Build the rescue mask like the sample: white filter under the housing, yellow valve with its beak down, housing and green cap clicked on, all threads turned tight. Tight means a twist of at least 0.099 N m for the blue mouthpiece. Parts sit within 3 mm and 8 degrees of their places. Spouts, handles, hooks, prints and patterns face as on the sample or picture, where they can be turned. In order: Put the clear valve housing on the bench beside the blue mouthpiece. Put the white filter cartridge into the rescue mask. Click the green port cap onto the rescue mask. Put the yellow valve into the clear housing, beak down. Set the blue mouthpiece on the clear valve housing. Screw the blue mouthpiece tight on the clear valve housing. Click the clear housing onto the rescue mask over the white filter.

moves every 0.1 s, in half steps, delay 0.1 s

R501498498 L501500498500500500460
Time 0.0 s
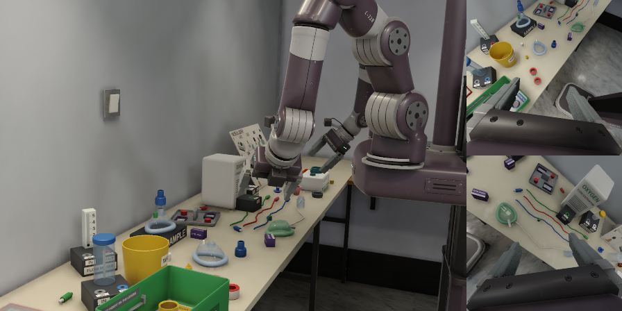C511 R578592715437576516469456584094e615485678 L518576532481573565598513513094e546467503

R501500503499504502500 L497502505500498500460
R501504513496510502500 L488508514500496500460
R503512528492520502500 L477518530499492497478
R504520544486530503500 L463528547498486496500
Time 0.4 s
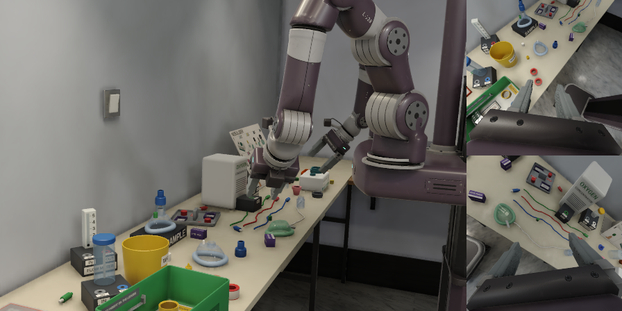C511 R578593717437575518474458587094e615486678 L516577534480573565598513515034e544468504

R505526557485538504500 L453536562498482496500
R505530564482544505500 L448538569498482496500
R507530565482548505500 L447540571498480496500
R507528565482548505500 L446542569499478494500
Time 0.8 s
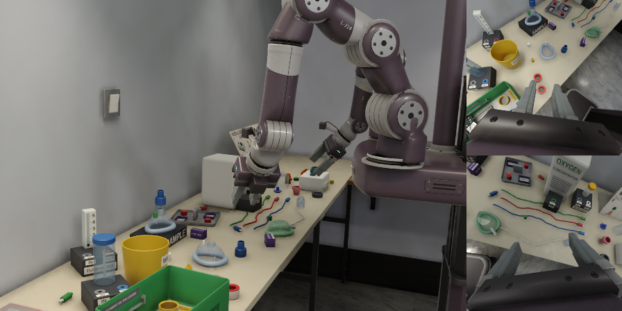C511 R578599730441576526502470595094e614492683 L505585549475575561596509527033e535473514

R509528564482548505500 L447542568501478496500
R509528564482548505500 L447540568499480497500
R508528563482548505500 L447540568498480496500
R508528563482548505500 L446540569498480496500
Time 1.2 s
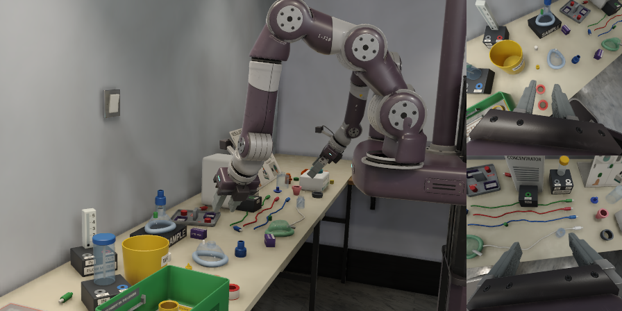C511 R580606744448578534537484592094e612500688 L493595564470577556591506541033e527482528

R509528562483546503500 L446540569498478496500
R510526557483542503500 L446540569498478496500
R509518544488534504500 L447540568499480497500
R506510531493524503500 L447540568499480497500
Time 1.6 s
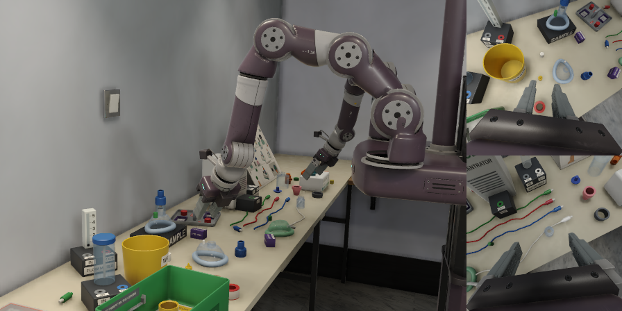C511 R581612757458582538565498576094e609509693 L481604580465579550584503554033e523491543

R504502515497514501500 L447540568498480496500
R502498504 L446538569498480496500
L447538568499480497500
L450536563499480497500
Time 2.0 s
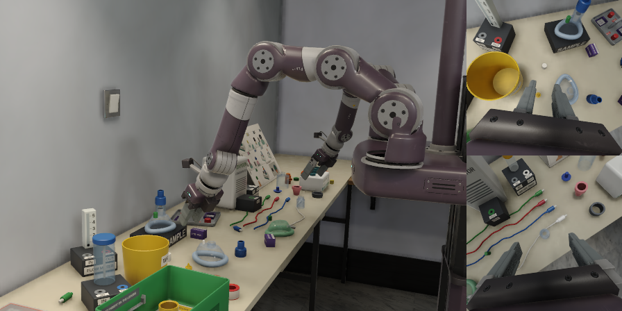C511 R582613761461583540571500570094e608512694 L470614596461581543575501566033e521503555

R502498497 L461528551499484497500
L473516533500490500500
L484506516500494500500
hold
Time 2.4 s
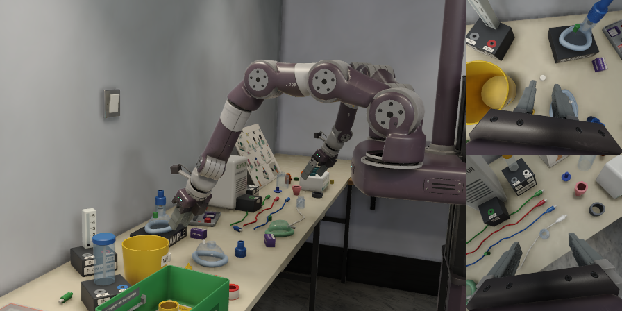C511 R582614761461583540571500570094e608512694 L462620606459582539569500573033e520514563

L498498499
hold
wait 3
R502496494 L503496495
hold
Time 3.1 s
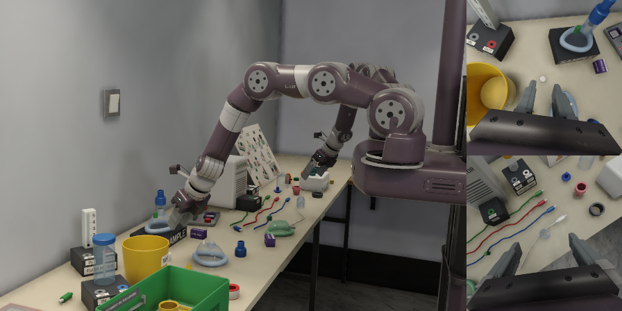C511 R582614761461583540571500570094e608512694 L462620606459582539568500573033e520515564

hold
hold
R496506502500500500460 L496508502
R490520508500500500460 L492522509
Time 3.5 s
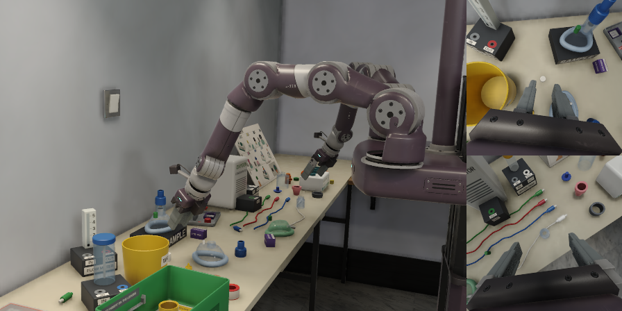C511 R582614761461583540571500570094e608511694 L462620606459582539568500573033e520514564

R480540515500500500467 L483544518
R471554521 L475558522
R471554521 L475556522
R478546519 L479546520
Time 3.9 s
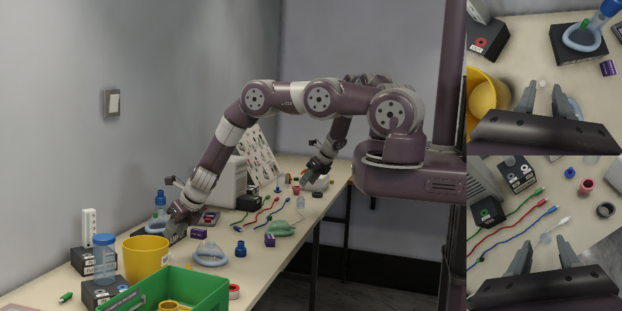C511 R577623765461583540571500571049e606522695 L458630610459583539568500573033e518525566

R482538517 L482540517
R484532513 L484534513
R489524509502500501500 L486526510
R495512504 L494514506
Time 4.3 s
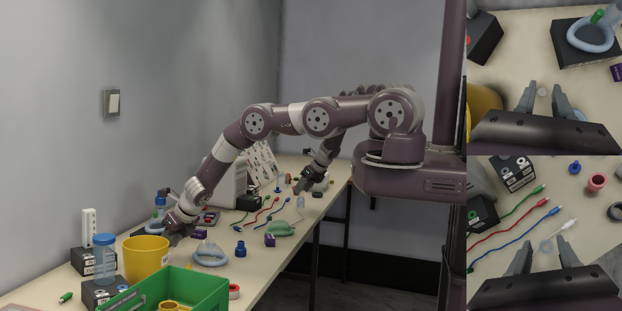C511 R572632769460583540571500571049e603535696 L454639614459582539568500573033e519539566

hold
L501496498
hold
hold
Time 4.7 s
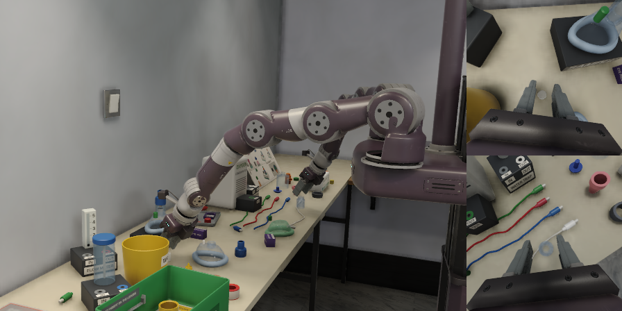C511 R572633769460583540571500571049e603538695 L453640615459582539568500573033e520544566

R499496497
hold
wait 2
L505496496
hold
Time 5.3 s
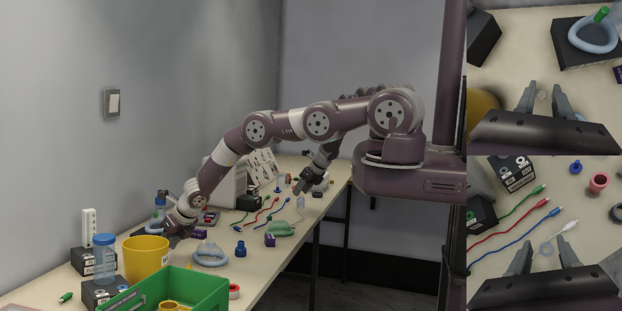C511 R572633769460583540571500571049e603538695 L453640615459582539568500573033e520544566

hold
hold
R503506495 L503504495
R503516495 L504510493
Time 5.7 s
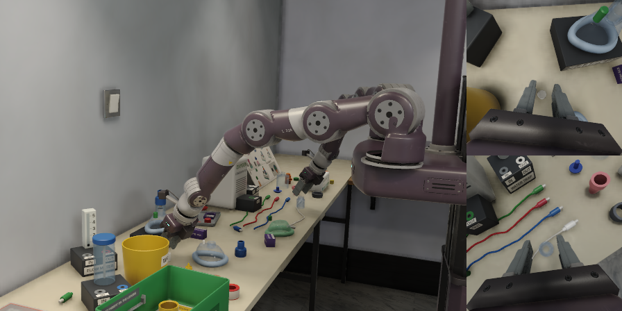C511 R572633769460583540571500571049e603538695 L453640615459582539568500573033e520544566

R503524495 L506514492
R502526497 L504512493
R502524497 L502506497
R502518497
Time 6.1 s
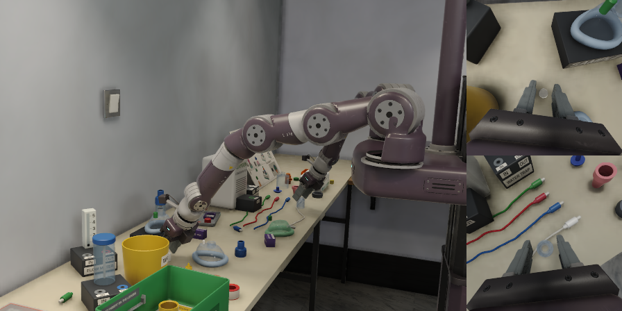C511 R572639769460583540571500571049e603545694 L453643614459582539568500573033e520547566

R503510495
hold
hold
hold
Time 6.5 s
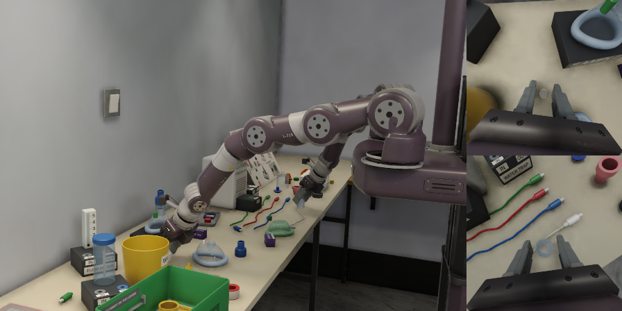C511 R572642769460583540571500571049e603549693 L453643614459582539568500573033e520547566

hold
R499496497500500500474 L503496495500500500483
hold
L504498498
hold
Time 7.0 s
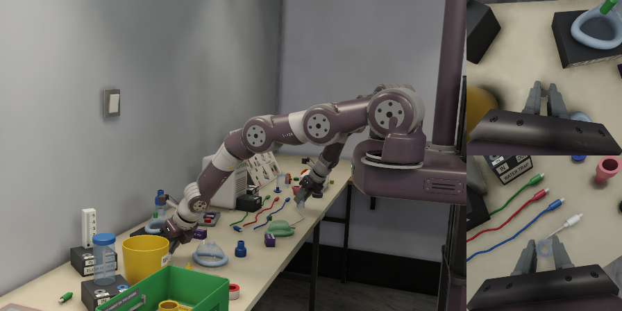C511 R572642769460583540571500571032e603549693 L453643614459582539568500573017e520547566

R502494497 L502496497
R502482497 L503484495
R501468496 L506468494
R497458486500498500500 L517460490500510500500
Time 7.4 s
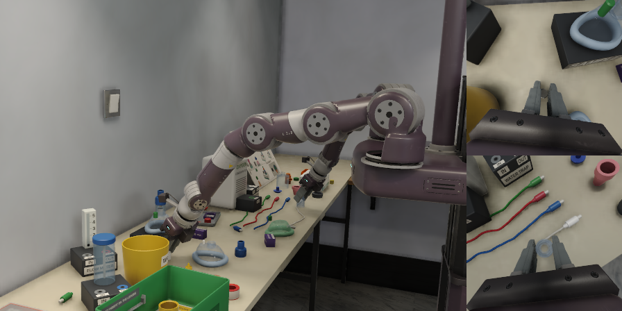C511 R572639769460583540571500571032e603547694 L453641614459582539568500573018e520546566

R495452479500494500500 L527460485500518500500
R493448478500494500500 L531458480502520501500
R487442469500492500500 L542456473502528501500
R475432452500488500500 L561450464500542500500
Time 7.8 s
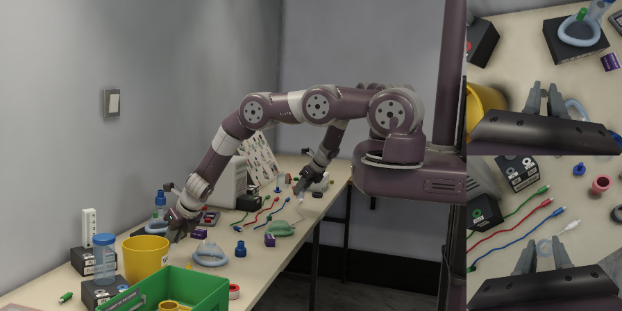C511 R571630766459582539569499573032e602534695 L458633612463582544577500564018e518533565

R464434432497484501500 L571450459501552498500e500432461
R455452416497480501500 L569456462501552498500
R447470406500480500500 L558470467499544497500
R447486404500482500500 L543488476499528497500
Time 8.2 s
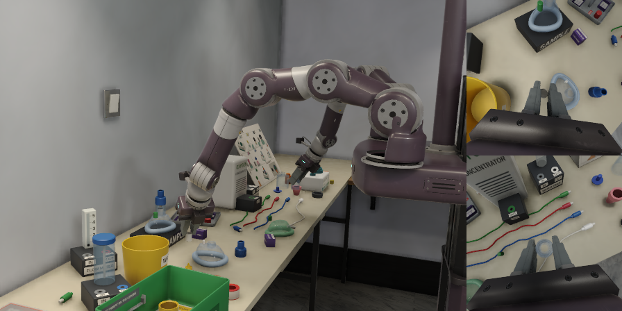C511 R562618752455582534559499580032e598516693 L472623604480582554594501533018e517518558

R447496404497482501500 L527500485499516497500
R445498403497482501500
R447498404499482502500 L506498494
R448498402499482502500
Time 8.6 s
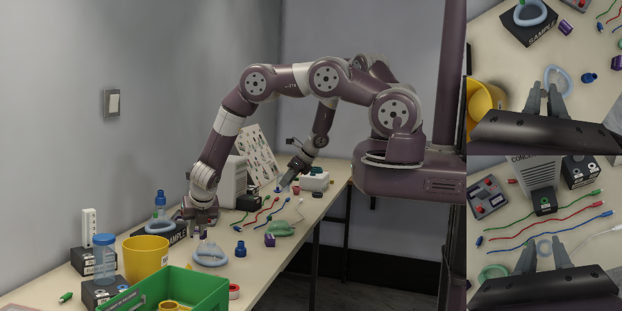C511 R550617732451583528549500587032e591508686 L476623602487582555597500523018e517516555

R448498402499484502500 L502498497
R448500402500484500500
R447500404500482500500
R447498404499482502500
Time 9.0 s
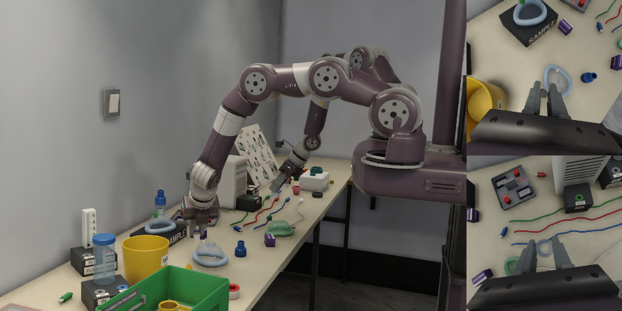C511 R539617711448583522538499592032e582505677 L476623601487582555597500523018e517515555

R447498404499484502500
R447498404500484500500
R449498405500482500500
R449500405499482502500
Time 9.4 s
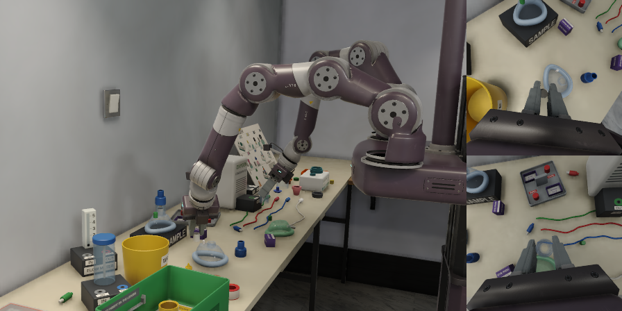C511 R527617691446583516526499596032e573503667 L476623601487582555597500524018e517515555

R449506405499482502500
R449516408499482502500
R451530411499482502500
R457546418499482502500
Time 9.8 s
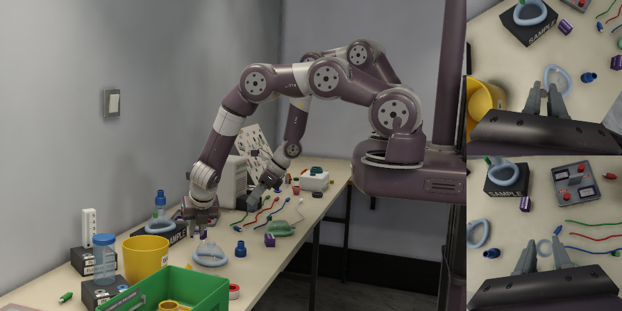C511 R515620671444583508514499599032e565505656 L476623601487582555597500524018e517515555

R461560425500484500500
R466566436500484500500
R474558449499486502500
R483540464499492502500
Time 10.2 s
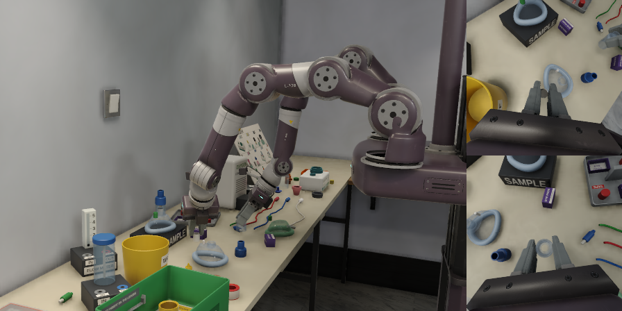C511 R507633656444583501501500600032e556517648 L476623601487582555597500524018e517515555

R490522479500496500500
R498508492500498500500
R502502497
hold
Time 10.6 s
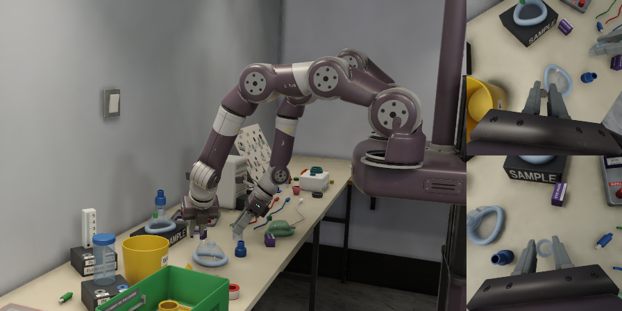C511 R505638652444583499498500600032e554523645 L476623601487582555597500524018e517515555

hold
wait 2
R502498501
L502498501
hold
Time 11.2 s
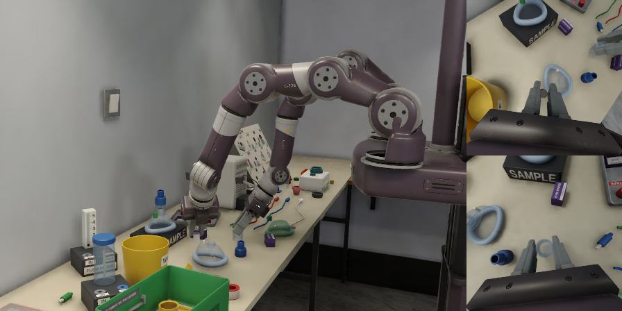C511 R505638652444583499498500600032e554523645 L476623601487582555597500524018e517515555

hold
hold
R501502498 L510500507
R501506498 L520502521
R503510499 L533502537
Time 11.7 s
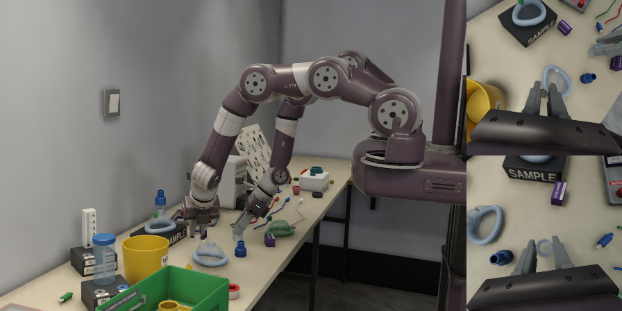C511 R505639652444583499498500600032e554523645 L477623603487582555597500524018e517516556

R503510499 L540504549
R503510499 L541508547
R501508498 L533508537
R501504498 L520514521
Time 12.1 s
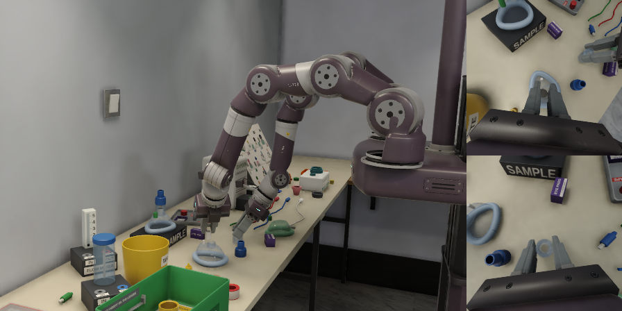C511 R505641653444583499498500600032e553526645 L485625613487583555597500524018e521516563

L507516507
L504510498
L502502497
hold
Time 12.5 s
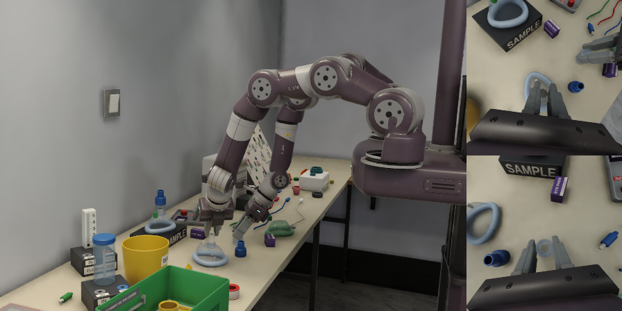C511 R505642652444583499498500600032e553527645 L486628615487582555597500524018e523519565

hold
L501502498
L501506498
L501510498
L502510497
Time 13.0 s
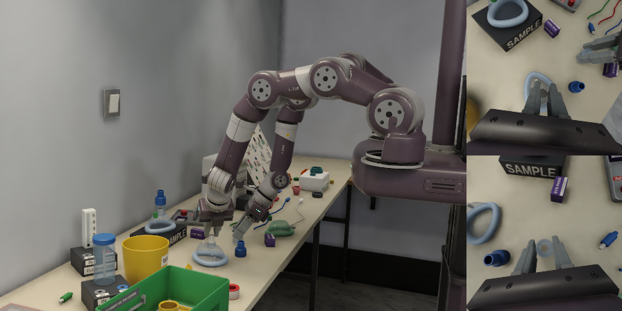C511 R505642653444583499498500600032e553527645 L486628615487582555597500523018e523520565

L504512498
L503512499
L501508498
hold
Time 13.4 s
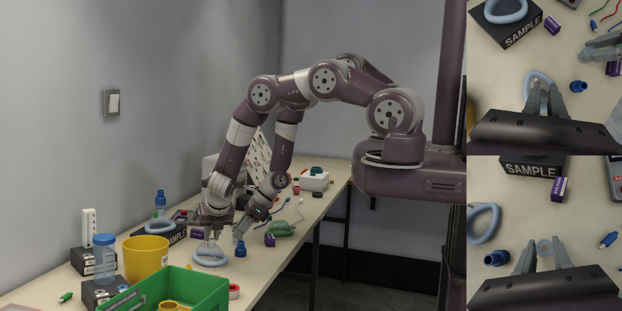C511 R505642652444583499498500600032e553527645 L486631615487582555597500524018e522523565

hold
hold
R501498498500500500516 L502500497500500500516
hold
hold
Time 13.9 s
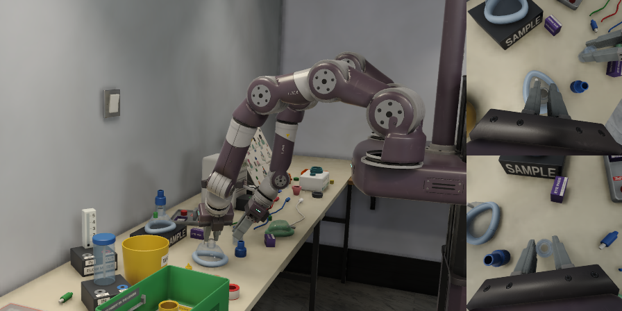C511 R505642652444583499498500600037e553527645 L486632615487582555597500523029e522523565

hold
R501490498 L503492499
R501476498 L503482499
R505456503 L495476487503498502500
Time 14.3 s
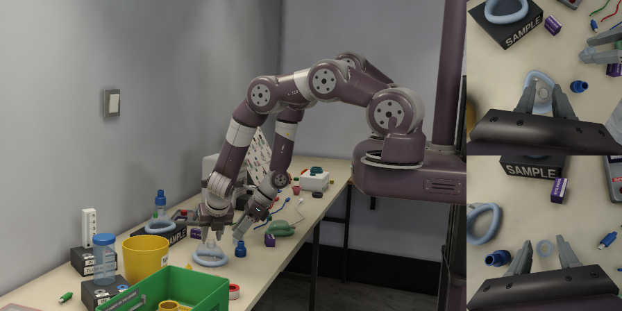C511 R505640653444583499498500600048e553526645 L486631615487582555597500524034e522523565

R510434514 L480476465508494503500
R519440537500504500500 L469484445512492503500
R532468570499508497500 L459496431514490505500
R541490593499510497500 L454506428515490506500
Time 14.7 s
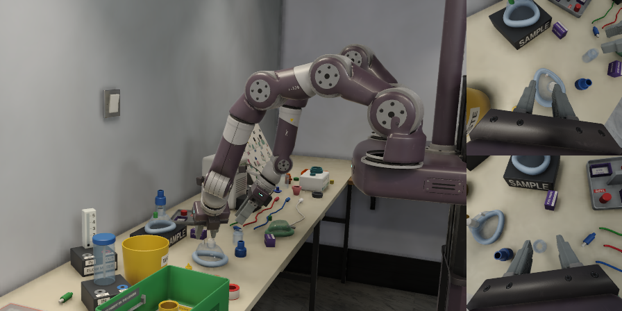C511 R508629659444583500500500600048e556515648 L481627606483578560596500528034e521520559

R543498601499512497500 L458514433514490505500
R545498601499512497500 L468516447512492503500
R546498599501510498500 L482516466508494503500
R546498599501510498500 L492512483503496502500
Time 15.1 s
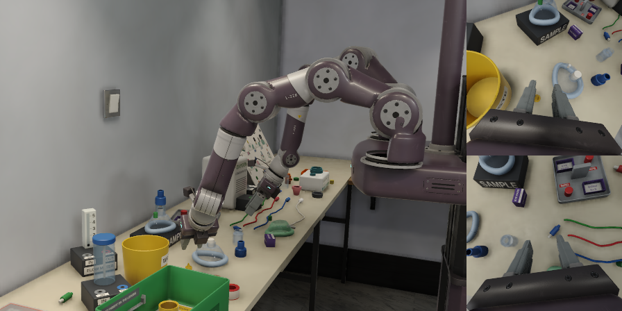C511 R517629681446584504508501600048e564514662 L472630593476572566594500534034e516526547

R545498598499512497500 L499504494502498501500
R545500598501512496500
R544502600502512497500
R541506596501512498500
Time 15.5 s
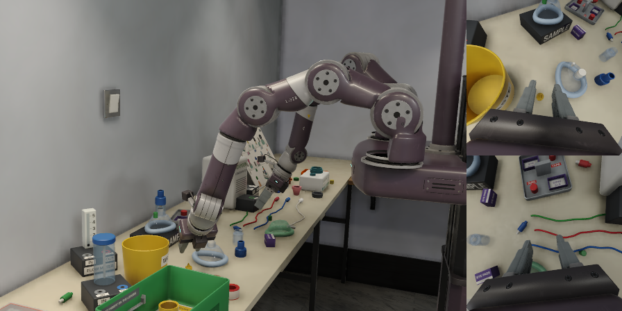C511 R527629702448585508516501599048e572515674 L472632593475571566594500535034e516528545

R540514590501510498500
R532520570501508498500
R521522543501506498500
R509518518
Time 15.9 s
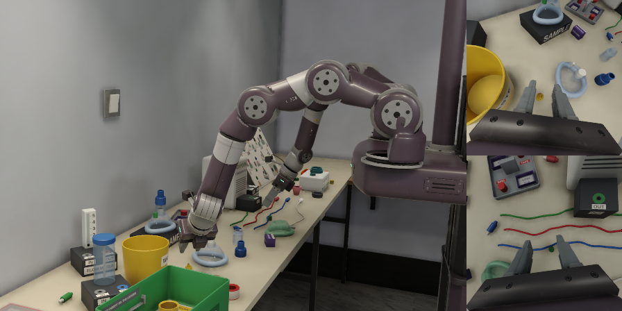C511 R535633720449586511523501597048e579521684 L472631593475571566594500535034e516528545

R502506504
hold
hold
hold
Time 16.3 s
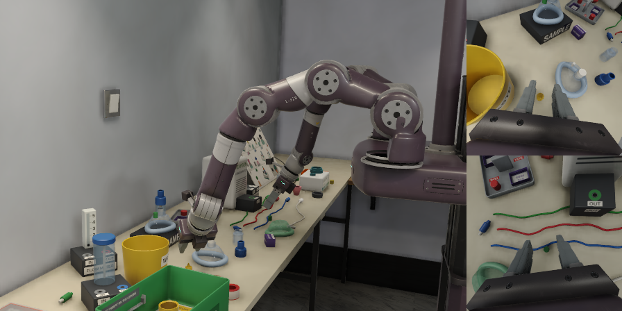C511 R535635722450586512524500597048e580524685 L472632592475571566594500535034e516528545

R501498498
R501500498500500500481 L501500498
R502506497 L501512498
R502518497 L501526498
R503532495 L498538499
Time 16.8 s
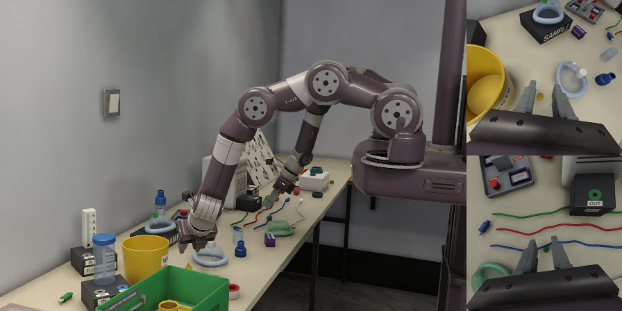C511 R535636722450586512524500597029e580525685 L472633593475571566594500535034e516529545

R503540495 L498546499
R503534495 L499540497
R504522498 L501528498
R503510499 L501512498
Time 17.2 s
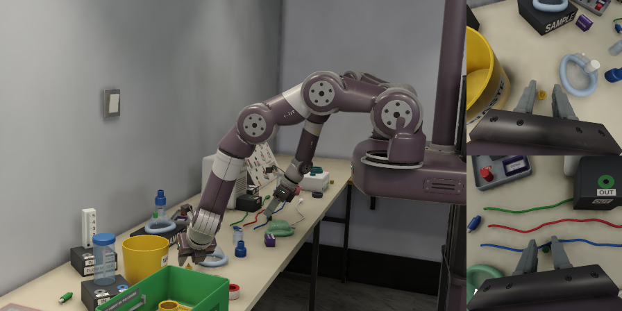C511 R536644721450586512524501597029e580533685 L471642593475571566594500535034e516539545

hold
hold
hold
hold
R501496496
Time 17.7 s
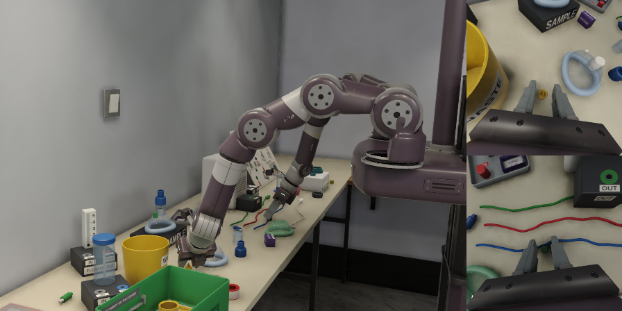C511 R536645722450586512524500597029e580535685 L471644593475571566594500535034e516541545

L499498497
hold
hold
hold
R501498496500500500478 L501498498500500500482
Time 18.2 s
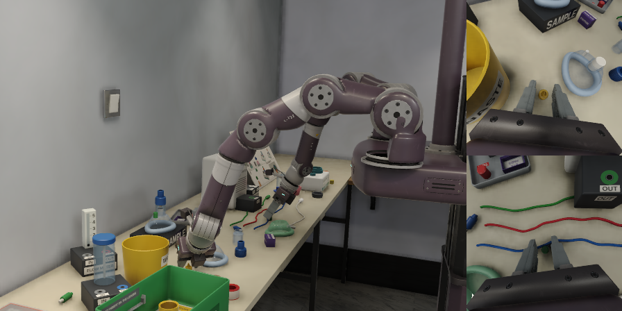C511 R536645721450586512524500597029e580534685 L471644593475571566594500535034e516541545

hold
hold
hold
R501490498 L502490497
R501476498 L502476497
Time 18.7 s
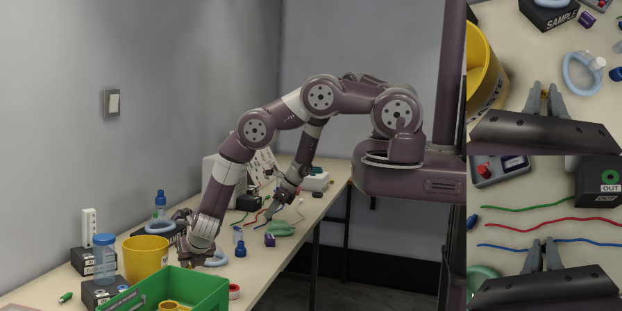C511 R536645721450586512524500597013e580534685 L471644593475571566594500535018e516541545

R498456492 L502458501503496495500
R492432480502496501500 L502440504510488485500
R481424460500494500500 L503428507515480474500
R469434438500492500500 L503426509520474467500
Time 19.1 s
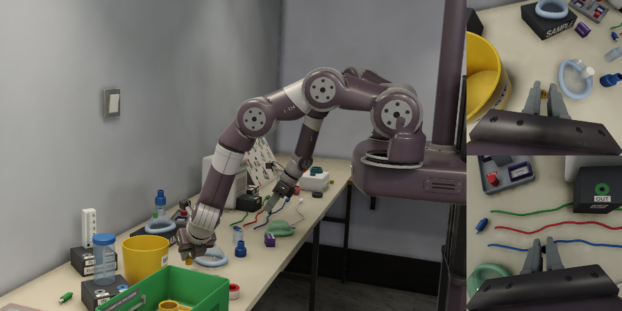C511 R535636720450586512523500597013e579525684 L471636593476570567592494539018e515533545

R459452421500490500500 L502426511523472462500
R453472413498488499500 L501426513526470462500
R449484408498486499500 L503428514526470462500
R450490406499488502500 L503426514524470461500
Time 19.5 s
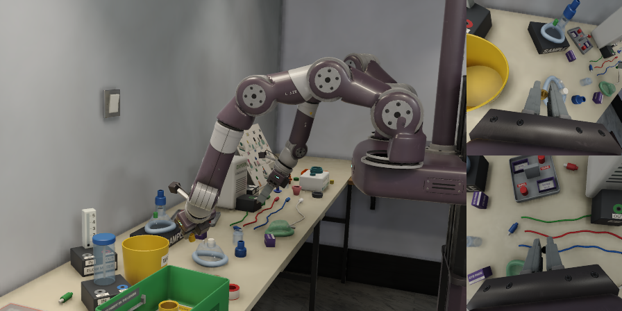C511 R526626705449586509516499599013e572513676 L471620596478564573576464554018e514521545

R452492407499490502500e458488452 L504426512524472461500e502474497
R452492407499490502500 L501426513526472462500
R452492407500488500500 L501426513524470461500
R452494407500488500500 L501426513524470461500
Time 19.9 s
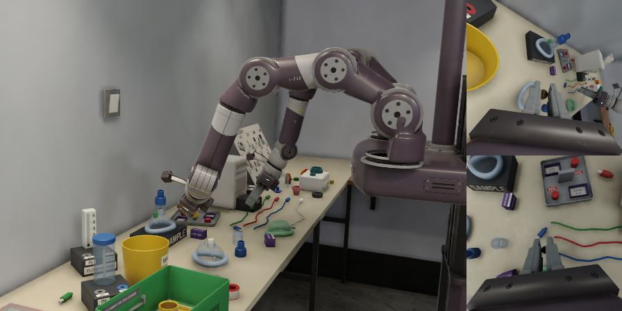C511 R515625685449586504508500600013e564511665 L471604599479556580548435558018e516511544

R451492409499490502500 L501426513524470461500
R452492407499490502500 L499426512524470461500
R452492410500490500500 L500428510523470462500
R452494410500490500500 L502428511523470462500
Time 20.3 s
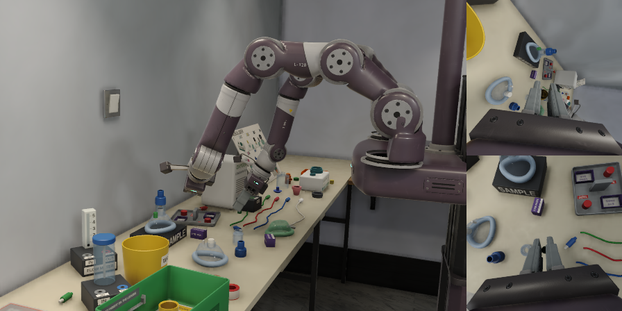C511 R504623665449586500500500600013e556509651 L471588602475548584512416552018e519500544

R452492410499490502500 L499426512526470462500
R452492410499488502500 L499426512526470462500
R454494411499488502500 L499430512523472462500
R455496416500490500500 L499432512522474464500
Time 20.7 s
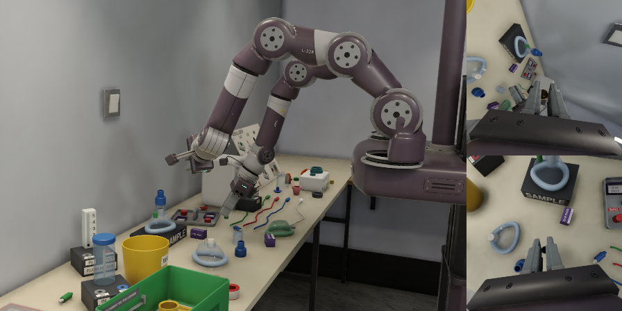C511 R493622645449586496492500600013e550510638 L471572605468541586476409534018e524490544

R464500432500492500500 L499444509519478472500
R478506454499494502500 L499460504512484482500
R491508477 L502478504507492490500
R497504493 L503490502503496495500
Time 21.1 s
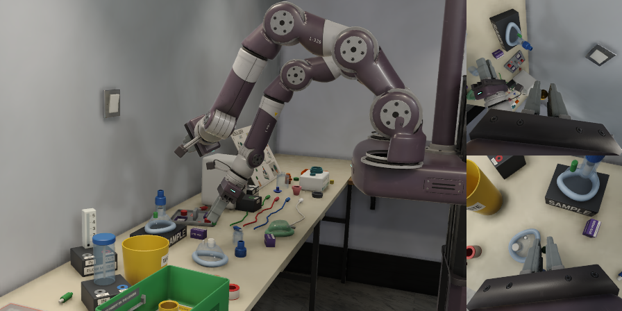C511 R485623630449586493486500599013e546512629 L470561606462537585453413516018e529482545

hold
hold
hold
hold
hold
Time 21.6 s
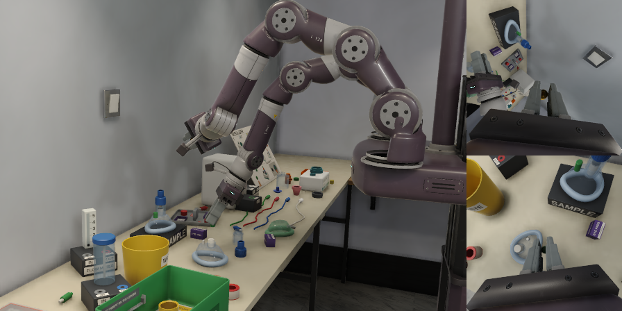C511 R484624629449586493486500599013e546513628 L470559607462536585450414514018e530481545

R504498501
L504500501
R504498501
hold
hold
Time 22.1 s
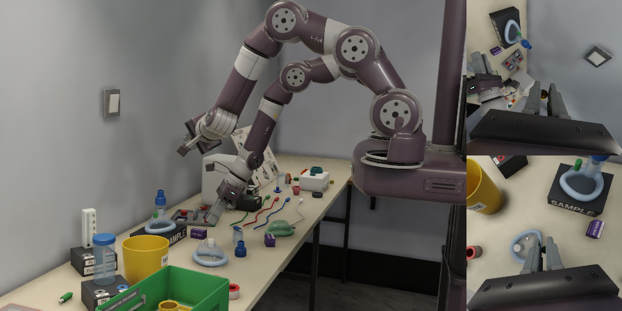C511 R484624630449586493486500599013e546513628 L470560607462536585450414514018e530481545

R495500489
R488502475
R480502458
R474504446 L501498498
R478510454
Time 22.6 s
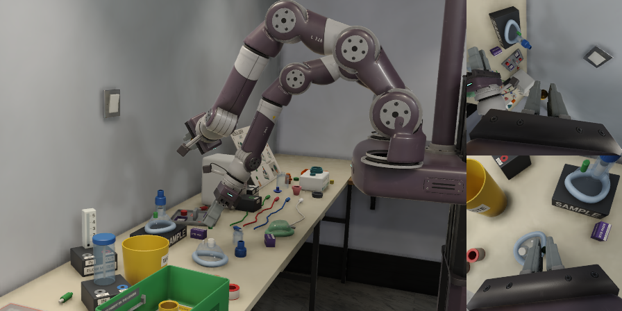C511 R482624625449586493486500599013e545514625 L470560607462536585450414514018e530481545

R487514469
R495516487
R499518497
R503512499
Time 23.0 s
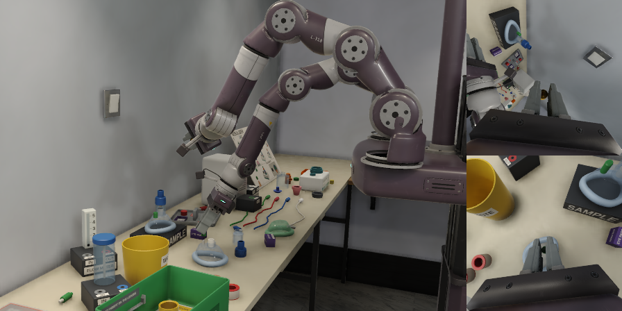C511 R478628618449586493486500599013e544519620 L470560607462536585450414514018e530481545

hold
hold
hold
R503504499
R503510499
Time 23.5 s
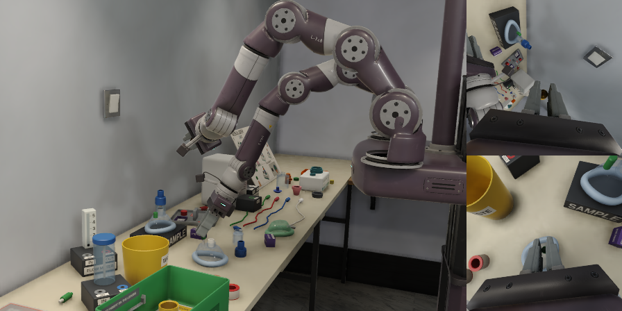C511 R478629617449586493486500599013e544520620 L470560607462536585450414514018e530481545

R503514499
R503516499
R504516501
hold
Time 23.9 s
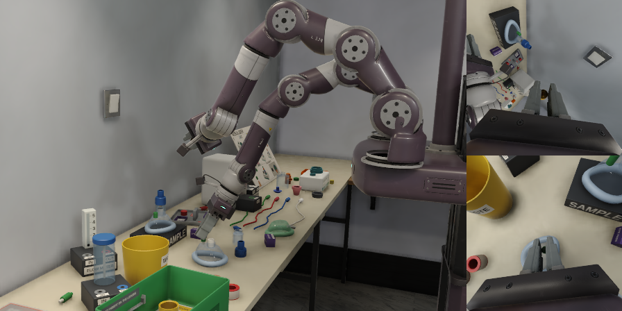C511 R478632617449586493486500599013e543523620 L470560607462536585450414514018e530481545

hold
hold
R504500501500500500510
hold
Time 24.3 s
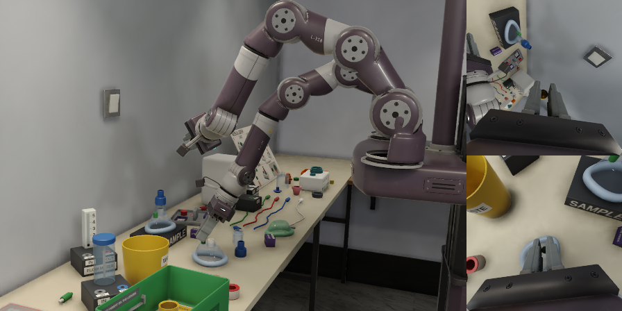C511 R478633617449585492486500599013e543524620 L470560607462536585450414514018e530481545

R503500499
hold
R503496499
R503486499
R503476499
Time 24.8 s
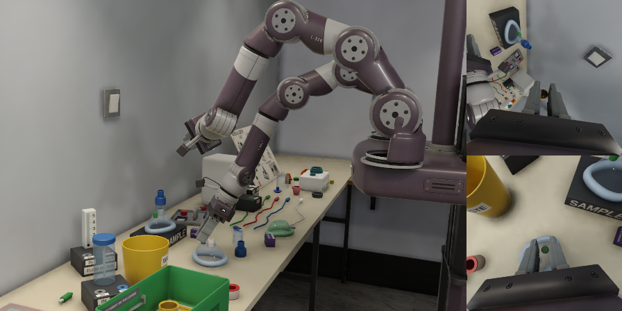C511 R478633617449586492486500599023e543524620 L470560607462536585450414514018e530481545

R503478499
R503486499
R503492499
hold
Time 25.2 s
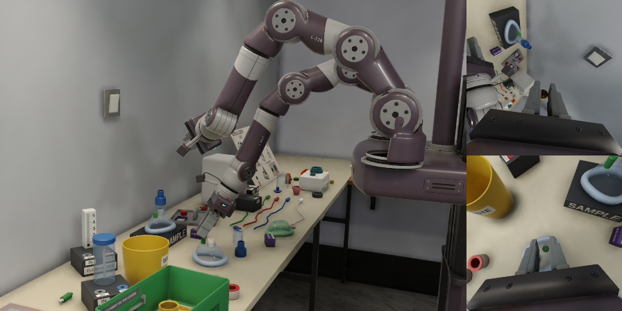C511 R478629617449586492486500599023e544521620 L470560607462536585450414514018e530481545

hold
hold
R503498499500500500477
hold
hold
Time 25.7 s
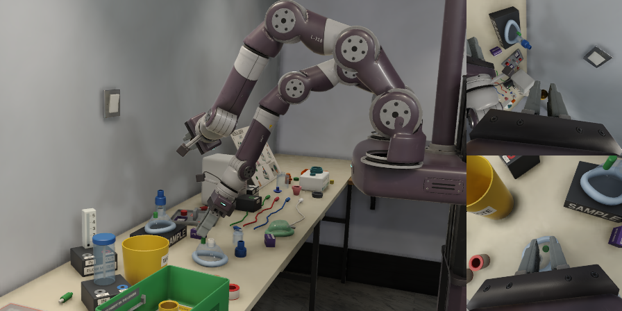C511 R478629617449586492486500599021e544520620 L470560607462536585450414514018e530481545

hold
R503502499
R503506499
R503510499
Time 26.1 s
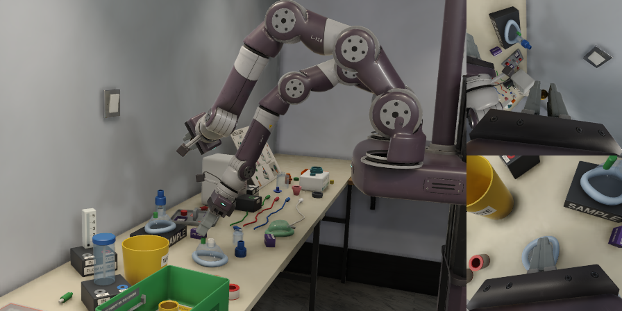C511 R478629617449586492486500599000e544520620 L470560607462536585450414514018e530481545

R503512499
R504516501
R504524501501500498500
R504528501
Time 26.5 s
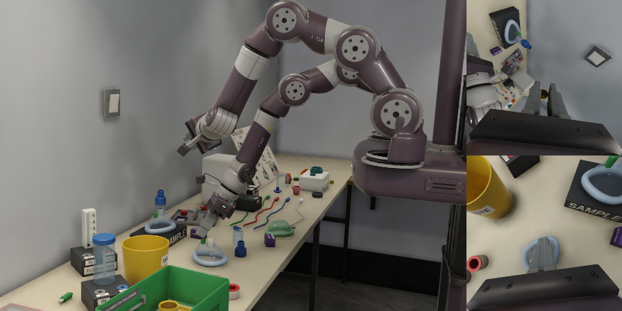C511 R478630617448585492486500599000e544522620 L471559607461536585451414514018e530481545

R504534501
R504536501
hold
R504528501
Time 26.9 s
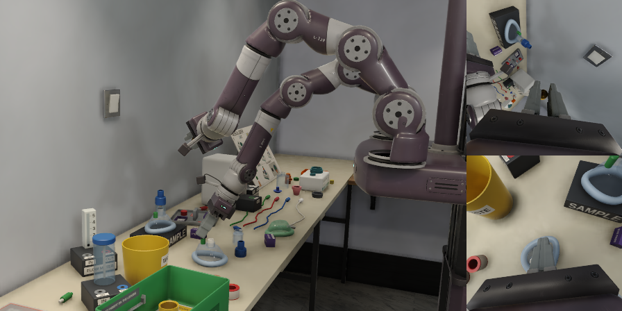C511 R478631617447585493486500599000e544523620 L471559606461536585451414514018e529482545

R504518501
R504506501
R503492499
R503486499
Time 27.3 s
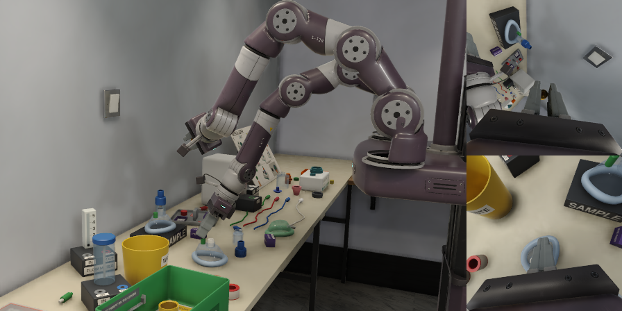C511 R478631617449585493486500599000e544522620 L470560607462536585450414514018e529482545

hold
hold
hold
hold
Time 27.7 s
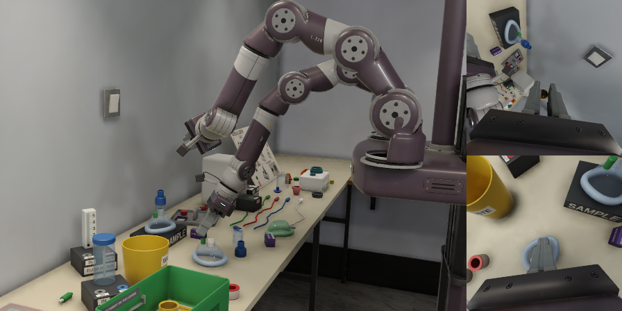C511 R478629617449586493486500599000e544520620 L470560607462536585450414514018e530481545

R503498499500500500522
R503498499
hold
hold
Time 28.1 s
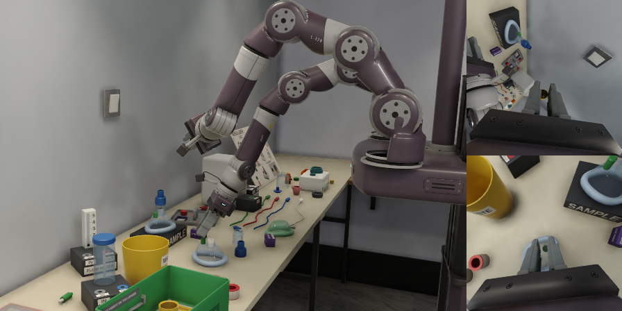C511 R478629617449586493486500599022e544520620 L470560607462536585450414514018e530481545

R503500499
R503502499
R503508499
R503516499
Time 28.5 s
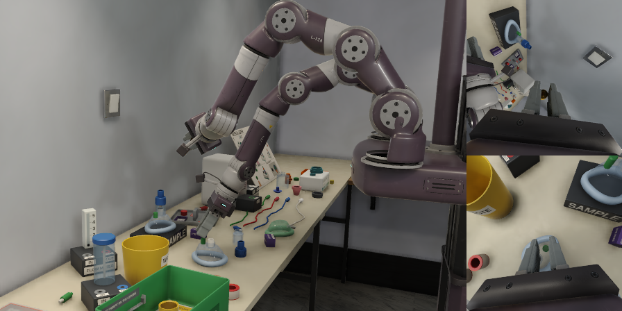C511 R478630617449586493486500599022e544521620 L470560607462536585450414514018e530481545

R503516499e492516502
hold
R502500501
hold
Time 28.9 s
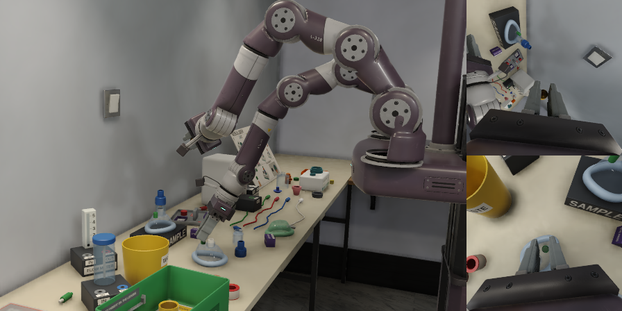C511 R478632617449586493486500599022e543523620 L470560607462536585450414514018e529481545

hold
R503498499500500500485
hold
hold
hold
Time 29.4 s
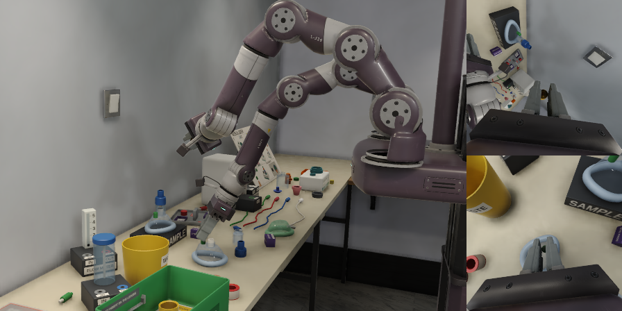C511 R478632618449586493486500599013e543523620 L470560607462536585450414514018e529481545

R503496499
R503490499
R503488499
hold
hold
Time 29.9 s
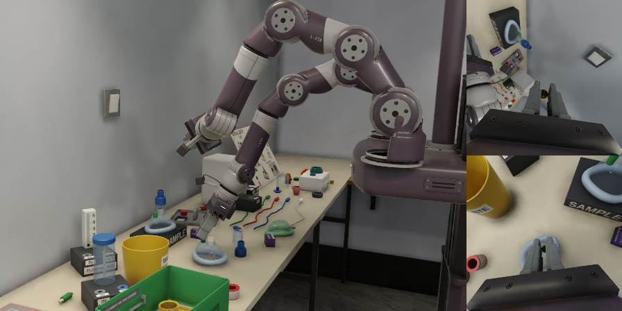C511 R478631618449586493486500599013e543522620 L470560607462536585450414514018e529481545

hold
R503502499
R503504499
R501506498
R503506499
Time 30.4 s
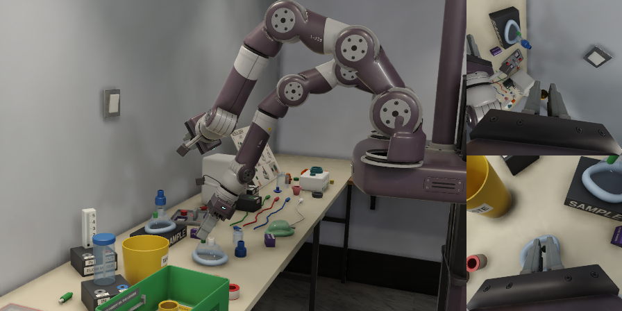C511 R478632618449586493486500599013e543522620 L470560607462536585450414514018e529481545

hold
hold
R503500499500500500510 L502498501
R503500499500500500506
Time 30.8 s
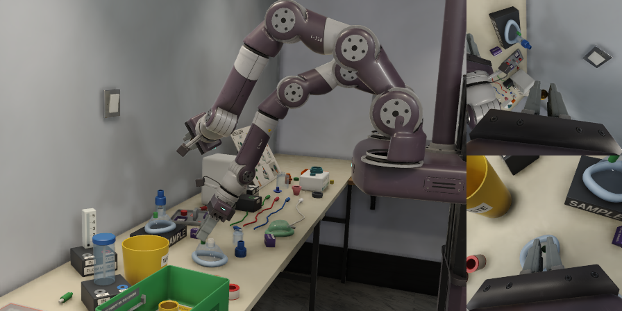C511 R478632617449586493486500599013e543523620 L470560607462536585450414514018e529481545

hold
hold
R503492499
R503482499
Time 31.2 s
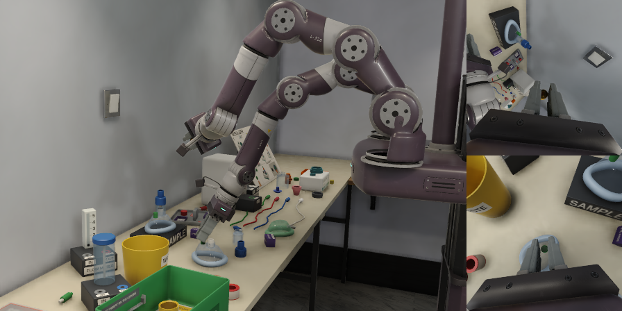C511 R478633617449586493486500599019e543523620 L470560607462536585450414514018e529481545

R503474499
R503472499
R503478499
hold
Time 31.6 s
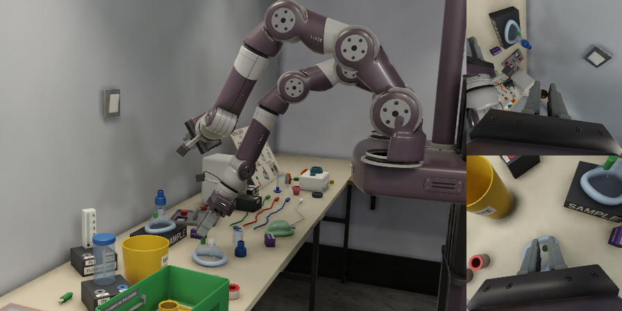C511 R478628617449586493486500599019e543519620 L470560607462536585450414514018e529481545

hold
hold
R502488501494504501515 L501496498
R502476501486510500500 L502494497
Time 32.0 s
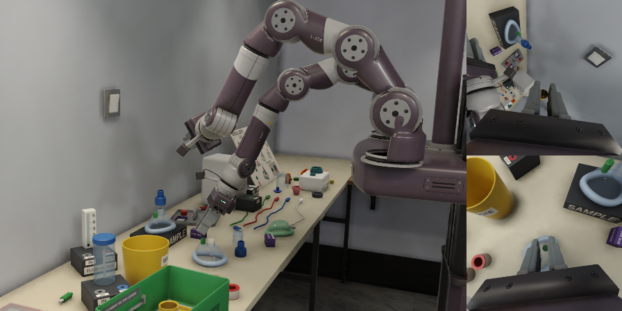C511 R478627617449586492486501599019e543518620 L470560607462536585450414514018e529481545

R502458501474518499500 L504494498
R502442501462526499500
R502430501456530497500
R503428502453530497500
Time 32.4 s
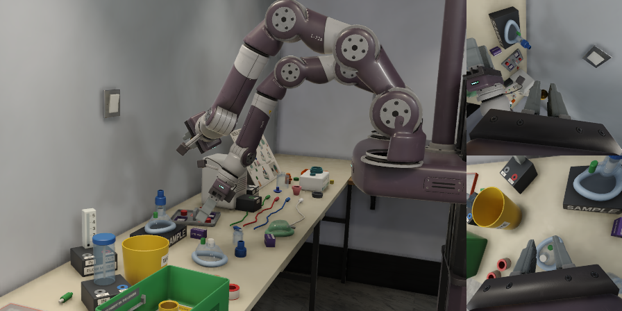C511 R478617618447583482502522597034e541509624 L470559606462536585450414514018e530481545

R502426504453532497500
R499424504453532497500
R498424503453530497500
R498424503452530499500
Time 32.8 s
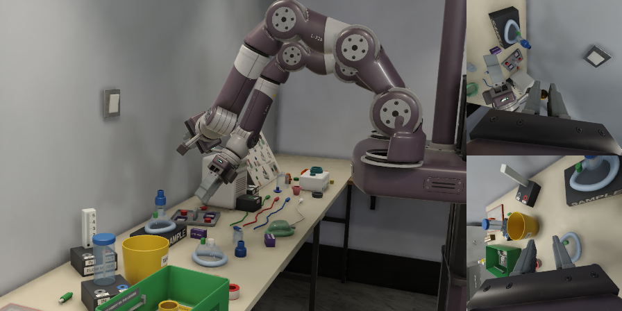C511 R478601619443575467524553581034e543498630 L470559606462536585450414514018e530481545

R499424504452532499500
R498424503453532497500
R497424505455532499500
R498424506455530499500
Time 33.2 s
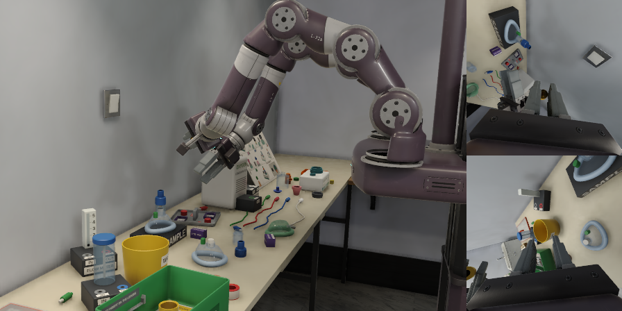C511 R477585620435563458541576550034e548490635 L470559607462536585450414514018e530481545

R497424508452530499500
R497424508452532499500
R497426508457530500500
R498432506460526499500
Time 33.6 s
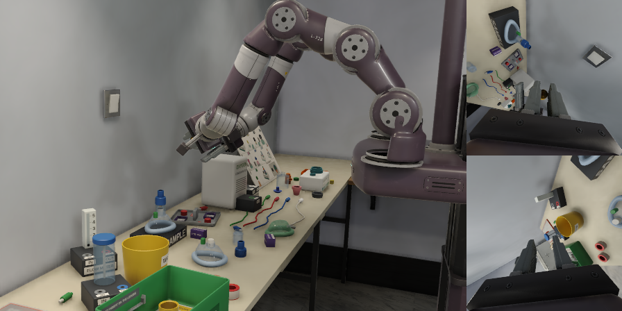C511 R476568622424548455549587510034e553482637 L470559607462536585450414514018e530481545

R499448504470520499500
R501468503481512499500
R501484503491506499500
R502494501497502501500
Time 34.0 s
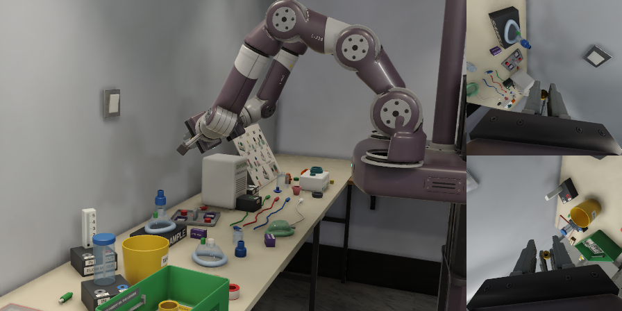C511 R476559623419540457550586486034e557477636 L470559606462536585450414514018e530481545

hold
hold
R499498487
R495498472
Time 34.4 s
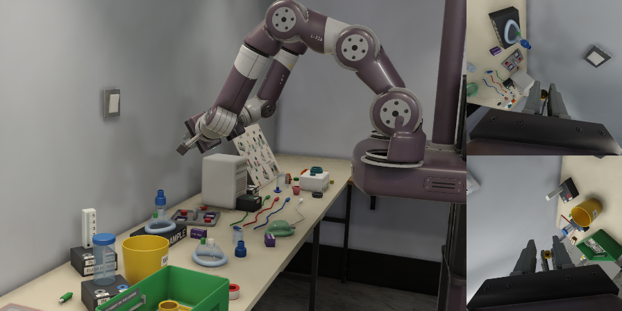C511 R476559623419539457549586485034e557477636 L470559607462536585450414514018e530481545

R493498461
R491498456
R493496461
R495496472
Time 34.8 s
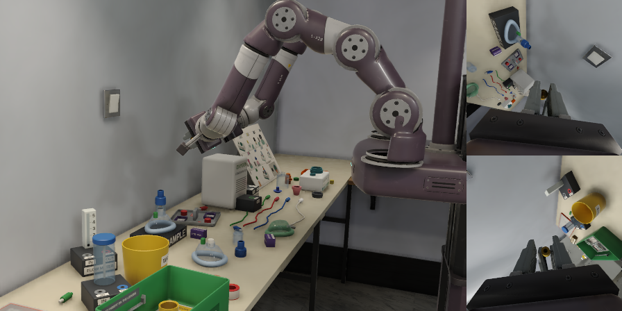C511 R473559615419539457549586485034e556477632 L470559606462536585450414514018e530481545

R499498487
hold
hold
R503498499500500500482
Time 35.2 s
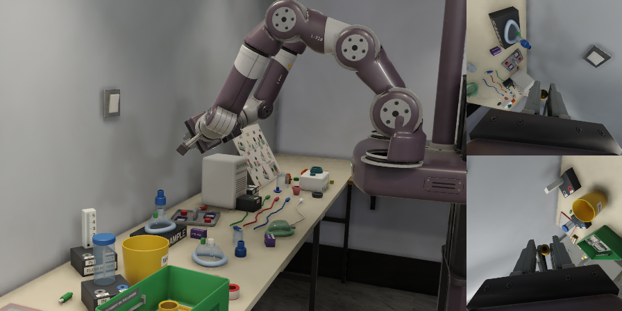C511 R473559612419539457549586485034e555477630 L470559606462536585450414514018e530481545

hold
hold
hold
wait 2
L501498498500500500531
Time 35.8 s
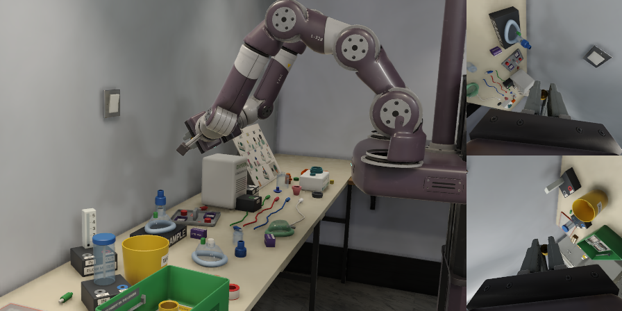C511 R473559612419539457549586485018e555477630 L470559606462536585450414514018e530481545

hold
R503498499
L503498499
R504496508 L502498494
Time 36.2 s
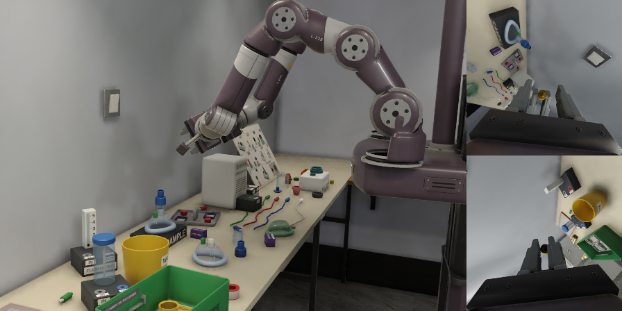C511 R473559612419539457549586485018e555477630 L470559606462536585450414514049e530481544

R508498520 L497498479
R514508529506496502500 L491502463499502502500
R523524530518490505500 L486506449497504505500
R529538529528486509500e497508515 L488514451495510511500e494524467
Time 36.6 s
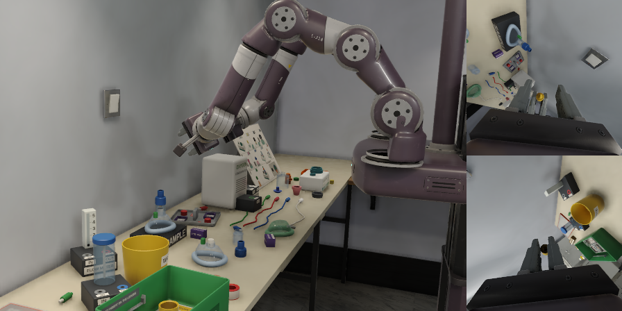C511 R475560617419540457549587490018e556477632 L469560601462537585451414515049e529481542

R533554522537480510500 L495524468488520521500
R536564517543476512500 L503532488481530531500
R539566517547474513500 L506538502478536536500
R539568517547474513500 L507540504478536536500
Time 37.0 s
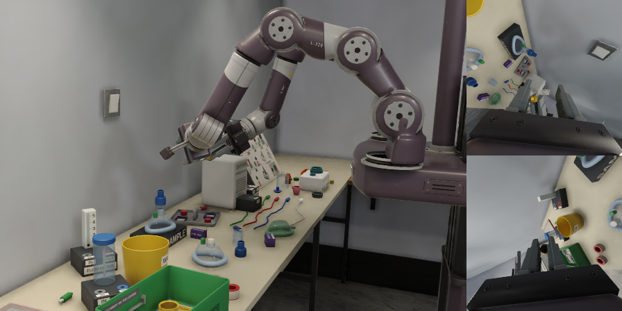C511 R482572622423546457540589522018e554482637 L467566595470540587471409532049e526486537

R539568517547474513500 L508542503478534536500
R538566516546474514500 L506542502478534536500
R539566517547474513500 L506542502478534536500
R538566519547474513500 L506542502479534534500
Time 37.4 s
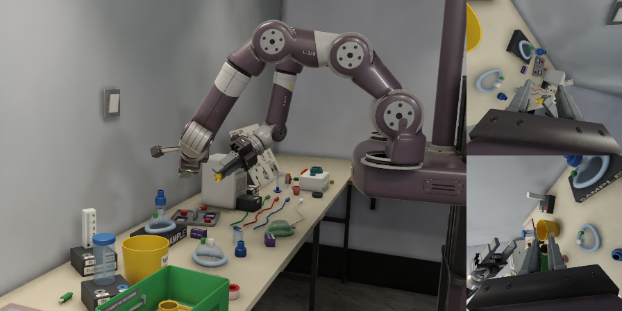C511 R490588626426554460524577559018e552490641 L468575596482548586507413550049e522493537

R536566517547474513500 L506542502479534534500
R536566517547474513500 L505542503480536537500
R538566519547474513500 L503542502480536537500
R538566519547476513500 L504542501478534536500
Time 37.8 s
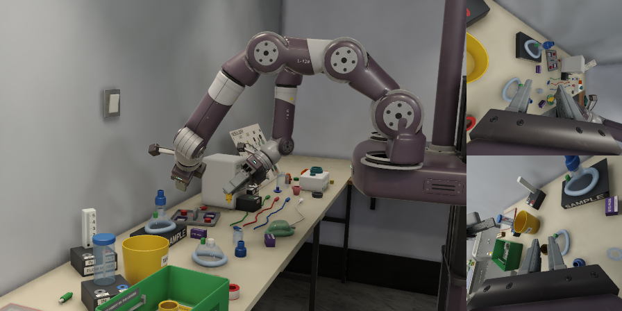C511 R497603630428560465503553585018e550499645 L469585597490557581544429555049e519499539

R538566519546476514500 L506542499478534536500
R536564517546474514500 L506542499478534536500
R535560516545476511500 L504544501478534536500
R532554514541478511500 L502542501478534536500
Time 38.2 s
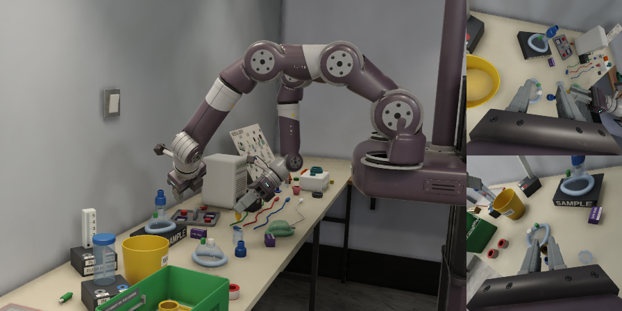C511 R505617634427563473482520596018e549510648 L469595597493568573574454549049e518503542

R524538511530484509500 L503542499478534536500
R515522506518492505500 L501542498479534534500
R509508501509496501500 L501540498480532533500
L501534498481528531500
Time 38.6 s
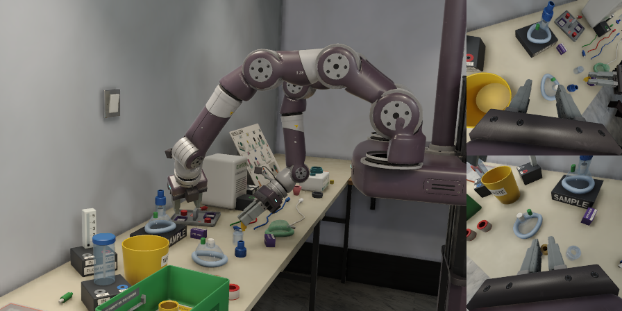C511 R509625636426564478472500596018e552519649 L469605597492577563593483532049e518508546

L501524498487520523500
Re509502497 L503512499493512514500e524532500
L503506499
L504498498499502502500
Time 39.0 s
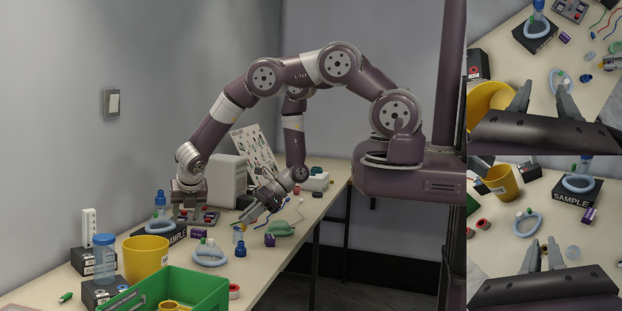C511 R509625636427565478472500596018e552519649 L469610597489581558598500519049e521512548

hold
hold
hold
R495500514
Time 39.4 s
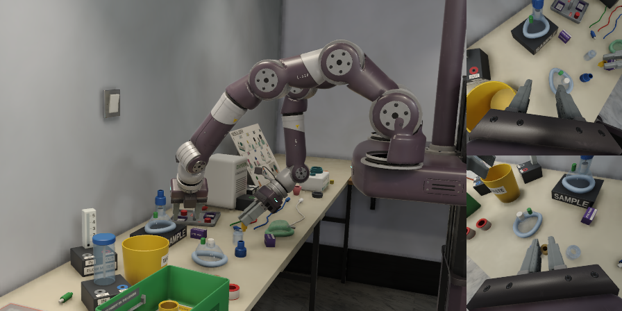C511 R509625636427565478472500596018e552519649 L469610597489581558598500519049e522513548

R493500532
R490502551
R483504564
R486510556
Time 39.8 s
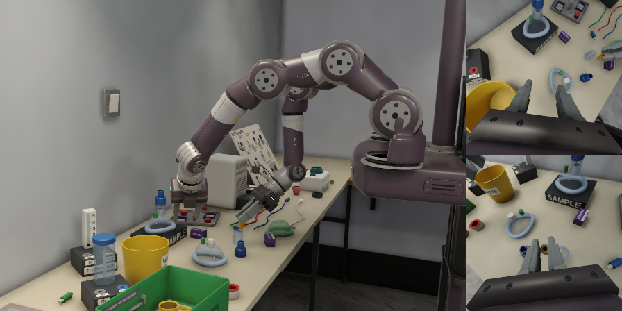C511 R507626644427564478471500596018e554519653 L469610597489581558598500519049e522513548

R490516539
R497520519
R501518506
R501510498
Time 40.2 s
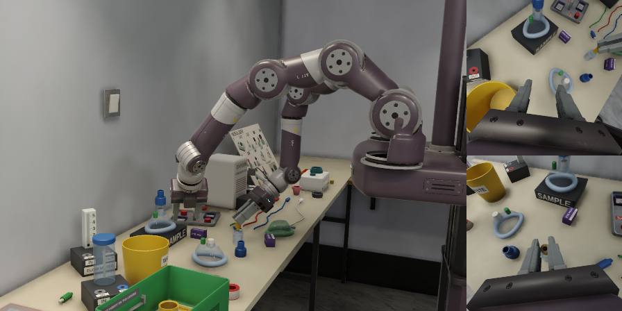C511 R505630652427565478471500596018e556524659 L469610597489581558598500519049e522513548

Re510510492 Le509516497
hold
hold
hold
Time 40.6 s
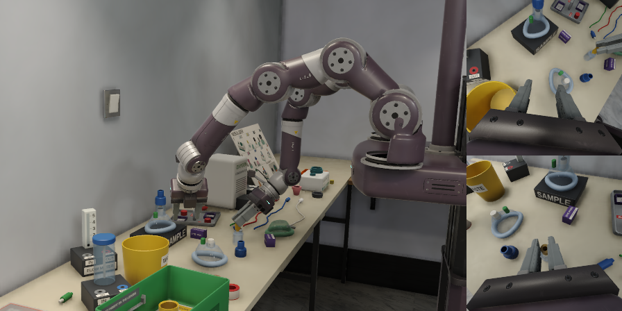C511 R505631652427564478472500596018e556525658 L469610597489581558598500519049e523515547

R503504499
R503510499
R504514498
R501514498
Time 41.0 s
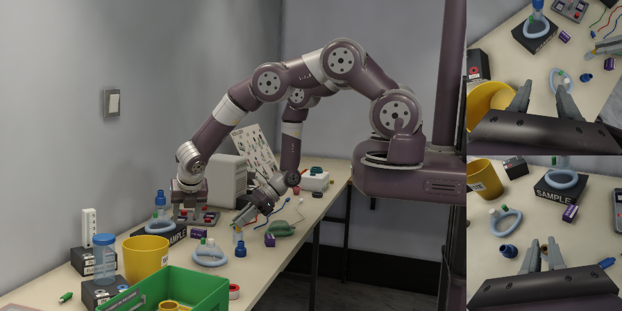C511 R505633652427565478472500596018e556527659 L469610597489581558598500519049e523515547

R501510498
hold
hold
R501500498500500500500
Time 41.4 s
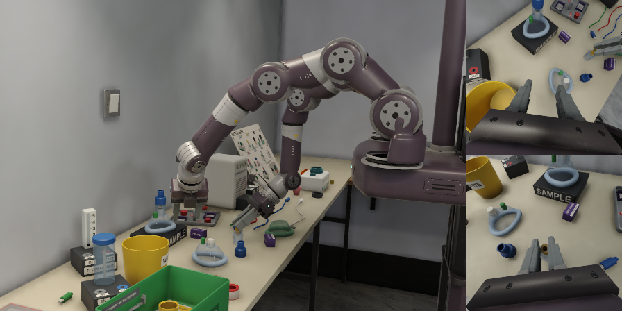C511 R505634652426564478472500596018e556529659 L469610597489581558598500519049e523515547

R501500498500500500518
hold
hold
hold
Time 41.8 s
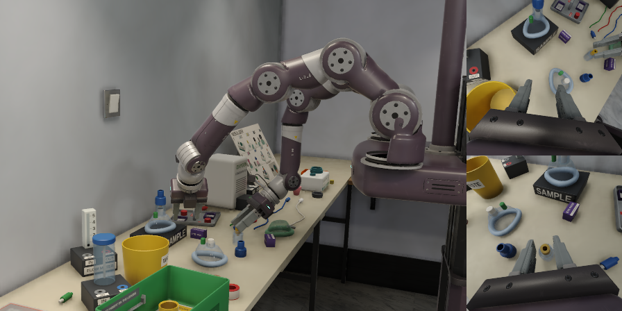C511 R505635652427564478471500596036e556529659 L469610597489581558598500519049e523515547

hold
R503486499
R502472497500498500500
R503472488508486496500
R503478478516472491500
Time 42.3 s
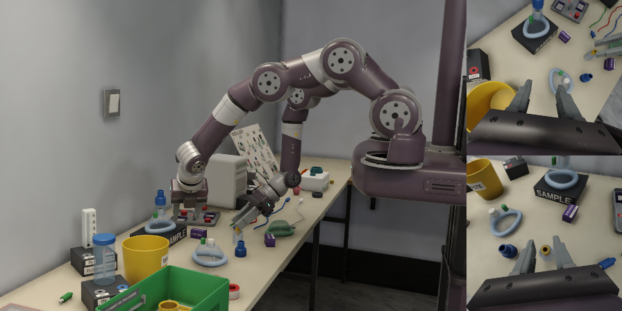C511 R505632652427564478471500596036e556526659 L469610597489581558598500519049e523515547

R503486471521462490500
R505492467525458488500
R507494468526456486500
R507494468523456487500
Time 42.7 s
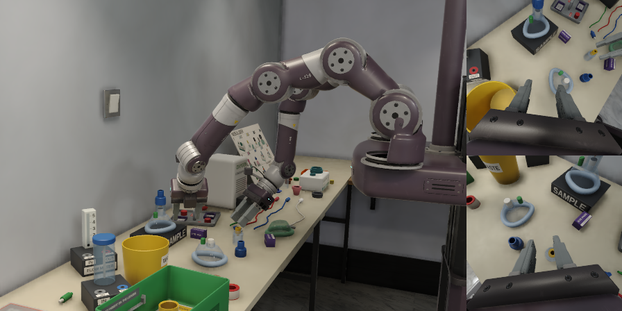C511 R506629646438573471447489584036e554519655 L469610597489581558598500519049e523515547

R506496470523456487500
R506496470526456486500
R507494471526454486500
R507494471523456487500
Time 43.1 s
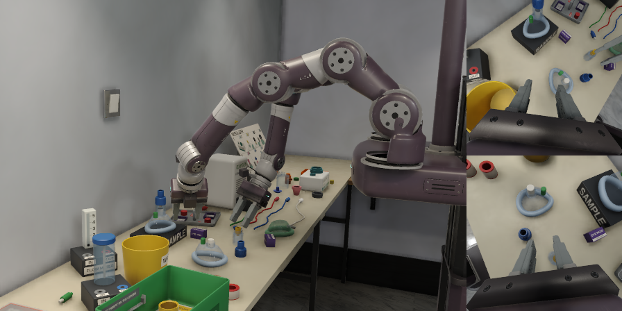C511 R507628640457585469422482559036e550513649 L469610597489581558598500519049e523515547

R508496474523456487500
R508496477526456486500
R507496478526456486500
R506498480523456487500
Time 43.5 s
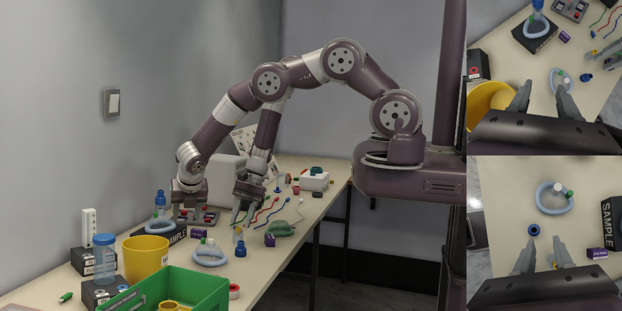C511 R508627635476594475405482526036e545508641 L469610597489581558598500519049e523515547

R508500477523456487500
R509500472526454486500
R507506476525456488500
R506512480522462489500
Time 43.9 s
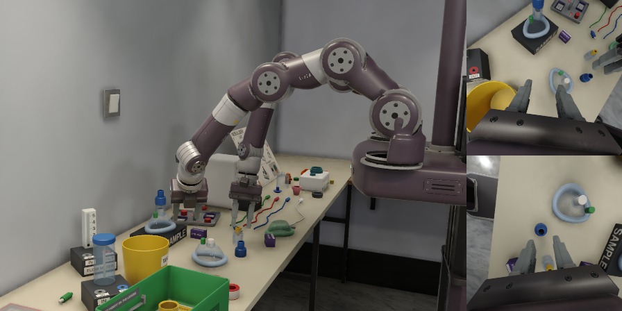C511 R509627630492599487401490490036e539506631 L469610597489581558598500519049e523515547

R505510486516472491500
R503506495511482495500
R503502499507492497500
hold
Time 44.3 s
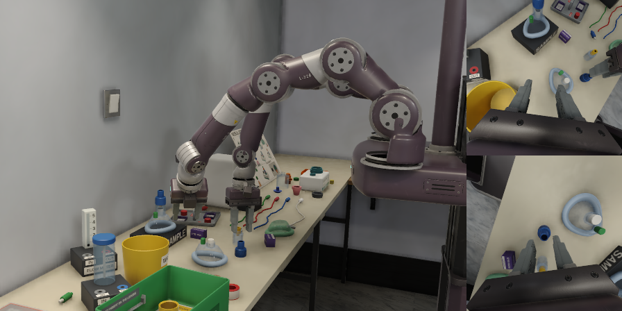C511 R509630626500600499405499468036e537508624 L469610597489581558598500519049e523515547

hold
hold
R502512501
R502528501
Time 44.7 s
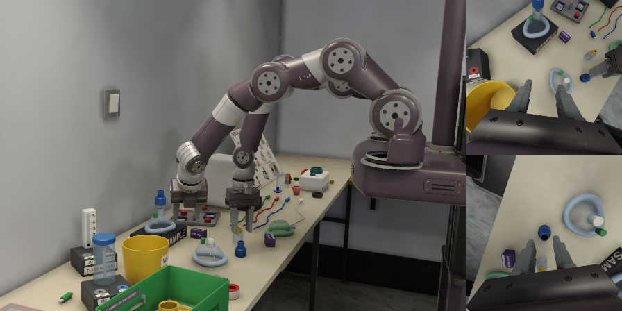C511 R509630626500600500405500467036e537509623 L469610597489581558598500519049e523515547

R503540499
R503544499
R503538499
R503528499
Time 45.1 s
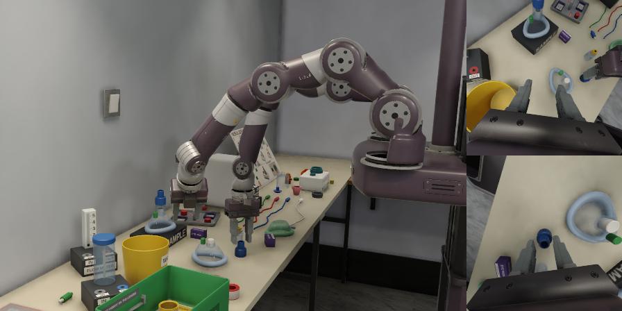C511 R509639626501600500405501467036e536516624 L469610597489581558598500519049e523515547

R502514501
hold
hold
hold
R501498498500500500474
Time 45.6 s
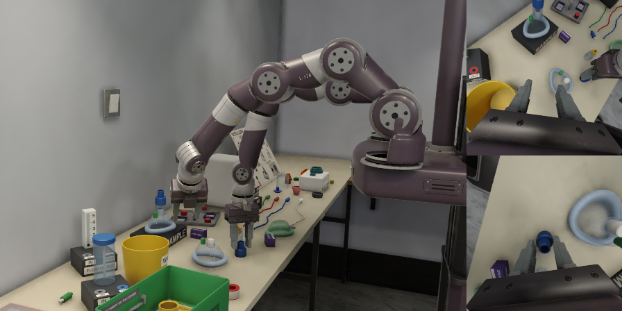C511 R509642627500600500405500467036e535520624 L469610597489581558598500519049e523515547

hold
hold
hold
R503490499
R503476499
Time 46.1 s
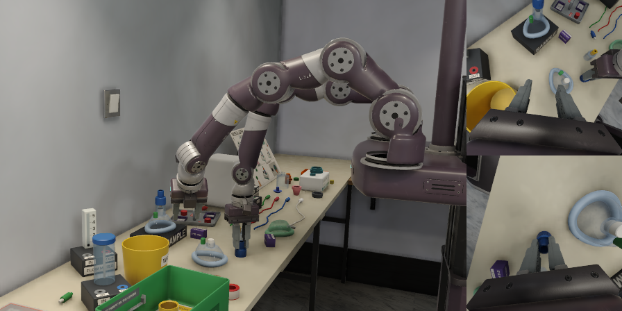C511 R509642626500600500405500467019e535520624 L469610597489581558598500519049e523515547

R501466503500492500500
R502462508500476500500
R499464512500462500500
R500474514500452500500
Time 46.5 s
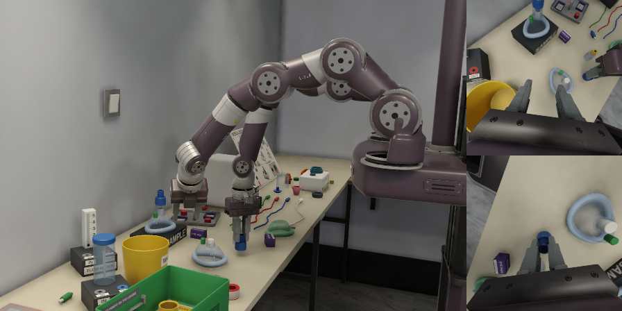C511 R509636627500600500408500460019e536514624 L469610597489581558598500519049e523515547

R499482516500446500500
R499484516498444499500
R499482516500444500500
R499482516500444500500
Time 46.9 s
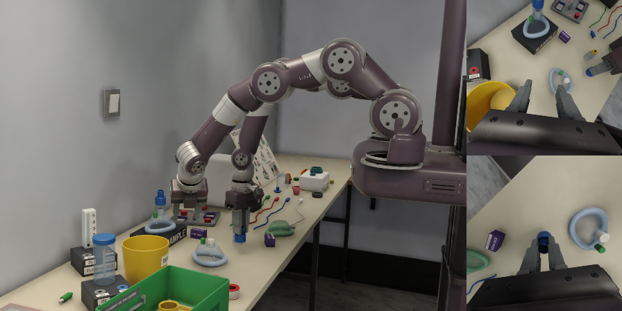C511 R508631631500600500431500428019e537511627 L469610597489581558598500519049e523515547

R499484516500444500500
R499484516500446500500
R500484514500446500500
R500486514500444500500
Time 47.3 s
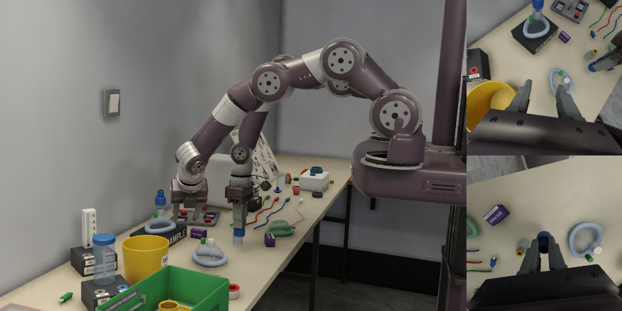C511 R508628634500600500467500406019e538508629 L469610597489581558598500519049e523515547

R498486513500444500500
R498486513500444500500
R499488512500444500500
R500490510500444500500
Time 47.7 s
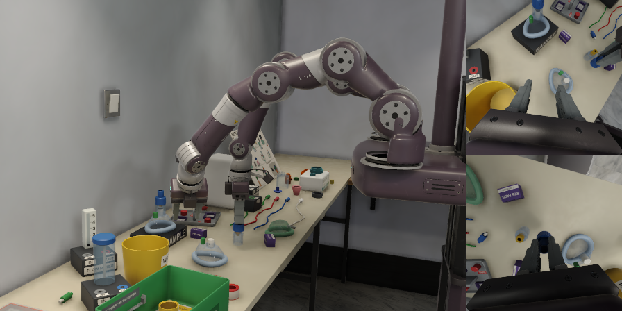C511 R507625637500600500508500400019e539506631 L469610597489581558598500519049e523515547

R500492514500446500500
R498492521500448500500
R498494521500458500500
R499500512502470501500
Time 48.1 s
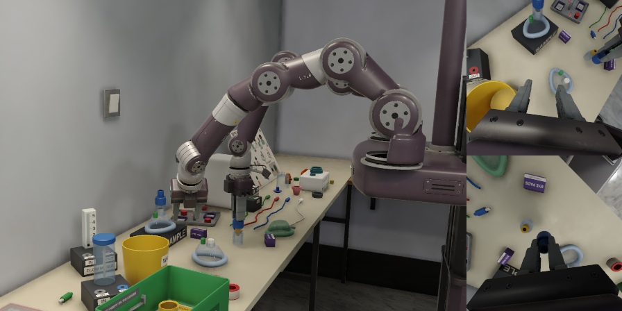C511 R506624641501600500548500412019e540506633 L469610597489581558598500519049e523515547

R501502506502482501500
hold
hold
R501498498
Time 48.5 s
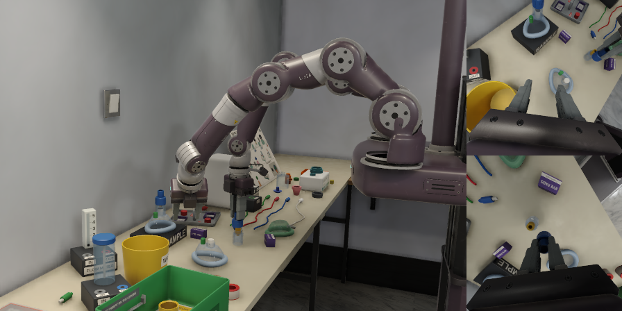C511 R506624643500600501560500420019e540506634 L469610597489581558598500519049e523515547

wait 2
R503500509
R505500521
R506502533
R507506543
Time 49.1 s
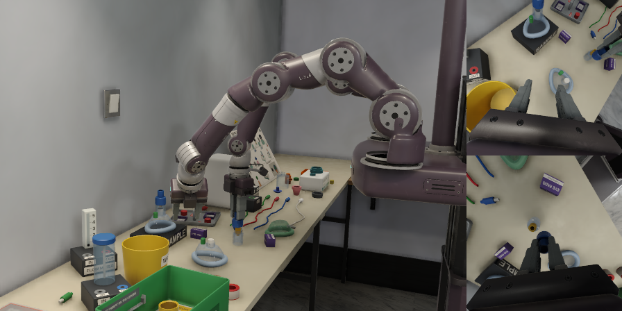C511 R506624645500600500560500420019e540506636 L469610597489581558598500519049e523515547

R507512536
R505516521
R502516508500500500500
R502516501
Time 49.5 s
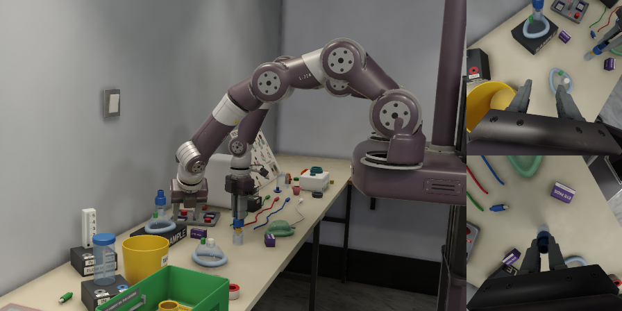C511 R507627652500600500560500420019e541509641 L469610597489581558598500519049e523515547

R501508498
hold
hold
R503498499
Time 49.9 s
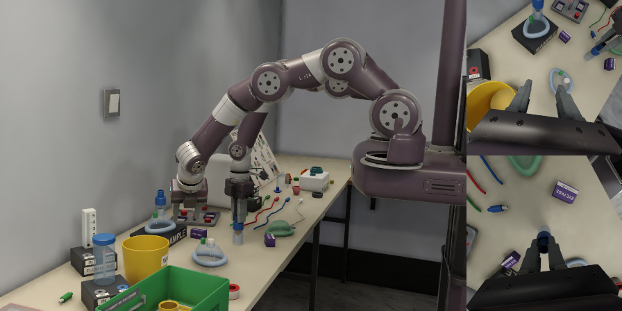C511 R507629652500600500560500420019e540512641 L469610597489581558598500519049e523515547

hold
R503502499
R503506499
R501510498
R501510498
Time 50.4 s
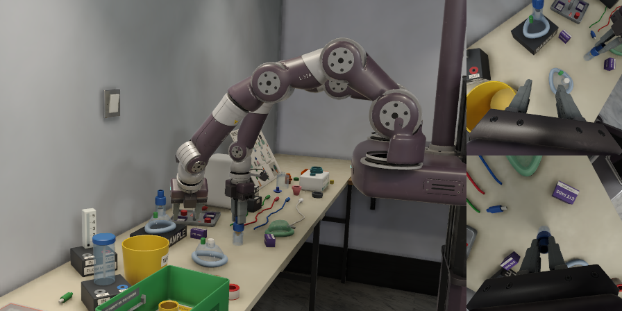C511 R507631653501600500560500420019e540512641 L469610597489581558598500519049e523515547

hold
R503504499
hold
hold
R501506498500544500500
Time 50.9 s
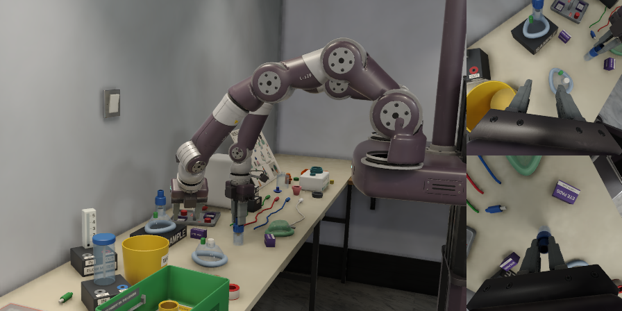C511 R507631652500600500560500420019e540513641 L469610597489581558598500519049e523515547

R501506498500586500500
R503508499500602500500
R503510499500606500500
R502510501500606500500
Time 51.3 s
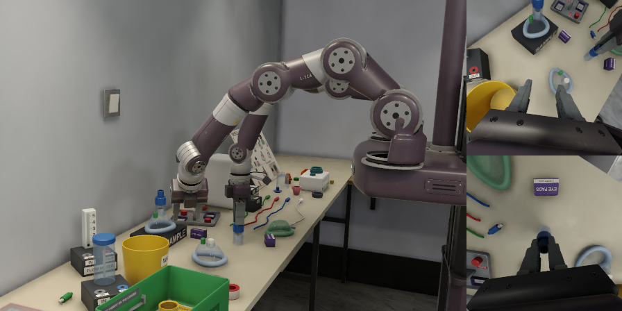C511 R507631652500600500514500401019e540514641 L469610597489581558598500519049e523515547

R502510501500604500500
R502510501500606500500
R502510501500606500500
R502510501500606500500
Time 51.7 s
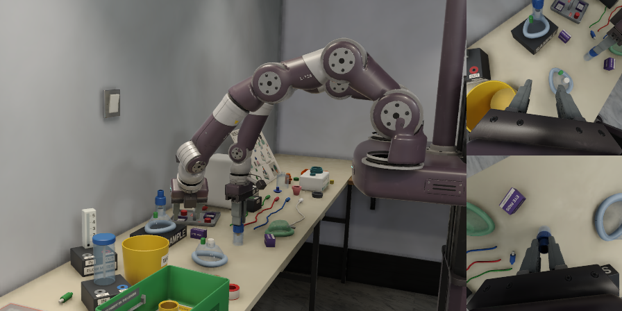C511 R507631652501600500440500420019e540514641 L469610597489581558598500519049e523515547

R502510501502606501500
R502510501502606501500
R502510501502606501500
R502510501500606500500
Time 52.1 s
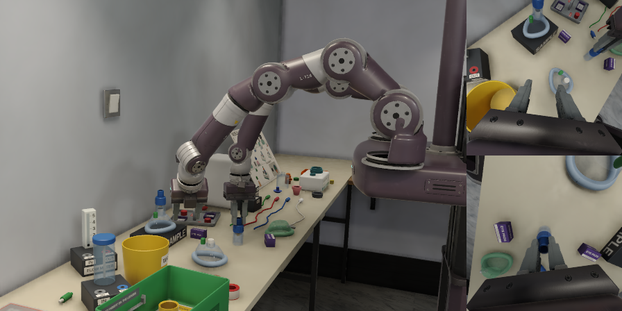C511 R507631652500600500401500486019e540514641 L469610597489581558598500519049e523515547

R502510501500604500500
R502510501502604501500
R503510499502606501500
R502510501502606501500
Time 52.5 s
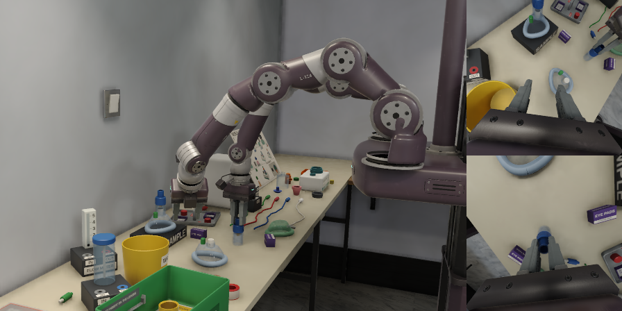C511 R507632652500600500420500560019e540514641 L469610597489581558598500519049e523515547

R503510502500606500500
R503508502501606498500
R503506499503598499500
R504506501503560499500
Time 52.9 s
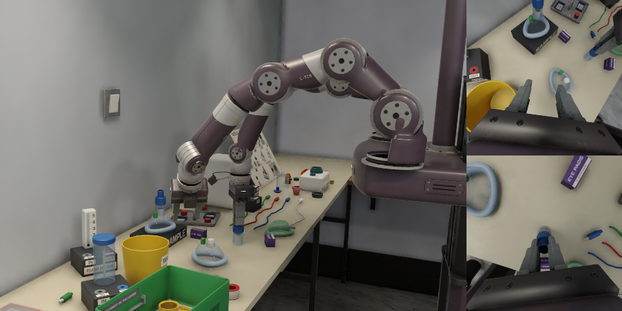C511 R507632652500600499487501599019e540514641 L469610597489581558598500519049e523515547

R504506501500522500500
hold
hold
R503506499501500498510
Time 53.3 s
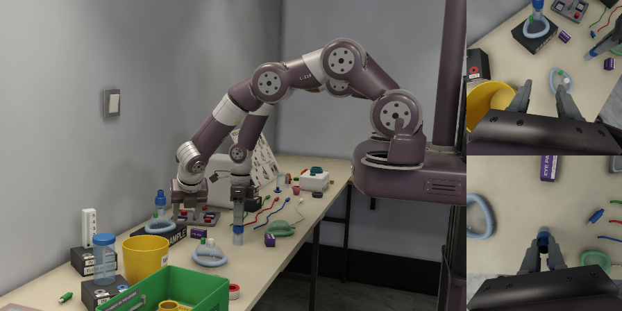C511 R507632652499600500513501599019e540514641 L469610597489581558598500519049e523515547

hold
R502504501
hold
hold
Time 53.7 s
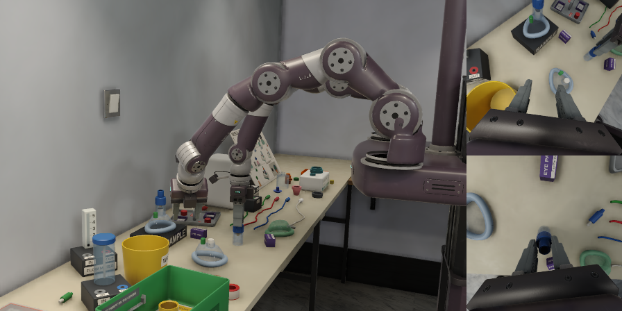C511 R507632652500600500513500599029e540514641 L469610597489581558598500519049e523515547

R503496499
R503492499500494500500
R502492501500458500500
R503496499500418500500
R501498498499400502500
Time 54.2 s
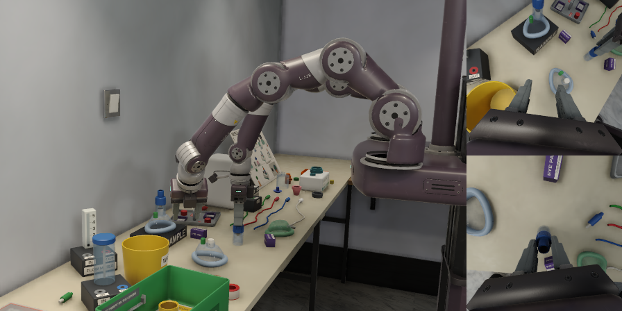C511 R507631653500600500500500600029e540514641 L469610597489581558598500519049e523515547

R501498498499396502500
R503498499500396500500
R503498499500396500500
R501498498500396500500
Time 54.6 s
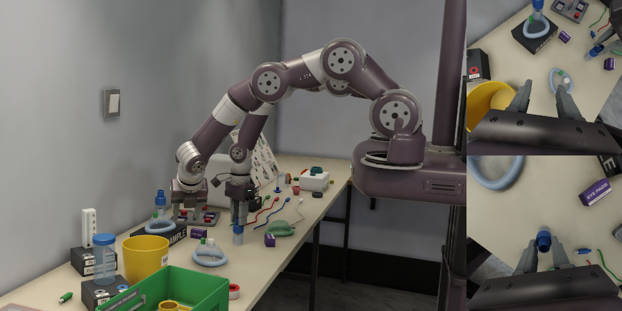C511 R507631653500600500430500572029e540514641 L469610597489581558598500519049e523515547

R501498498500396500500
R501498498498396499500
R503498499498396499500
R503498499499396502500
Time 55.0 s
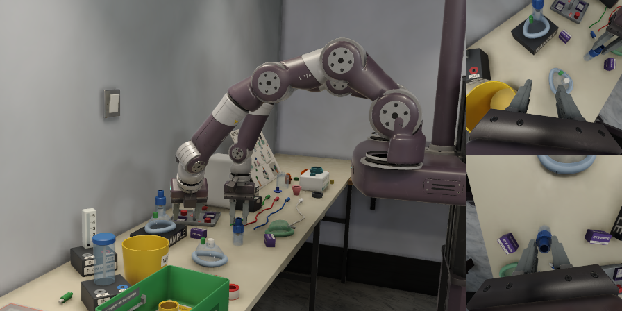C511 R507631652500600500400500501029e541514641 L469610597489581558598500519049e523515547

R503498499499396502500
R503498499500396500500
R501498498500396500500
R501498498500396500500
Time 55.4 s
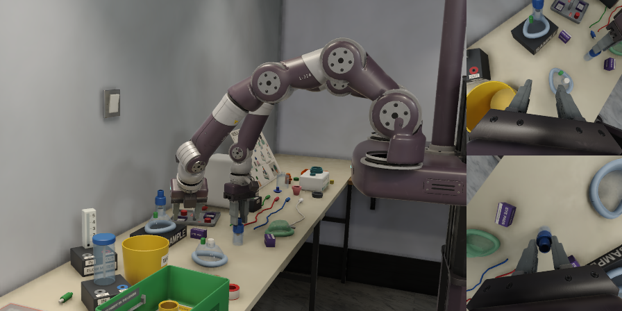C511 R507631653500600500428500430029e541514641 L469610597489581558598500519049e523515547

R503500499500396500500
R503500499500396500500
R501498498500396500500
R500496500500396500500
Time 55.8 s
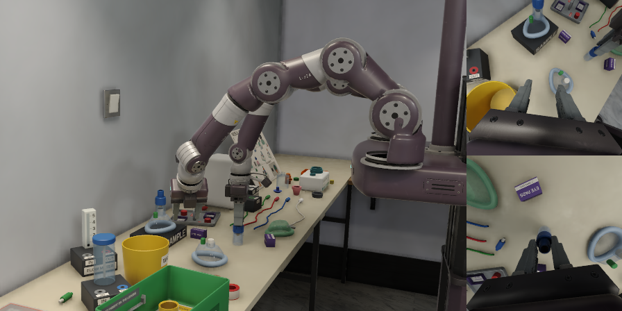C511 R507632652500600500499500400029e541514641 L469610597489581558598500519049e523515547

R502498501500396500500
R503498499500396500500
R501498498500396500500
R501498498499396502500
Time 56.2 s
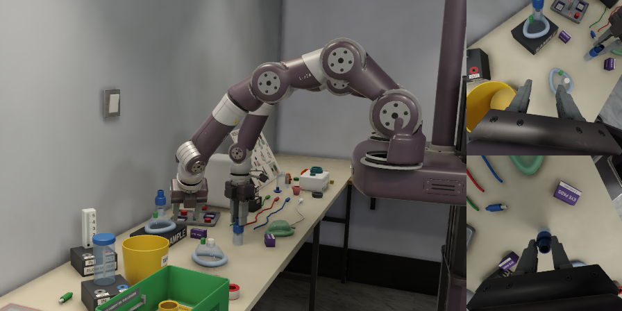C511 R507631653500600500570500429029e541514641 L469610597489581558598500519049e523515547

R503500499499396502500
R503498499500396500500
R503498499500396500500
R501498498500396500500
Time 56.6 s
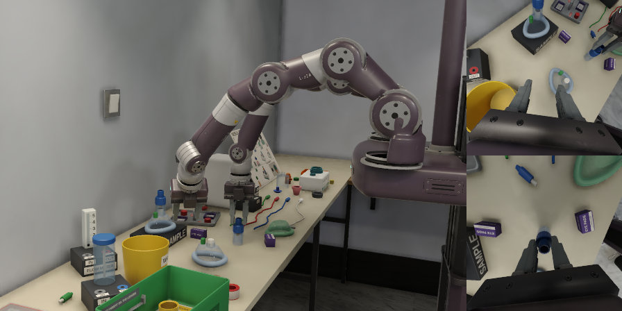C511 R507631653500600500600500499029e541514641 L469610597489581558598500519049e523515547

R501498498500396500500
R501498498500396500500
R503500499499404502500
R503498499499440502500
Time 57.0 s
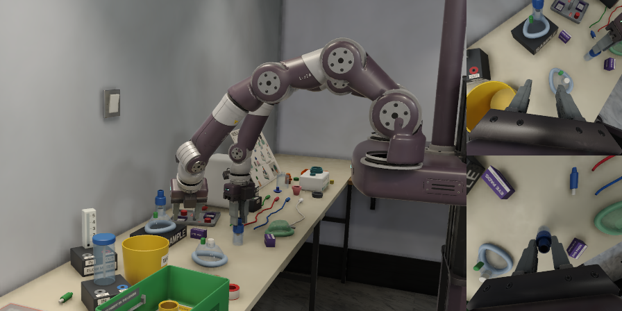C511 R507631652500600500571500570029e541514641 L469610597489581558598500519049e523515547

R503498499500478500500
hold
hold
R500498500500502500481
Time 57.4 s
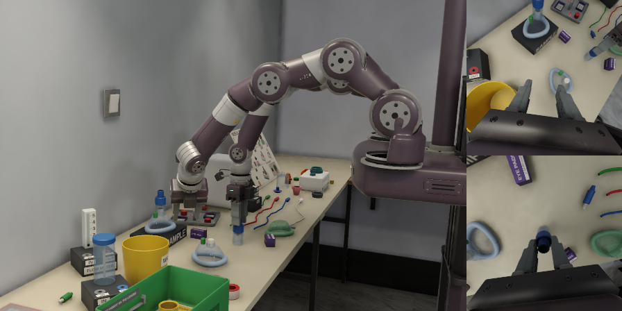C511 R507632652500600500549500587029e541514641 L469610597489581558598500519049e523515547

hold
hold
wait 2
R501502498
R501506498500506500500
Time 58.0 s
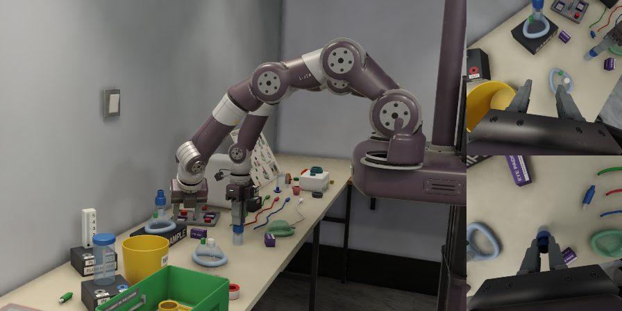C511 R507632653500600500550500587019e541514641 L469610597489581558598500519049e523515547

R503508499500544500500
R503510499499582502500
R503510499499600502500
R503510499500606500500
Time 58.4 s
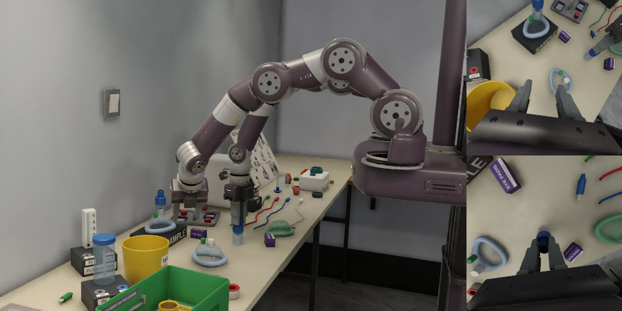C511 R507632652500600500574500567019e541515641 L469610597489581558598500519049e523515547

R503510499502606501500
R506510499502606501500
R506510499500606500500
R504512501500606500500
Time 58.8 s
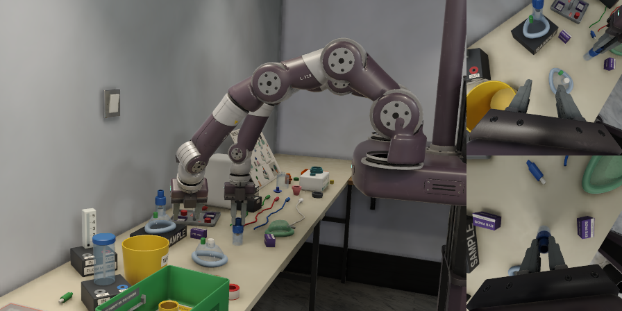C511 R507632652500600500600500495019e541515641 L469610597489581558598500519049e523515547

R506510499501606498500
R506510499501606498500
R506510499501604498500
R506512499501606498500
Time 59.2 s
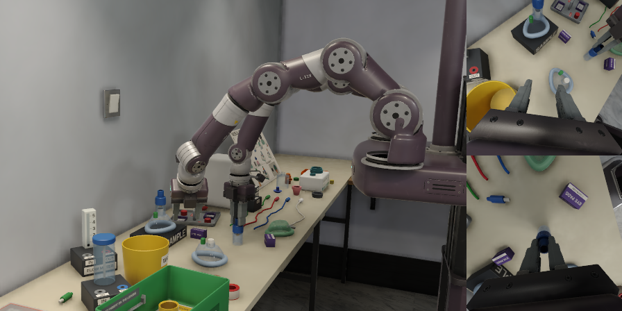C511 R507632652500600500566500425019e541515641 L469610597489581558598500519049e523515547

R506512499501606498500
R506512499501606498500
R506512499501606498500
R506512499501606498500
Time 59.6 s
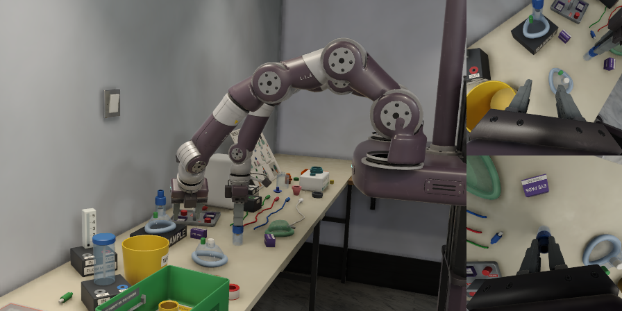C511 R507632652499600500494500400019e541515641 L469610597489581558598500519049e523515547

R506512499499606497500
R506512499499606497500
R506512499501606498500
R507514497501606498500
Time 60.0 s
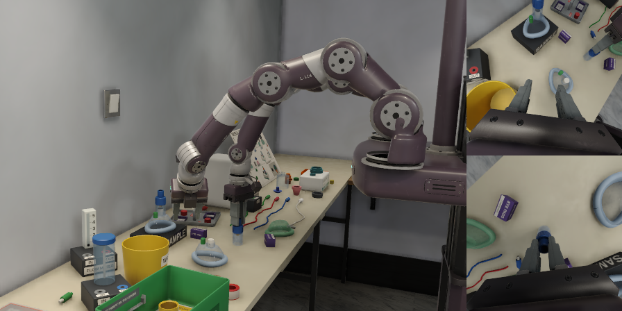C511 R507632653500600500425500434019e541515641 L469610597489581558598500519049e523515547

R506516499498606499500
R506518499498604499500
R506518499498606499500
R507518497498606499500
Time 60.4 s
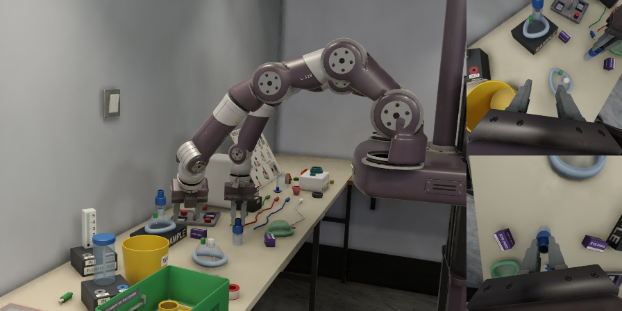C511 R507632653499600500400499507019e541516641 L470610597489581558598500519049e523515547

R506518499498606499500
R506516499498606499500
R506514499498606499500
R506512499498606499500
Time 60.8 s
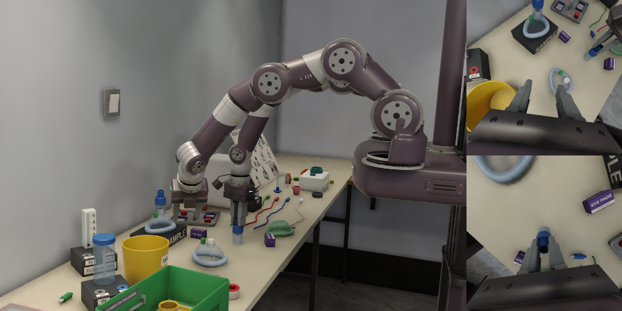C511 R507632653500600501434499576019e541516641 L469610597489581558598500519049e523515547

R506510499498606499500
R504508498500598500500
R504508498500562500500
hold
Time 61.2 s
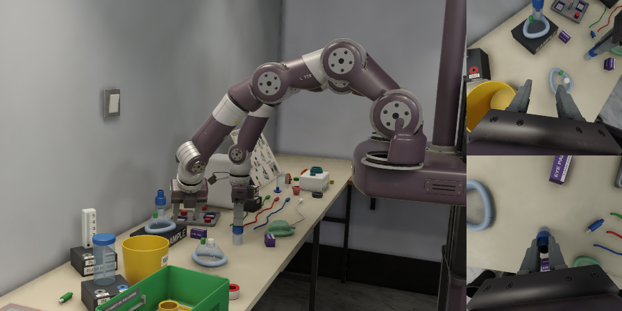C511 R507632653500600501505499600019e541516641 L469610597489581558598500519049e523515547

R506506499
hold
R506506499498502499510
hold
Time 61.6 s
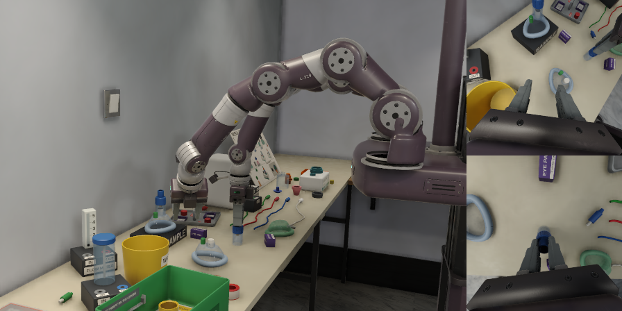C511 R507632653500600500515500599019e541516641 L469610597489581558598500519049e523515547

hold
hold
hold
R503498499
R503492499500492500500
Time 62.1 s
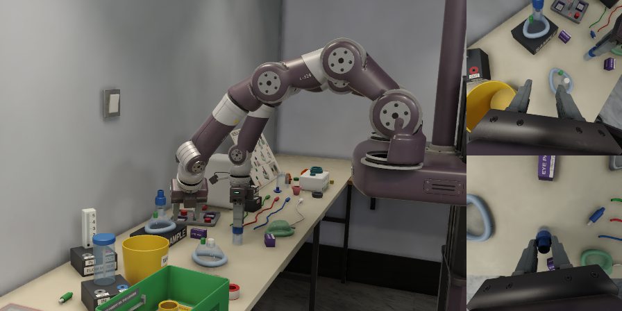C511 R507633653500600500515500599029e541516641 L469610597489581558598500519049e523515547

R501492498499454502500
R501496498499414502500
R503498499500396500500
R503498499500394500500
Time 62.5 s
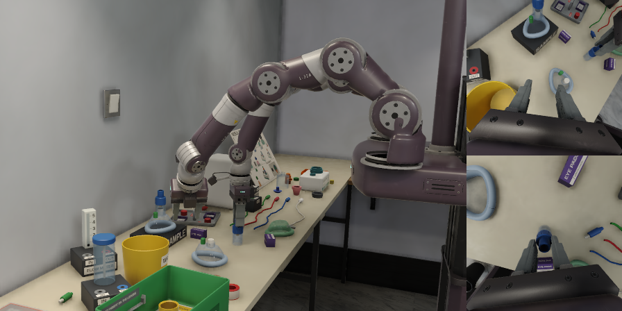C511 R507632653500600500472500596029e542515641 L469610597489581558598500519049e523515547

R501498498499392502500
R501498498499392502500
R503498499500392500500
R502498501500392500500
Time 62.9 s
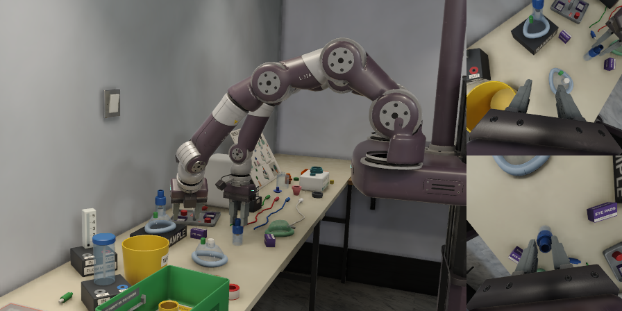C511 R507632652500600500411500546029e542515641 L469610597489581558598500519049e523515547

R501498498500392500500
R501498498500392500500
R501498498500392500500
R503498499498392499500
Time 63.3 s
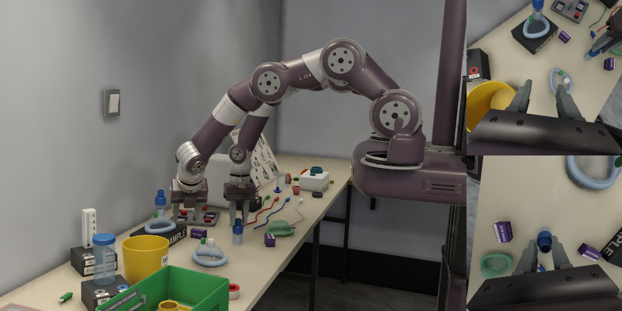C511 R507632652500600500406500467029e542515640 L469610597489581558598500519049e523515547

R503498499498392499500
R503500499499394502500
R503500499499392502500
R503498499500392500500
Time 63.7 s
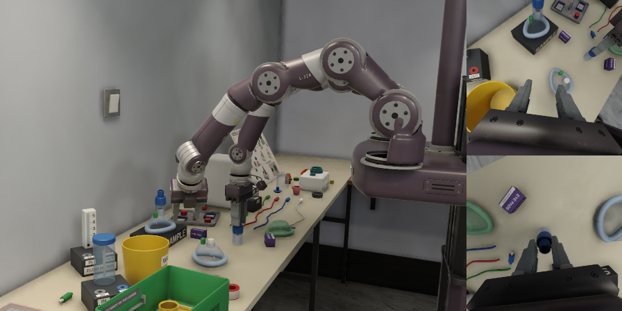C511 R507632652500600500459500409029e542515641 L469610597489581558598500519049e523515547

R501498498500392500500
R501498498500392500500
R503498499500392500500
R503498499500392500500
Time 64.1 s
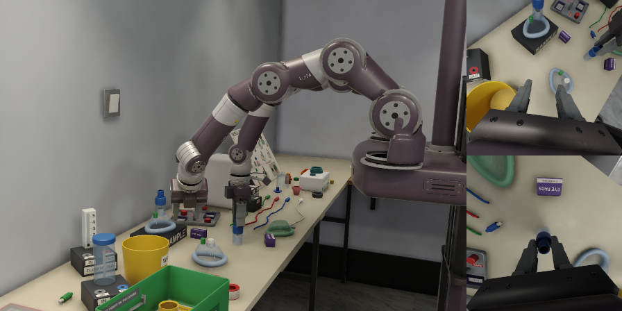C511 R507632652500600500539500408029e542515641 L469610597489581558598500519049e523515547

R501498498500392500500
R501500498500400500500
R503500499500438500500
R503498499500478500500
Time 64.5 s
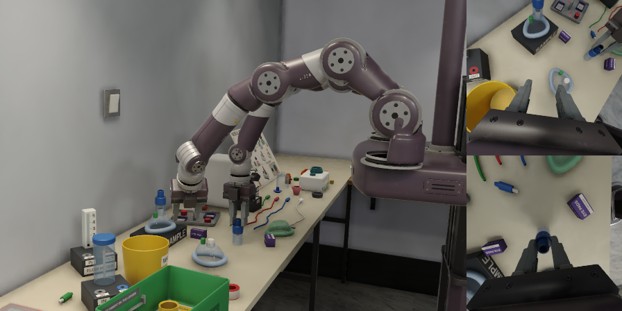C511 R507632652500600500591500459029e542515640 L469610597489581558598500519049e523515547

hold
hold
R501498498500502500481
hold
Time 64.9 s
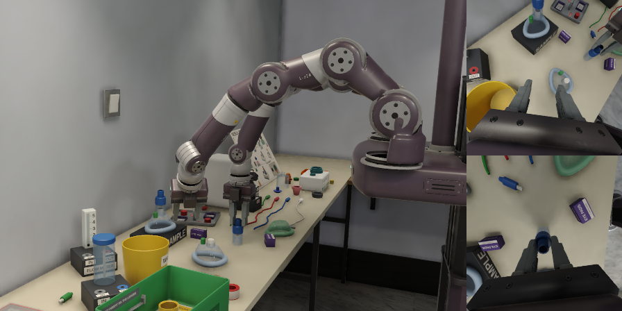C511 R507632652500600500593500463029e542515640 L469610597489581558598500519049e523515547

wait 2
R502500501
R502508501
R503516499499506502500
R503520499501544503500
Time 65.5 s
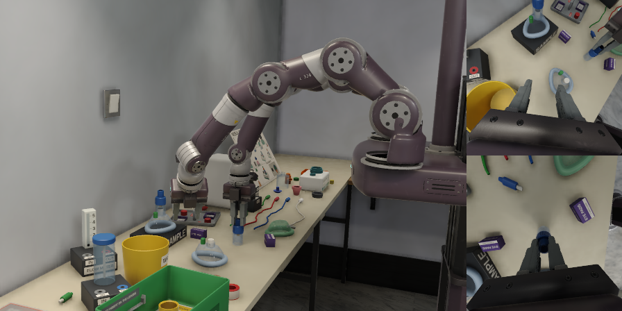C511 R507632653501600500593499462019e542516641 L469610597489581558598500519049e523515547

R504522498502584501500
R504522498500602500500
R506524499500604500500
R506526499500606500500
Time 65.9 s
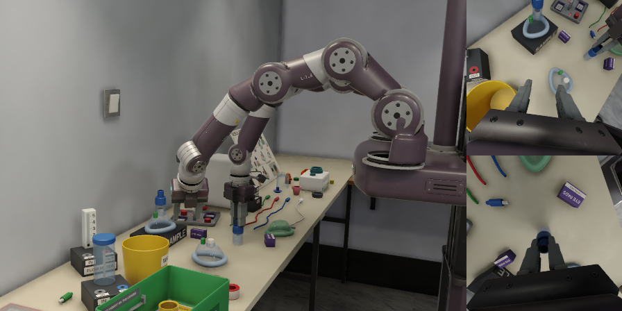C511 R507632653500600500562500422019e542517641 L470610597489581558598500519049e523515547

R506528499500606500500
R506530499500606500500 L499500502
R506530499500608500500
R506532499501606498500
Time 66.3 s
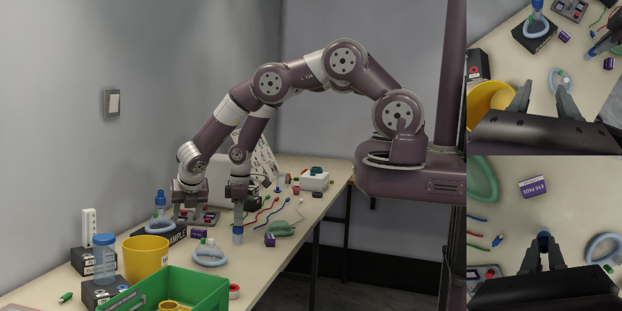C511 R507632653500600500488500401019e542517641 L470610597489581558598500519049e523515547

R506532499501606498500
R506532499500606500500
R506532499500600500500
R506532499501562498500
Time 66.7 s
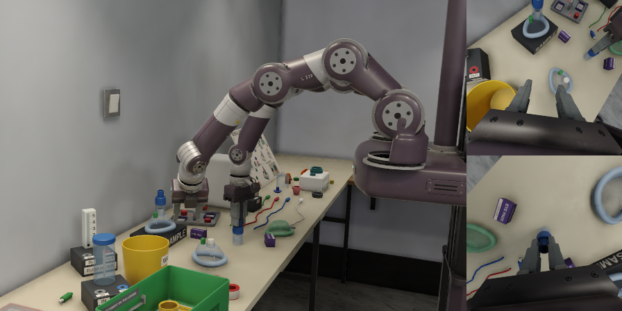C511 R507633652500600500421500439019e542517641 L470610597489581558598500519049e523515547

R506532499500522500500
hold
hold
R506532499501540498500
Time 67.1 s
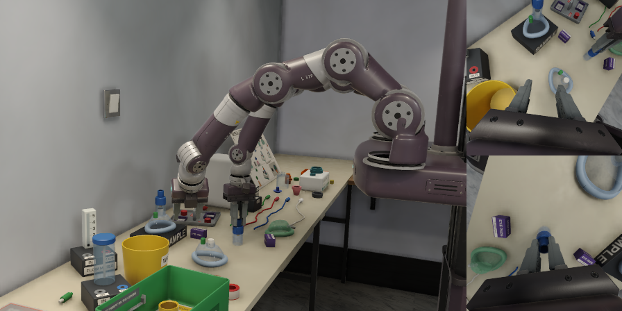C511 R507633652499600500407499462019e542517641 L470610597489581558598500519049e523515547

R506532499501580498500
R506532499500594500500
R506532499500594500500
R506532499501594498500
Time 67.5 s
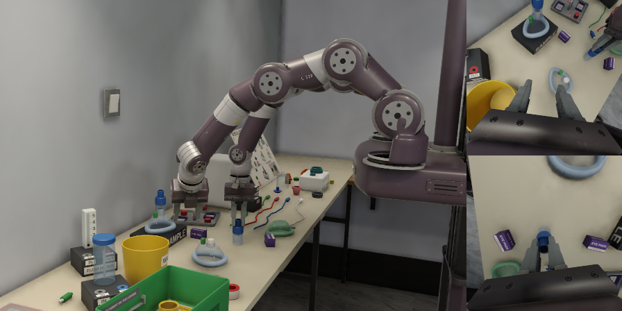C511 R507633652499600500400499508019e542517641 L470609597489581558598500519049e523515547

R506532499499594497500
R506532499498596499500
R506532499501596498500
R506530499499594497500
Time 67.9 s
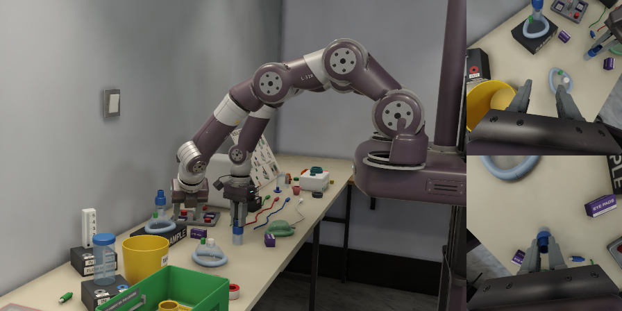C511 R507633653499600500429499570019e542517641 L470609597489581558598500519049e523515547

R506530499498594499500
R506530499501596498500
R506530499499590497500
R506530499498556499500
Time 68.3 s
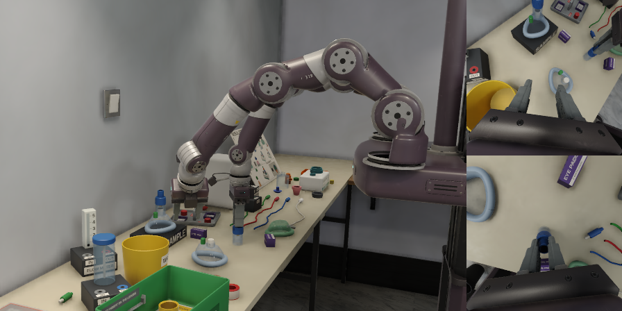C511 R507633653499600501492499600019e542517641 L470609597489581558598500519049e523515547

hold
hold
hold
R506514499498502499510
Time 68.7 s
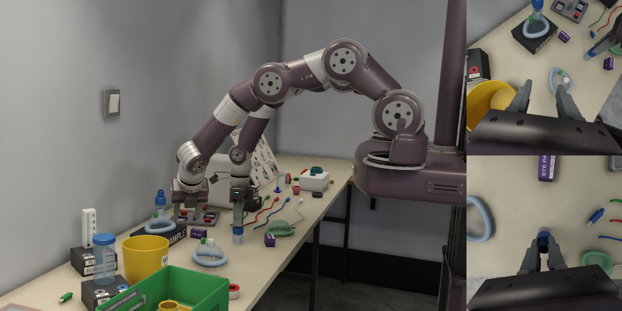C511 R507633653499600500516500599019e542517641 L470609597489581558598500519049e523515547

R506502499
R503498499
R504494498
hold
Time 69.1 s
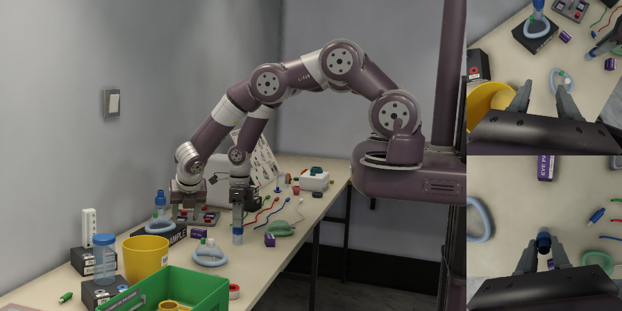C511 R507633653500600500516500599029e542517641 L469610597489581558598500519049e523515547

R504494498502492501500
R503496499500456500500
R500500500500418500500
R500500500500400500500
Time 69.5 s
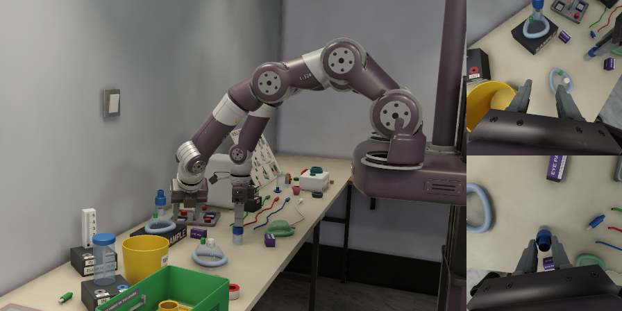C511 R507632652500600500494500600029e542516641 L469610597489581558598500519049e523515547

R501498498500396500500
R503498499500396500500
R503500499500396500500
R503500499497396501500
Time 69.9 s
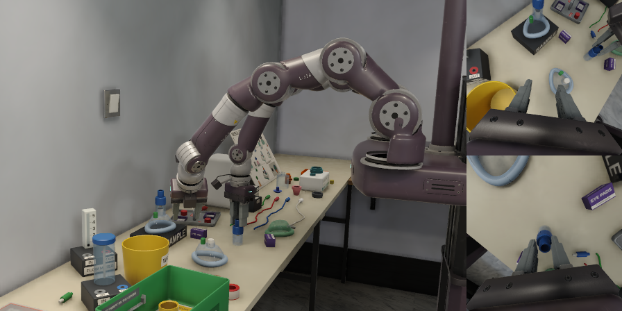C511 R507632653500600500425500567029e542516640 L469610597489581558598500519049e523515547

R501498498497396501500
R501498498500396500500
R501498498500396500500
R501498498500396500500
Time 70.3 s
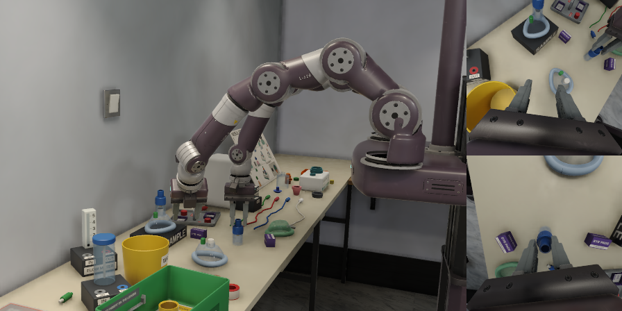C511 R507633652500600500400500494029e542516640 L469610597489581558598500519049e523515547

R502498501500396500500
R503500499499396502500
R503500499499396502500
R503500499500396500500
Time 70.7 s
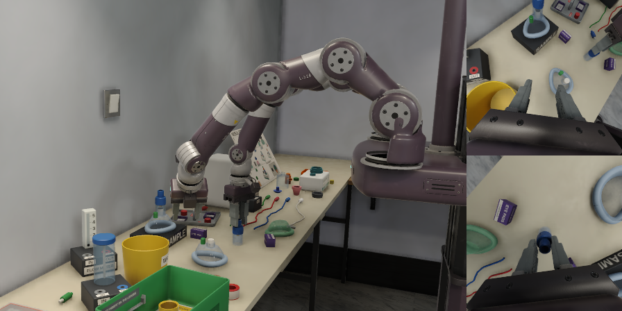C511 R507633652500600500433500425029e543516640 L469610597489581558598500519049e523515547

R501500498500402500500
R501500498500438500500
hold
hold
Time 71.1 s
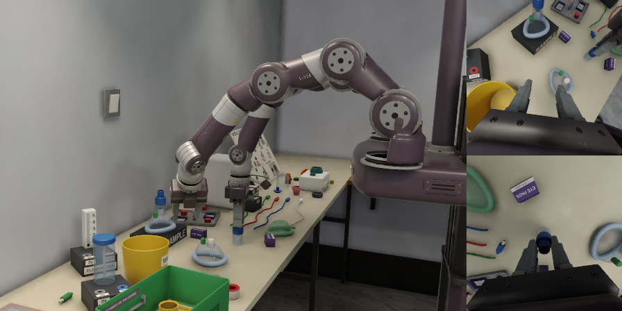C511 R507633652500600500484500401029e543516640 L469610597489581558598500519049e523515547

hold
R503498499500500500481
hold
hold
hold
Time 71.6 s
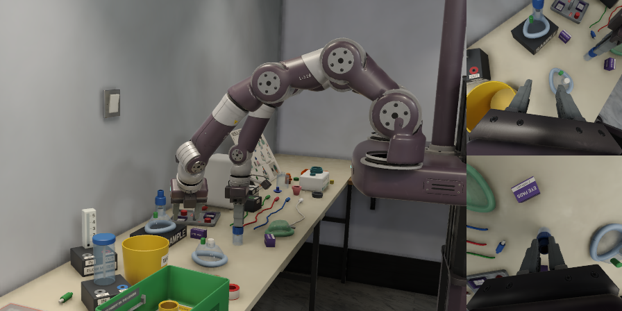C511 R507633653500600500484500401019e543516640 L469610597489581558598500519049e523515547

R501502498
R501512498
R501518498500524500500
R501520498500566500500
R503522499500596500500
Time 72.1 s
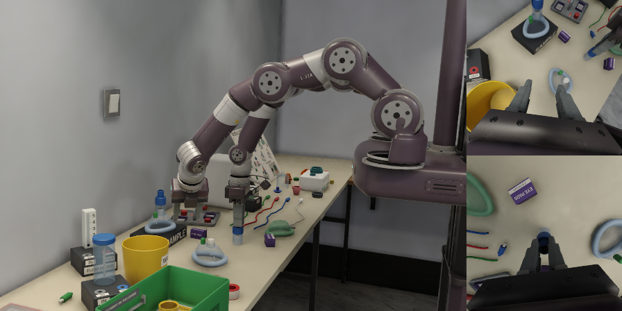C511 R507633652500600500471500404019e542517641 L470609597489581558598500519049e523515547

R502524501501606498500
R504524501501608498500
R508526498500608500500
R511528498501584498500
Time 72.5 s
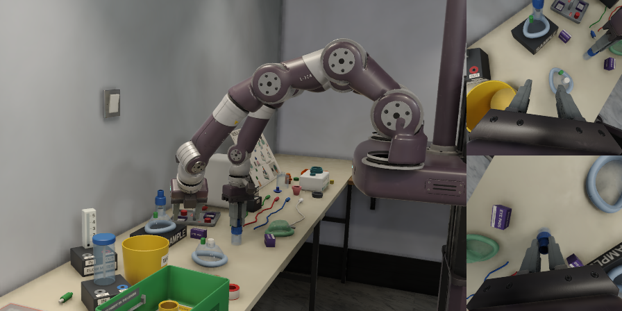C511 R506633652499600500412499452019e542518641 L469610597489581558598500519049e523515547

R510528500501542498500
hold
hold
hold
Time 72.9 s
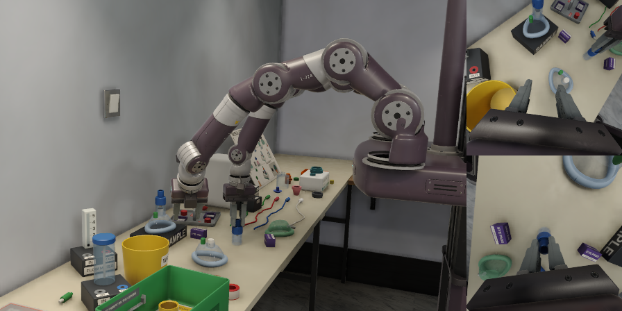C511 R506633652499600500402499478019e542518641 L470610597489581558598500519049e523515547

hold
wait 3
R508522498499502497510
R508516498 L501500503
R507506500 L508500513
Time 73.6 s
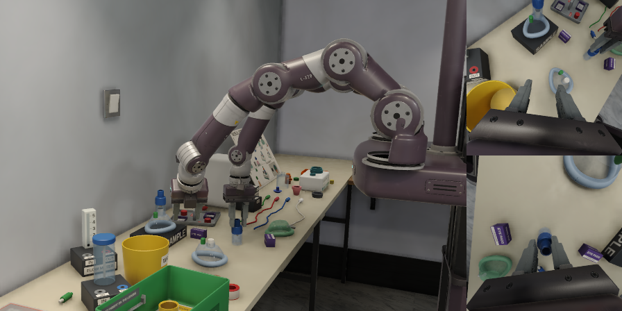C511 R507633652500600499402500479029e542518641 L469610597489581558598500519049e523515547

R507498500 L518502524500502500500
R507488500 L533504544502506501500
R504476501 L546508565504508501500
R508462498497506501500 L552510576504508501500
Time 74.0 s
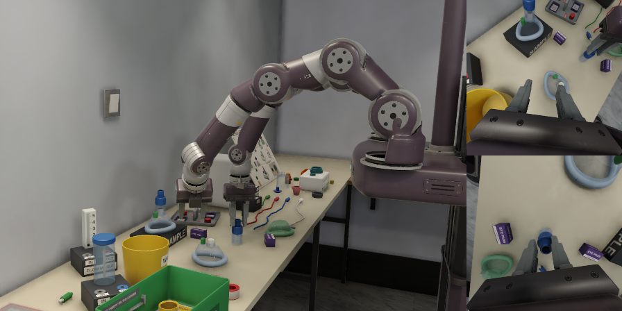C511 R507632652500600500402500479029e543516641 L474611604491580559599500516049e525515550

R517454497493514503500 L557512580503508499500
R533466494485528504500 L559512581502510501500
R546486493478540507500 L558512583504510501500
R549496492476546508500 L557512584504510501500
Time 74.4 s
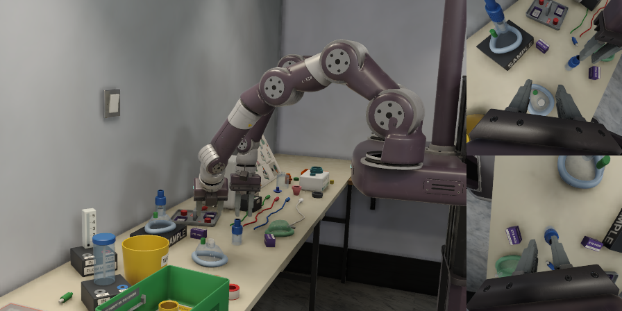C511 R512625652497600492400496494029e546508642 L486614622495579561600500509049e530517560

R549496492474546506500 L555512583504510501500
R550496490474546506500 L557514580504510501500
R551496489474546506500 L555514579504510501500
R548494489476546508500 L552516576503510499500
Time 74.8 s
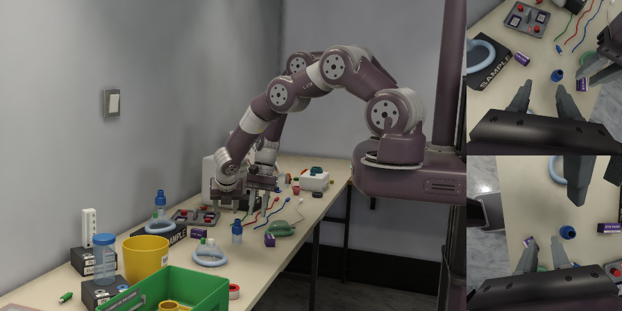C511 R523624650486596476405493530029e554505650 L498617641499578563600500502049e535522570

R547494491476548508500 L546518567503508499500
R543494493476546508500 L532518546504506501500
R541494494477540506500 L518518524
R531496494483530503500 L507510507
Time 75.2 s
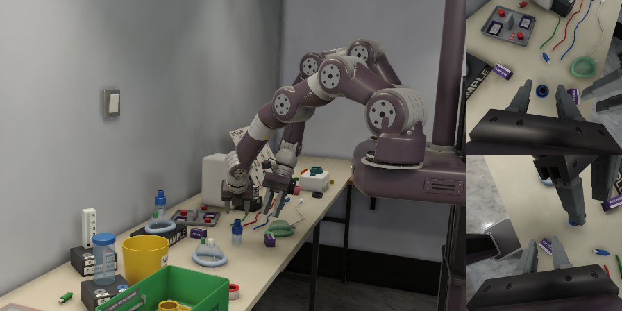C511 R533623649470589466421497561029e565505655 L506621654503577564600500496049e539529578

R519496493491518503500 L503502499
R509498494496508502500
hold
hold
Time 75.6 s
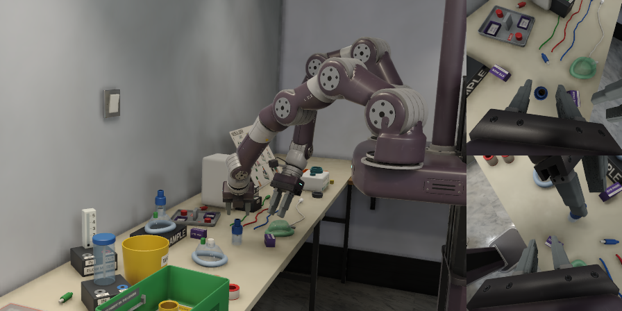C511 R536623648464586465429499571029e570506657 L507622654503576564600500496049e539531579

hold
hold
L501498496
hold
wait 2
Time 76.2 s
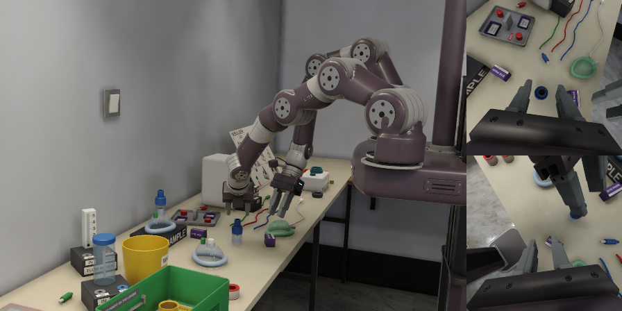C511 R536623649464586465429500570029e570506657 L507622654503576564600500496049e539531579

L500510500
R502498497 L500524500
L500530500
L500534500
L500534500
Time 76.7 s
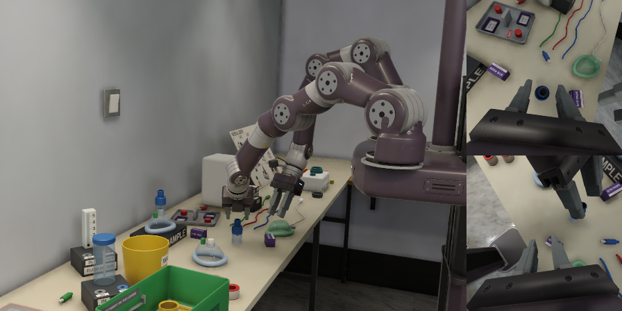C511 R536623648464586465429499570029e570506657 L506627654503577564600500496049e539536579

L502534497
L502534497
L501534498
L502530497
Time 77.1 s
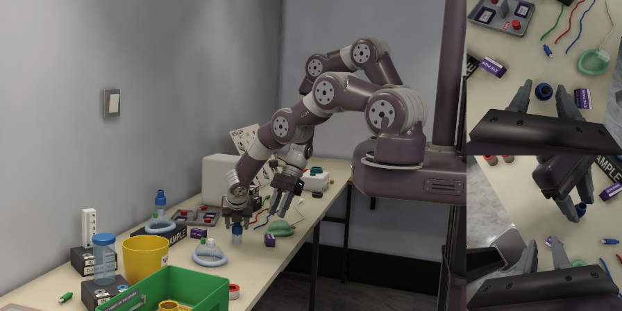C511 R536623648464586465429500570029e570506657 L506635655503576564600500496049e539544579

Re483496515 L501524498e500518500
L501512498
hold
hold
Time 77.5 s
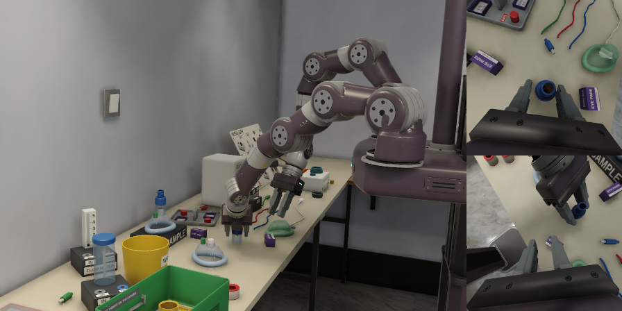C511 R536623648464586465429500570029e568505659 L506641655503576564600499496049e539549580

L502496497
L502498497500500500475
hold
hold
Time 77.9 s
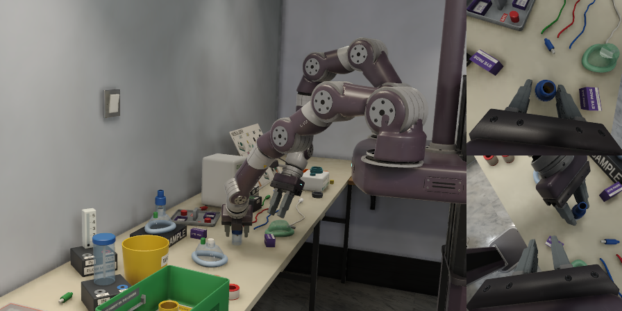C511 R536623648464586465429500570029e568505659 L507641655503576564600500496047e539549580

hold
L502494497
L501482498
L501464496
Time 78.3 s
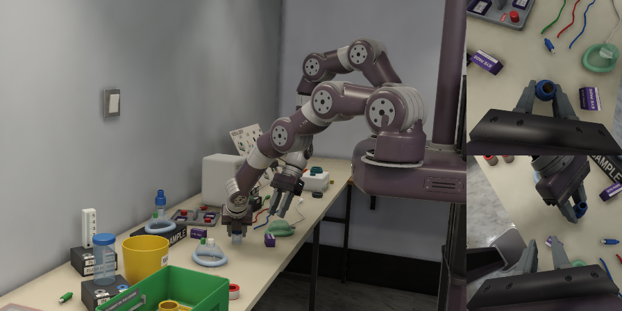C511 R536623648464586465429500570029e568505659 L506640655503577564600500496035e539549580

L502440482500498500500
L503422463500494500500
L504424437500490500500
L505436414498488499500
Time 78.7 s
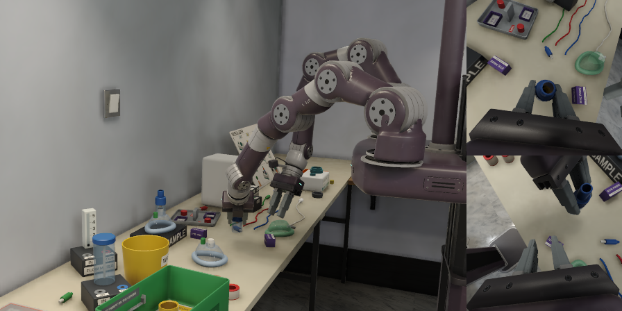C511 R536623648464586464429500570029e568505659 L506627650500576565600500500035e539535578

L507456401498486499500e527450429
L506472395498486499500
L506484395500486500500
L505490404500486500500
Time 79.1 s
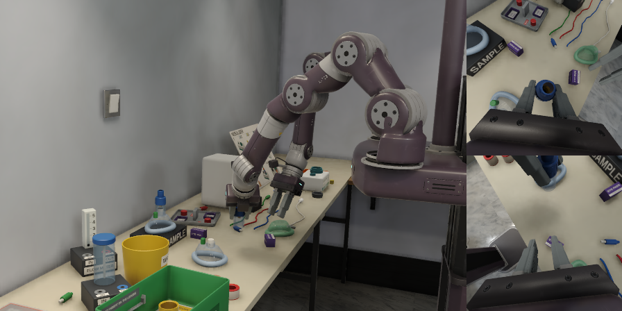C511 R536623648464586465429500570029e568505659 L507618629493576564599500511035e544522564

L503500427
L503508456498496499500
L503508478
Re501500498 Le491494503
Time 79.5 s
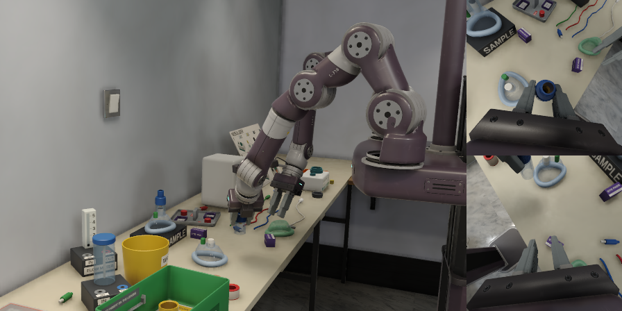C511 R536623648464586465429500570029e568505659 L507619616489577563599500516035e547518555

hold
hold
hold
hold
hold
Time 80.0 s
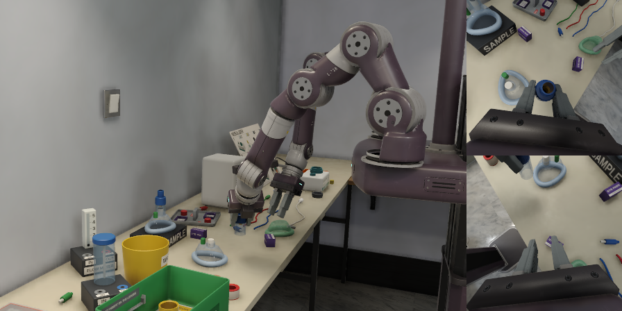C511 R536623648464586465429500570029e568505659 L507619615489577563599500516035e546518555

L489498498
L473500496
L455502496
L440502496
L431502494
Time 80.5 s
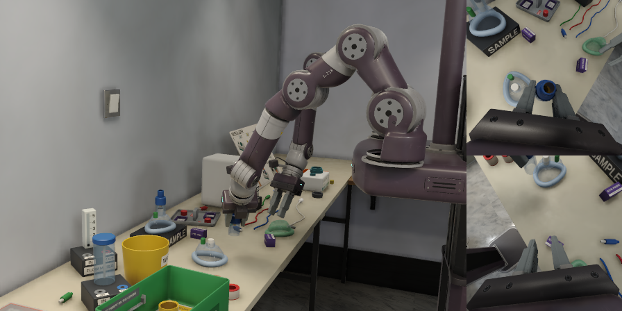C511 R536623648464586465429499570029e568505659 L502620615490577563599500516034e542519556

L434502494
L450508495
L471514497
L488518497
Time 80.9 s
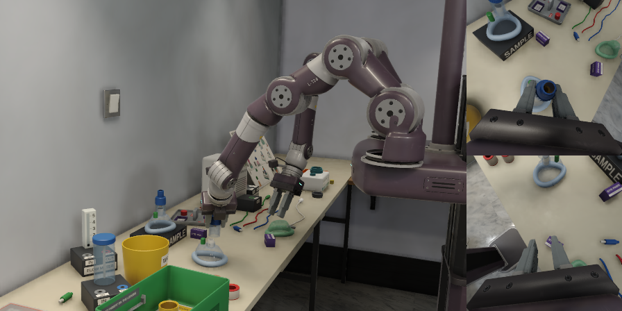C511 R536623648464586465429499570029e568505659 L488621614490577563599500516034e533523556

L498516499
L501510498
hold
hold
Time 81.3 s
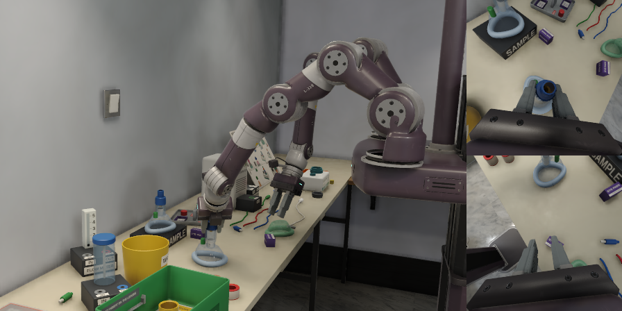C511 R536623648464586465429500570029e568505659 L486625615489577563599500516034e531527556

hold
L504502498
L504510498
L503516499
L501516498
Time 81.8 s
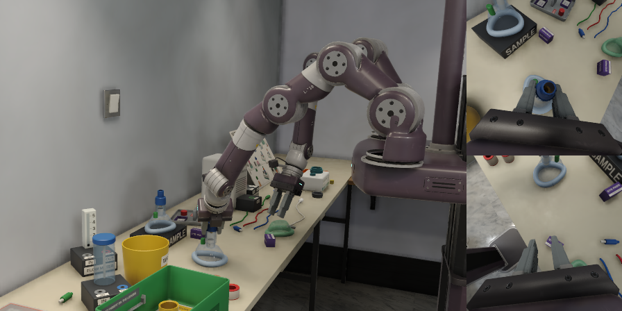C511 R536623648464586465429500570029e568505659 L486626614489577563599500516034e531528556

L502510497
hold
hold
L501506498
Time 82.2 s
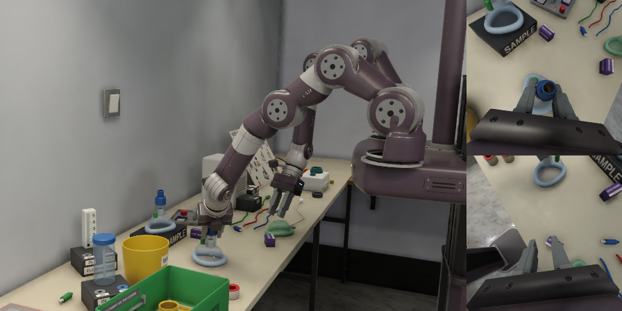C511 R536623648464586465429500570029e568505659 L486629614489577563599500516034e531530556

L501512498
L502516497
L502520497
L502524497
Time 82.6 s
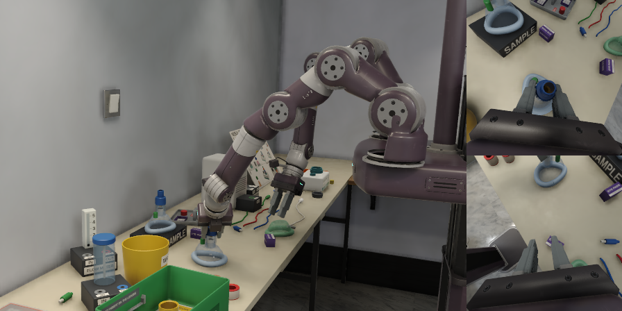C511 R537623648464586465429499570029e568505659 L486629614489576564599500516034e531531556

L502528497
hold
hold
R496500499 L504520498
L504514498
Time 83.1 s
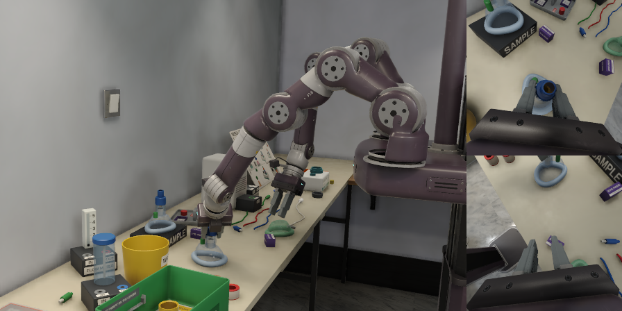C511 R537623648464586465429499570029e568506659 L486629614490575565599500516034e530532556

L502506497
L502498497
L502492497
L502488497
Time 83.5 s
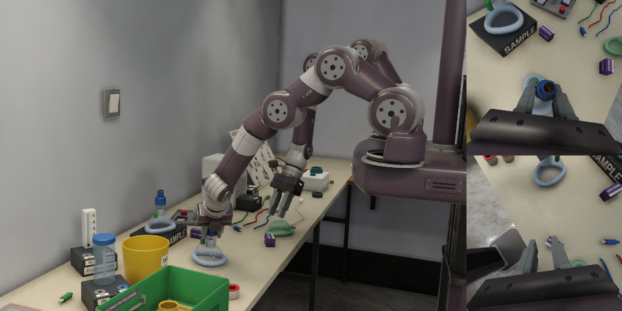C511 R536623648464586465429500570029e568506659 L486629614490576564599500516034e531531556

L503490499
hold
hold
hold
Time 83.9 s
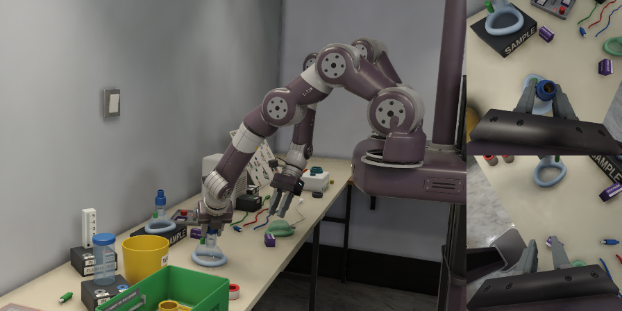C511 R536623648464586465429499570029e568505659 L486627614489577563599500516034e531529556

L501490498
L502482497
L502480497
L501484498
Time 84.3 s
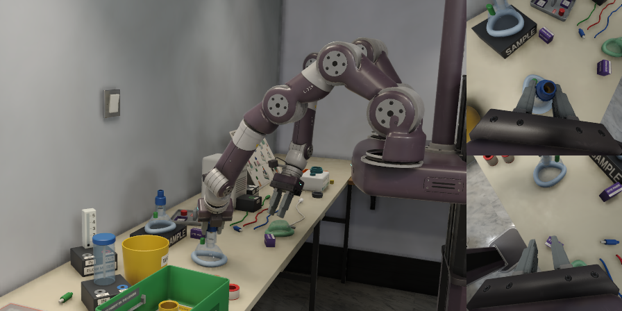C511 R536623648464586465429500570029e568505659 L487625614489577563599500517034e531528556

hold
L501500498
L501508498
L501510498
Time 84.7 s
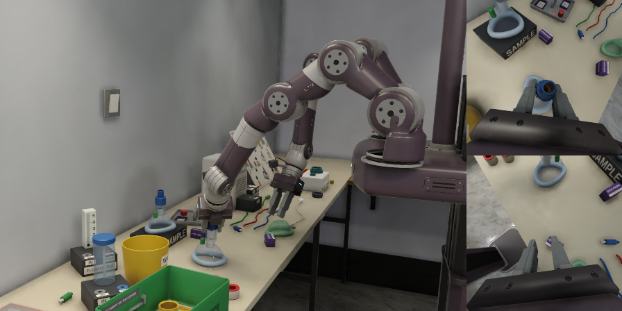C511 R536623648464586465429500570029e568505659 L486624614489577563599500516034e531526556

L501510498
L501510498
L501512498
L502510497
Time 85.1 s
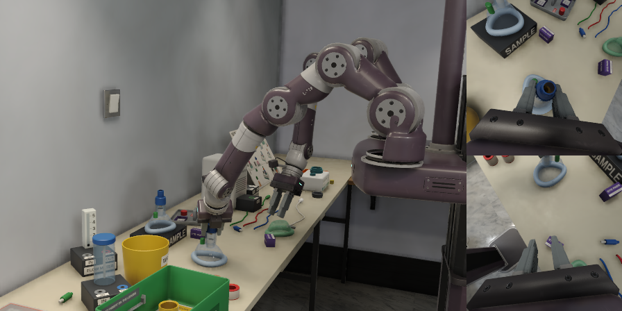C511 R536623648464586465429500570029e568505659 L486627615489577563599500516034e531529556

L502504497
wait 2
L501498498
L501500498
L501506498
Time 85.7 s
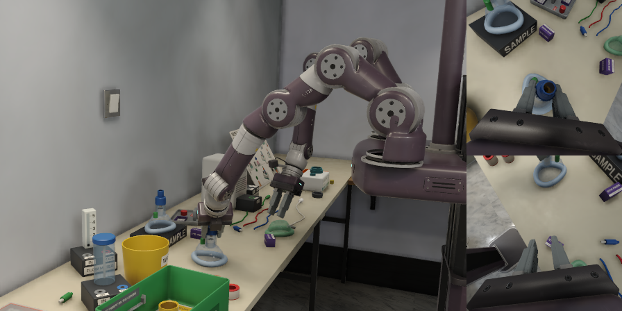C511 R536623648464586465429500570029e568505659 L486628614489577563599500516034e531530556

L501512498
L502518497
L502524497
L502528497
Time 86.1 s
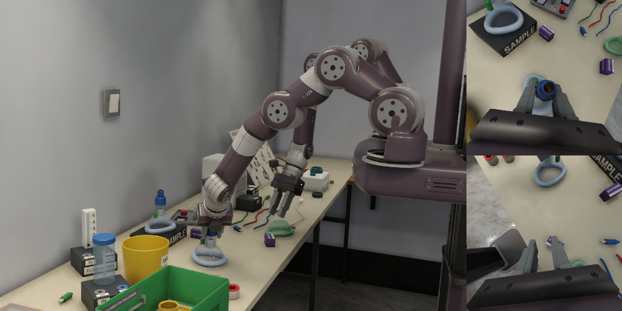C511 R536623648464586465429499570029e568505659 L486629614489576564599500516034e531531556

L503532499
L503534499
hold
hold
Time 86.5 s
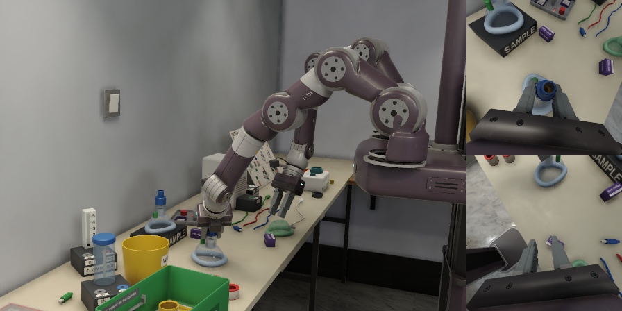C511 R537623648464586465429499570029e568506659 L486629614490576565599499516034e530532556

L504538498
L504542498496500502500
hold
hold
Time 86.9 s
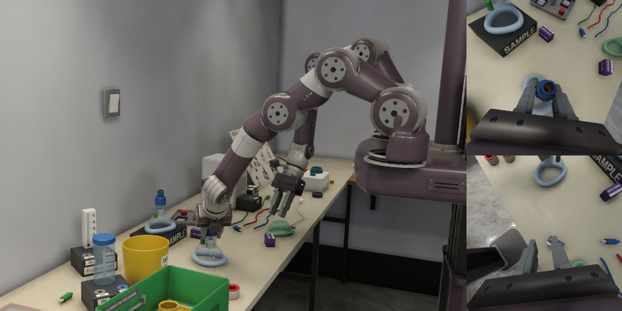C511 R537622648464586465429499570029e568506659 L486629614490575565599499516034e530533556

hold
L504526498
L504510498
L504498498
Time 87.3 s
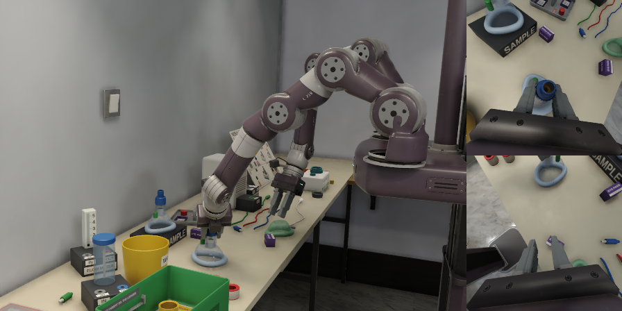C511 R536623648464586465429499570029e568506659 L486629614490575565599499516034e530532556

L504488498
R504496498500500500500 L504486498
hold
hold
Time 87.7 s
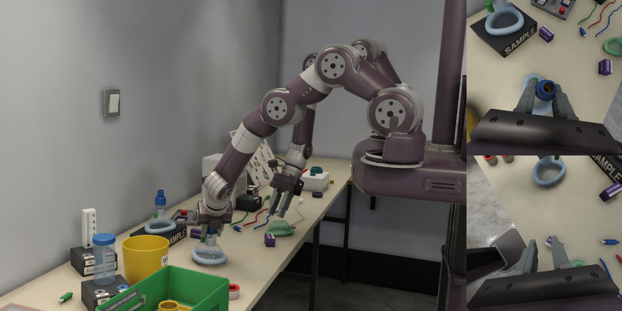C511 R536623648464586464429500570029e568505659 L486627614490577563599500516034e531529556

hold
hold
hold
hold
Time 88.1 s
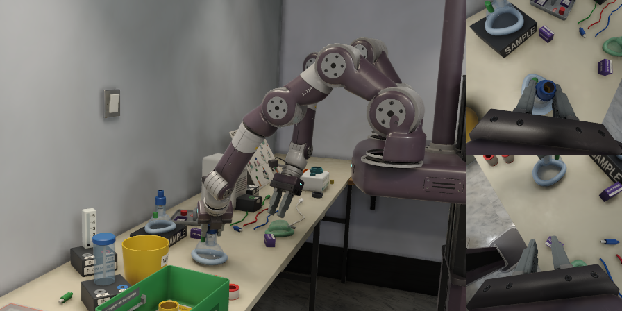C511 R536623648465586464429500570029e568505659 L486627614490577564599500516034e531529556

L501502498
L501504498
L501506498
L501506498
hold
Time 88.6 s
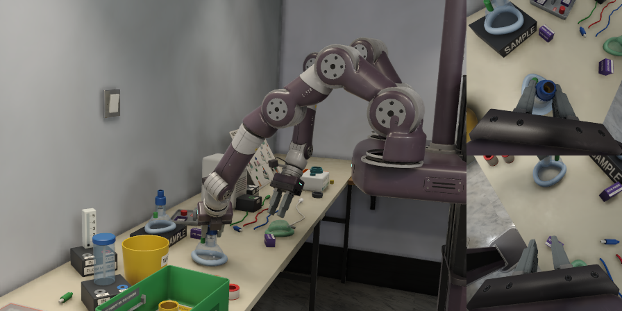C511 R536623648464586464429500570029e568505659 L486628614490577564599500516034e531530556

hold
L502500497500500500515
hold
L501500498
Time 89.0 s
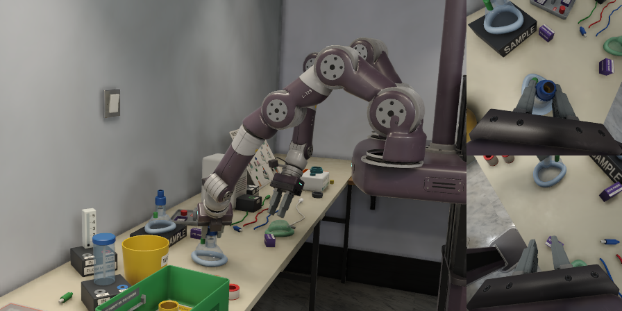C511 R536623648464586464429500570029e568505659 L486629614490576564599499516039e531531556

hold
L502496497
L503488492
L504478483
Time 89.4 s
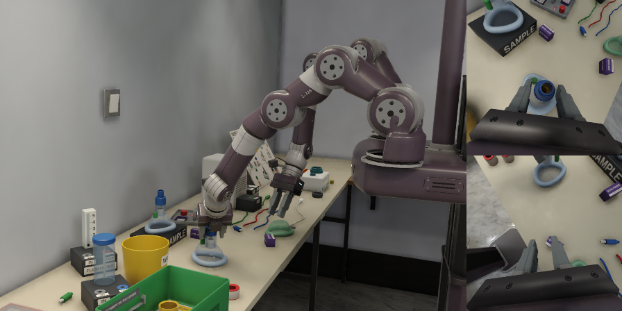C511 R536623648464586464429500570029e568505659 L487629614490576564599499516049e531531556

L506460470
L508440460
L510426456
L510420453
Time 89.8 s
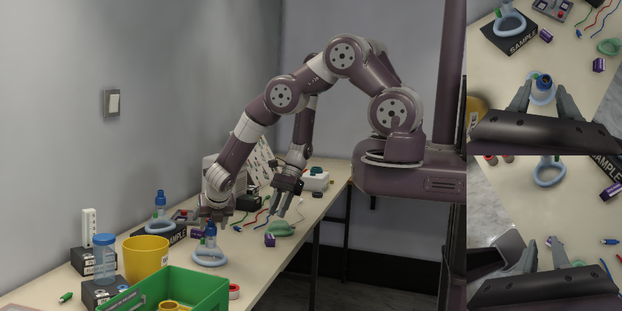C511 R536623648465586464429500570029e568505659 L487618608489576564599500517049e532522553

L511422455
L508430460
L506450470
L505470482
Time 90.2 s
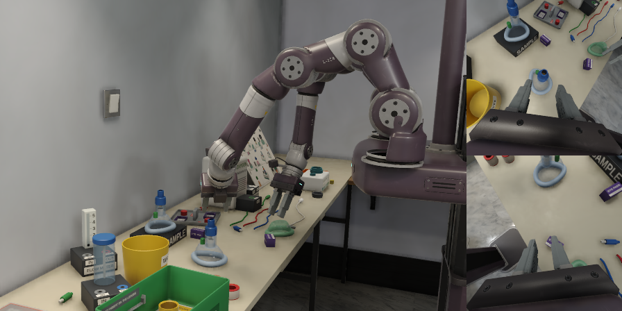C511 R536623648464586464429500570029e568505659 L489603599489576564599500517049e536506546

L504484491
hold
L501498498
hold
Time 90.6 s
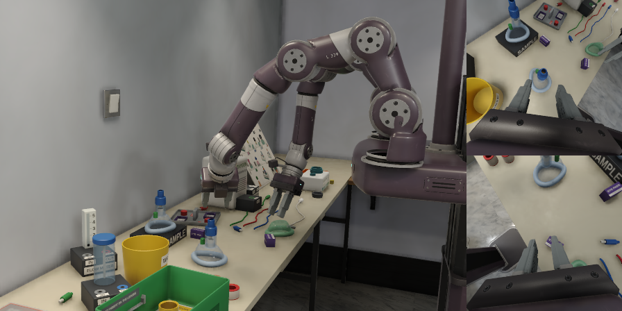C511 R536623648464586464429500570029e568505659 L489600597490576564599500516049e537502544

hold
hold
hold
hold
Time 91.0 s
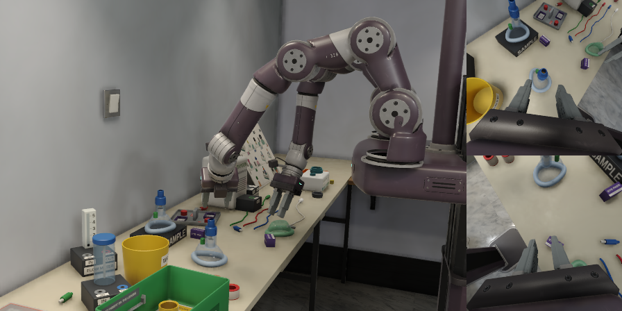C511 R536623648464586464429500570029e568505659 L489600597490576564599500516049e537502544

hold
hold
hold
hold
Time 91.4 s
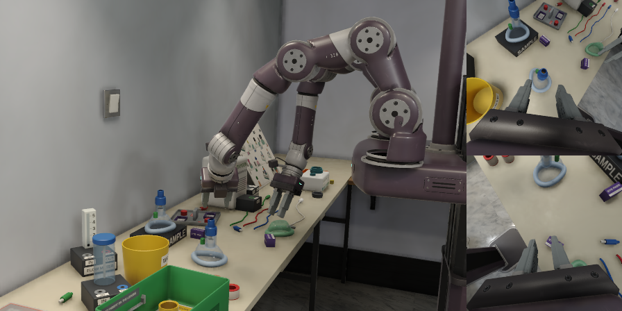C511 R536623648464586464429500570029e568505659 L489600597490576564599500516049e537502544

done
